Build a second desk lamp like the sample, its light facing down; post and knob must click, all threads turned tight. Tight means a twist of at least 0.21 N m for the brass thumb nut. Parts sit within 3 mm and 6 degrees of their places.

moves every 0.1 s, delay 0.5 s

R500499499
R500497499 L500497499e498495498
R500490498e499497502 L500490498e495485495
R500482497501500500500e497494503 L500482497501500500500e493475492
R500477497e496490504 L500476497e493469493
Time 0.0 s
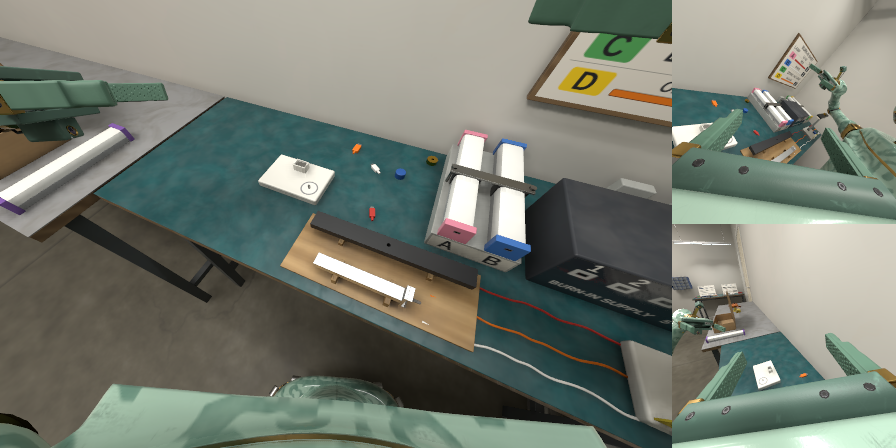C557 R544512313433512573571481568110e633537234 L441536316598507520521458412110e374580252

R500473498e495488507 L500473498e493467495
R500476499e496488505 L499476500e495470496
R500481500e496488502 L499480500e498475496
R500482500e497487500 L500481499e499476495
R500480500e496485500 L500481500e498474495
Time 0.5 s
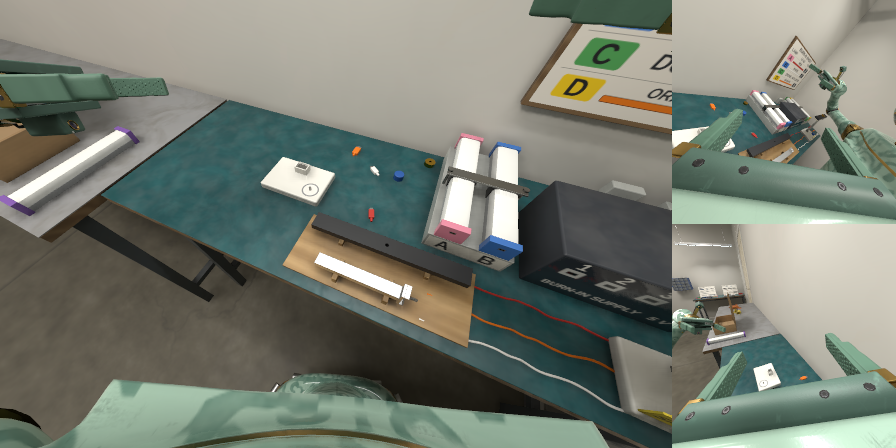C557 R544511315433511573571481568110e633541239 L441535318598507520521459411110e371576252

R500480500e496485501 L500480500e498473496
R500480501e495487502 L500479501e498473496
R501482501e495487501 L500482501e498473496
R500488501499500500500e496489498 L500487501e498476494
R500495501e497496500 L500495501499500500500e498486496
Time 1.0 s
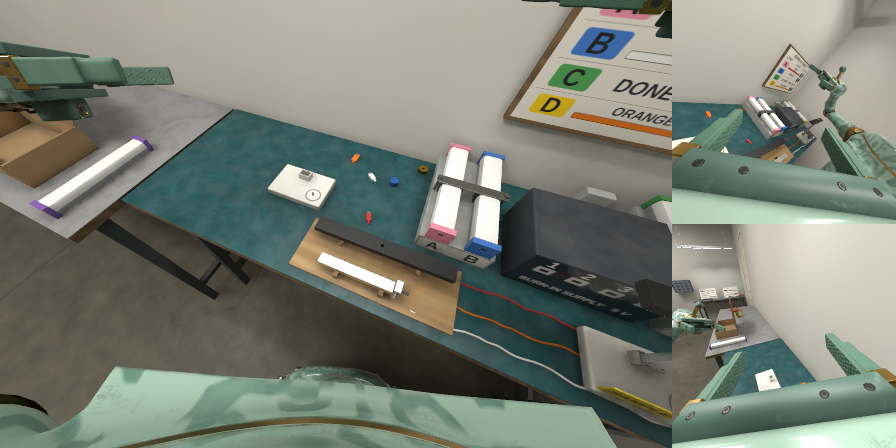C557 R545510321433511573571481568110e631545246 L441535324598507520521459411110e370572256

R500499501 Le499495498
hold
hold
hold
hold
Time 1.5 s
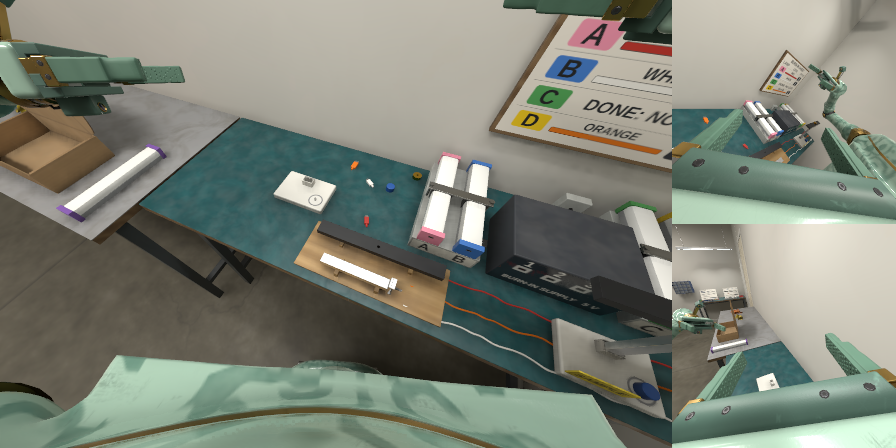C557 R545513326432512573570481568110e629550251 L442537329598507520521459411110e369571259

B500502495
B499505484
B498509472
B497513460
B496516449
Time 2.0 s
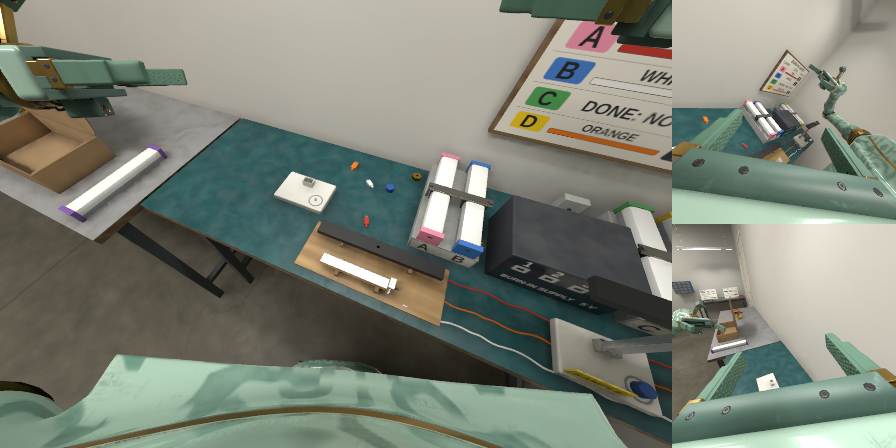C557 R545513326433512573570481568110e629550252 L442538329598507520521458412110e369570258

B496519440
B496522433
B496523429
B496523427
B496524427
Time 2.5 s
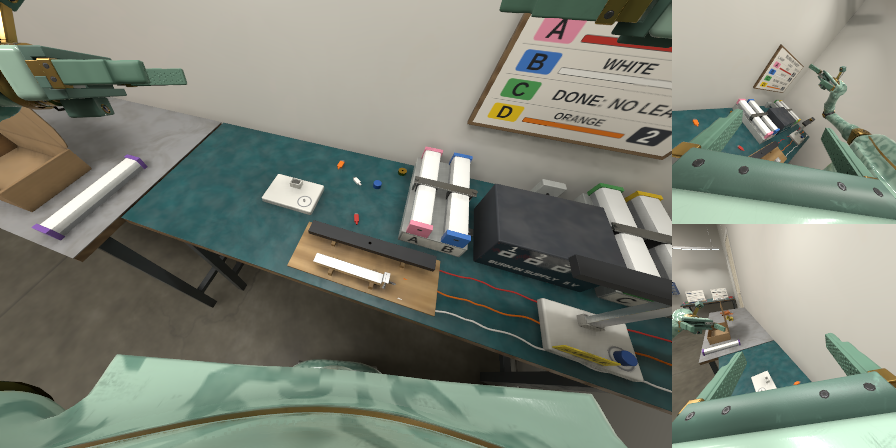C557 R545513326433512573571481568110e629550251 L442538329598507520521458412110e369570258

B496523430
B496521435
B496519441
B497516450
B498512462
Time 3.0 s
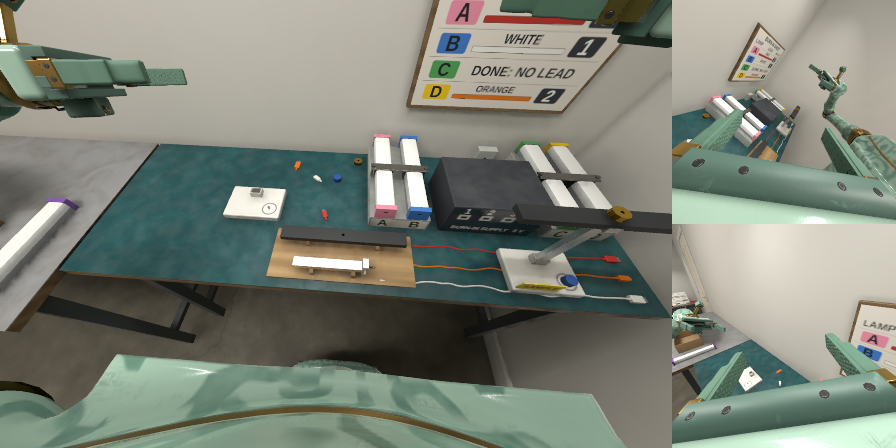C557 R545513326433512573571481568110e629550252 L442538329598507520521458412110e369570258

B498508474
B499504487
hold
hold
hold
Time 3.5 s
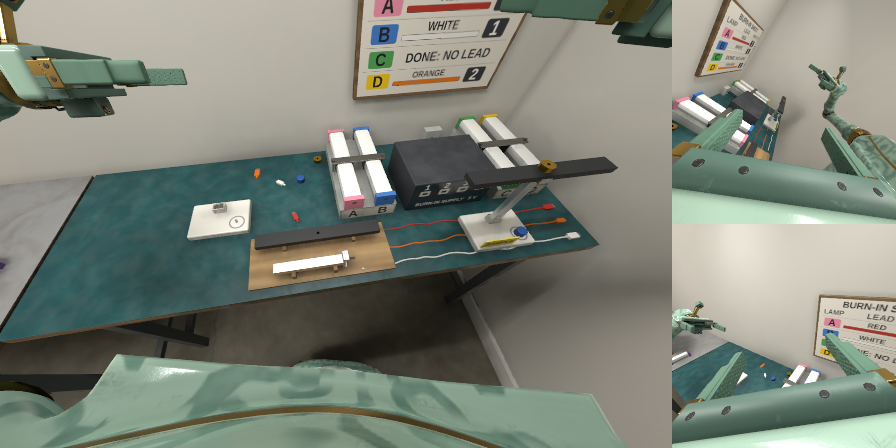C557 R545513326433512573571481568110e629550252 L442538329598507520521458412110e369570258

hold
L500501500500500501460
L503510507501500504460
L506521514502499508460
L508532519503499510485
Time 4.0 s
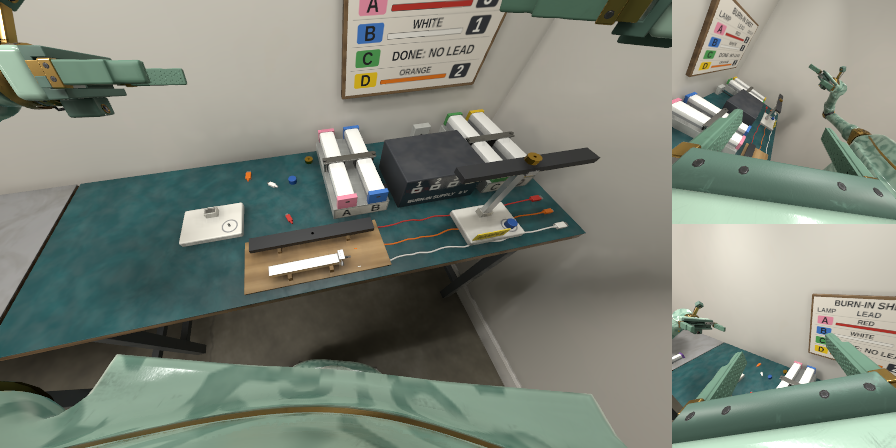C557 R545513326433512573571481568110e629550251 L442538329598507520521458412110e369570258

L509540523503498512500
L509543524503498512500
L509544524503498511500
L509545524503498510500
L508544523502498510500
L508545523502499510500
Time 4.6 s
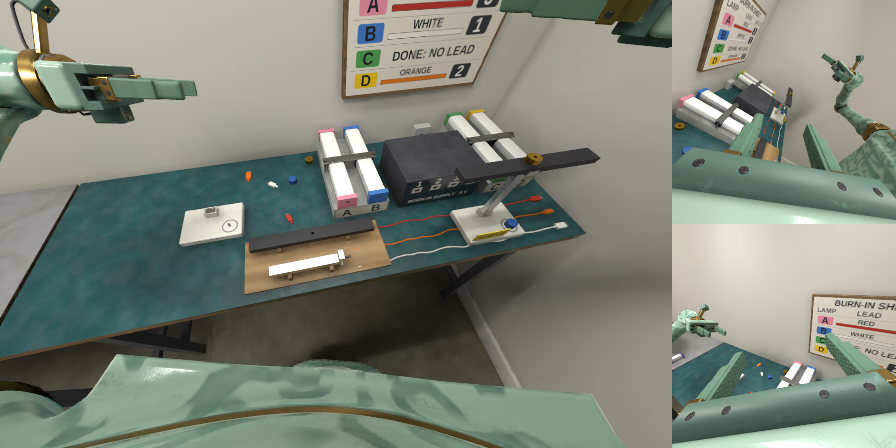C557 R545513326433512573571481568110e629550252 L445549336596519521527464411056e371569263

L509544523503499510500
L509545522503498511500
L508545522503498511500
L507545523503498510500
L507545523503498511500
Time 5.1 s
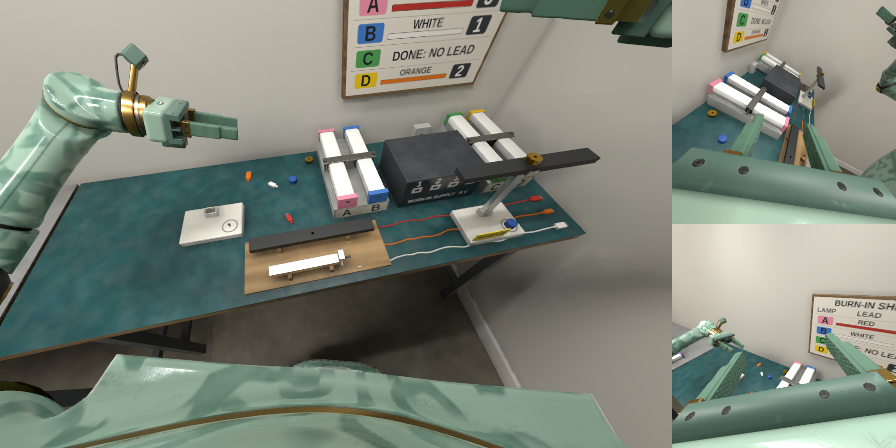C557 R545513326433512573571481568110e629550252 L450574350590536525535475410056e378574271

L507545522503498513500
L507543521503497513500
L505533516503497511500
L502521510502498509500
L500510505501499505500
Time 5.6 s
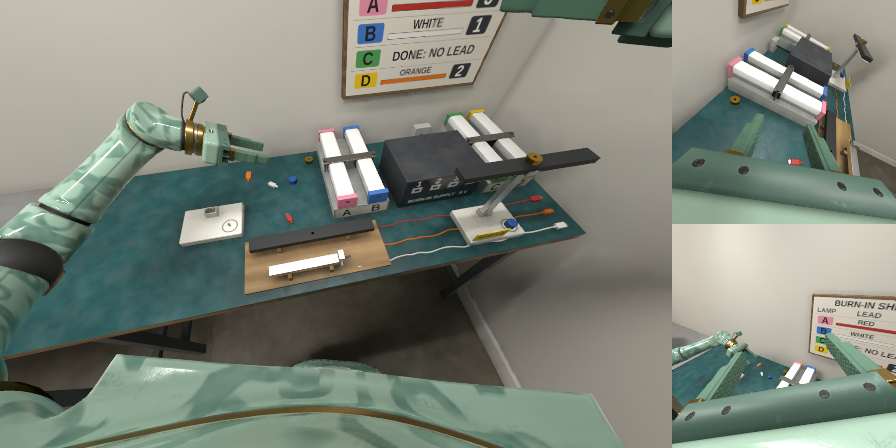C557 R545513326433512573571481568110e629550252 L454599362581552528540487409056e388578279

L501502502
L500500500
hold
hold
hold
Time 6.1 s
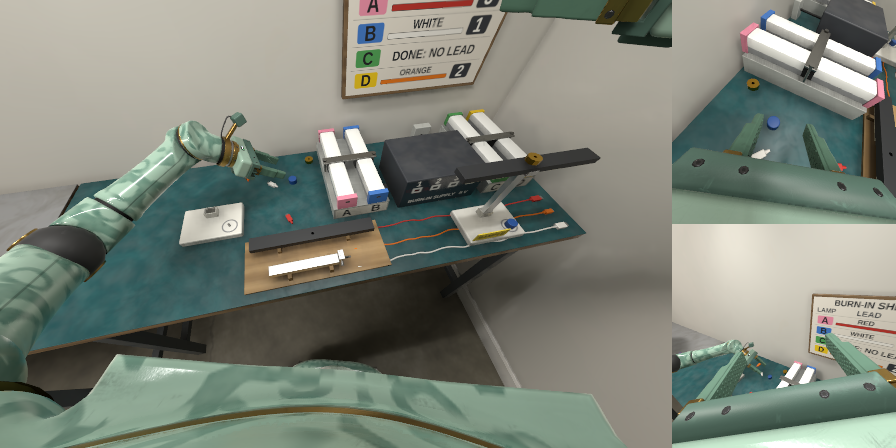C557 R545513326433512573571481568110e629550251 L457617371568565533544499410056e395579284

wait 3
L500499499
hold
hold
L504508503
L509517508
L512525511501500501500
L513529512
L510525509
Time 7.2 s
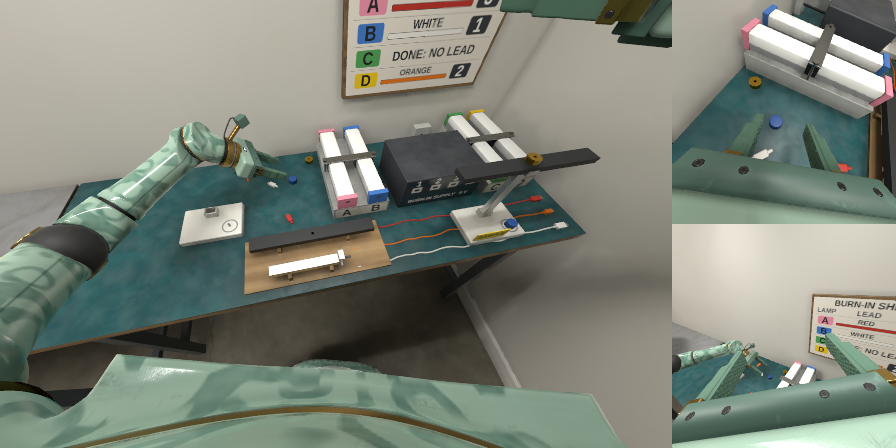C557 R545513326433512573571481568110e629550252 L457618371568565533544500410056e395580284

L507517505
L503509501
hold
hold
L500499500500500500460
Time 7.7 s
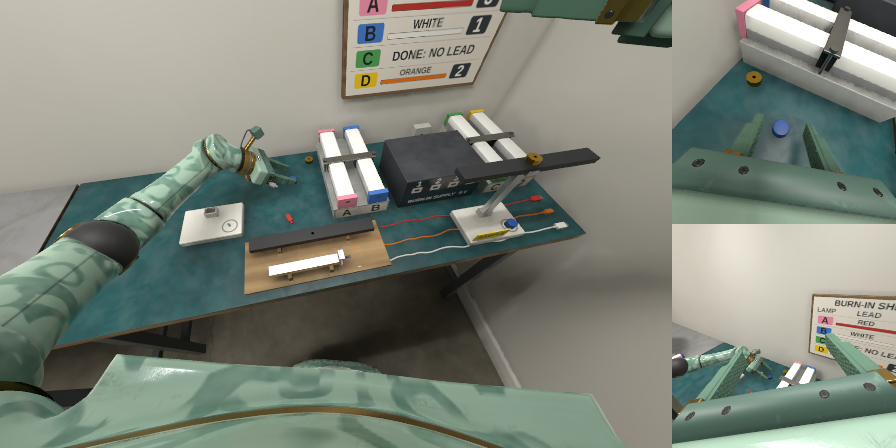C557 R545513326433512573571481568110e629550251 L463630376568566533544500410056e406583289

L500499500500500500460
L500499500500500500460
L500500499500500500476
L500498499
L500491500
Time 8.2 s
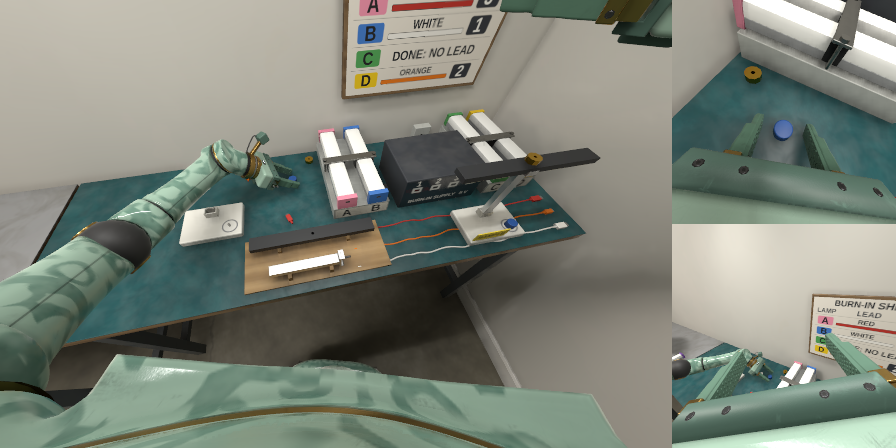C557 R545513326433512573571481568110e629550252 L464633376567566534544501410054e407584289

L500482500
L500474499e492495500
L500470499
L500475499
L500483499
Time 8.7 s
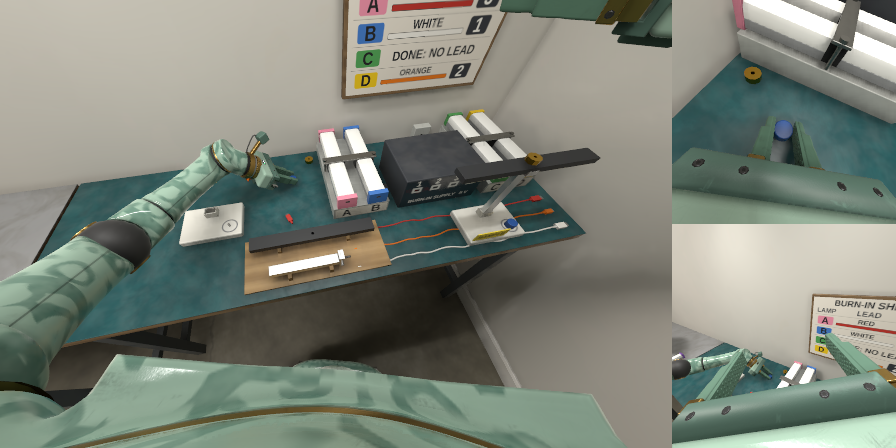C557 R545513326433512573571481568110e629550251 L464631377567566534544501410024e407583289

L501491499
L500496500
hold
hold
L494493492500498500500
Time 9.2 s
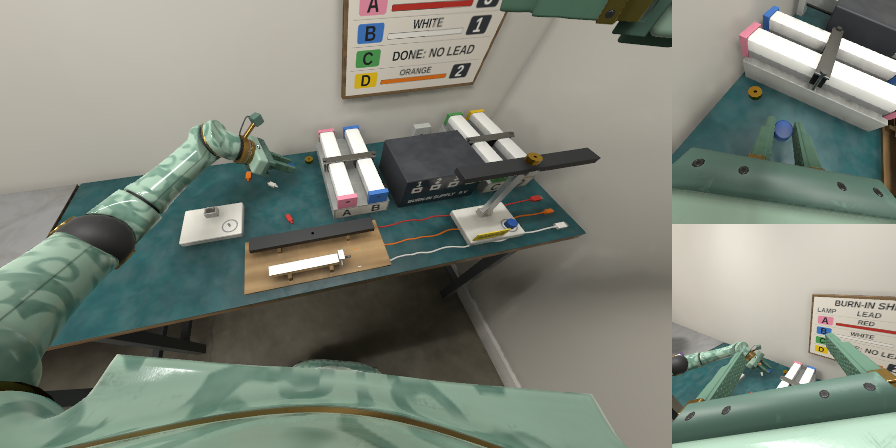C557 R545513326433512573570481568110e629550252 L464619376567566534544501410024e402580289

L486487483500496500500
L478485473500495500500
L474486467500495500500
L472490465499495500500
L471495463499495499500
L470499463500495499500
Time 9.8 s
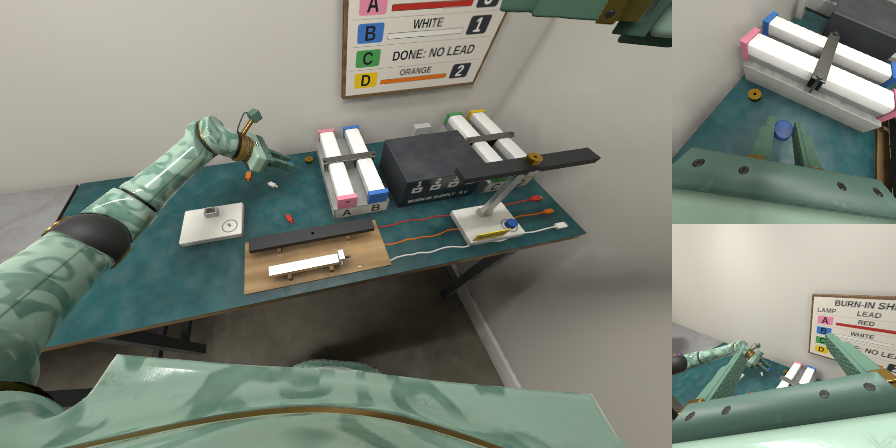C557 R545513326432512573570481568110e629550251 L462616374566566535546501411024e397579286

L470503464500495500500
L471508464499495500500
L471512465499494499500
L472516466499493499500
L474520469500494500500e484479469
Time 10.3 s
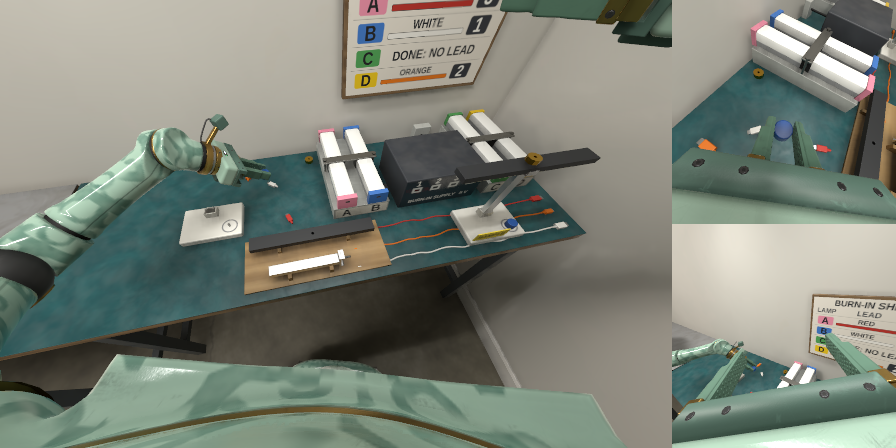C557 R545513326432512573570481568110e629550251 L446610356562566543556501417024e376576266

L481519478500495500500
L489515487500496500500
L495509494
L498503498499499500500
L499500499
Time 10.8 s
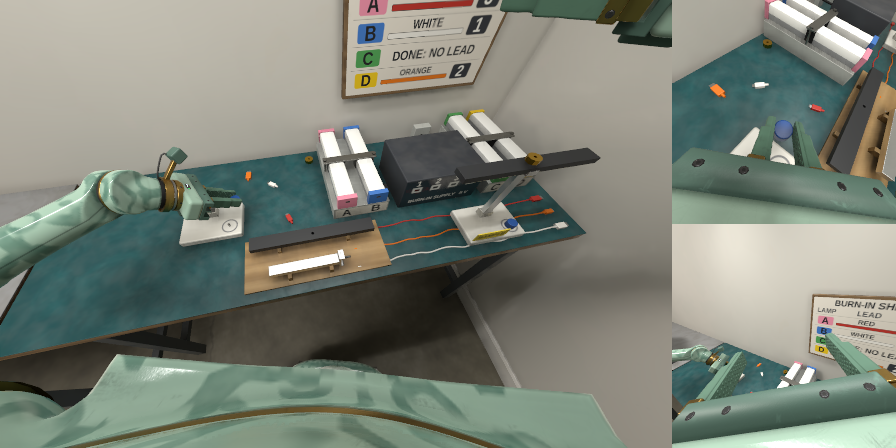C557 R545513326432512573570481568110e629550252 L430617337557566550566501424024e364565246

hold
hold
hold
hold
L500506499
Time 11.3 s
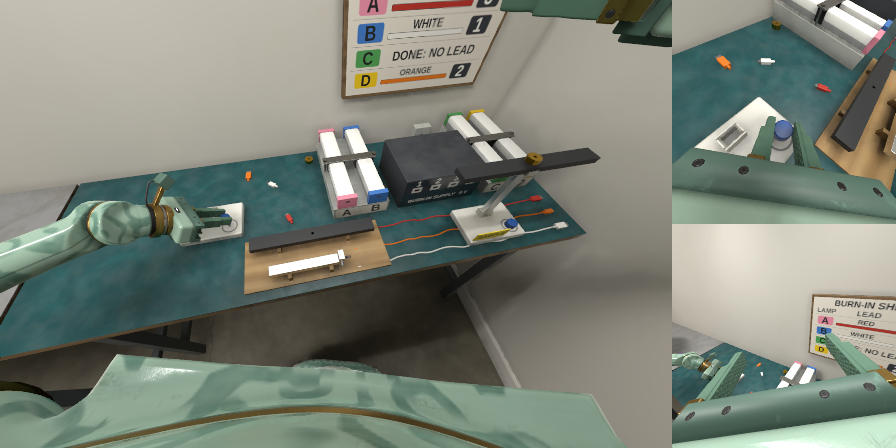C557 R545513326433512573571481568110e629550252 L426622332554566552569500428024e362563243

L501512498
L501513499
L500513500
L500512500
L500511499
L500512499
hold
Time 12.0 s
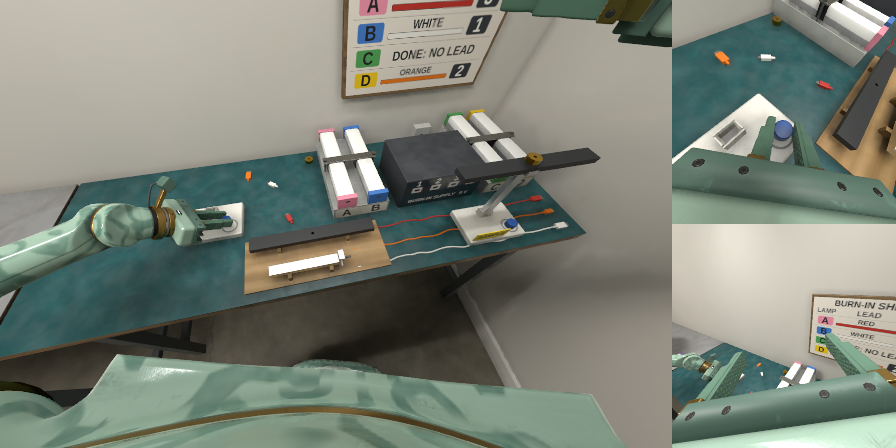C557 R545513326433512573571481568110e629550252 L426625332554566552569500428024e363565243

hold
L500505499
L500498499
L500497499
L500496499500500500500
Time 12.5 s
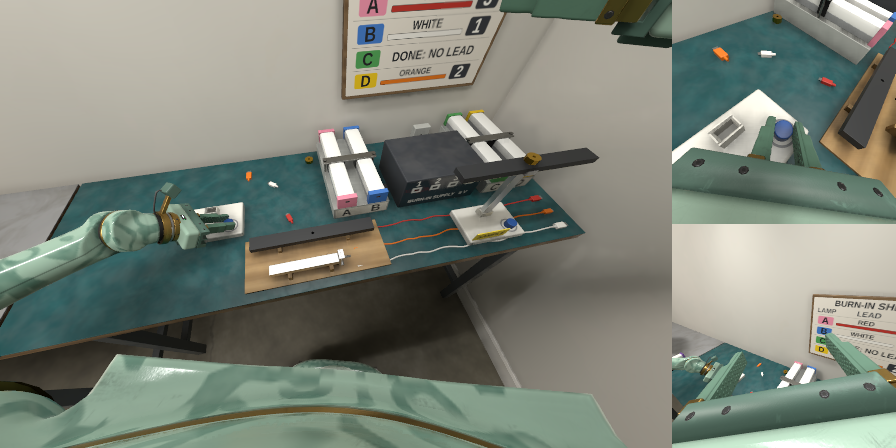C556 R545513326433512573571481568110e629550252 L426628332555564553569501428024e364567243

hold
hold
hold
hold
hold
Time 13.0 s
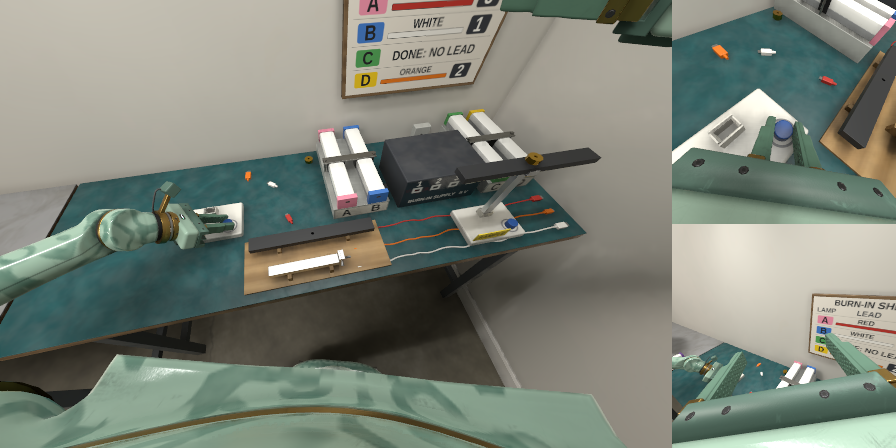C557 R545513326433512573571481568110e629549251 L426628331554566552569500428024e364566243

L500500500
L500501500500500500532
L500501499
L500500499500500500500
hold
L500499499
L498493497
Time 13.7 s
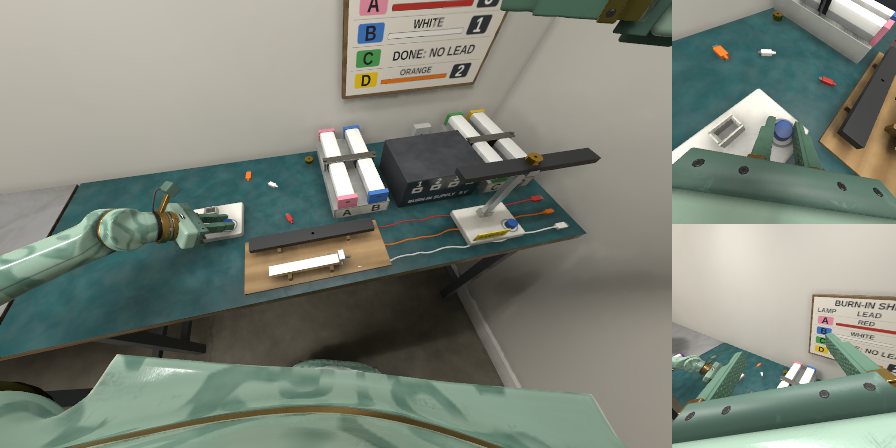C557 R545513326433512573571481568110e629549252 L426628332554566552569501428024e364566243

L496486495
L494479494
L494475493
L495479494
L497486496
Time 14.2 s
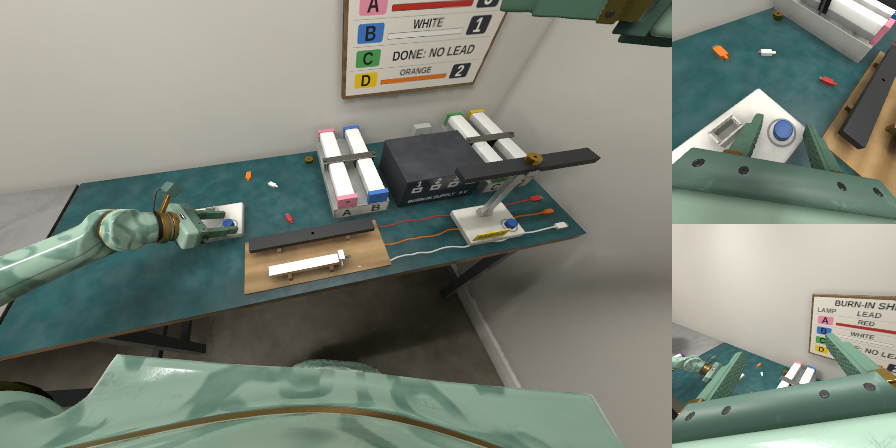C557 R545513326433512573571481568110e629550252 L426627331554566552569501428056e363565243

L499492498
hold
hold
hold
R495508497499496498460 L501489501499501500510
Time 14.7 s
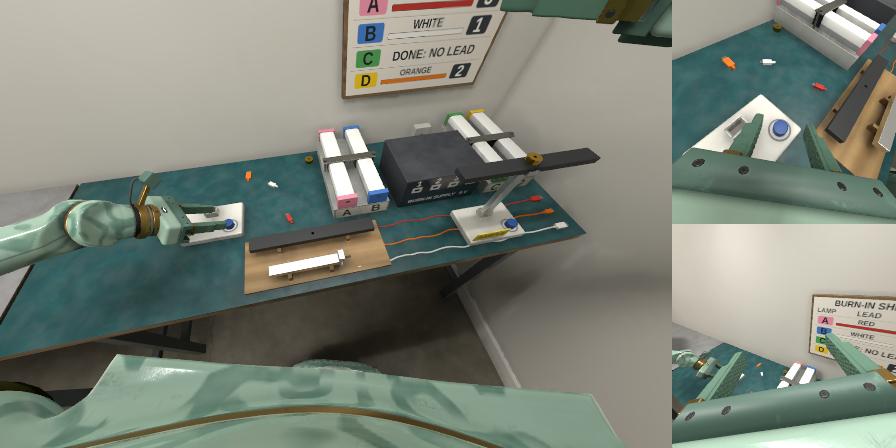C557 R545513326433512573571481568110e629550252 L422616328554566553569501428056e359549243

R489518495497493495460 L503477504499501501500
R482529493495490492464 L510471512499502502500
R474537490495488491500 L515471521498503502500
R469540488495487492500 L518476529498502502500
R468541488495488492500 L521481531498502502500
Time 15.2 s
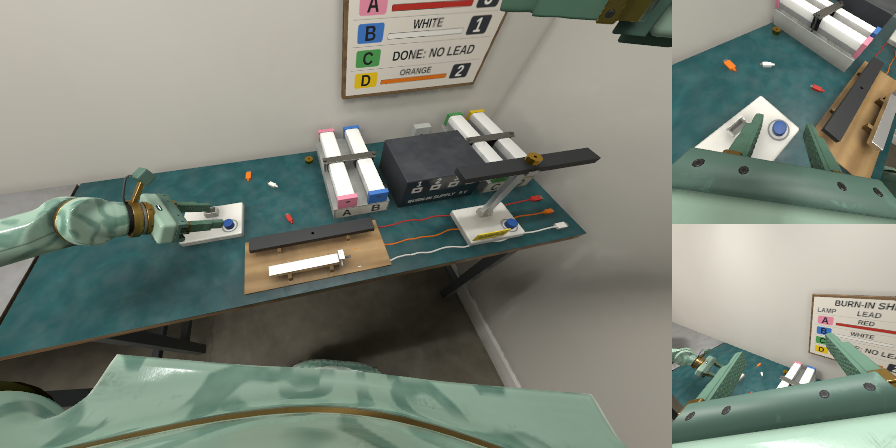C557 R544515326431513571569481570092e629550252 L423613328554566552569500428065e359546243

R468540487495489492500 L518484525
R468539486495490493500 L512487516499501501500
R468539486496491493500 L505493507
R468540487496491493500
R468539487496491493500 L500499499
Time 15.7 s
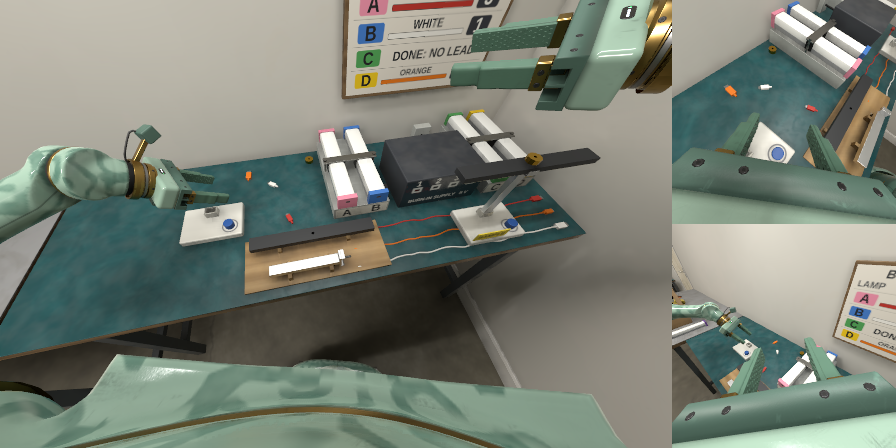C557 R530535321421531553549479585056e626555257 L431599341554570547566500425066e365564252

R469539487496491494500
R470540488496491494500
R470541488496491493500
R471541488496491493500
R472541487496491494500
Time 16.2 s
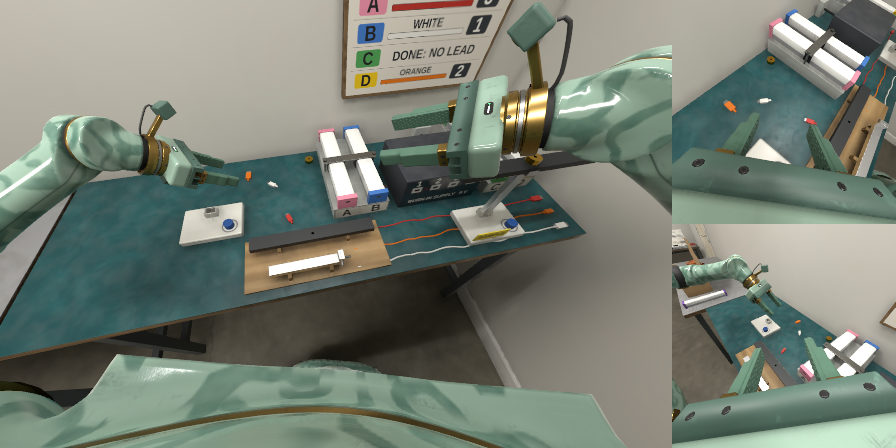C557 R512557314418545535530481593056e617562267 L434596345554571546565500424066e368567258

R473541487496491494500
R474541488496491493500
R476543489496491493500
R478545489496490493500
R481546489496489492500
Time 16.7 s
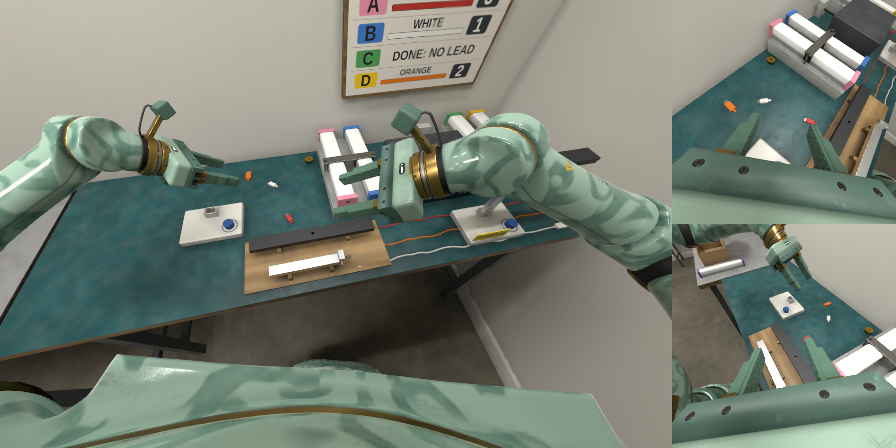C557 R497578309419556519513485598056e607569275 L434596345554571546565500424066e368567258

R484544491495489492500
R490535494496492493500
R495524496498494495500
R499512497
R500504499500499499500
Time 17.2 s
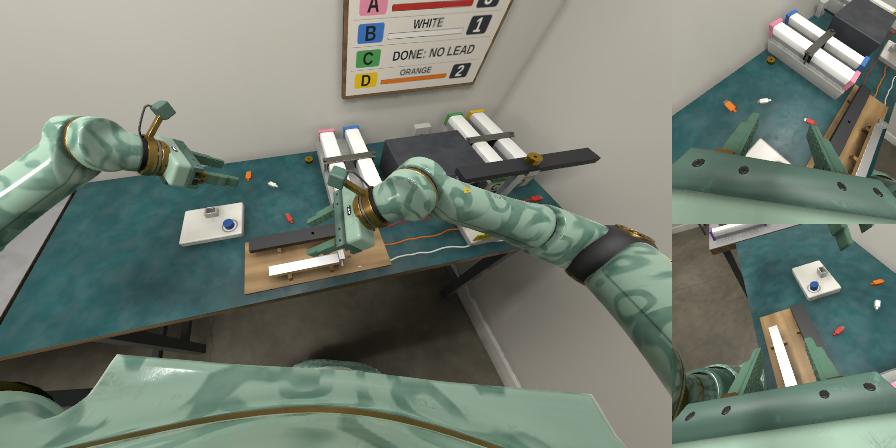C557 R483605302427568497490494599056e591577282 L434596345554571546565500424066e368567258

hold
hold
hold
hold
hold
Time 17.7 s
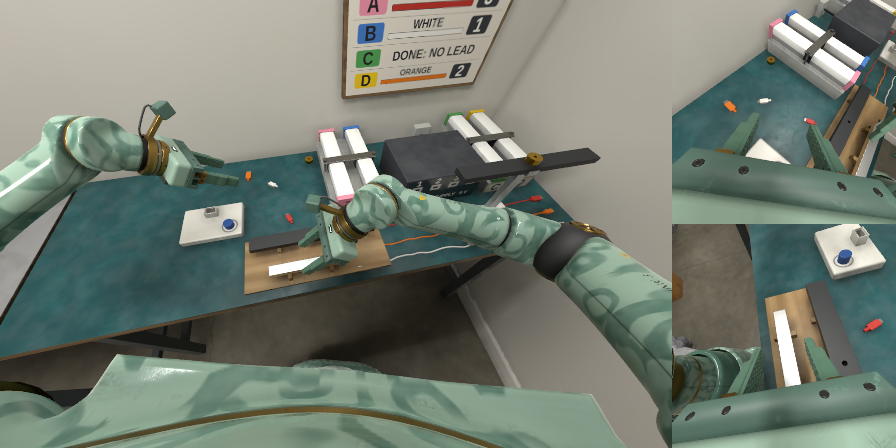C557 R480617300433573487480500598056e584579284 L434596345554571546565500424066e368567258

R493515498
R486530497499500501500
R487529497
R492520498
R497510498
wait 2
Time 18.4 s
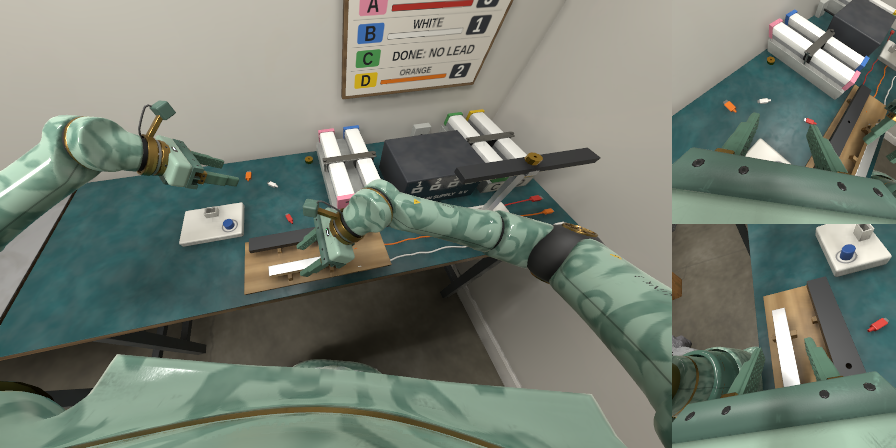C557 R477622300433573486480500598056e583580284 L434596345554571546565500424066e368567258

R500500500500500500460
R500500500500500500460
R500500500500500500460
R500499499501500500476
R500498499
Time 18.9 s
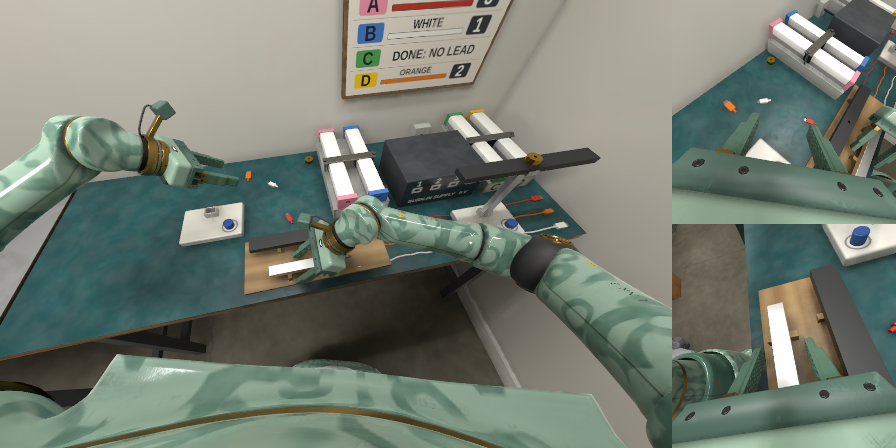C557 R474629300433573486480500598056e578585282 L434596345554571546565500424066e368567258

R500491500500500500500
R500481500
R500473500
R500469500
R500474500
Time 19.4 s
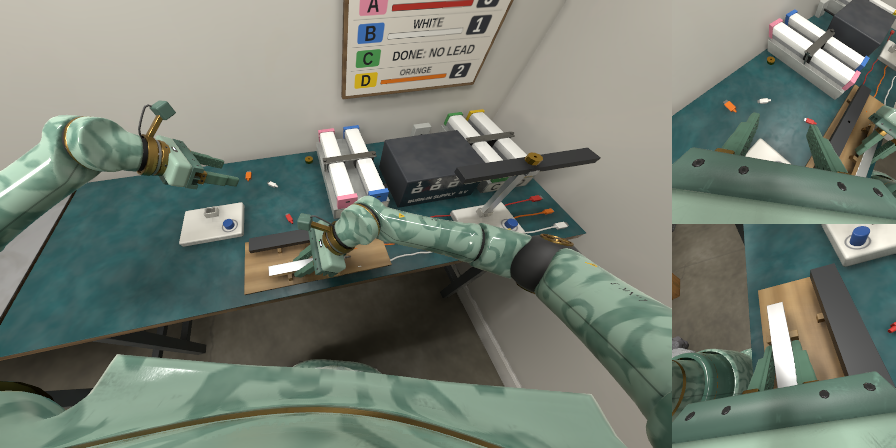C557 R474629300433573487480500598023e579585282 L434596345554571546565500424066e368567258

R500482500
R500490500
hold
hold
hold
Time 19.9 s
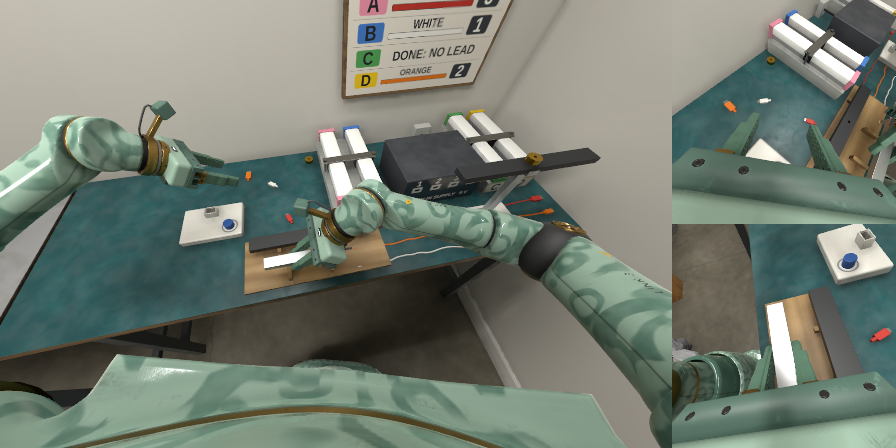C557 R474617300433573487480500598023e580581285 L434596345554571546565500424066e368567258

R500497499 L500497500
R500490499e500487500 L500490500e499488499
R500482500e500475498 L500482499501500500500e499478498
R501476499e500470498 L500475498e500475498
R501475498e500472498 L500474498e501476499
R500476500e499473498 L500476500e501477500
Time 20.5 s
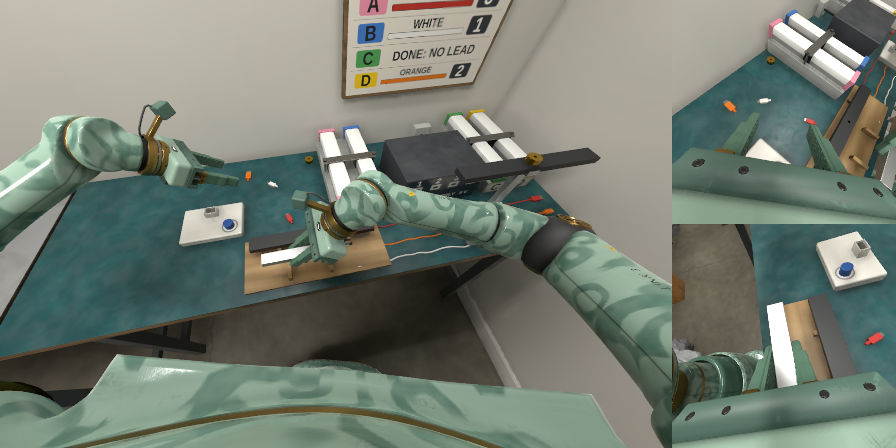C557 R474613300433573486480500598023e580578287 L434596345554571546565500424066e368566258

R500480500e499475497 L500480500e502479500
R500481500e499476497 L500482500e502480499
R500482500e499477496 L500483500e502480499
R500488500e498480496 L500489500e502483499
Re499489498 Le501491500
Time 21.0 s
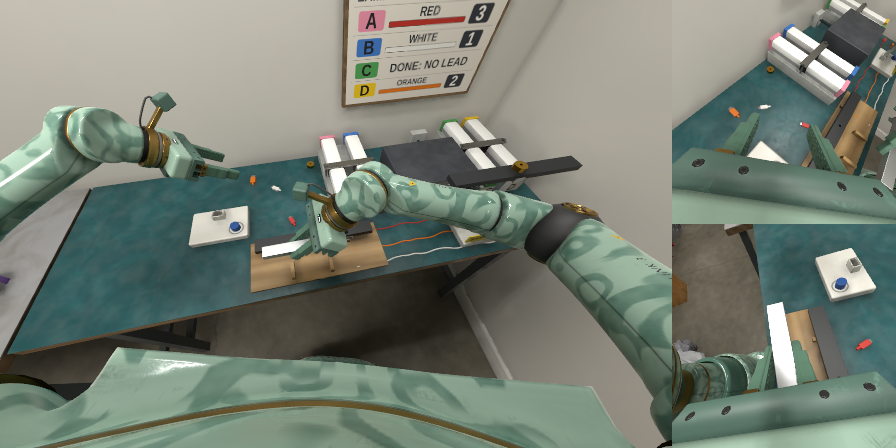C557 R475612304433573486480500598023e580574290 L435594349554570547565501424066e368564262

L500500499499500500500
hold
R501498500
hold
B500500501
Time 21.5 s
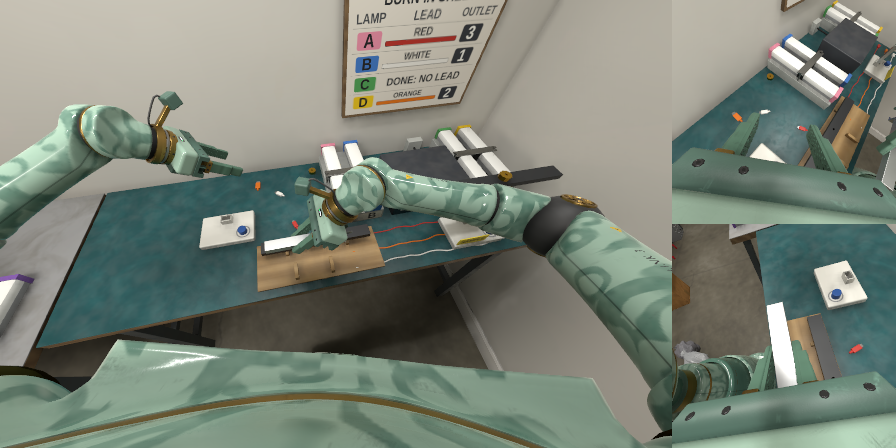C557 R475614308433573486480500598023e579573292 L435597353554570547565500424066e369565265

B502500507
B504500517
B506500528
B509499539
B511499548
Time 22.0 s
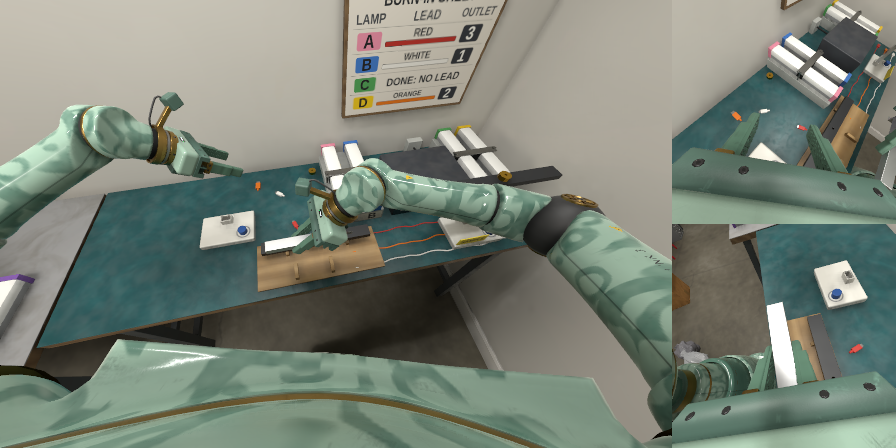C557 R475614307433573486480500598023e580573292 L435596353554571546565500424066e369565265

B513499556
B515499564
B516500570
B517500573
B518499576
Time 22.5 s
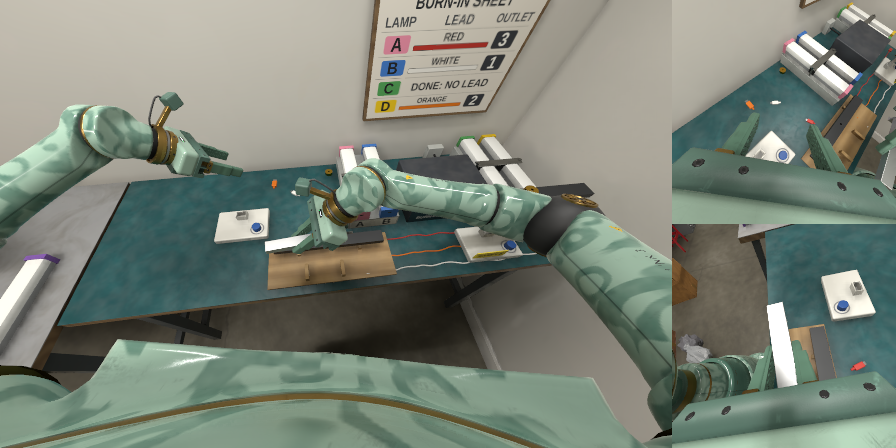C557 R475614307433573486480500598023e581573289 L435596353554571546565500424066e370565267

B518499577
B518500576
B517500573
B516499570
B515499564
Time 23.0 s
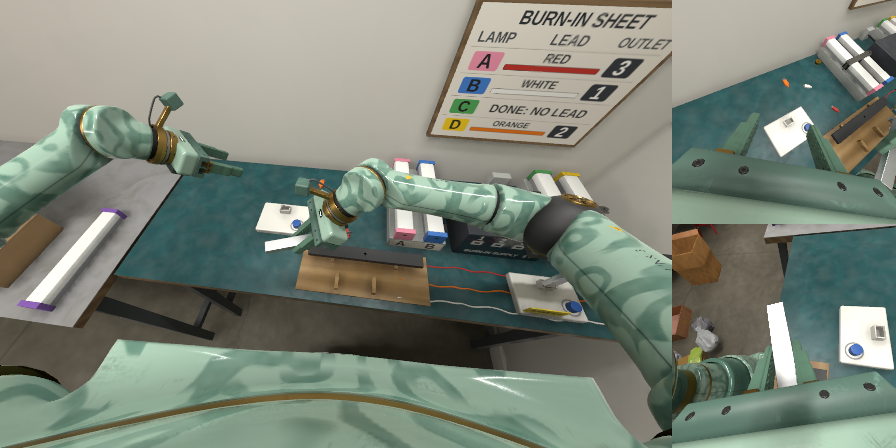C557 R475614307433573486480500598023e580573292 L435596353554571546565500424066e369565265

B513499557
B511499549
B509500540
B507500530
B505500519
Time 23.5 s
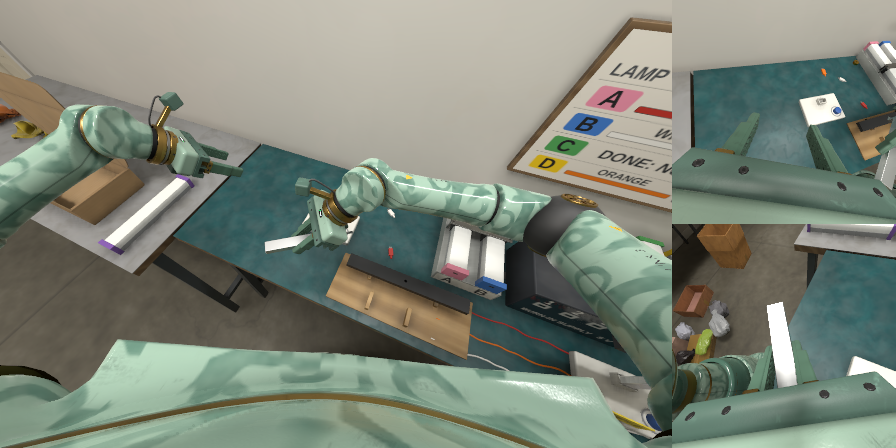C557 R475614307433573486480500598023e580572292 L435596353554571546565500424066e369565265

B502500509
hold
hold
hold
L500500500
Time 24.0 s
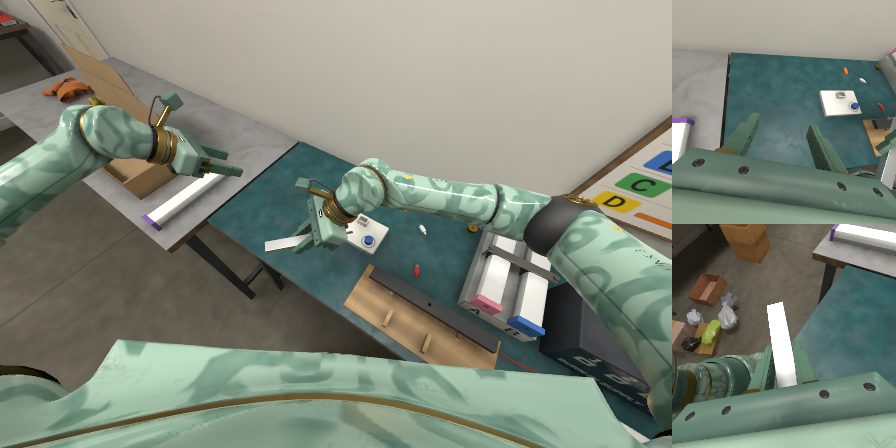C557 R475614307433573486480500598023e580572292 L435596353554571546565500424066e369565265

hold
hold
R504498502503498496500
R509496506505497492500
R513494510507495489500
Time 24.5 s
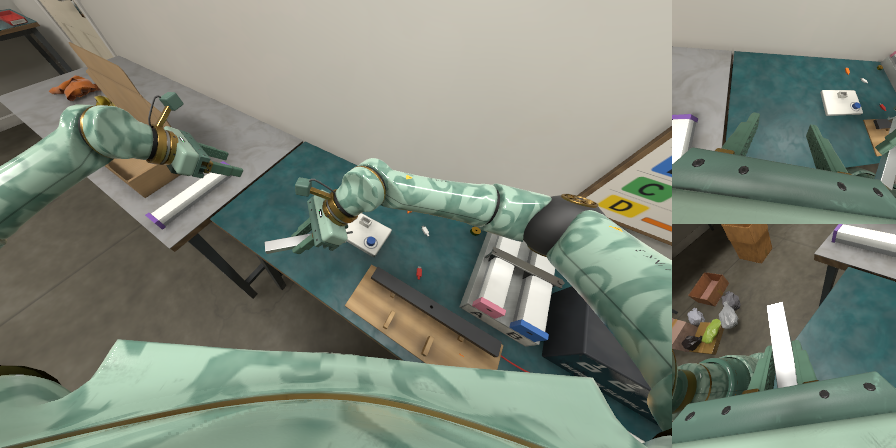C557 R475614307433573486480500598023e580573292 L435596353554571546565500424066e369565265

R516494512509494487500
R519495513510494485500
R521496515510494485500
R522496516510493485500
R522497517509493485500
R522498517509494485500
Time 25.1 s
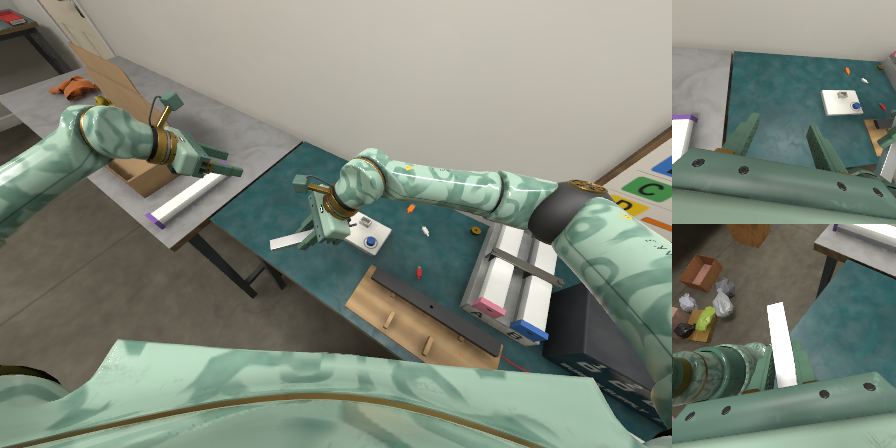C557 R479613311443582489474495596023e579563296 L435596353554571546565500424066e369565265

R523498518510494485500
R524499518510494485500
R524500518510494486500
R523501518510494486500
R522502518510494485500
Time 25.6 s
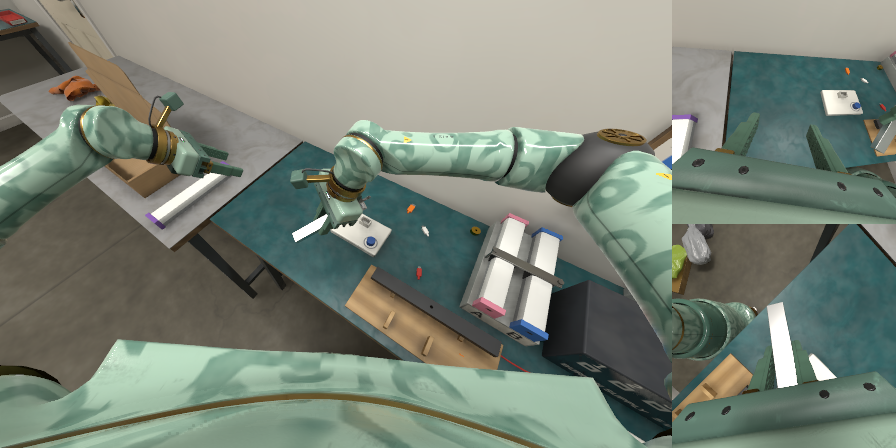C557 R491611319469595500460487591023e576548300 L435596353554571546565500424066e369565265

R522503517510494485500
R521504517510493485500
R520505516510494485500
R519506515510494486500
R517507514510494486500
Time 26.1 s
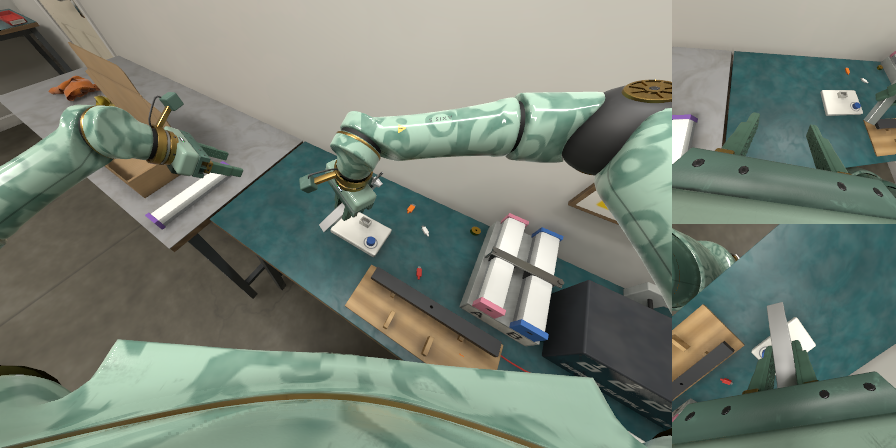C557 R504611330495598517445483582023e572537301 L435596353554571546565500424066e369565265

R515509513510494485500
R513510511510494485500
R511511509510494486500
R509512507510493486500
R507513506509494486500
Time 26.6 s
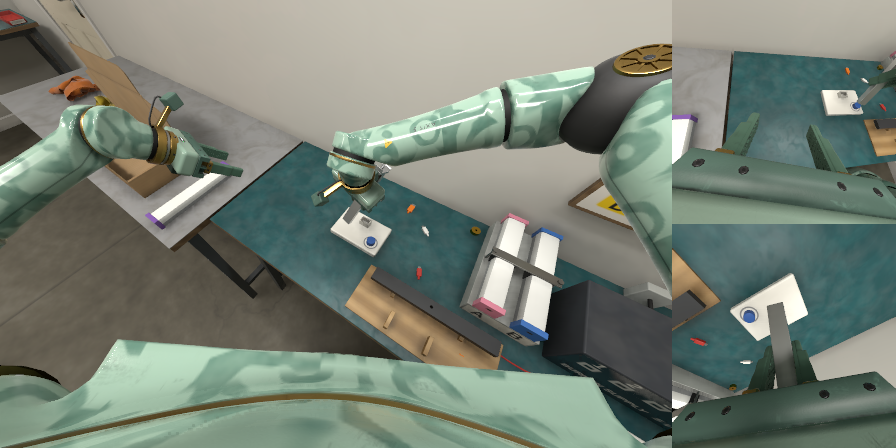C557 R516615339519591536432487572023e566532302 L435596353554571546565500424066e369565265

R503511503507496489500
R501508501505497493500
R501504499503498497500
R500501499501499499500
R500500499
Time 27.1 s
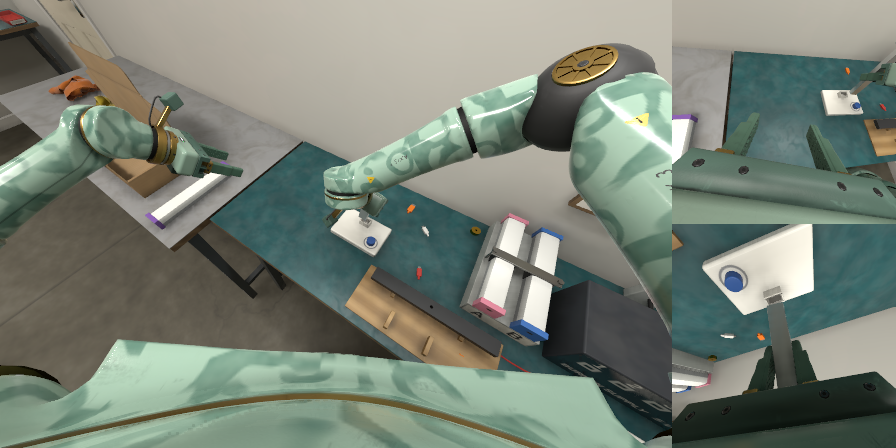C557 R523621345538575555421495561023e553534303 L435596353554571546565500424066e369565265

hold
hold
hold
hold
R500503501
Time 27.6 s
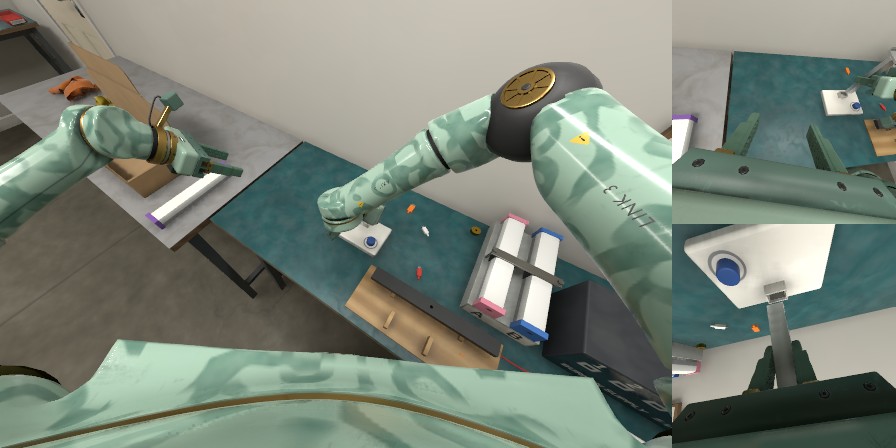C557 R523625346542567561418499557023e549536302 L435596353554571546565500424066e369565265

R500508503499501500500
R500510503
R499509502
R499508501500500500500
R500509500
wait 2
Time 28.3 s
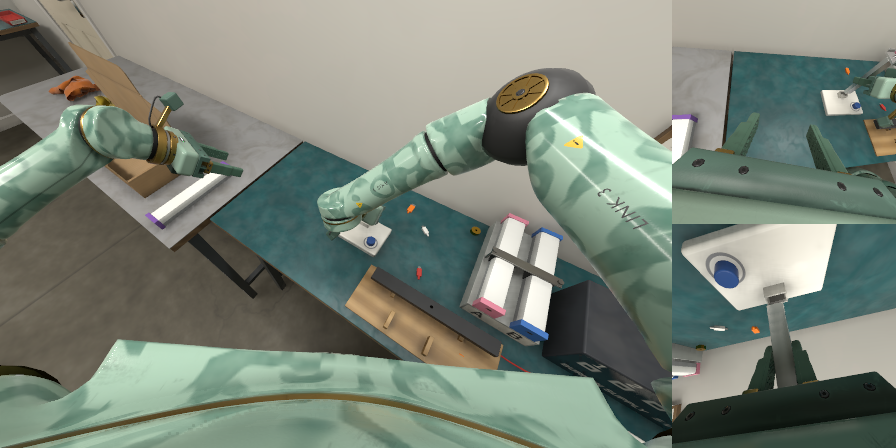C557 R523627347543568560419500558023e548539302 L435596353554571546565500424066e369565265

hold
hold
R500505499e502508500
R500511499
R500512500
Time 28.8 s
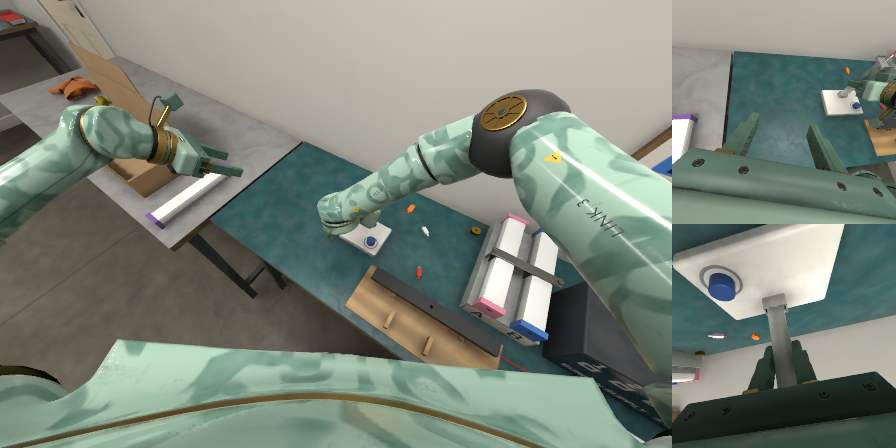C557 R523631347543568559419500558023e547542302 L435596353554571546565500424066e369565265

R500510499
R500511499
hold
hold
hold
R500503499
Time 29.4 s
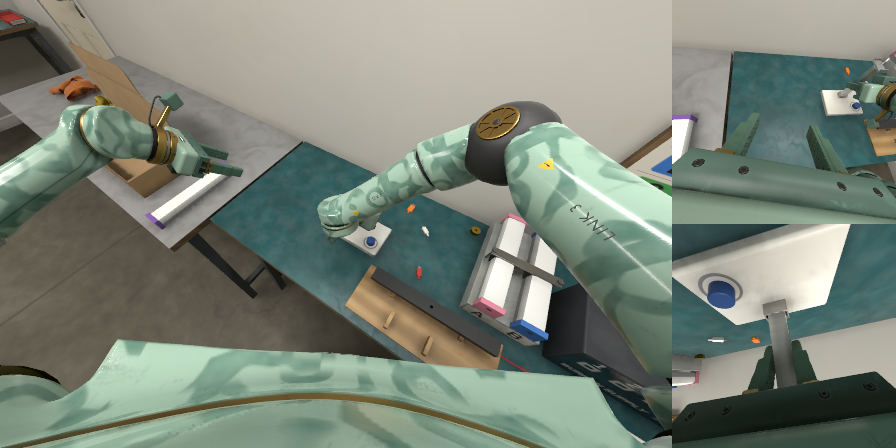C556 R523634348543568560419500559023e547545303 L435596353554571546565500424066e369565265

R500497499
R500496499
hold
R499495499
hold
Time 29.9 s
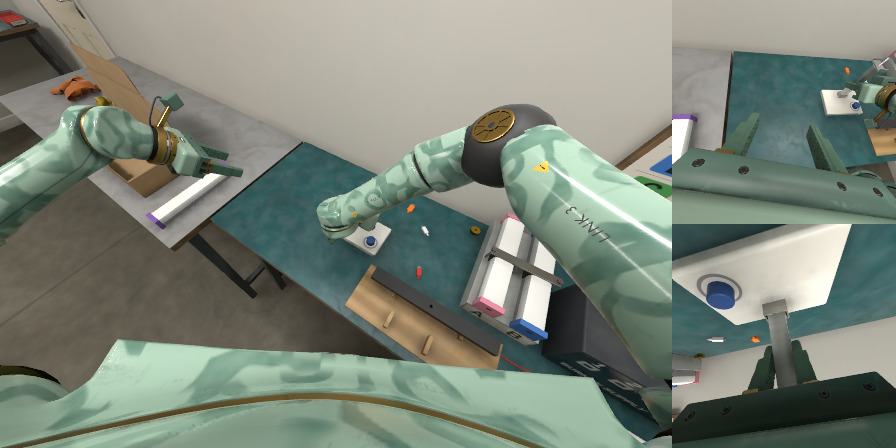C557 R523634348543567560419500559023e547545302 L435596353554571546565500424066e369565265

hold
hold
hold
R500499498
R500501498500500501533
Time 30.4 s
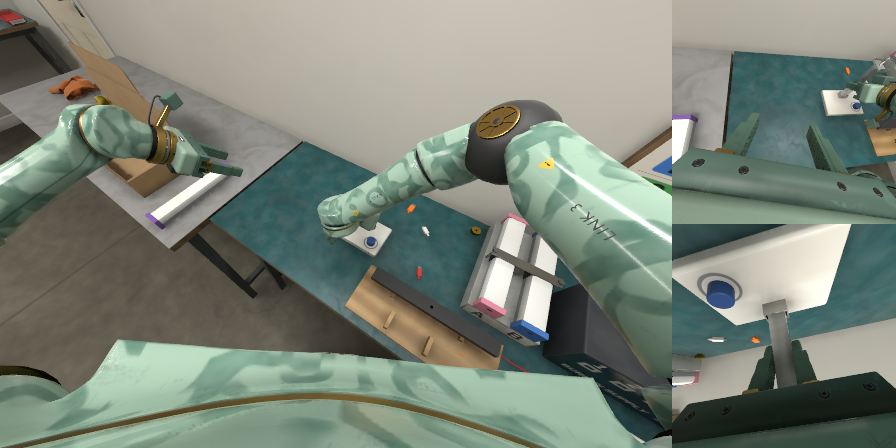C557 R523633347543568560419500558023e547544302 L435596353554571546565500424066e369564264

hold
R499500498499500500500
hold
R500500499
R497495494
R494488489
R490483485
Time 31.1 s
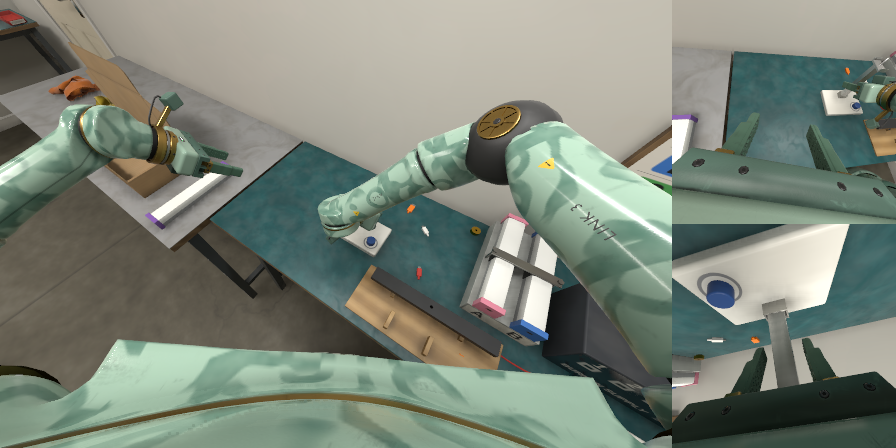C557 R523633348542568560419499558056e548545302 L435596353554571546565500424066e369565265

R488481483
R490484486
R493489490
R497494495
hold
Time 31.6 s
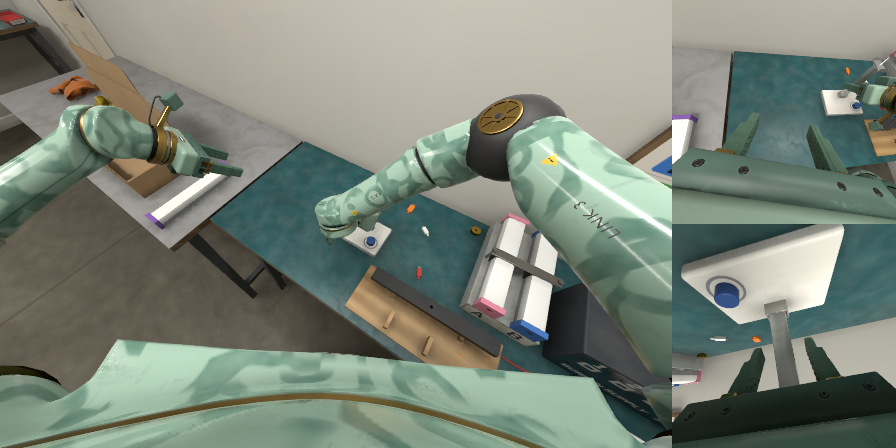C557 R521630344543568559419500558056e546540302 L435596353554571546565500424066e369565265

hold
R500495494500504502492
R501490488499509505500
R506486485498512507500
R511485483498515509500
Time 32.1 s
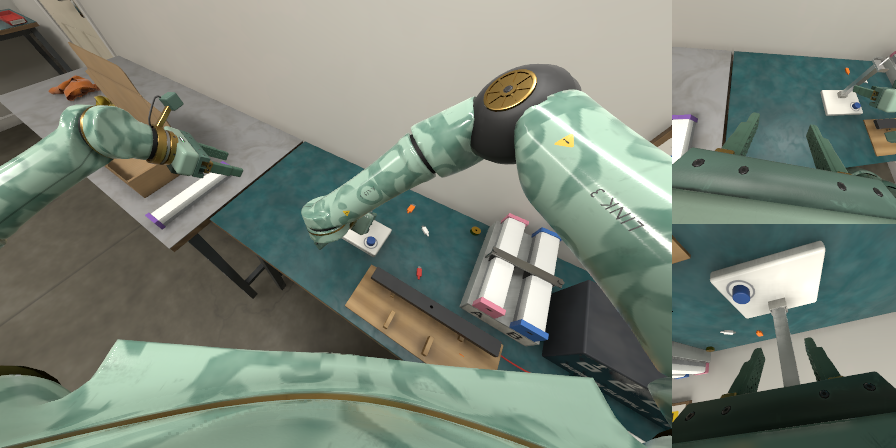C557 R517624339543568559419500558056e544536302 L435596353554571546565500424066e369565265

R517486484499516510500
R523488486498516509500
R529490489498516509500
R533492491498516509500
R537494492498516509500e549499494
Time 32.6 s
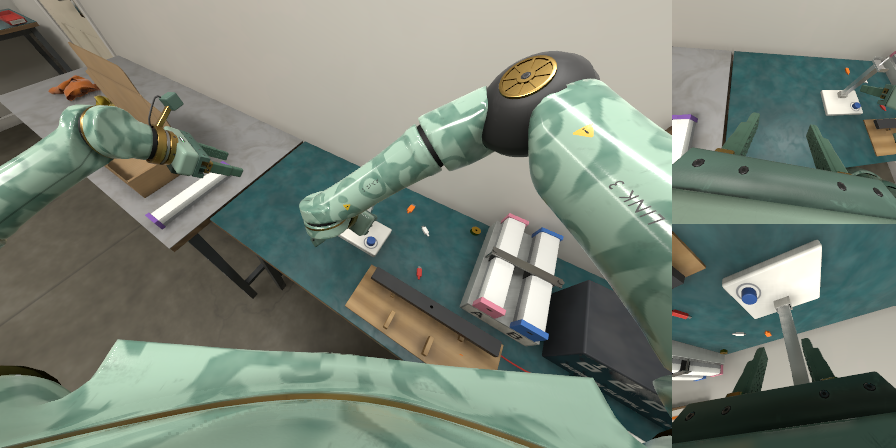C557 R518619334544573552428494569048e549532302 L435596353554571546565500424066e369565265

R540496495498516509500e550503491
R543499497498516509500
R545500498498516509500
R547502499498516509500
R548505501499516509500
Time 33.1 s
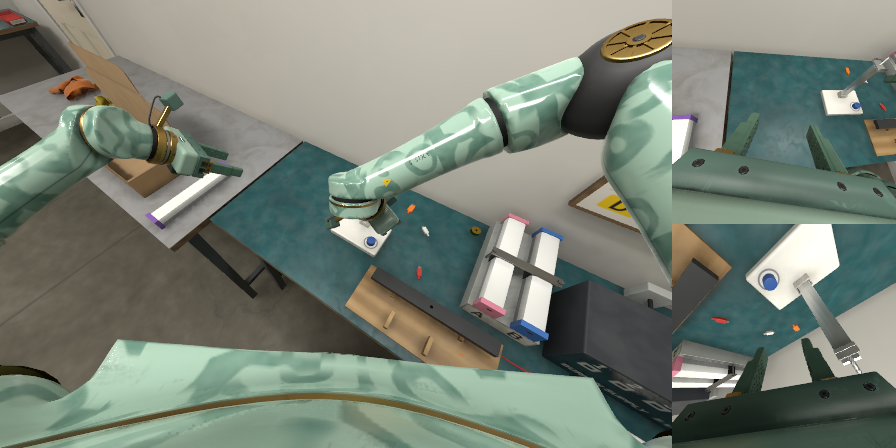C557 R533613327543583536454485588048e571528301 L435596353554571546565500424066e369565265

R548507502499516509500
R547509504498515509500
R546512505498515509500
R545514505498516509500
R542516507499516509500
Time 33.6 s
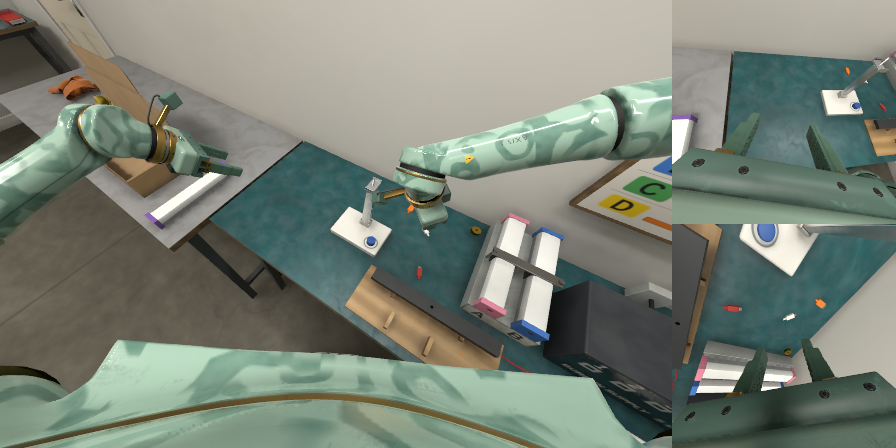C557 R558613325536591521487483598048e600531290 L435596353554571546565500424066e369564265

R539519508499515509500
R536522508499515509500
R533525508499516509500
R528528509499516509500
R523529510499515509500
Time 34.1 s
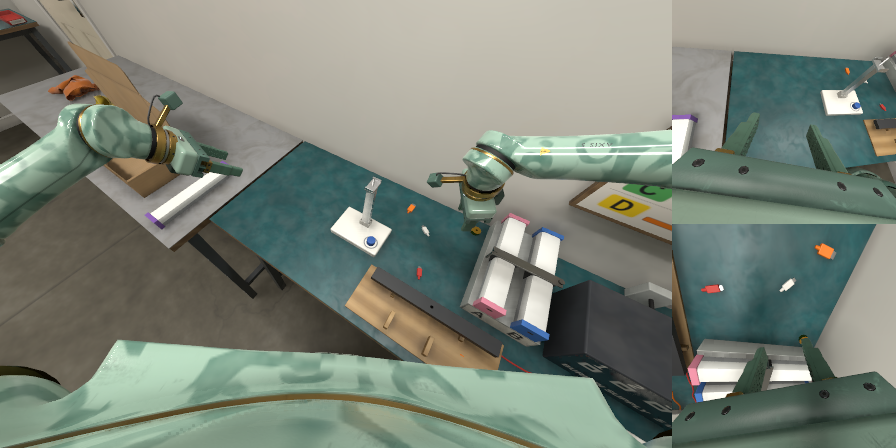C557 R583620328523597508520487597048e616538275 L435596353554571546565500424066e369564265

R514524508499511507500
R507517505500508505500
R502508503
hold
R500500500500500500500
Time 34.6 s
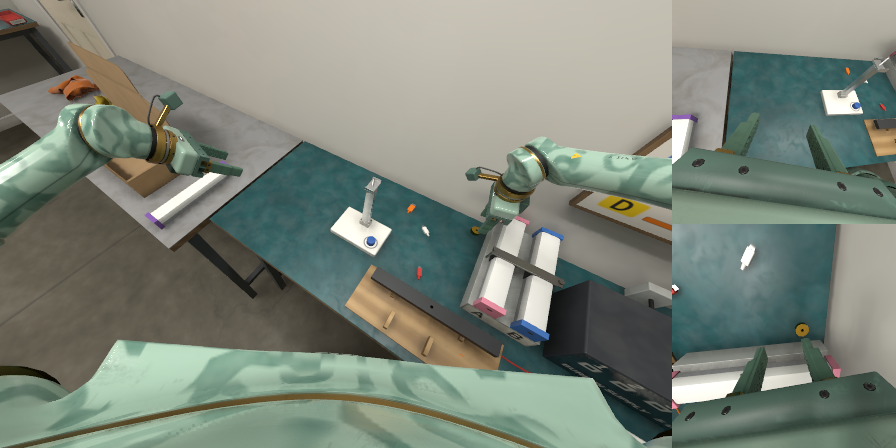C557 R601634333507600501549496587048e618548272 L435596353554571546565500424066e369564265

hold
hold
hold
hold
hold
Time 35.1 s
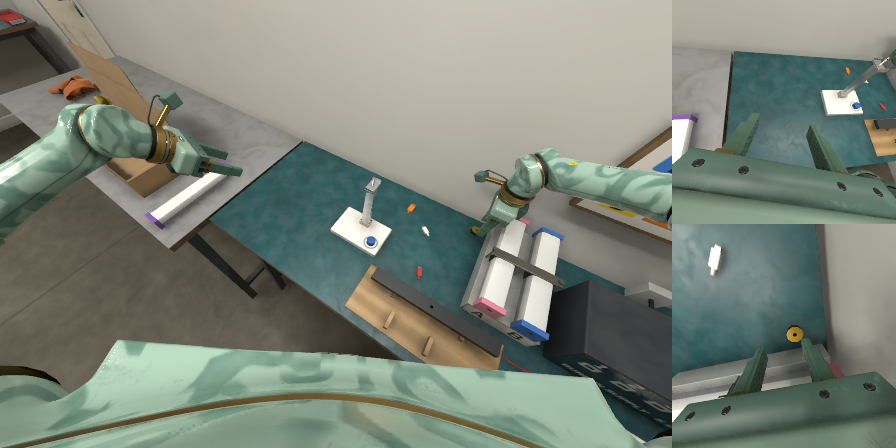C557 R604640335500600500558500582048e617551273 L435596353554571546565500424066e369564265

R504514507
R508528513501500500500
R505528509
R502521503
R501510500
R500502500
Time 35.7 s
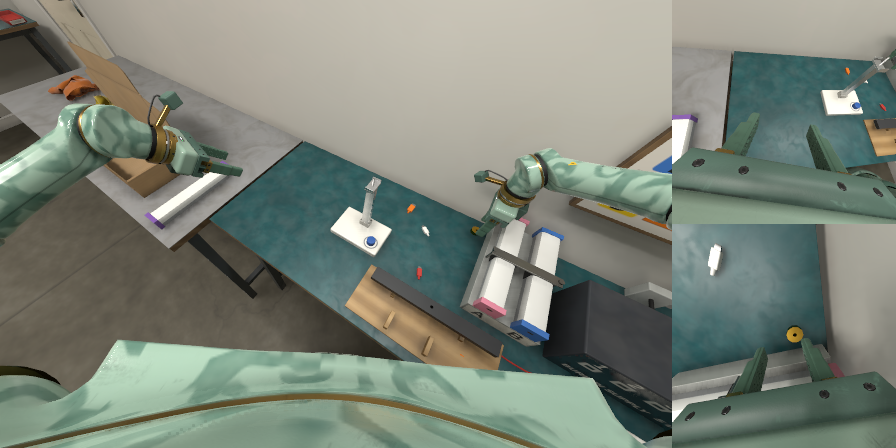C557 R606643337500600500558500581048e615553275 L435596353554571546565500424066e369564265

hold
R500500500500500500460
R500500499500500500460
R500500499500500500460
R500499500500500500490
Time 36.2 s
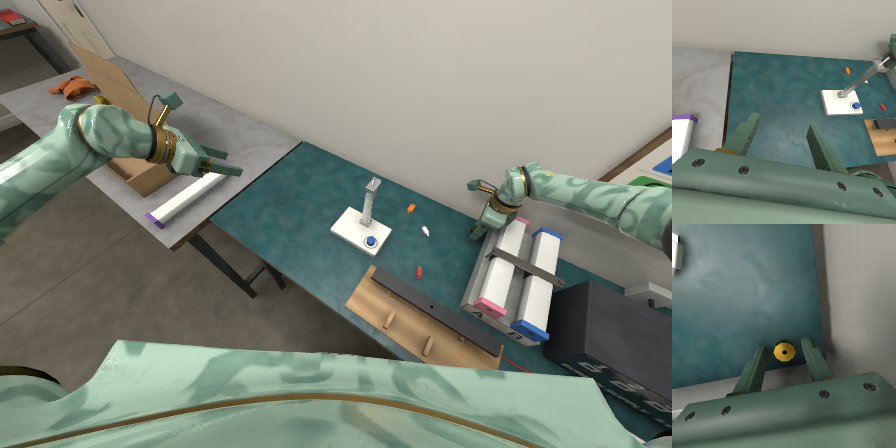C557 R607652339500600500558500581048e611560278 L435596353554571546565500424066e369564265

R499497499500500500490
R496483494500500500490
R492467488
R490457486
R489454485
R487453485
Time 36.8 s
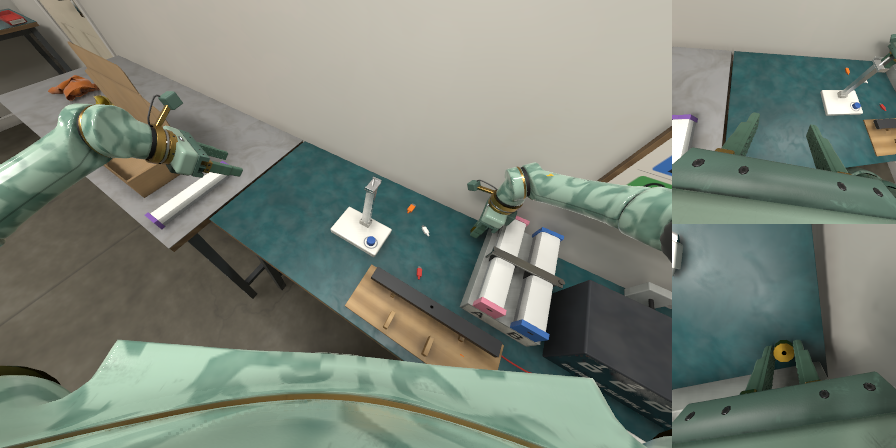C557 R607652339500600500558500582027e611560277 L435596353554571546565500424066e369564265

R485453484
R482454483
R479455483
R476457483
R474458483
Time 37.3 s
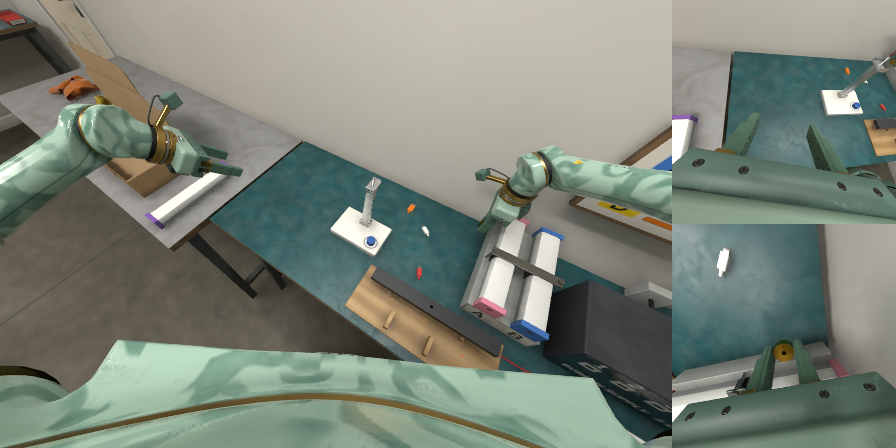C557 R603635333500600501558499581027e620548271 L435596353554571546565500424066e369564265

R470460482e500483498
R467463482e498482501
R465466482
R464470482
R470477486
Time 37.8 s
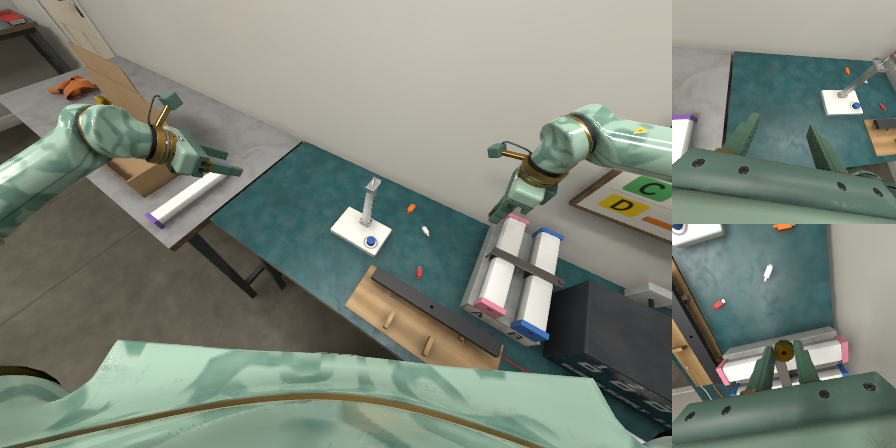C557 R590608323500600501558499582027e625536262 L435596353554571546565500424066e369564265

R479483491
R489491496
hold
hold
hold
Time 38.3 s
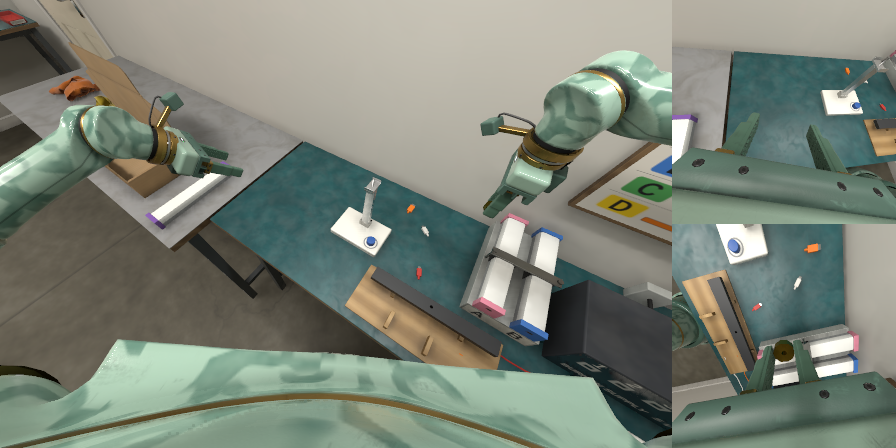C557 R574592315500600501558499581027e624529264 L435596353554571546565500424066e369565265

R500499499500479500500 L510502494500505500500
R500499499500458500500 L521506488500510500500
R500499500500452500500 L532510482500514500500
R500500500500452500500 L540513477500517499500
R500499500500452501500 L544514475500518499500
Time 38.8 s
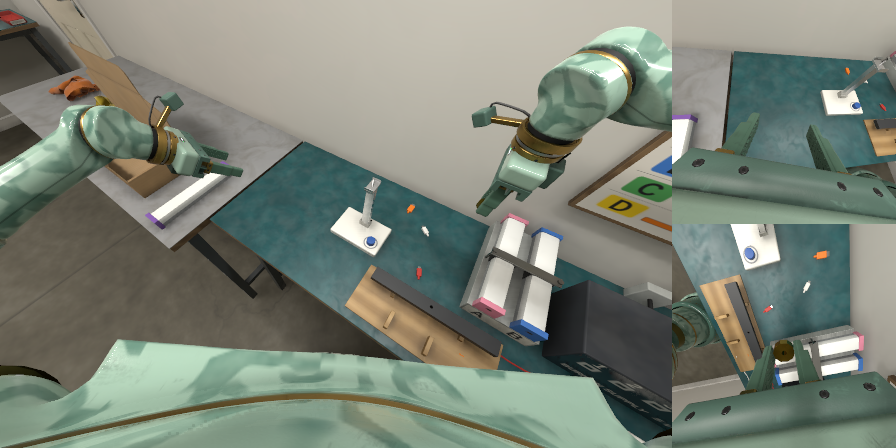C557 R568587312500600500558500582027e622527266 L435596353554571546565500424066e369565265

R500499499500451500500 L545516473500517499500
R501500500500451500500 L545517473500517499500
R500499500500451500500e498492500 L544517474500516500500
R500499500500451500500 L544517474500516500500
R500499499500452500500 L544518474500515499500
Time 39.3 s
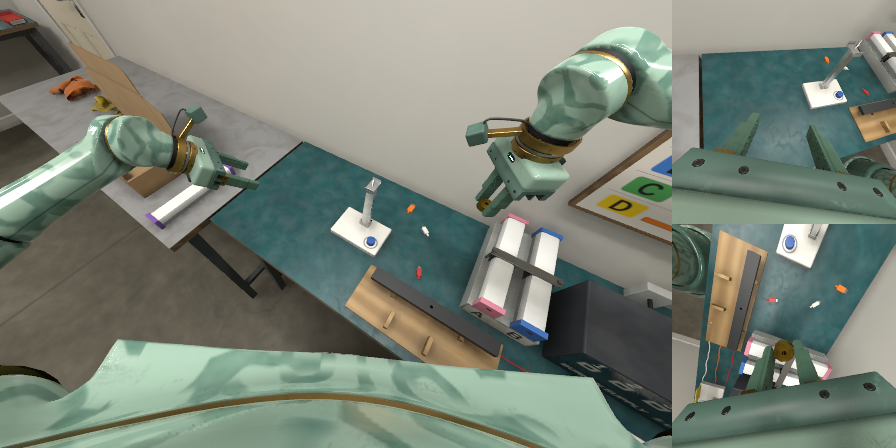C557 R568587312500600501483499599027e622525266 L451602344563570532545499411066e374570269

R500499499500452500500 L543518474500515499500
R500499500500454500500 L543518474500515500500
R500500500500472500500 L543519475500516500500
R501500499500491500500 L542520475500516499500
L542520475500516499500
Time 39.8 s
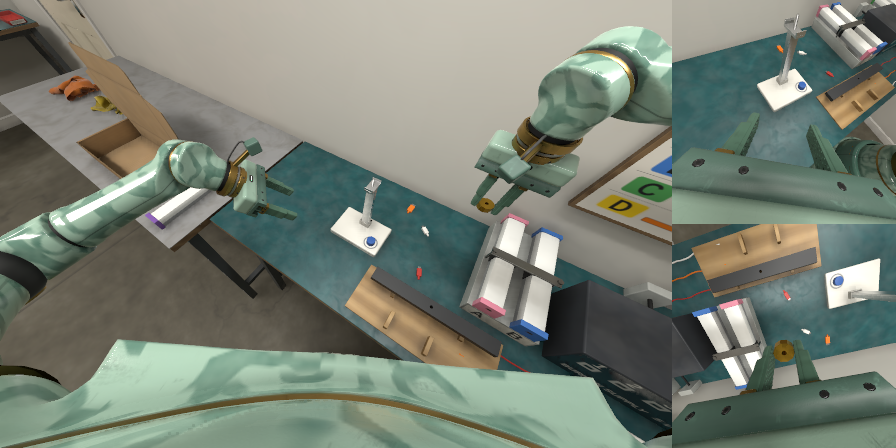C557 R568587313500600501410499544027e622522265 L476612329571570510515499401066e385580276

L541520475500516499500
L540521475500517500500
L538521476501518500500
L533520479501518499500
L528519481500517499500
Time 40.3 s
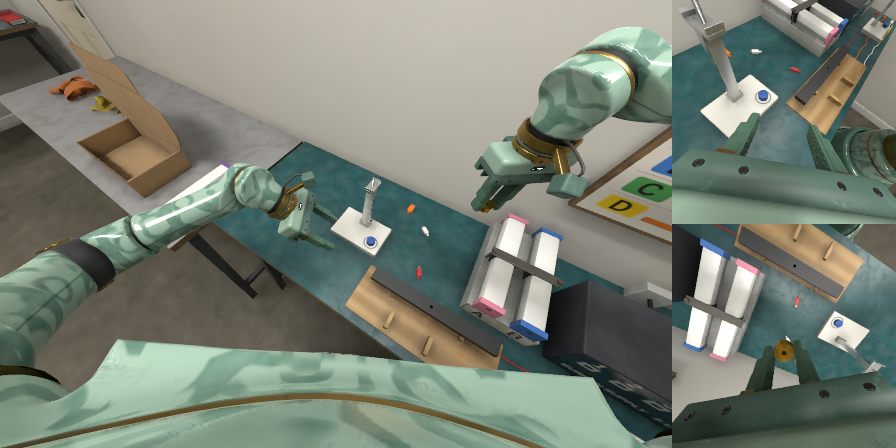C557 R568587312499600501400500492027e621521265 L500623315571569488485499401066e401588284

L519514486500513500500
L511509492500509500500
L505504496500505500500
L501501499
hold
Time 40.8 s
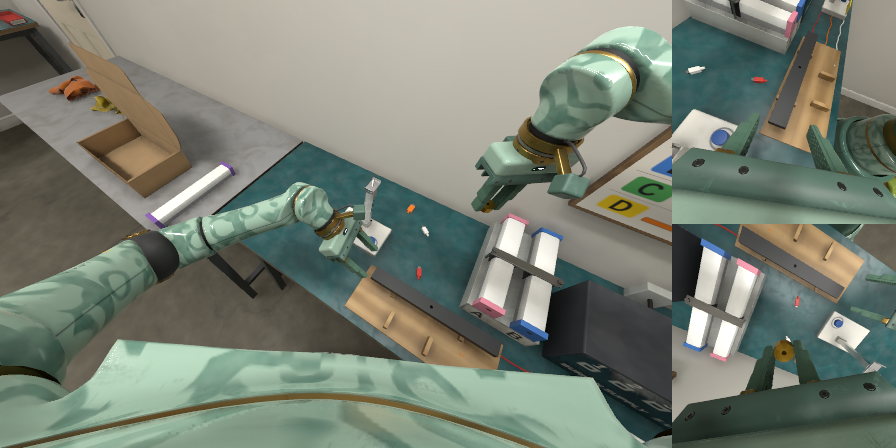C557 R568587312500600501400500492027e621521265 L521635302564568465452500412066e423591290

hold
hold
hold
hold
L507506497
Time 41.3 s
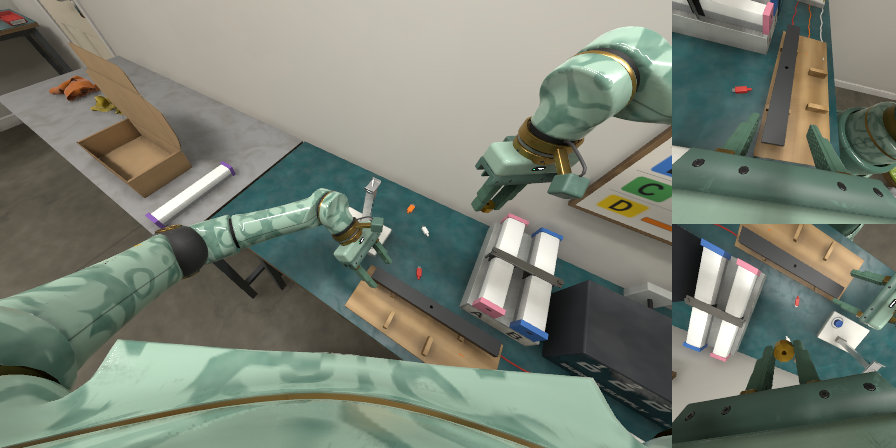C557 R568587312499600501400499492027e621521265 L525638299559568457442500419066e428591291

L514513495
R500500500500499500500 L518519494501499500500
L518523493
L513520494
L507514496
L502507498
L500502499500499500500
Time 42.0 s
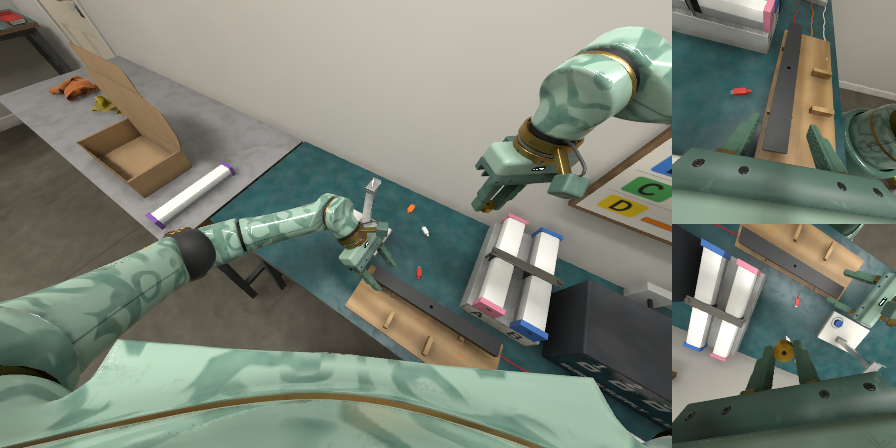C557 R568587312499600501400500492027e621521265 L531644297559568458442500419066e433593290

hold
L500499500500500500460
L500499500501500500460
L500499500501500500460
L499500500500500500464
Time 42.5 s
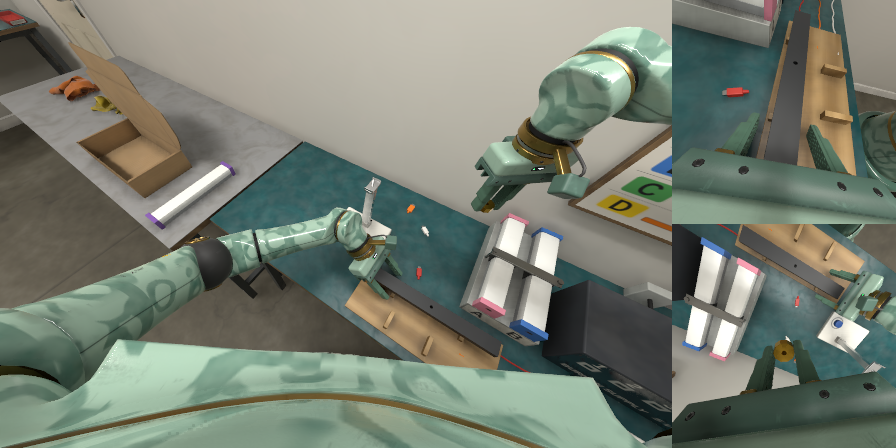C557 R568587312499600501400500491027e621521265 L534651295560568458443500418066e438596287

L499499500
L500494500e499501499
L500488499
L500482499
L500479500
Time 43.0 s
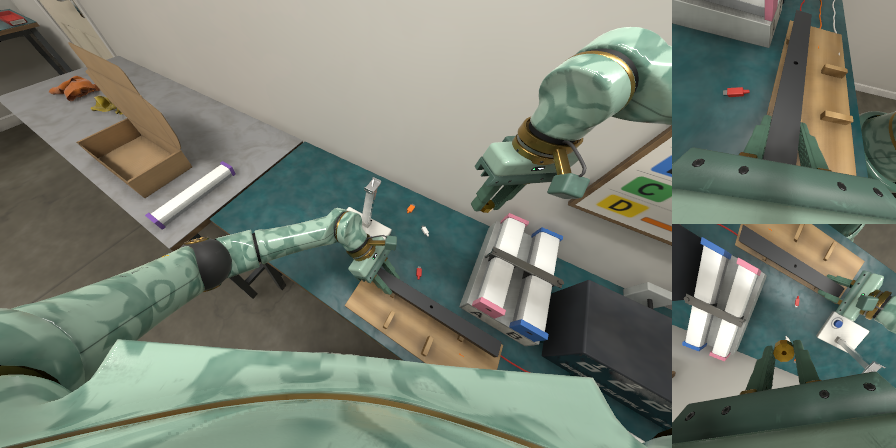C557 R568587312499600501400500491027e621521265 L534650295560569459443500418035e438596288

L500482499
L500488499
L500494499
hold
L500499500
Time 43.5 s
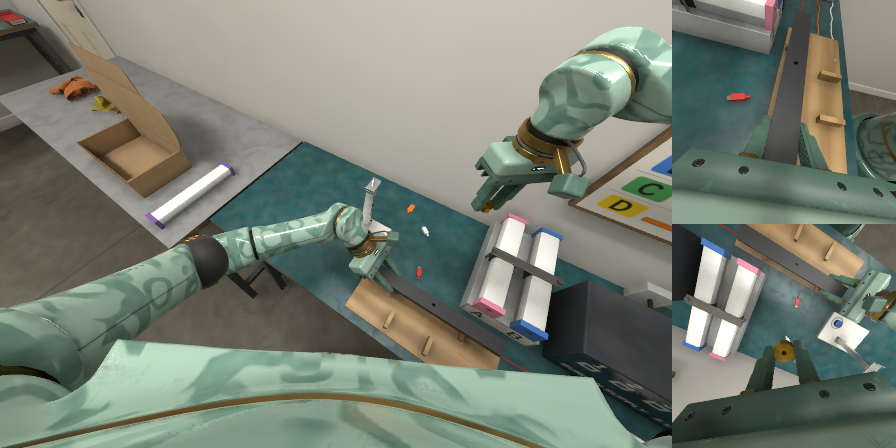C557 R568587312499600501400500491027e621521265 L534644296560569459443501418035e436594289

hold
hold
L500499499499500499500
L499492500
L499480501
L497468504
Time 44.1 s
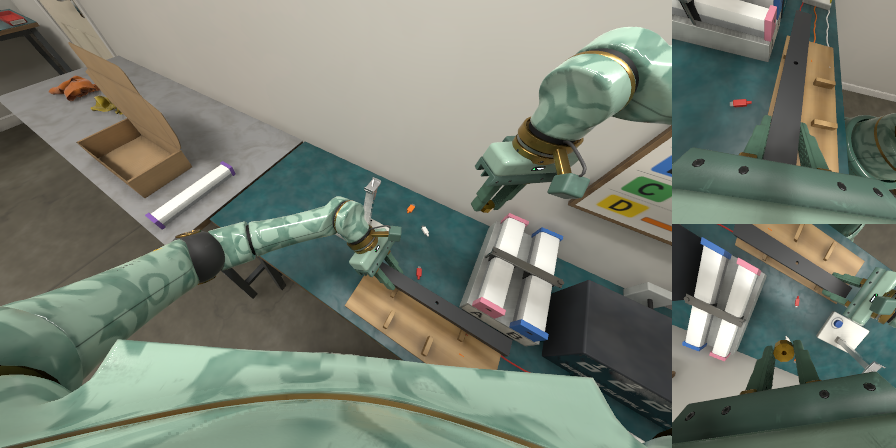C557 R568587312499600501400500491027e621521265 L534641296560569459443500418035e435593290

L494460508
L492455513
L490455517
L488458521
L488459523e495479513
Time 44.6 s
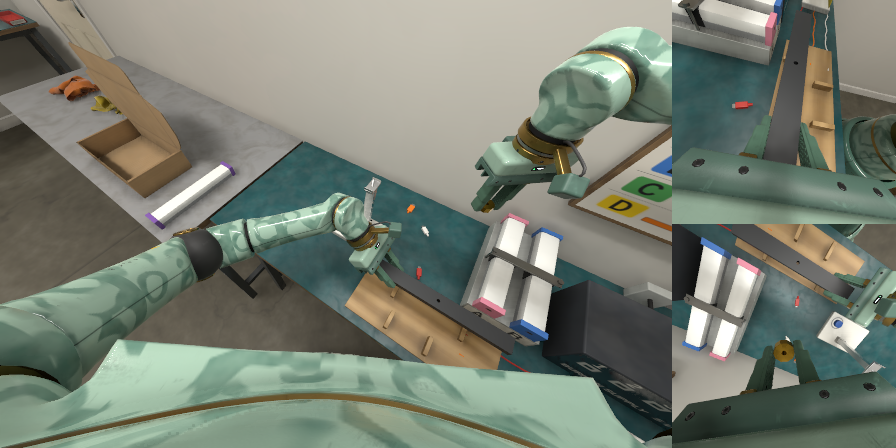C557 R568587312499600501400500491027e621521265 L534636296560568459443500418035e434592291

L487459523e495479512
L487459523500500500500e495477512
L489464519
L493473513
L496483508
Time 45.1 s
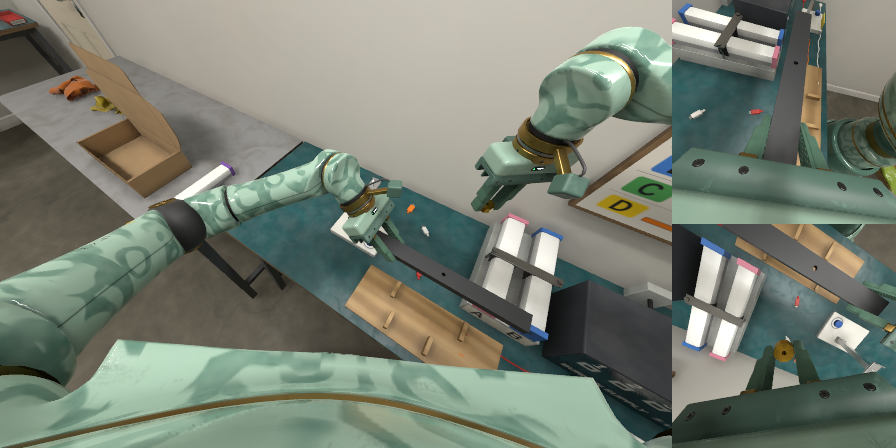C557 R568587312499600501400499491027e621521265 L530613304560568458443500418035e429581299

hold
hold
hold
hold
hold
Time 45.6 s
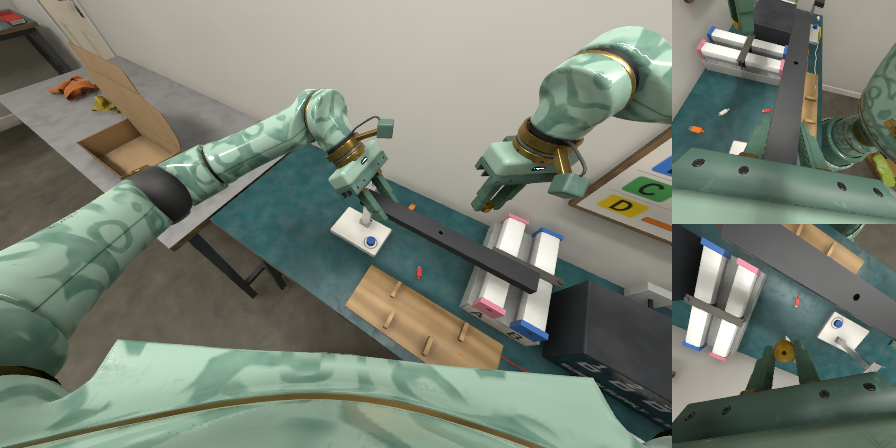C557 R568587312499600501400500491027e621521265 L523592316560568459443500418035e427568306

B502504498
B505510494
R498499500 B509516490
B513523487
B516529483
B519534479
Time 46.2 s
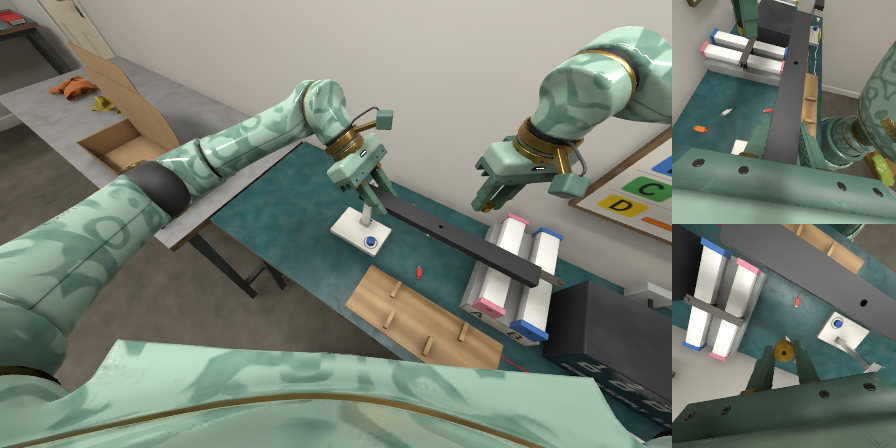C557 R568587312499600501400499491027e621521266 L523592316560569459443500418035e427568306

R499499500 B522538477
L499499500 B524541475
B525544473
B526546473
B526546473
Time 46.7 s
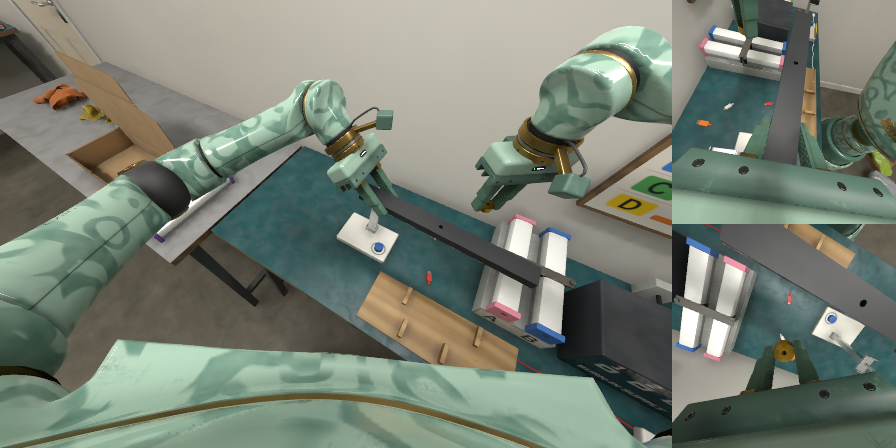C557 R568587312499600501400499491027e621521265 L523592316560569459443500418035e427568306

B525545473
B525544474
B523541475
B521536478
B518532481
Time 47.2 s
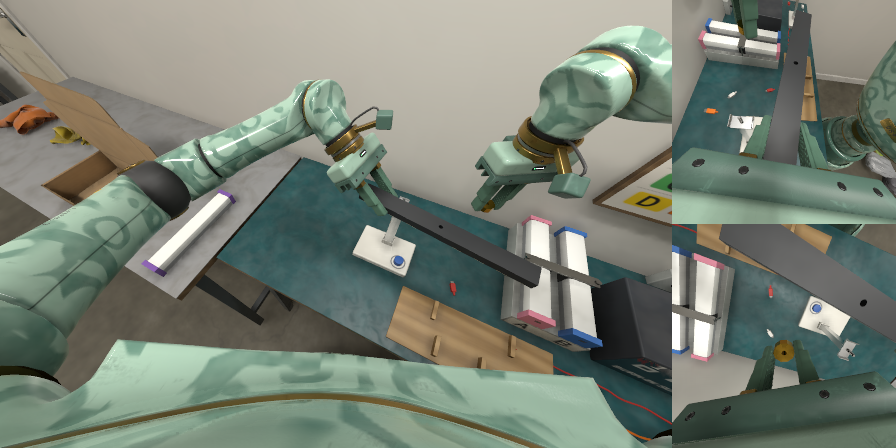C557 R568587312500600501400500491027e622521265 L523592316560568459443500418035e428568306

B515527484
B511521488
B507514492
B504507496
hold
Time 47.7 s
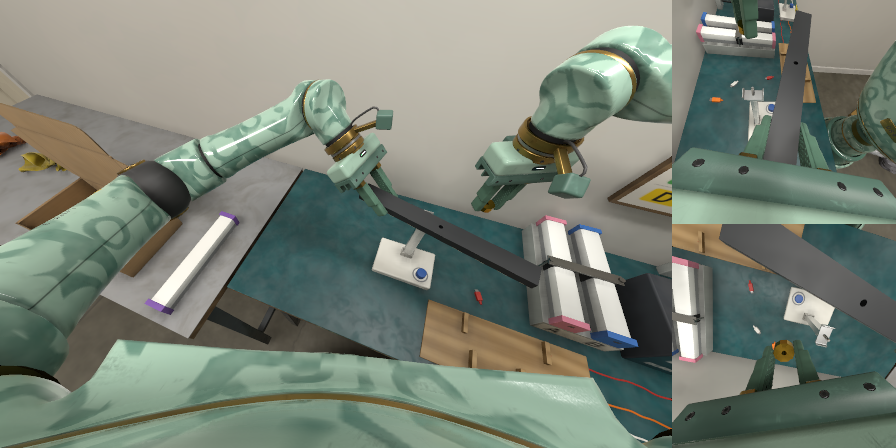C557 R568587312500600500400500491027e622521265 L523592316560568458443500418035e427568305

hold
hold
hold
R502495492500501500500 L501498498500496499500
R505491483500502500500 L503497497500491499500
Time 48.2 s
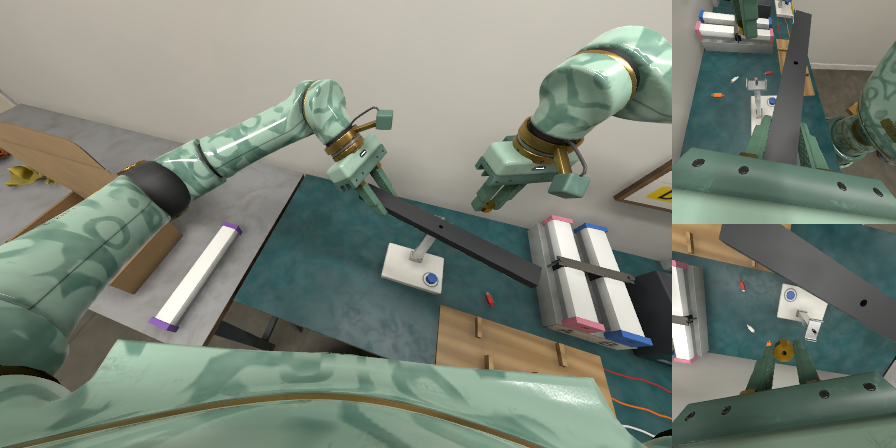C557 R568587312500600501400500491027e622521265 L523592316560568458443500418035e428568305

R507488475500503500500 L504497495499487499500
R508486471499503499500 L504498494499485499500
R507488477499502499500 L503502495500487499500
R505492484499502500500 L503505495500492499500
R503496492 L502505497
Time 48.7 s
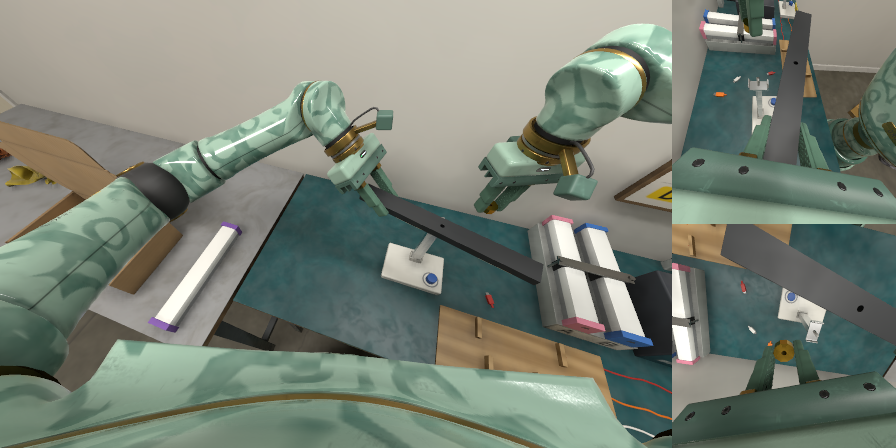C557 R569585309499600501400499493027e623521262 L524591316563568463449501414035e426570305

R501498497 L501502499500499499500
hold
L499499499
hold
hold
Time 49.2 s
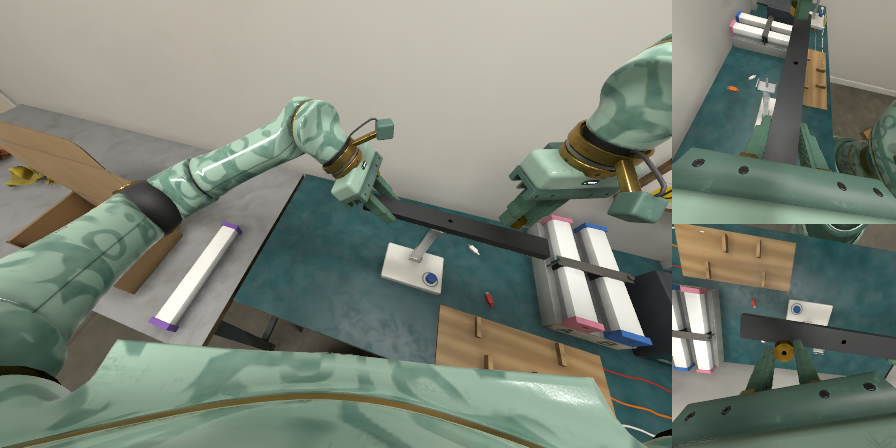C557 R572580299500600500400500497027e628521253 L526593314569568476467501406035e422575302

hold
L503505509
L505510518499499500500
L506513521
L506513520
L504511513500499499500
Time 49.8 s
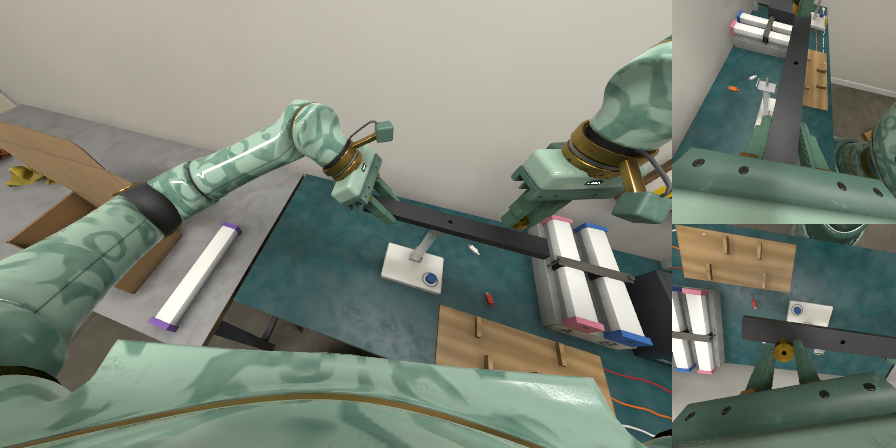C557 R572580298500600500400500497027e628521253 L526593314570568477467501406035e422575301

L502508505
L500507501500499500500
L500508500
L500510499
L499511499
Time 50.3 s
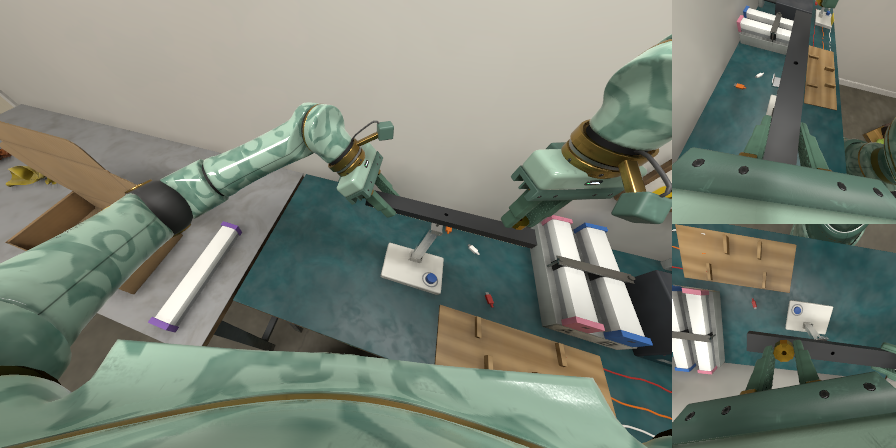C557 R572580298500600500400500497027e628521253 L528599323570568476468500405035e427575302

L499511500
L499511500
L499506500
L499501500
hold
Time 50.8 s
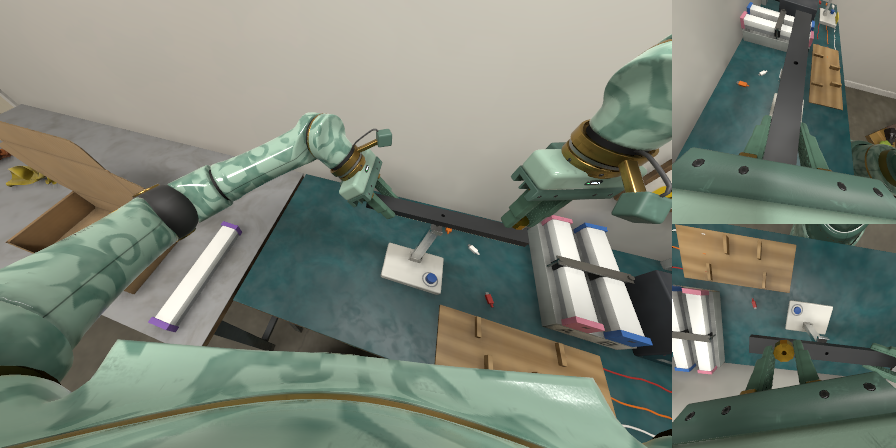C557 R572580298500600500400500497027e628521253 L529605324570568477469500405035e427578301

hold
hold
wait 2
R491500506500498500500
R481502514500496500500
R474505521500495500500
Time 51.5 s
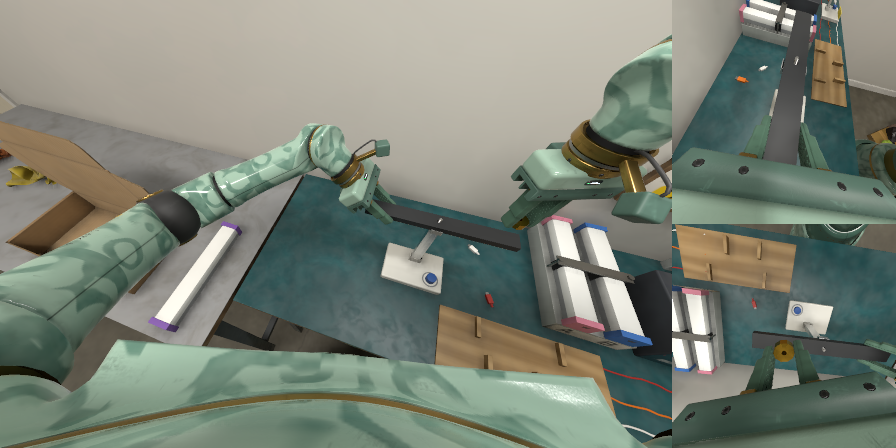C557 R572580298500600500400500497027e628521253 L529608324570568477469500405035e428579300

R470508524501494500500
R469513524501492500500
R471517523501491501500
R480517516501492501500
R489514508501493500500
R495508503
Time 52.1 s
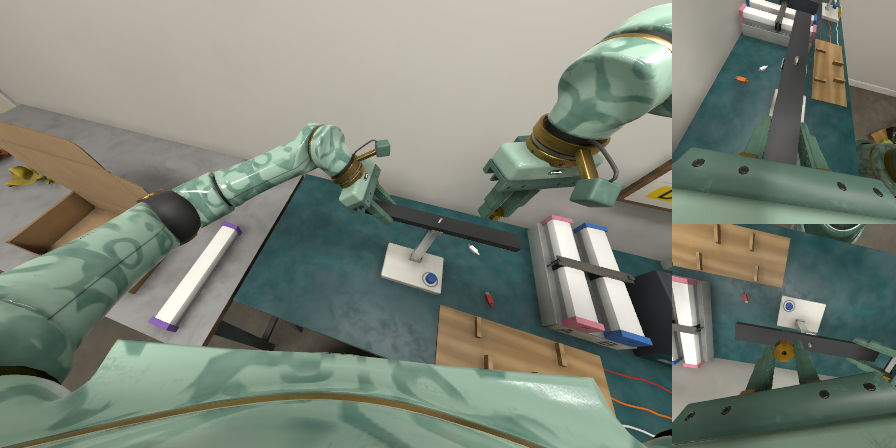C557 R562583307500600500401500489027e620519266 L529608324570568477469500405035e428579300

R498502501500499500500
hold
hold
hold
hold
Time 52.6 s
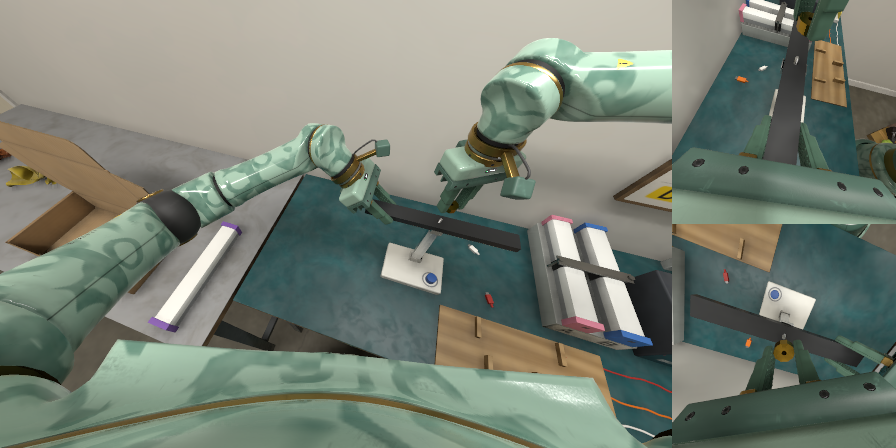C557 R553591314500600500403501477027e612521277 L529608324570568477469500405035e428579300

hold
hold
hold
R499499499
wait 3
R501506499
R501512498
R501514498
R500513499
R500511499
R500508499
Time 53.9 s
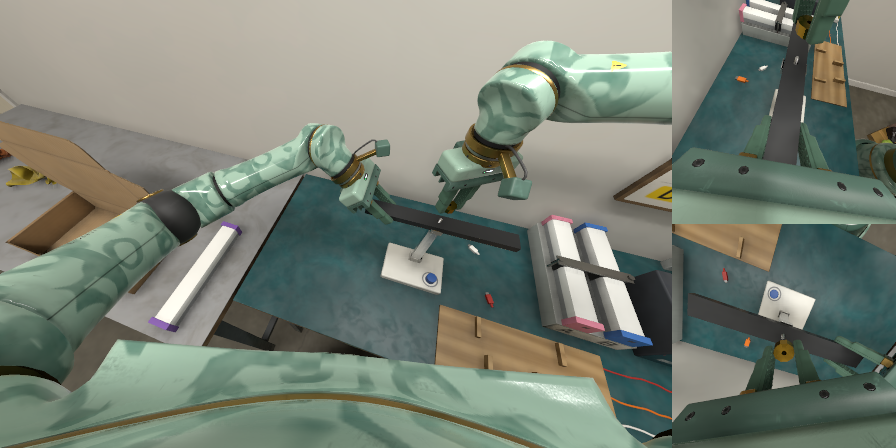C557 R553591315500600500403500476027e612521277 L529608324570568477469500405035e428579300

R500507500
R499507500
hold
hold
R500499499
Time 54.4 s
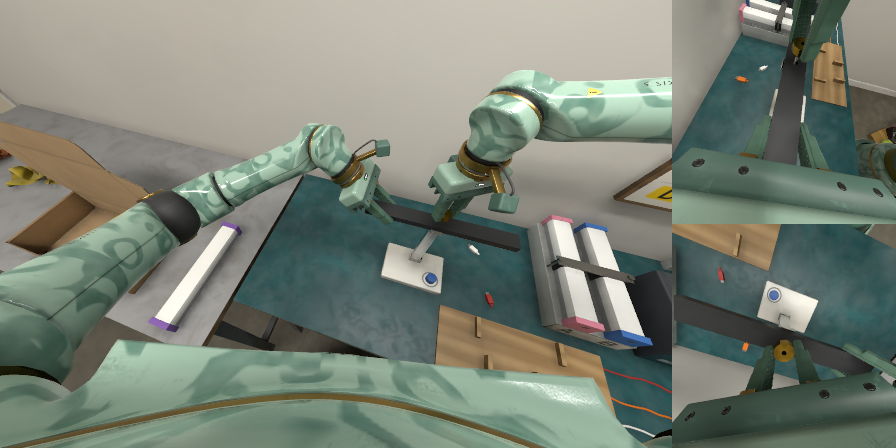C557 R554598314500600500403500476027e612525278 L529608324570568477469500405035e428579300

R500492499
R499485500
R499482500
R499483500
R499484500
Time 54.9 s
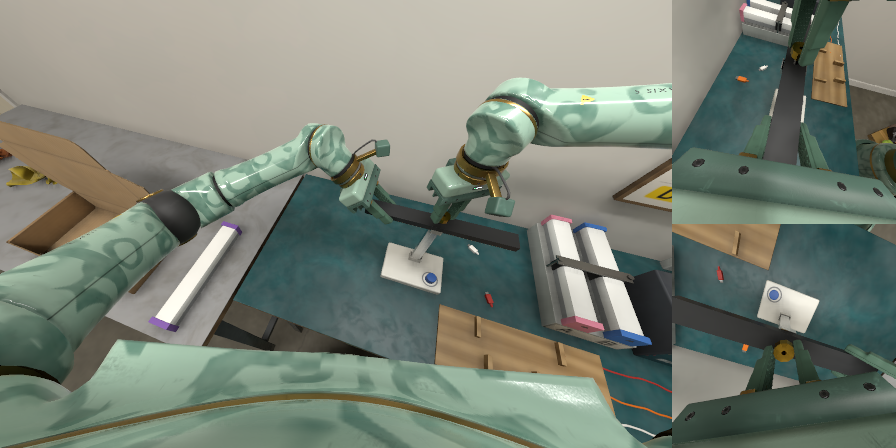C557 R554599314501600500403501476027e612525278 L529608324570568477469500405035e428579301

R500490499
R500496499
hold
hold
hold
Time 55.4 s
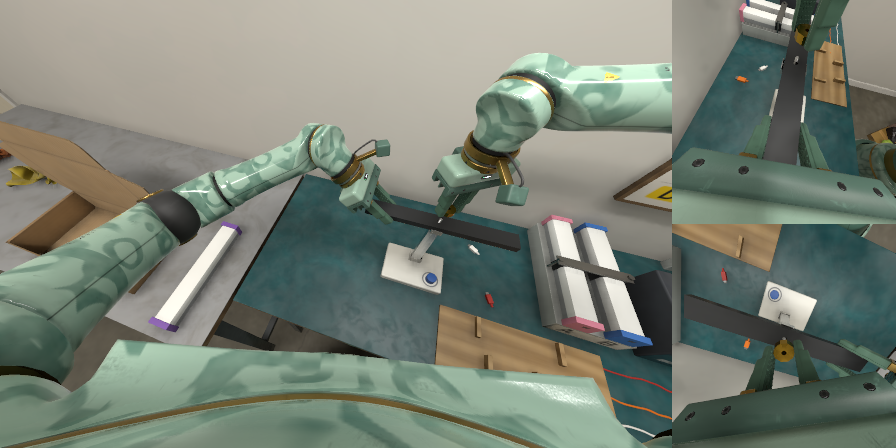C557 R553591314500600500403500476027e612521277 L529608324570568477469500405035e428579300

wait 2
R499507500
R499515501
R500518501
R500516500
R500513500
R500510500
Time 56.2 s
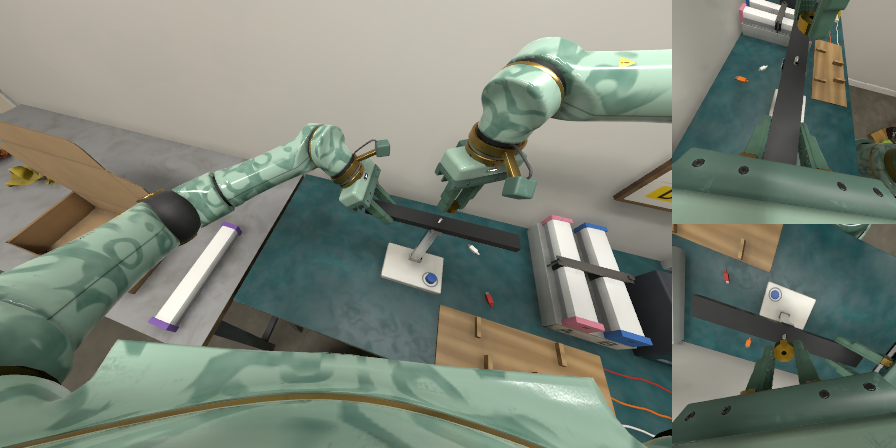C557 R553590314500600500403500476027e612521277 L529608324570568477469500405035e428579300

R499508499
R499507499
R500504500
hold
hold
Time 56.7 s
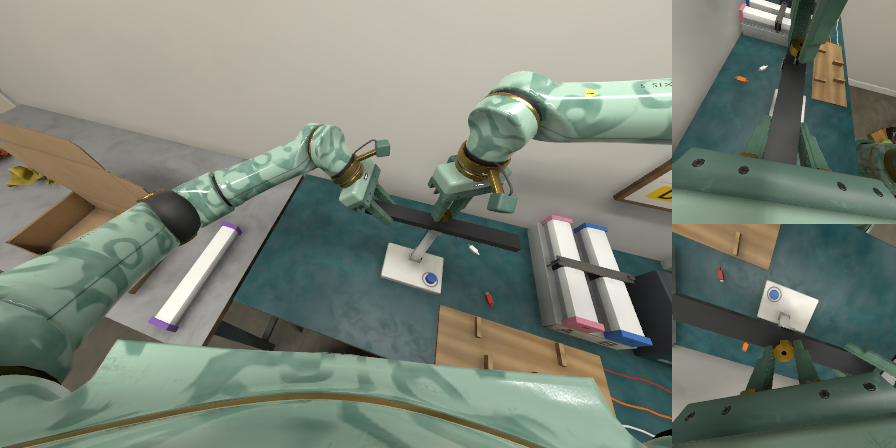C557 R554598315500600500403500476027e612525278 L529608324570568477469500405035e428579300

R499502500500522500500 L500500500500500500524
R499502500500545500500 L499499500
R499502500501552500500e501506500 L496494501
R499502500501553500500 L493489502
R499502499500553500500 L490485502
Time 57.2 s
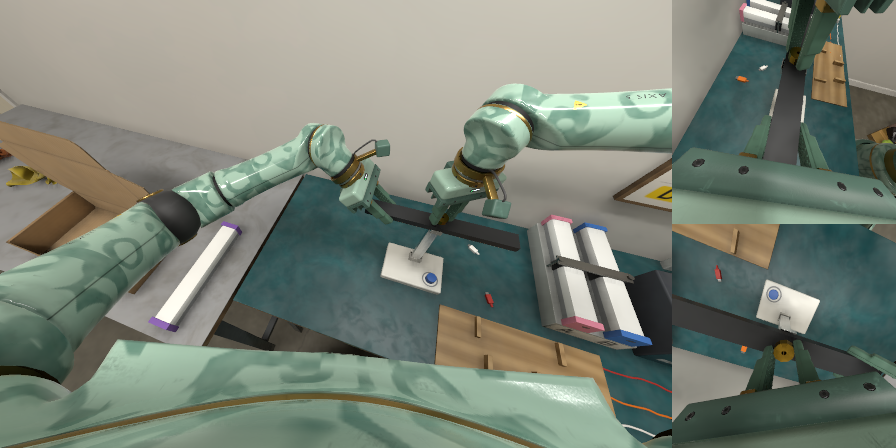C557 R554601315500600500403500476027e612526279 L529608324570568477469500405035e428579301

R499502500500553500500 L488483502
R499502500500553500500 L488483499
R499502500500553500500 L489484494500499499500e488500498
R499502500500553500500 L490490484500498499500
R499501499500553500500 L492496475500497499500
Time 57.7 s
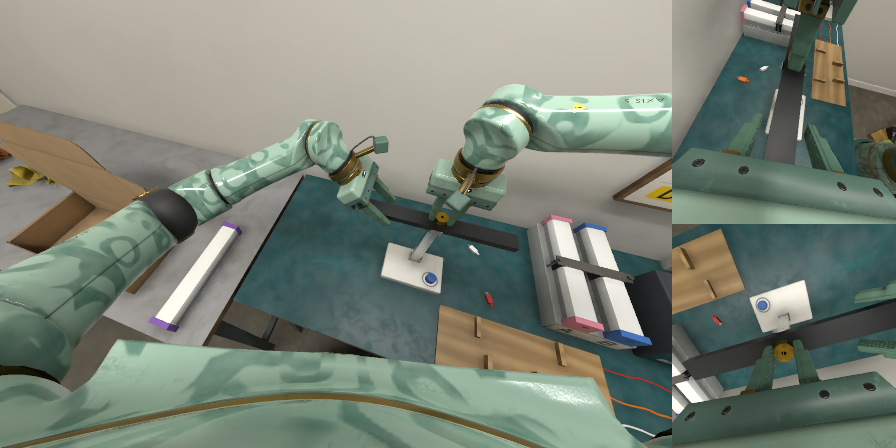C557 R554601315500600500418500557027e613530279 L527605325570568477469500405059e425577301

R499501499500553500500 L494501471500496499500
R499501500500553500500 L496505470499495499500
R498501500500553500500 L499510472499495498500
R498501500500553500500 L502515475500495498500
R499501500500553500500 L504520479500495498500
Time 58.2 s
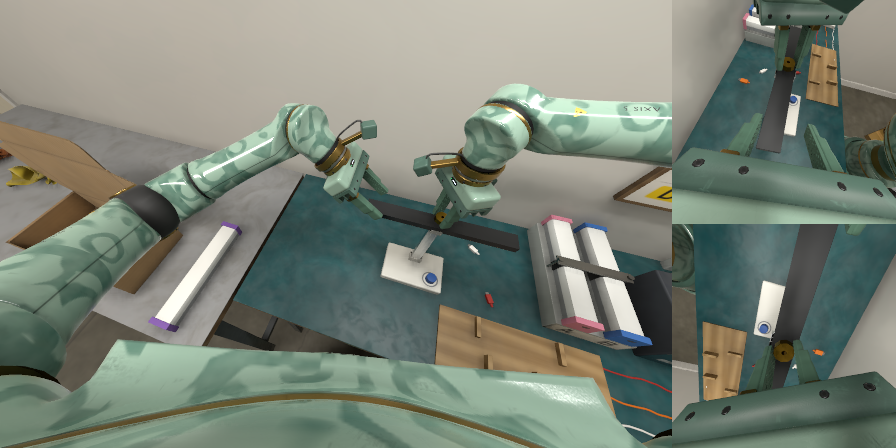C557 R554601315500600500505500600027e614535278 L521598320571567479472500404059e417577299

R499501500500553500500 L506523483499495498500
R499501500500554500500 L508525487499495499500
R499501499500553500500 L509527490500495499500
R499501499500553499500 L510528495500495498500
R499501500499553499500 L510528497500495498460
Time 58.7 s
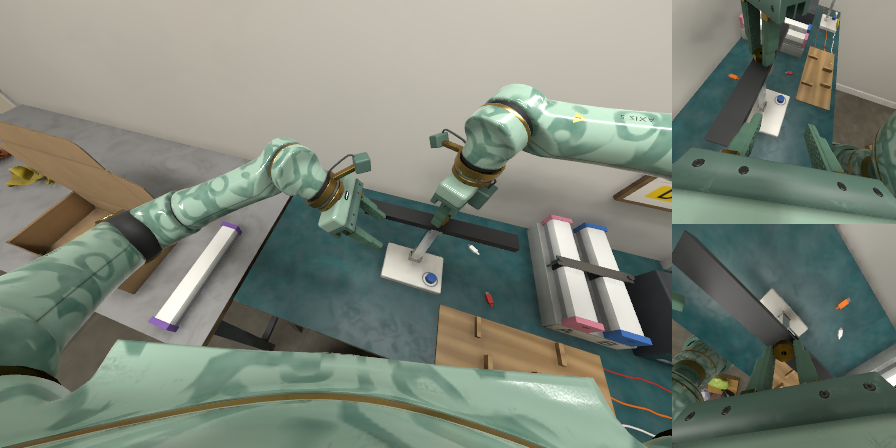C557 R554601315500600500587500549027e614540278 L520603305575565487481501402059e412586291

R499501499499553500500 L511528499500495499460e510518484
R498501499500553500500e499508500 L511527502500495499460
R499501499500553500500 L511527506500495499488
R499501499500553500500 L511527508500495498500
R498501499499553500500 L512526510500495498500
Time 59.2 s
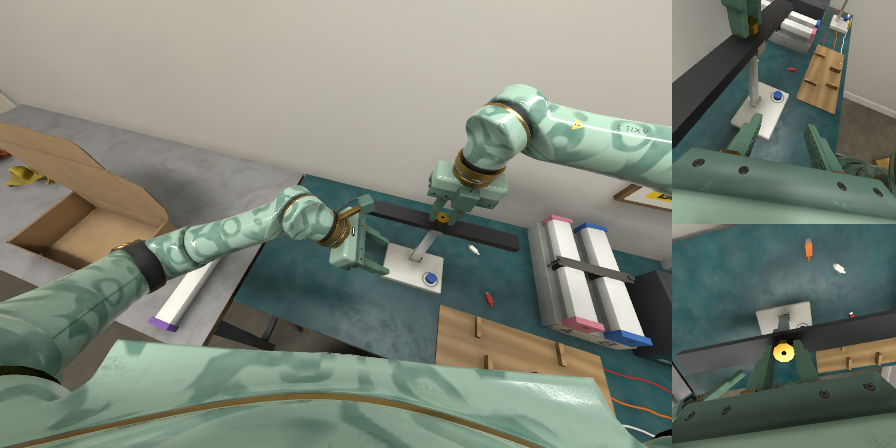C557 R554601315500600500587500451027e614546277 L525618300578563493491501400059e414596283

R498500499499553500500 L511523512500495499500
R499500499499553500500 L508518512500495499500
R499501499499550500513 L505512509
R498501498499531500500 L502505504501498500500
R499500499499510500500 L500501501
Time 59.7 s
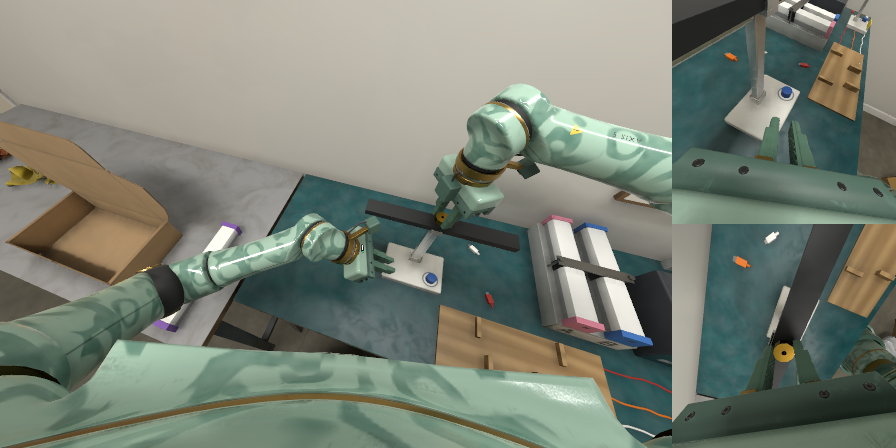C557 R554601315500600501505501400026e614551277 L532634302579561500500500400014e421603276

hold
R500500499500500500500
hold
hold
hold
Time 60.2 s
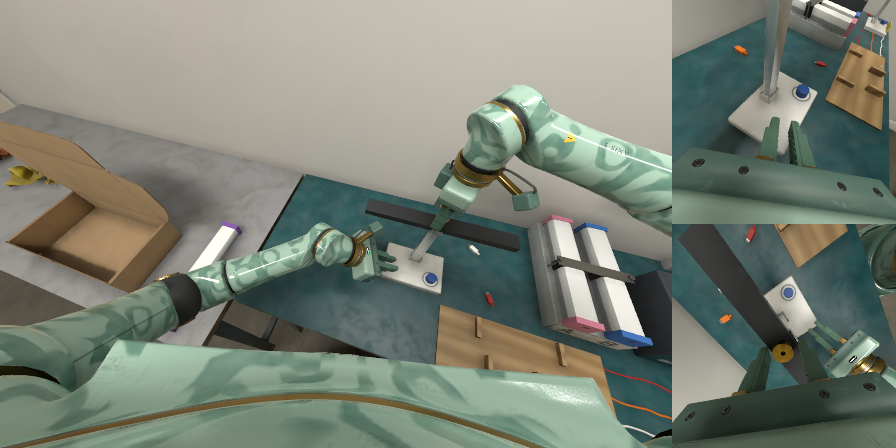C557 R554601315500600500433500426039e613556276 L535641306580560505506500400014e425605274

R500499500500477500500 L502503500
R500499500500454500500 L504507500
R500499500500446501500 L505509500
R500499500500446501500 L504509500
R500499500501446500500 L503509500499501499500
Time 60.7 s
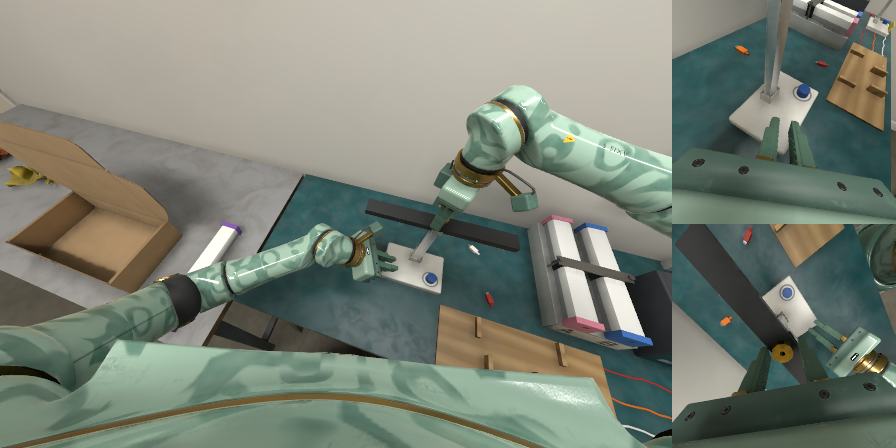C557 R554601315500600500433500426039e613556276 L535641306580560505506501400014e425605274

R500499500501446500500 L502509500
R500499500500446501500 L501506500500500500500
R500499499500446501500 L501504499
R500500499500447500500 L501503500
R500500500500446500500 L500503500
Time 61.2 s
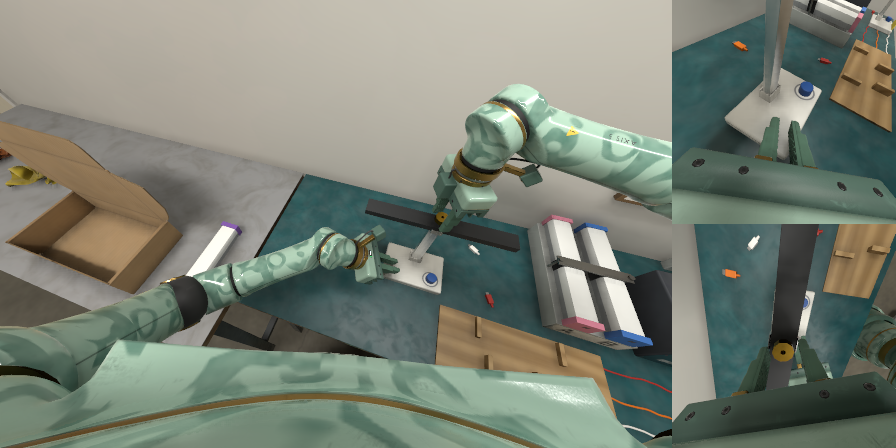C557 R554601315500600500524500403039e614549277 L537646306580560504505500400014e428606274

R500499500500446501500 L499503500
R501499500500446501500 L499504499
R501499500500446500500
R500499500500447500500
R500499500500446501500 L499505500
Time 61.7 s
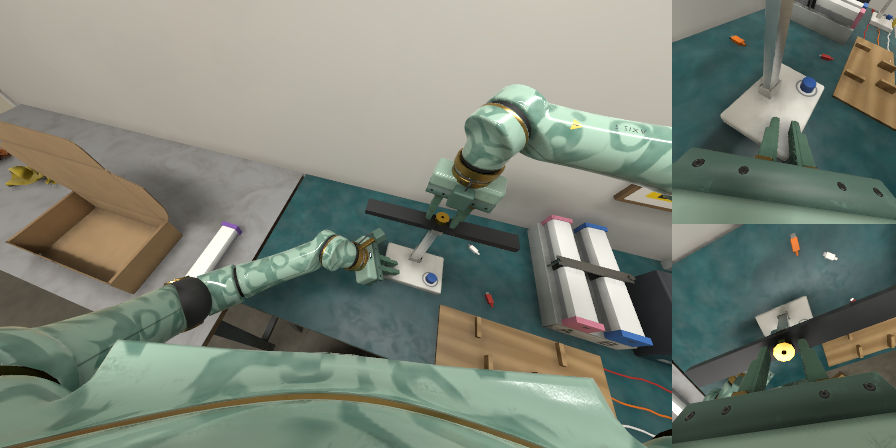C557 R554601315500600500596500472039e614543278 L538649307580559504505500400014e429606273

R500500500500446501500
R500500500500447500500
R500499501500446500500
R501499501500446500500
R501500500500446500500
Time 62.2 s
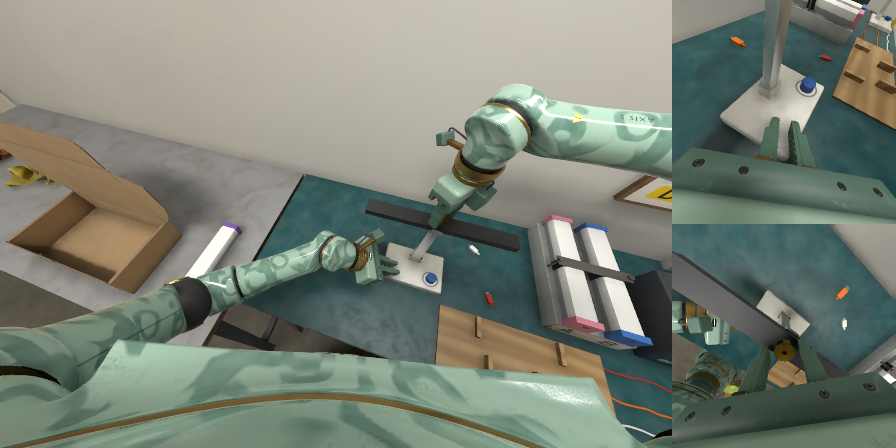C557 R554601315500600500572500569039e615538278 L538649307581559504505500400014e429606273

R500499500499446501500
R500499500499446501500
R500500500500446500500
R500499500500447500500
R500499500500446500500
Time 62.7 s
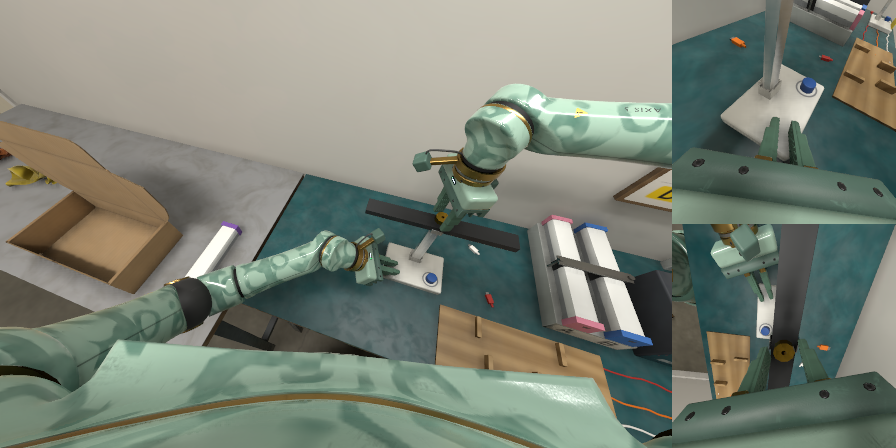C557 R554601315500600500477500597039e614533278 L538649307581558504505500400014e429606273

R501500501500450500500
R501500500500469500500
hold
hold
R500500500499500500460
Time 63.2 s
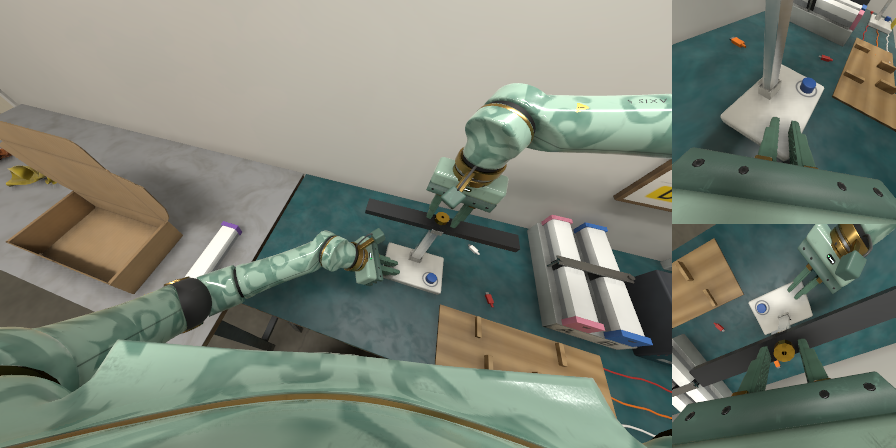C557 R554601315500600500404500529039e613528279 L538649307581558504505500400014e429606273

hold
hold
hold
hold
hold
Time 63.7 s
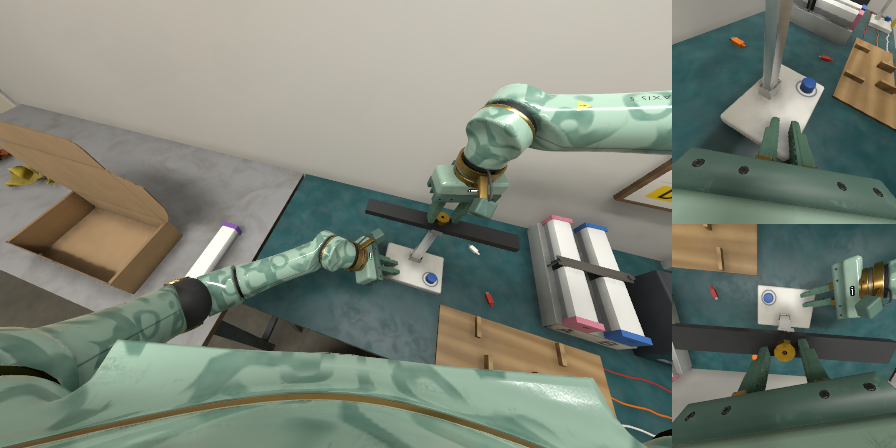C557 R554601315500600500400500502026e613527279 L538649307581558504505500400014e429606273

hold
hold
R501500501
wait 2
R501500501500524500500
R501501501501547499500
R501501501501554499500
R501501501500554500500
R501501501500555500500
R501501501500555499500
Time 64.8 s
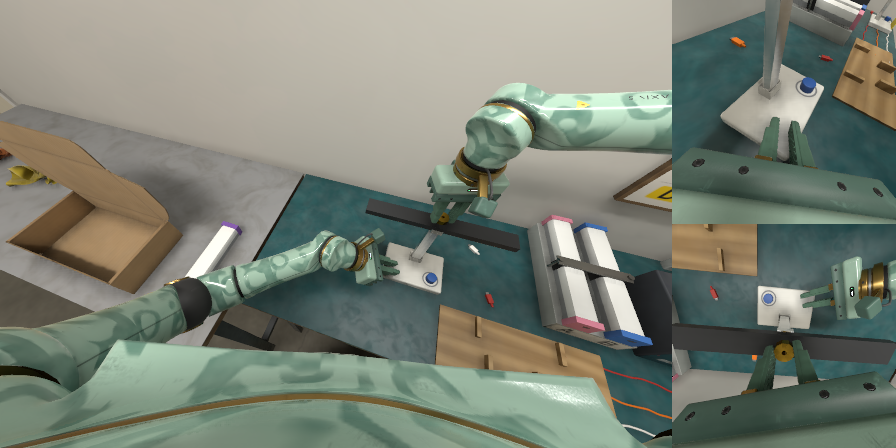C557 R554601315500600500401500516025e613528279 L538649307581558504505500400014e429606273

R502501501500555499500e502505499
R502501500500555499500
R502501500500555499500
R501501500500555499500
R501501500500555499500
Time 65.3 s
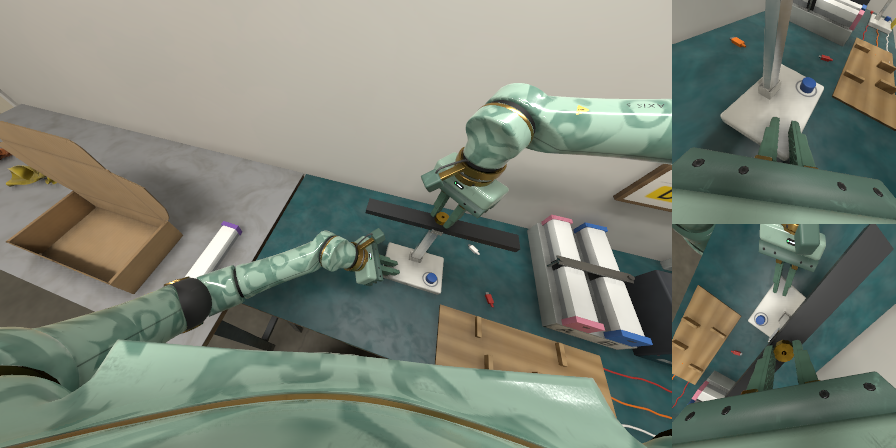C557 R554601315500600500464500593025e614533278 L538649307581558504505500400014e429606273

R501501500500555499500
R501501500500555499500
R501501500500555499500
R501501499499554499500
R501501499499554499500
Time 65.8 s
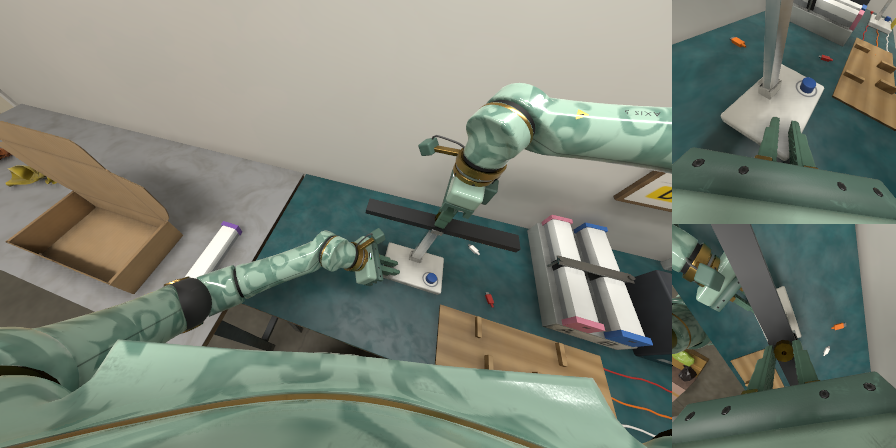C557 R554601315500600500554500584025e615536278 L538649307581558504505500400014e429606273

R501501499499555499500
R501501499500555499500
R500501499499554499500
R500501499499554499500
R500501499499554499500
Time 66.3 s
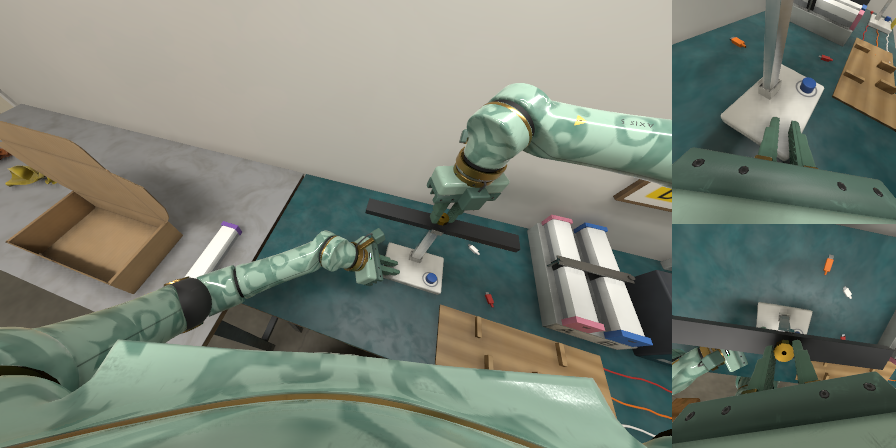C557 R554601315500600500599500484025e615543277 L538648307581558504505500400014e429606273

R500501499499554500500
R500501499499554500500
R500501499499554499500
R500501499499554499500
R500502500499550500515
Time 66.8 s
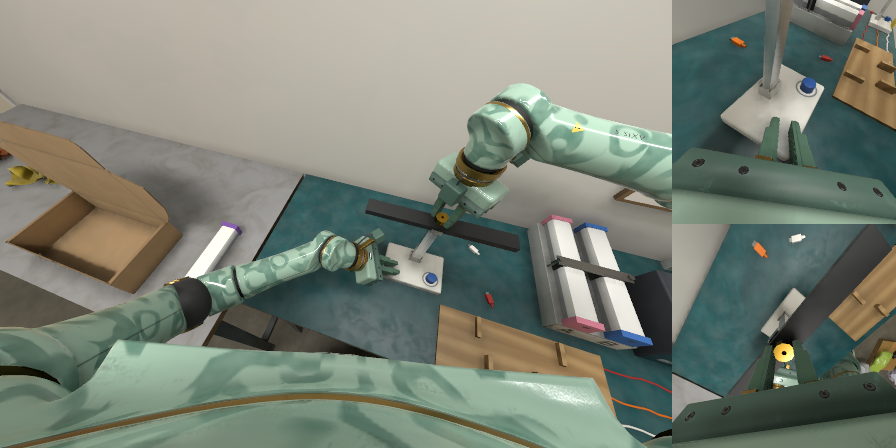C557 R554601315500600501535501406025e615549277 L538648307581558504505500400014e429606273

R500502500499531500500
hold
R500499500500501500500
hold
R500500500
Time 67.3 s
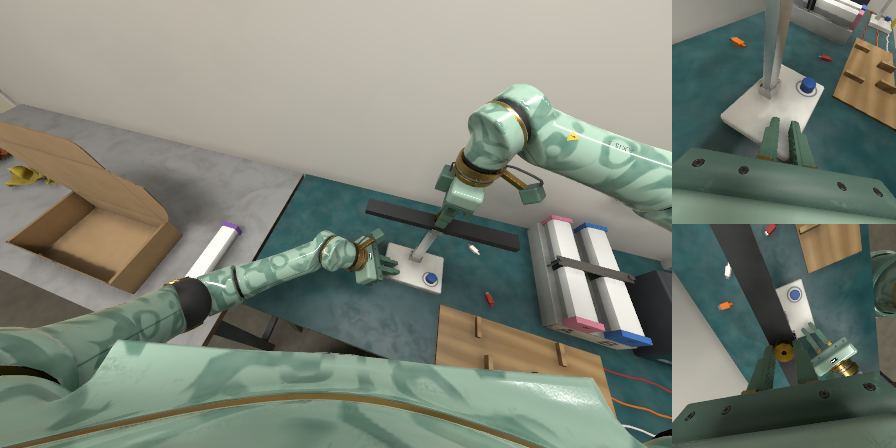C557 R554601315500600501439501421037e614556276 L538649307581558504505500400014e429606273

hold
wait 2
R500499500500478500500
R500499500500455500500
R500500500500448500500
R500500500500448501500
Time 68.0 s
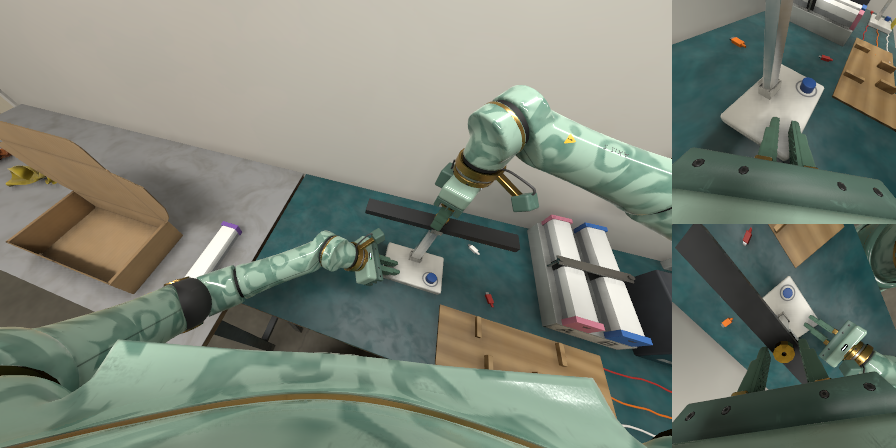C557 R554601315500600500432500427040e614557276 L538649307581559504505500400014e429606273

R500499500500448501500
R501499500500448500500
R500500500500448500500
R500500501500448500500
R500499501500448501500
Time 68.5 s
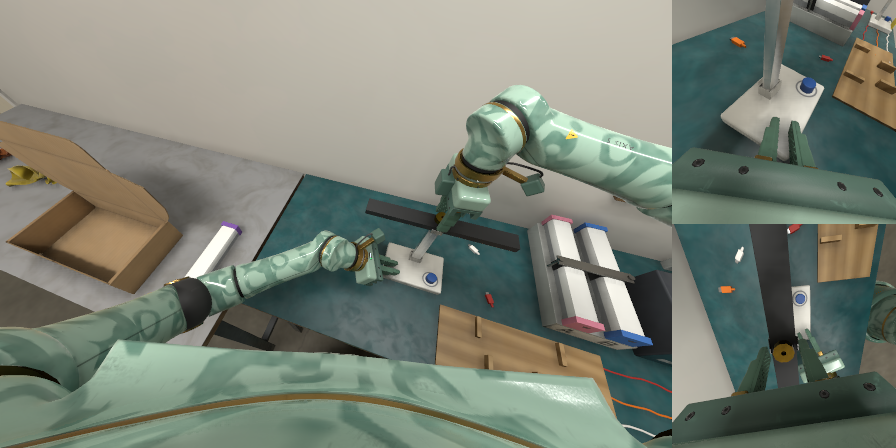C557 R554601315500600500489500401040e614553277 L538649307581558504505500400014e429606273

R500499500500448501500
R501500500500448500500
R500500500500448500500
R500499500500448501500
R500499500500448501500
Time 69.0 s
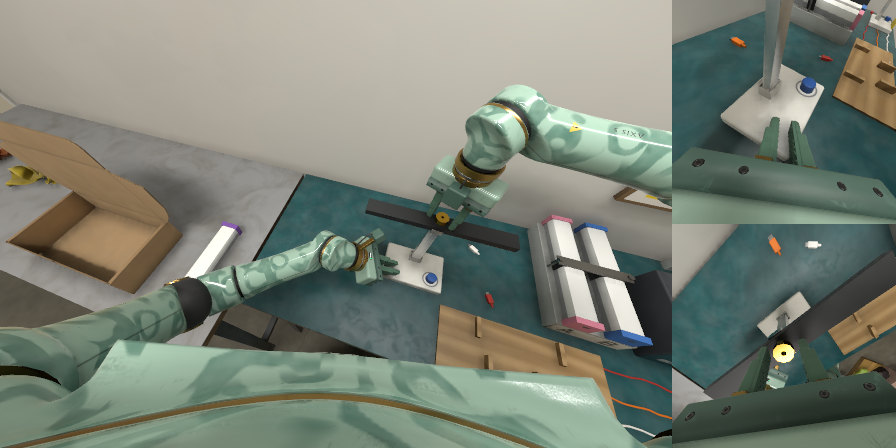C557 R554601315500600500584500446040e615545277 L538649307581559504505500400014e429606273

R500500500500448500500
R500500501500448500500
R500499501500448500500
R501499500500448500500
R501500500500448501500
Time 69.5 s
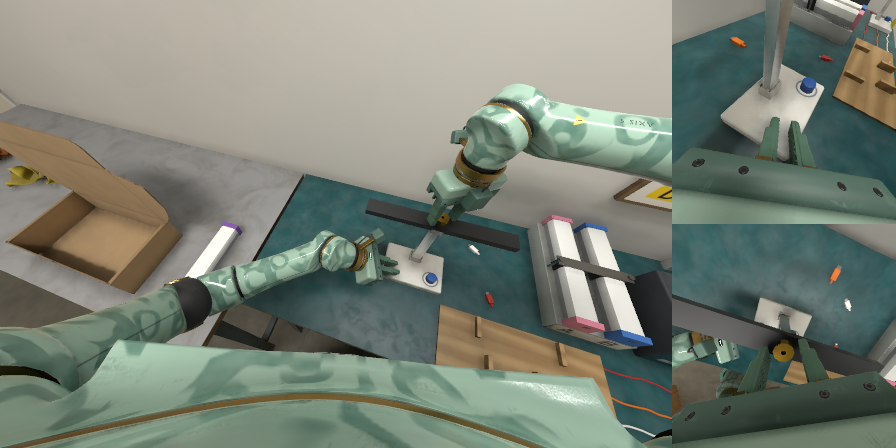C557 R554601315500600500590500543040e615540278 L538649307581559504505500400014e429606273

R500500500499448501500e498489501
R500500500499448500500
R500499500500448500500
R500499500500448500500
R501499500500448500500
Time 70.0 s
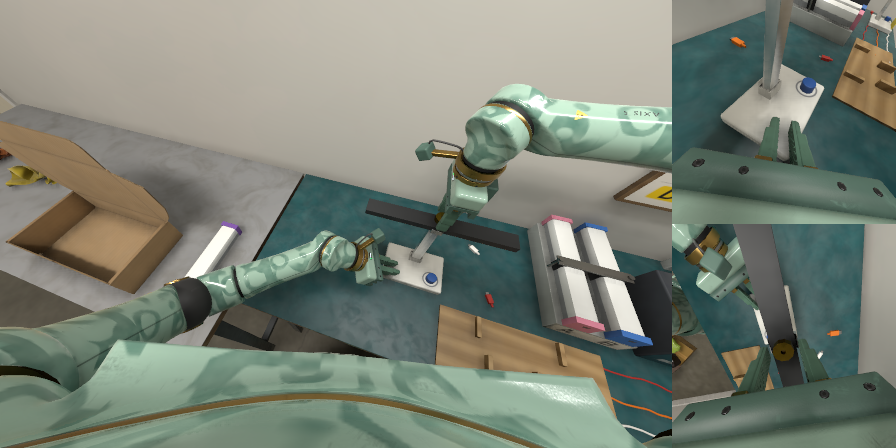C557 R554601315500600501512499599040e614535278 L538649307581559504505500400014e429606273

R500500500500448500500
R500500500499448500500
R500500501499448500500
R500499501500452500500
R500500500500470500500
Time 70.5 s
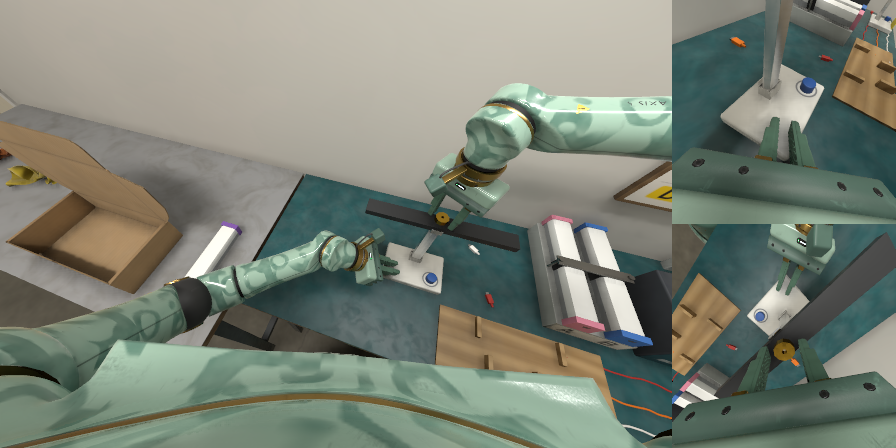C557 R554601315500600500422500563040e613529278 L538648307581559504505500400014e429606273

hold
hold
R500500500500500500460
hold
hold
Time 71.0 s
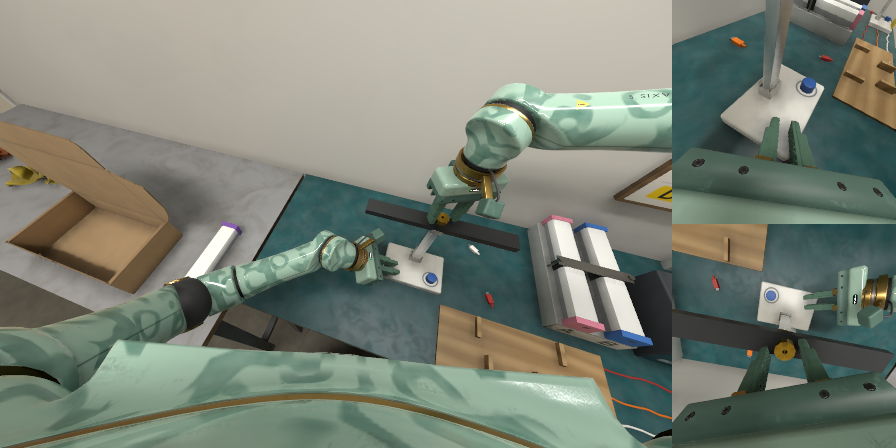C557 R554601315500600500402500482040e612526279 L538648307581559504505500400014e429606273

hold
hold
hold
hold
hold
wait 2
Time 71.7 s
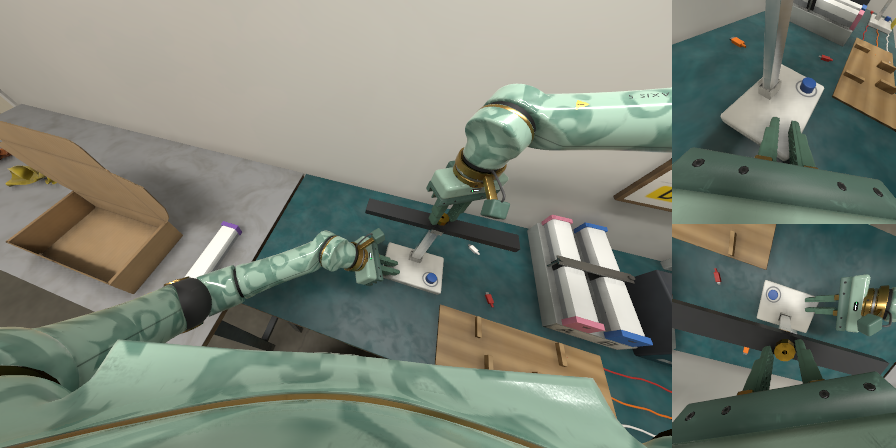C557 R554601315500600500402500481025e612526279 L538648307581558504505500400014e429606273

R501500501500523500500
R501500500500545500500
R501500500500552500500
R501500500500553500500
R501500500500553500500
R501500500500552500500
R501500500500552499500
R501500500500552499500
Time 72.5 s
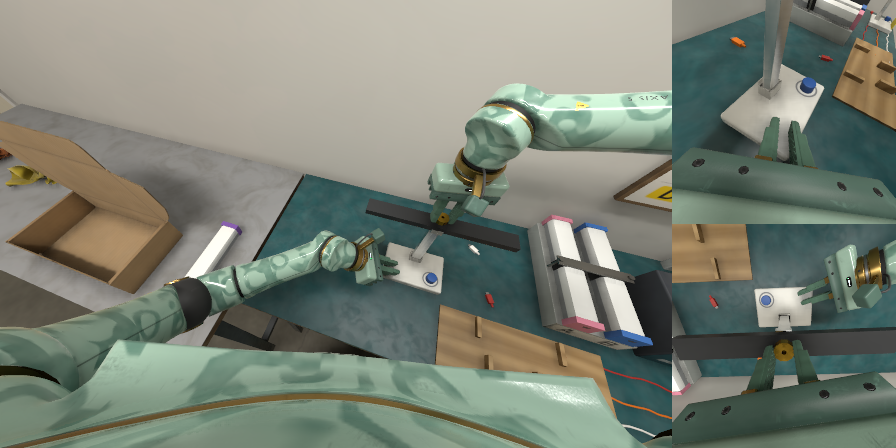C557 R554601315500600500406500534025e613528279 L538648307581558504505500400014e429606273

R501500500500552499500
R501500500500552499500
R501500500500552499500e500505500
R501500500500552499500
R501500500500552499500
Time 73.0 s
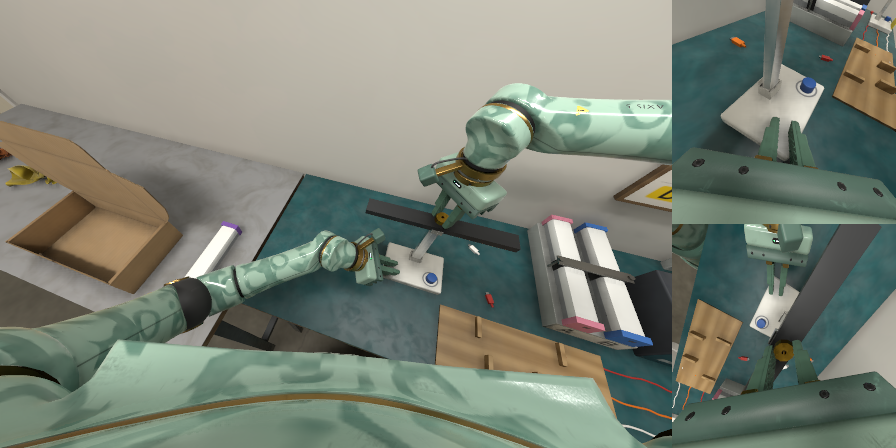C557 R554601315500600500469500595025e614532278 L538648307581558504505500400014e429606273

R501500500500553499500
R501500500500552499500
R501500500500552499500
R500500500500552499500
R500500500500552499500
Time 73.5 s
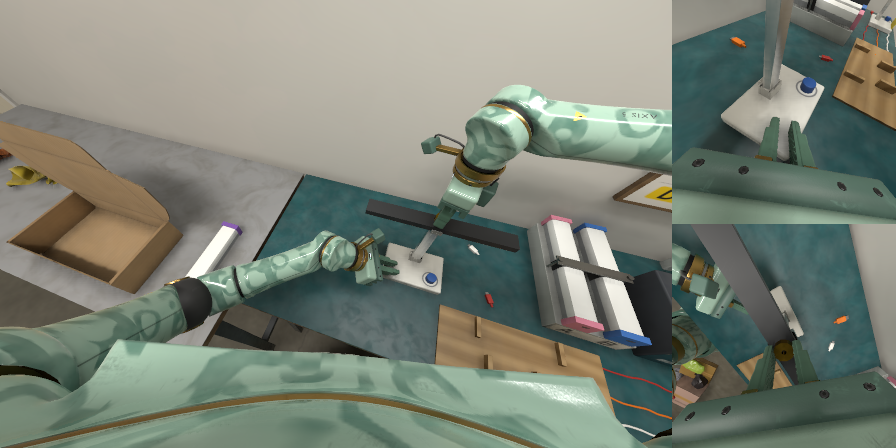C557 R554601315500600500571500571025e615538278 L538649307581558504505500400014e429606273

R501500500500552499500
R501500500500552499500
R501500500500552499500
R500500500500552499500
R500501500499552499500
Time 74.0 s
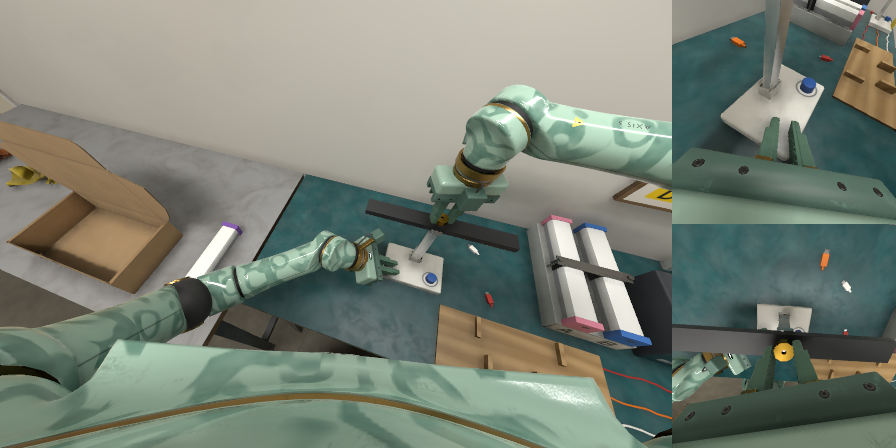C557 R554601315500600500597500477025e615543277 L538649307581558504505500400014e429606273

R501501500499552499500
R500501499499552499500
R500501499499552500500
R500501499499552500500
R500501499499548500515e498508500
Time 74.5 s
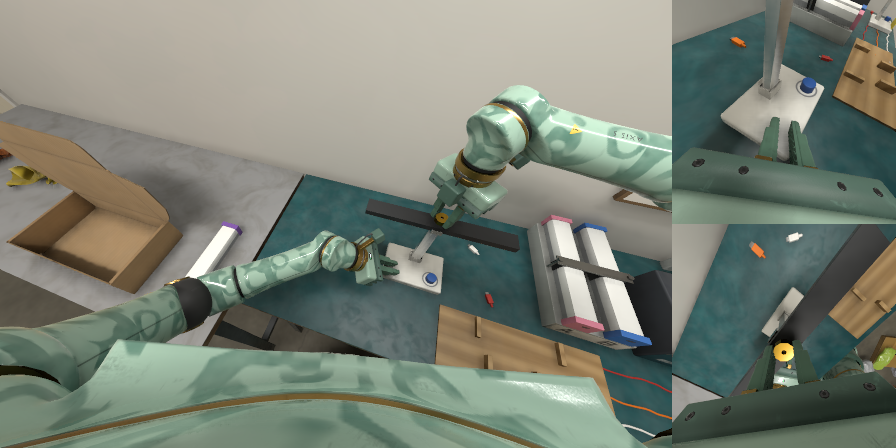C557 R554601315500600501533501406025e615550277 L538649307581559504505500400014e429606273

R500501499499530500500
hold
hold
hold
hold
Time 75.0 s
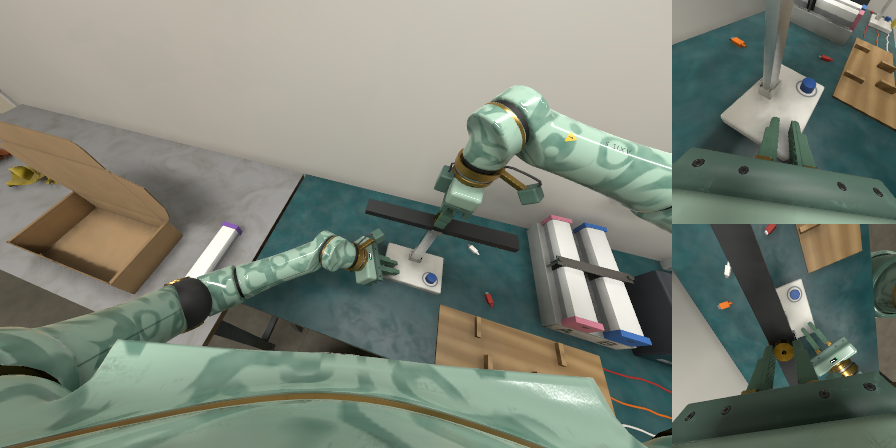C557 R554601315500600501440500420039e614555276 L538649307581558504505500400014e429606273

hold
R500499501500478500500
R501499501500455500500
R501500500500448500500
R500500500500448501500
R500500500500448501500
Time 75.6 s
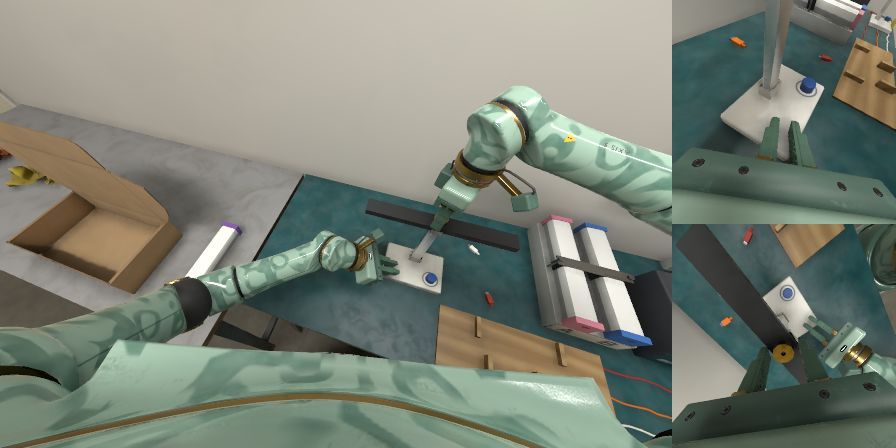C557 R554601315500600500433500426040e614556276 L538649307581558504505500400014e429606273

R500499500500448500500
R500499500500448500500
R500500500500447501500
R500500500500448501500
R500499500500448501500
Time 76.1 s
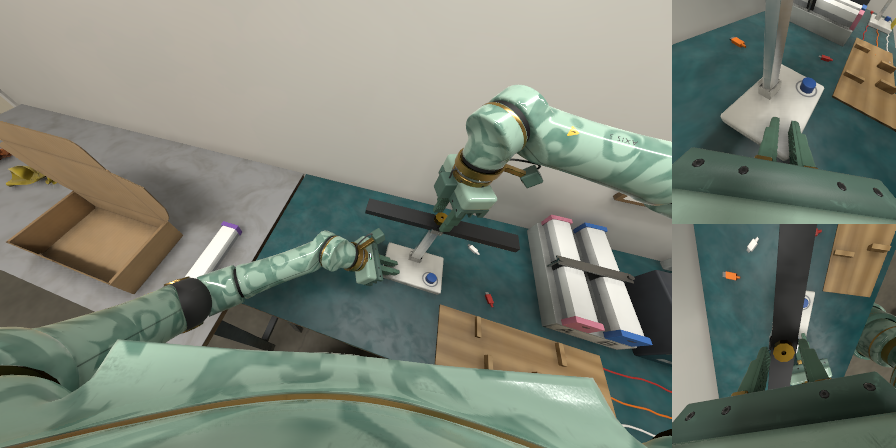C557 R554601315500600500521500402040e615549277 L538649307581559504505500400014e429606273

R500499500500448500500
R501500501500448500500
R501500501500447501500
R500500500500447501500
R500499500500448500500
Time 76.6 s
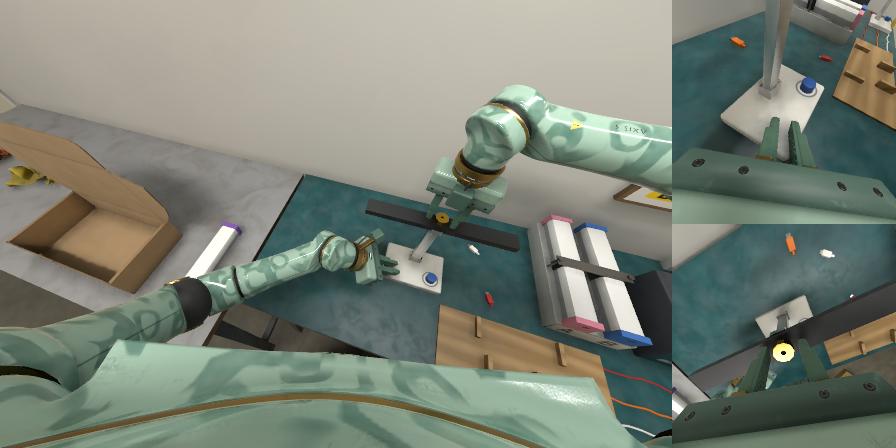C557 R554601315500600500590500457040e615544277 L538649307581559504505500400014e429606273

R500499500500448500500
R500500500500448501500
R500500500500448501500
R501499500500448500500
R500499500500448500500
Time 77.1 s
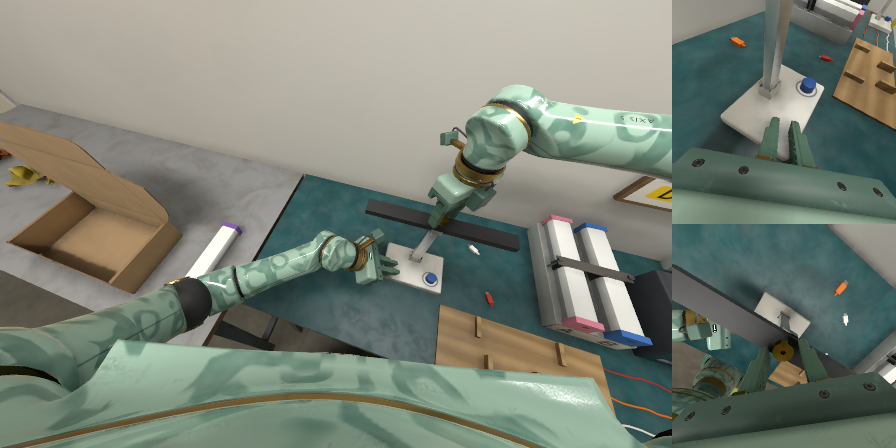C557 R554601315500600500578500562040e614538278 L538649307581559504505500400014e429606273

R500499501500448500500
R500500500499448500500
R500500500499448500500
R500500500500447500500
R500500500500447501500
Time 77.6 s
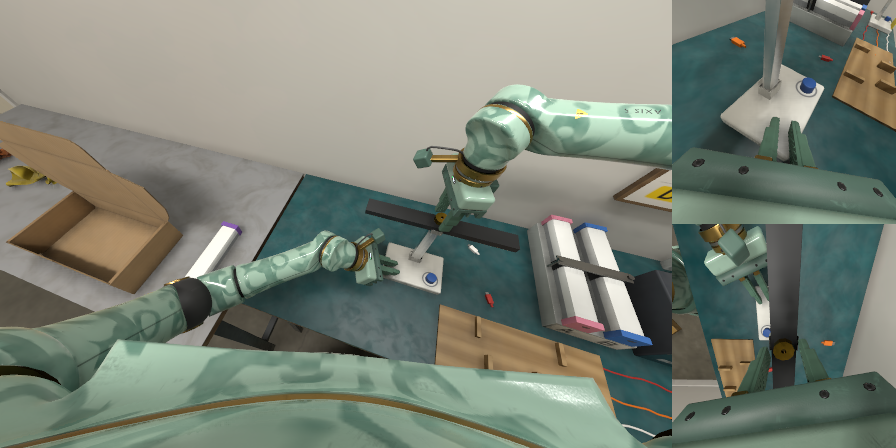C557 R554601315500600501489500599040e614533278 L538649307581559504505500400014e429606273

R501499500499448500500
R501499501500448500500
R500500501500452500500
R500500500500470500500
hold
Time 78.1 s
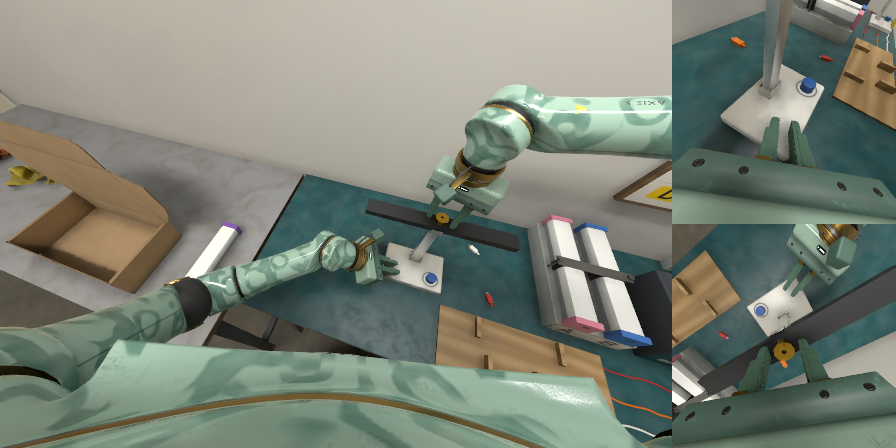C557 R554601315500600500410500543040e613529278 L538649307581558504505500400014e429606273

hold
R500500500499500500460
hold
hold
hold
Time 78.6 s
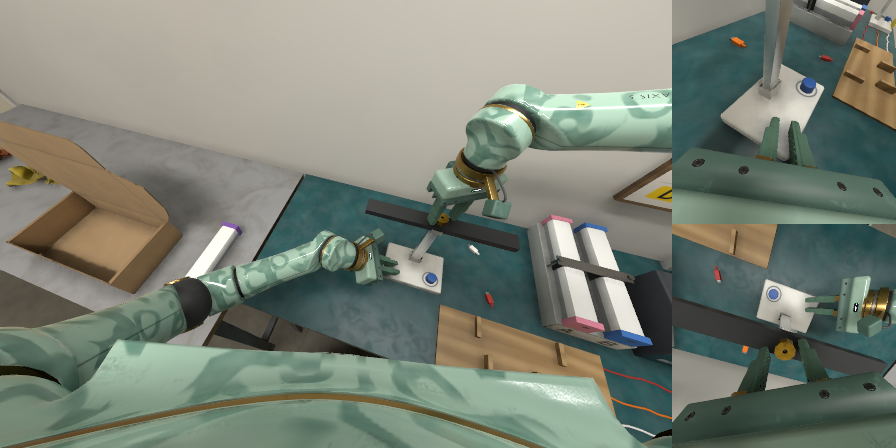C557 R554601315500600501402500478040e612526279 L538649307581559504505500400014e429606273

hold
hold
R501500500501523500500
R501500500501545499500
R501500500500552499500
R501500500500553500500
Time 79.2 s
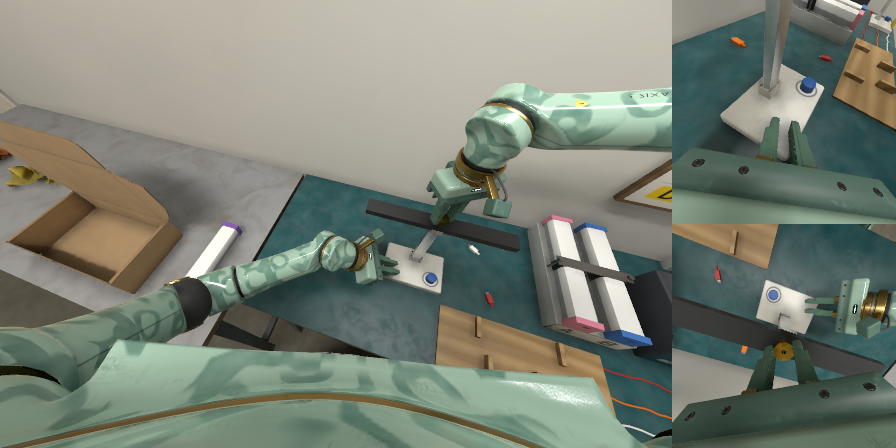C557 R554601315500600500403500478025e612526279 L538649307581558504505500400014e429606273

R501500500500553500500e500503500
R501500500500553499500
R501500500500553499500
R501500500500553499500
R501500500500552499500
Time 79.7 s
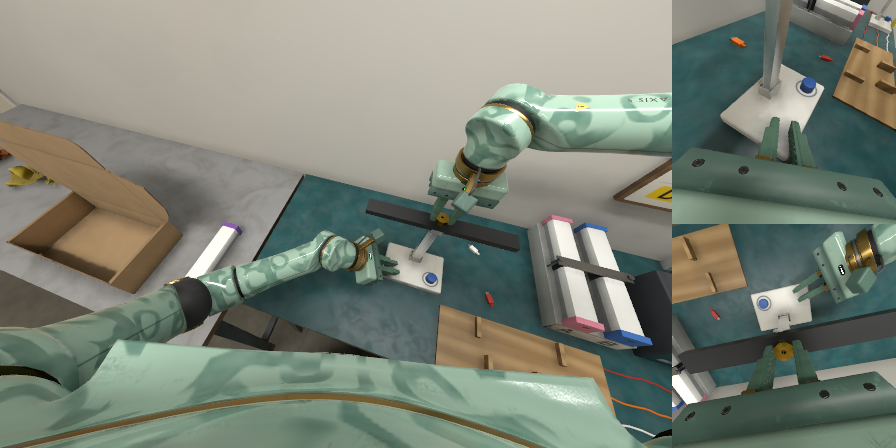C557 R554601315500600500413500550025e613529278 L538649307581558504505500400014e429606273

R501500500500552500500
R501500500500553500500
R501500500500552499500
R500501500500552499500
R500501500500553499500
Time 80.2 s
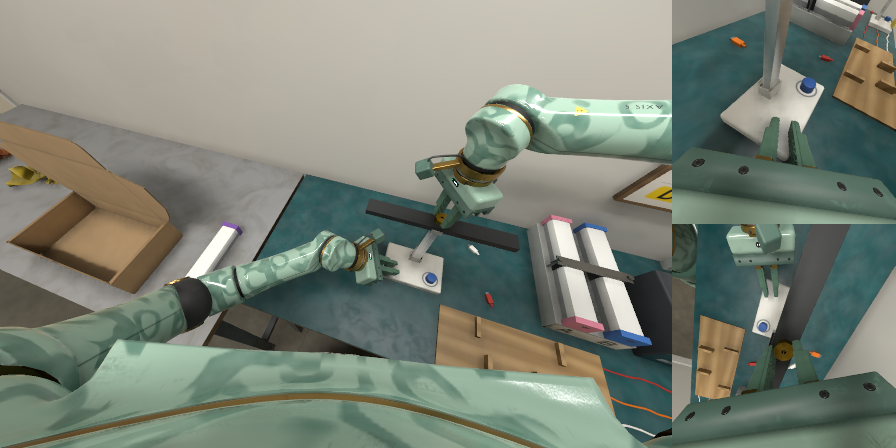C557 R554601315500600500496500600025e614533278 L538649307581558504505500400014e429606273

R501501500500553500500
R501501500500552500500
R500501500500552499500
R500501500500552499500
R500501500500552499500
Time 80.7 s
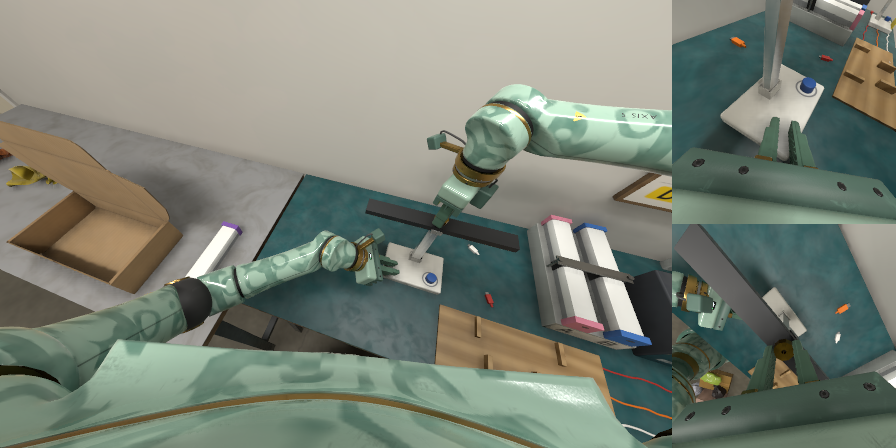C557 R554601315500600500583500555025e615538278 L538649307581559504505500400014e429606273

R500501500500553499500
R501501500500553499500
R501501500499552499500
R500501500499552500500
R500501499500553500500
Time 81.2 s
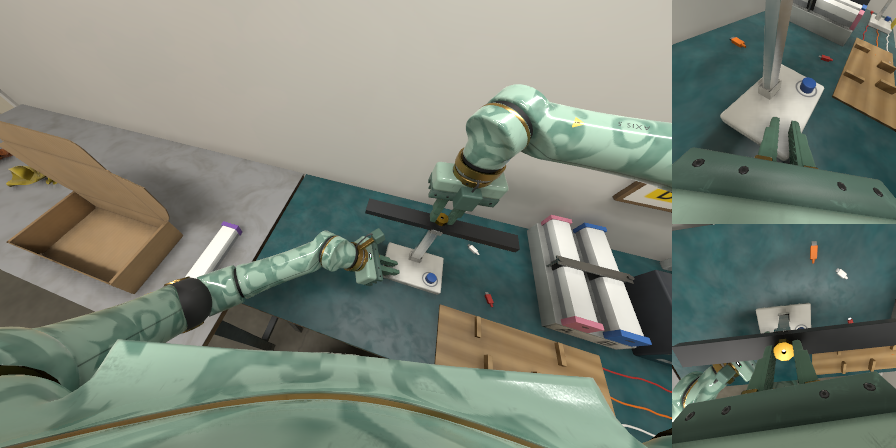C557 R554601315500600500591500459025e615544277 L538649307581558504505500400014e429606273

R500501499499553499500
R500501500499552499500
R500501499499552500500
R500501499499549500515
R500501499499530500500
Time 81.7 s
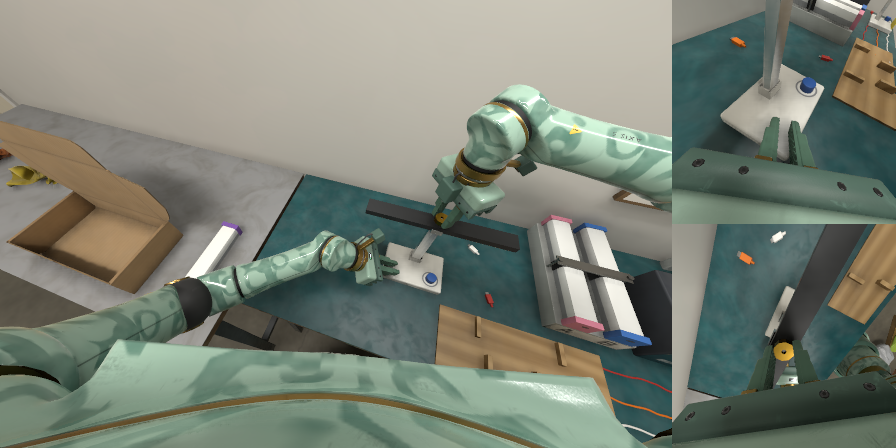C557 R554601315500600501513501401025e615550277 L538649307581558504505500400014e429606273

hold
R500500500500501500500
hold
hold
hold
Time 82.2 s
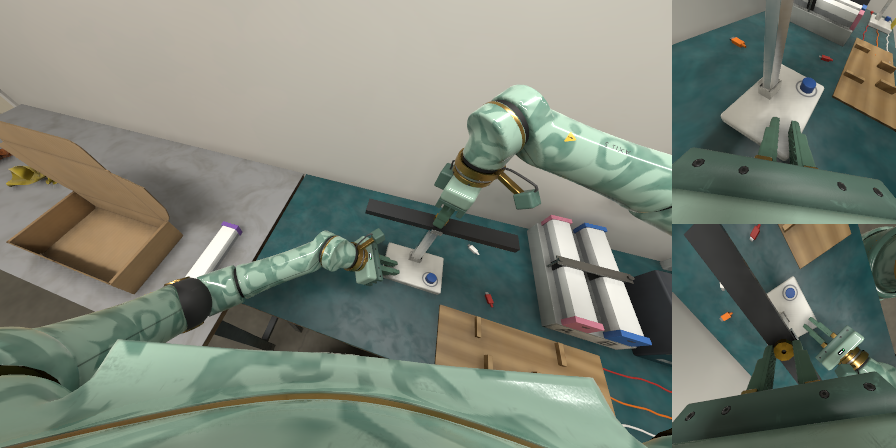C557 R554602315500600500433500426040e614556276 L538649307581558504505500400014e429606273

R500500500500478500500
R500500500500455500500
R500499501500448501500
R500500501500449501500
R501500500500449500500
R501500500500448500500
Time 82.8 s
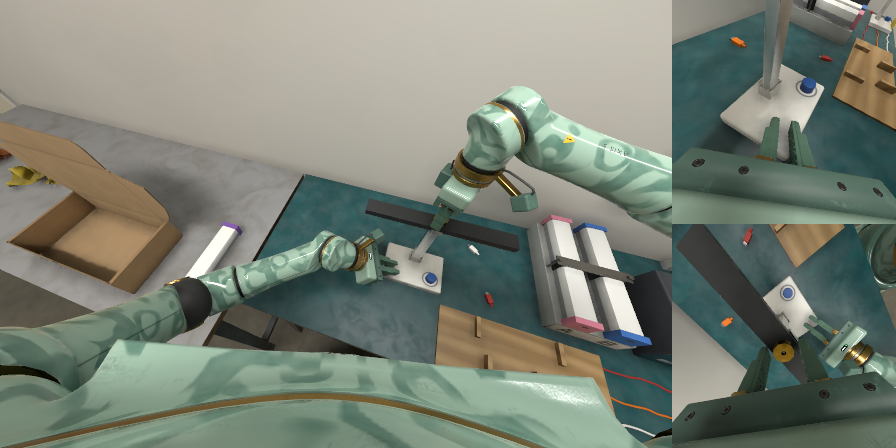C557 R554602315500600500443500418040e614555276 L538649307581559504505500400014e429606273

R500500500500448501500
R500500500500449501500
R500499500500449500500
R500499501500448500500
R500500501500448501500
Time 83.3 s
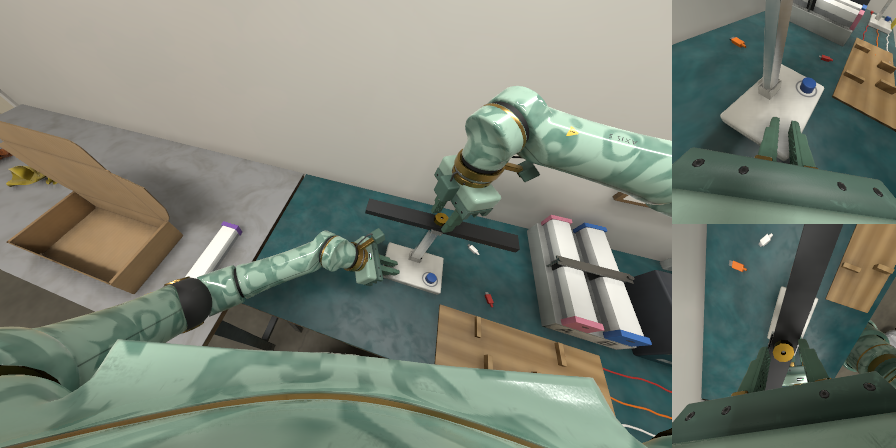C557 R554602315501600500538500408040e615549277 L538649307581559504505500400014e429606273

R500500500500449501500
R500500500500449501500
R500500500500448500500
R501500500500448500500
R500499500500449501500
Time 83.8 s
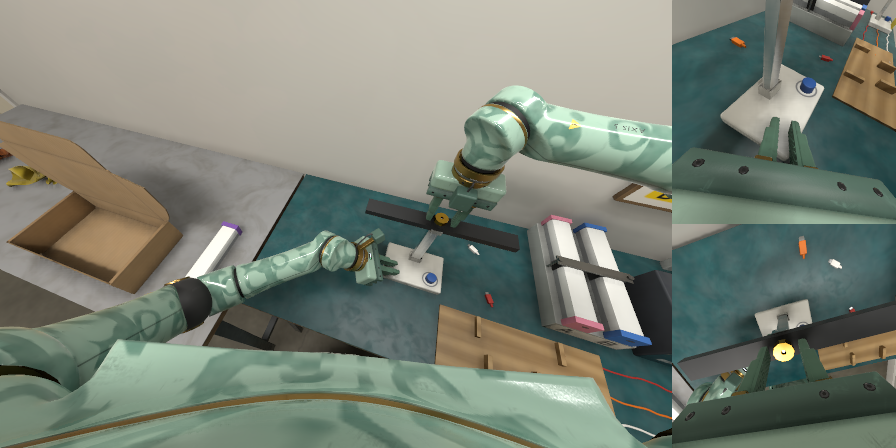C557 R554602315500600500598500482040e615543278 L538649307581558504505500400014e429606273

R500499501500449501500
R500500500500448500500
R501500500500448500500
R500500500500449501500
R500500500500449500500
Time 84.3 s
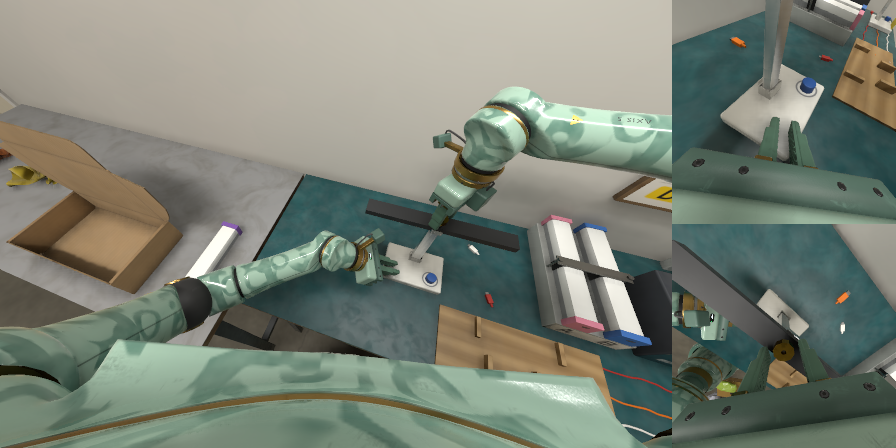C557 R554602315500600500568500573040e615538278 L538649307581558504505500400014e429606273

R501500500500449500500
R500500501499448500500
R500499500499452500500
R500499500500471500500
R500500500500490500500
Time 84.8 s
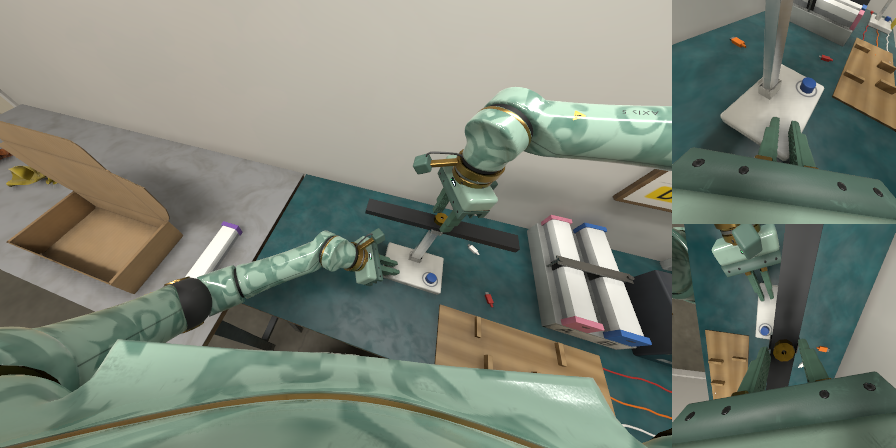C557 R554602315500600500485500599040e614534278 L538649307581559504505500400014e429606273

hold
R500500500500500500460
hold
hold
hold
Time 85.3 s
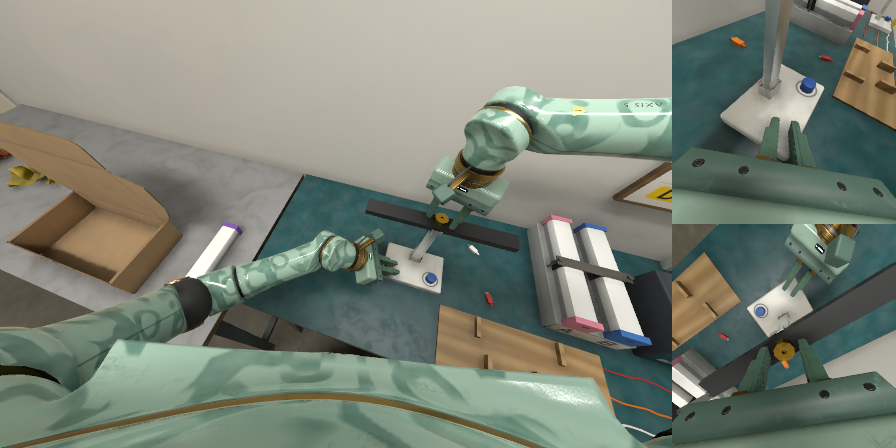C557 R554602315500600500421500561040e613530279 L538649307581559504505500400014e429606273

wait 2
R501500500500522500500e500500500
R501500500500544500500
R500500500500550500500
R500501500500550500500
R500501500500551500500
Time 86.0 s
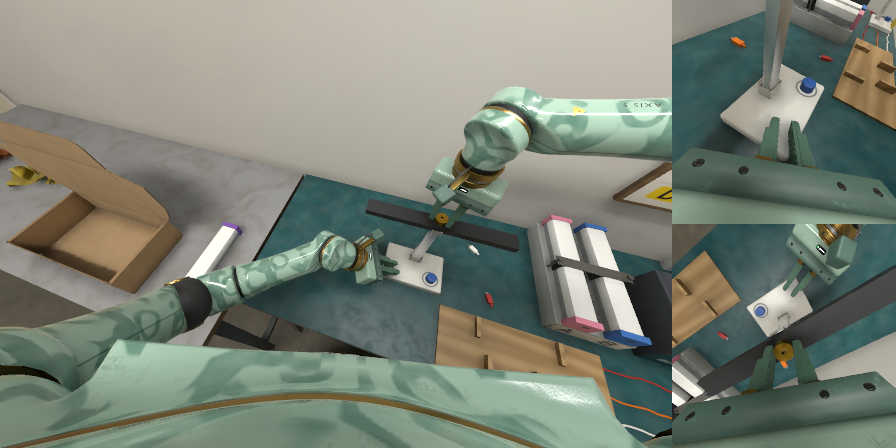C557 R554602315500600500421500561025e613530279 L538649307581558504505500400014e429606273

R500501500500551500500
R500501500500550500500
R500501500500551500500
R500501500500551499500
R500501500500550499500
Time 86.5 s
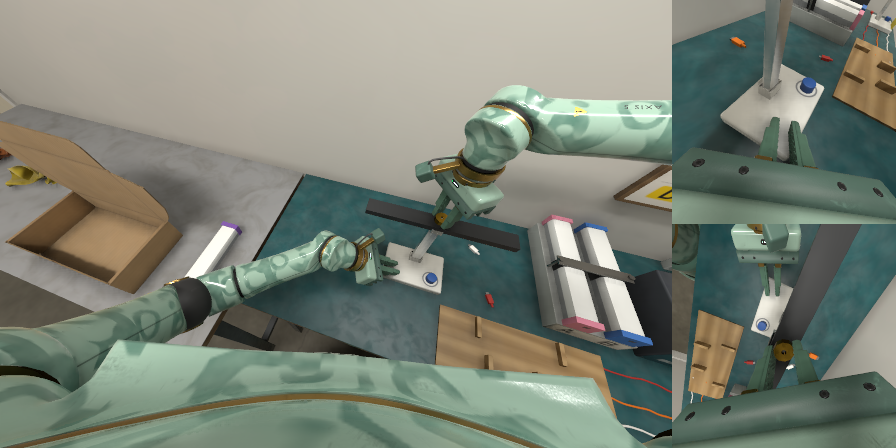C557 R554602315500600500490500600025e614533278 L538648307581559504505500400014e429606273

R500502500500550500500
R500502500500551500500
R500502500500550499500
R500502500500550499500
R501502500500550499500
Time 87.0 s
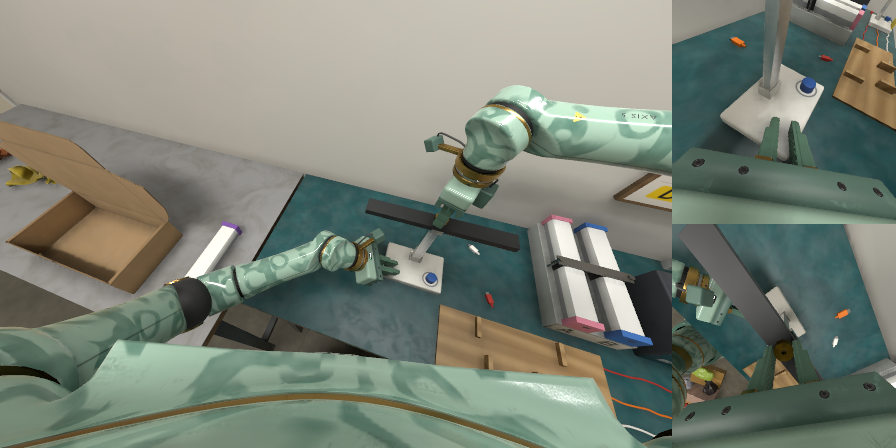C557 R554602315500600500577500563025e615538278 L538648307581559504505500400014e429606273

R501502500500549499500
R500502500500543499500
R500502500500536499500
R501502500500532500500e500504499
R501502500499531500500
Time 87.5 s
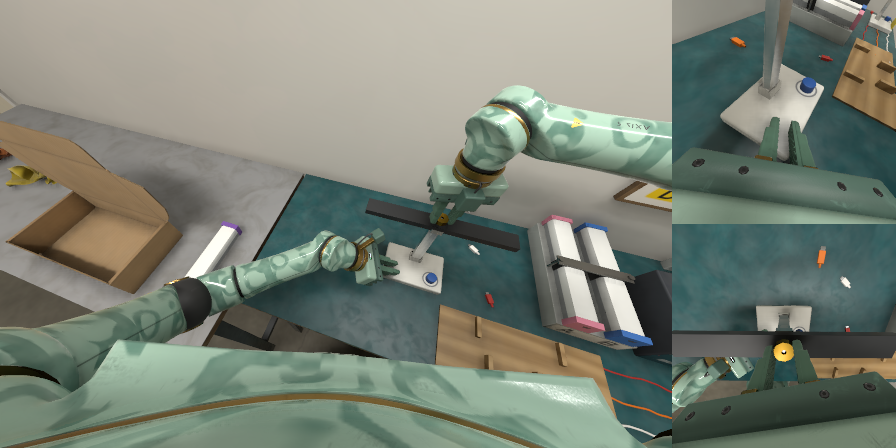C557 R554602315500600500596500472025e615544277 L538648307581558504505500400014e429606273

R500502500499531500500
R501502500500530499500
R501502500500519499500
hold
hold
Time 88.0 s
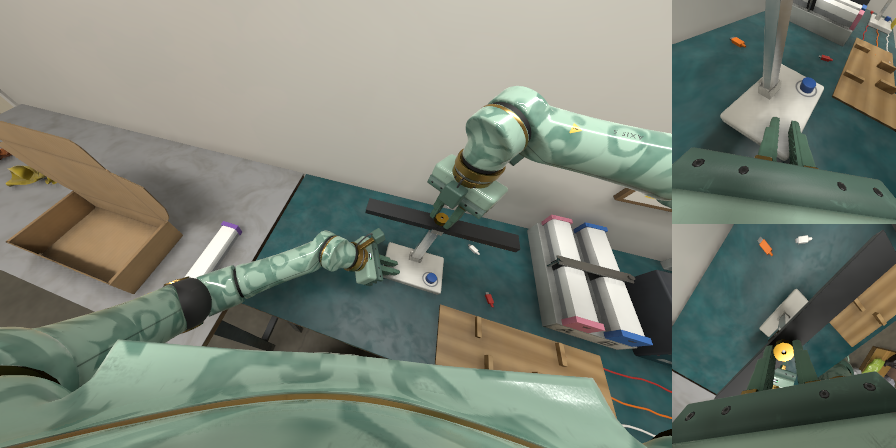C557 R554602315500600501552501414025e615547277 L538649307581559504505500400014e429606273

R500502500499502500525
hold
hold
hold
R500498499 L498503499500500501536
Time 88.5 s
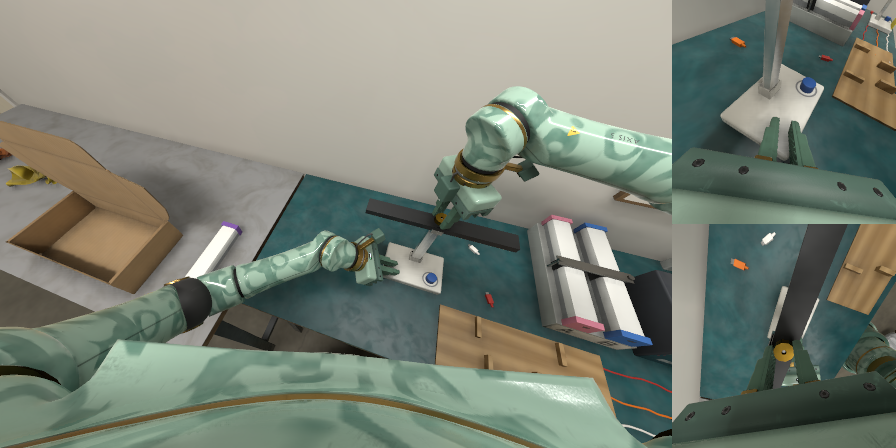C557 R554602315500600501521500402025e615549277 L538649307581558504505500400014e429606273

R501487497 L491496495
R501475494 L482487491
R500467485 L472480486500500501500
R500463475 L464479481
R501463468 L460478478
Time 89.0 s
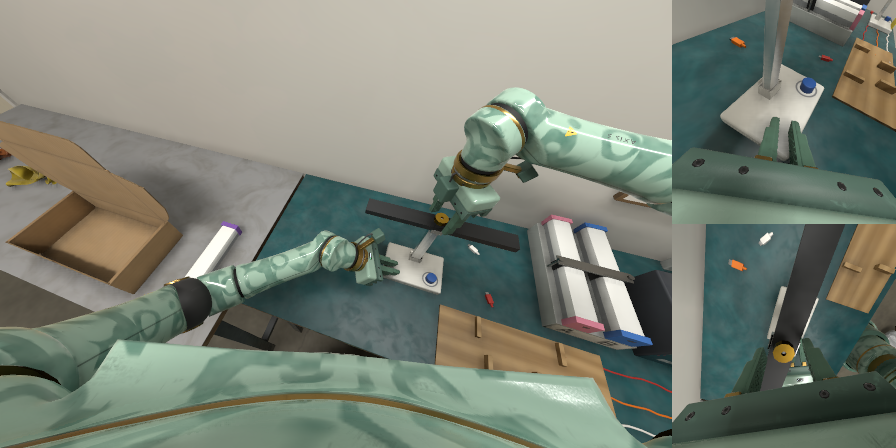C557 R554602315500600500519500402050e614549277 L538649307581559504505500400017e429606273

R501466467 L461479479
R501473473 L470483484
R501481482 L480489489
R501491491 L490494494
R500498497
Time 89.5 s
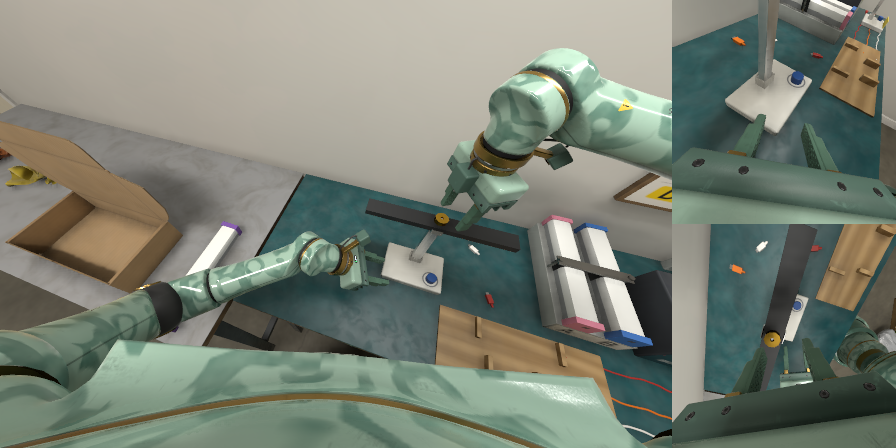C557 R554586307500600500519500402050e618541273 L524640300580560505506500400050e410604268

hold
hold
hold
hold
L500500500
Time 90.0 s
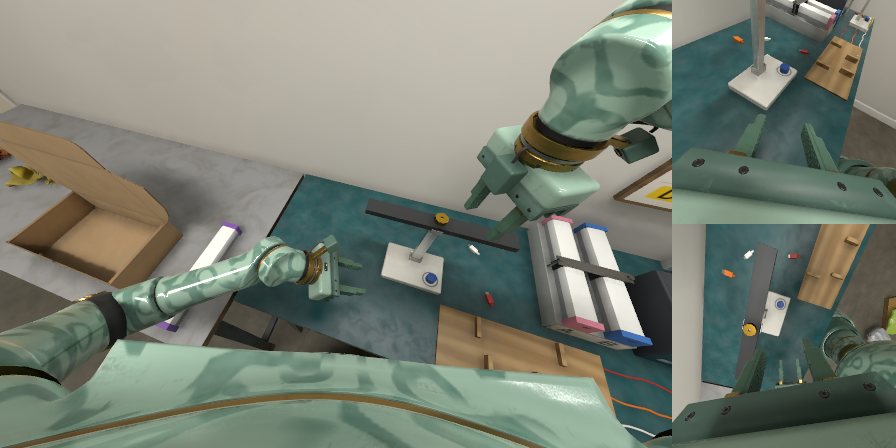C557 R555576296500600500519500402050e620537271 L512633294580560505506500400050e400601265

R499499500 L499501500
hold
L500500500
hold
R500500499
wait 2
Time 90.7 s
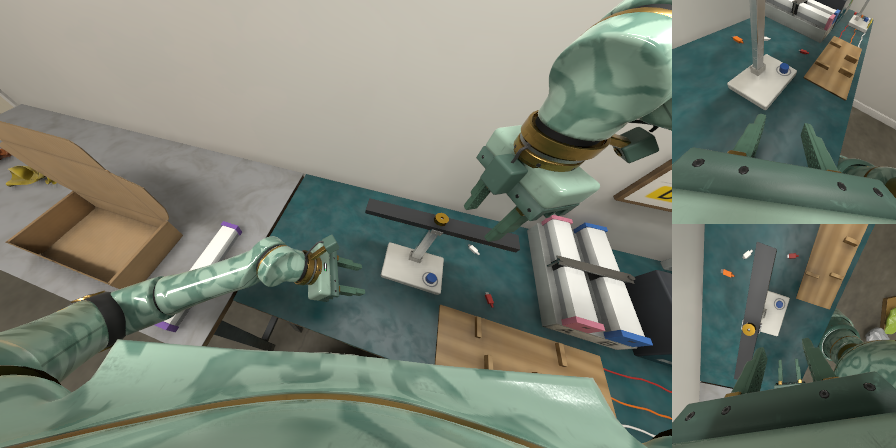C557 R555576296500600500519500402050e620537271 L512634294580560504505500400050e400601265

hold
hold
hold
hold
hold
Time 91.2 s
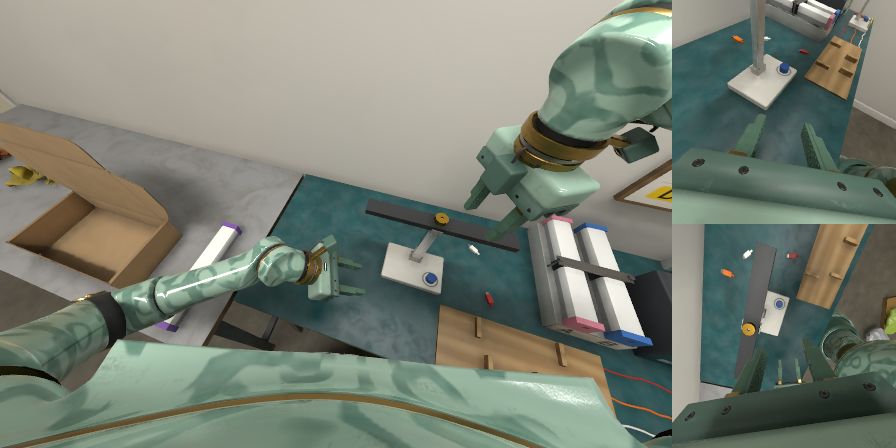C557 R555576296500600500519500402050e620537271 L512634294580560504505500400050e400601265

hold
hold
hold
hold
hold
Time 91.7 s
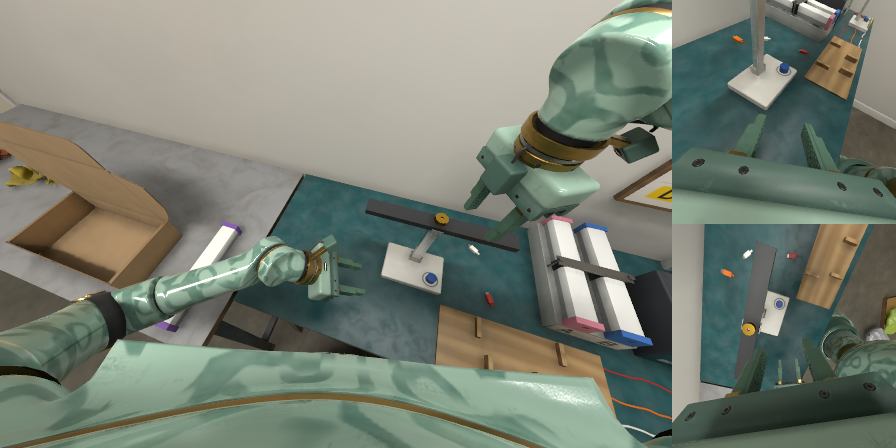C557 R555576296500600500519500402050e620537271 L512634294580560504505500400050e400601265

done
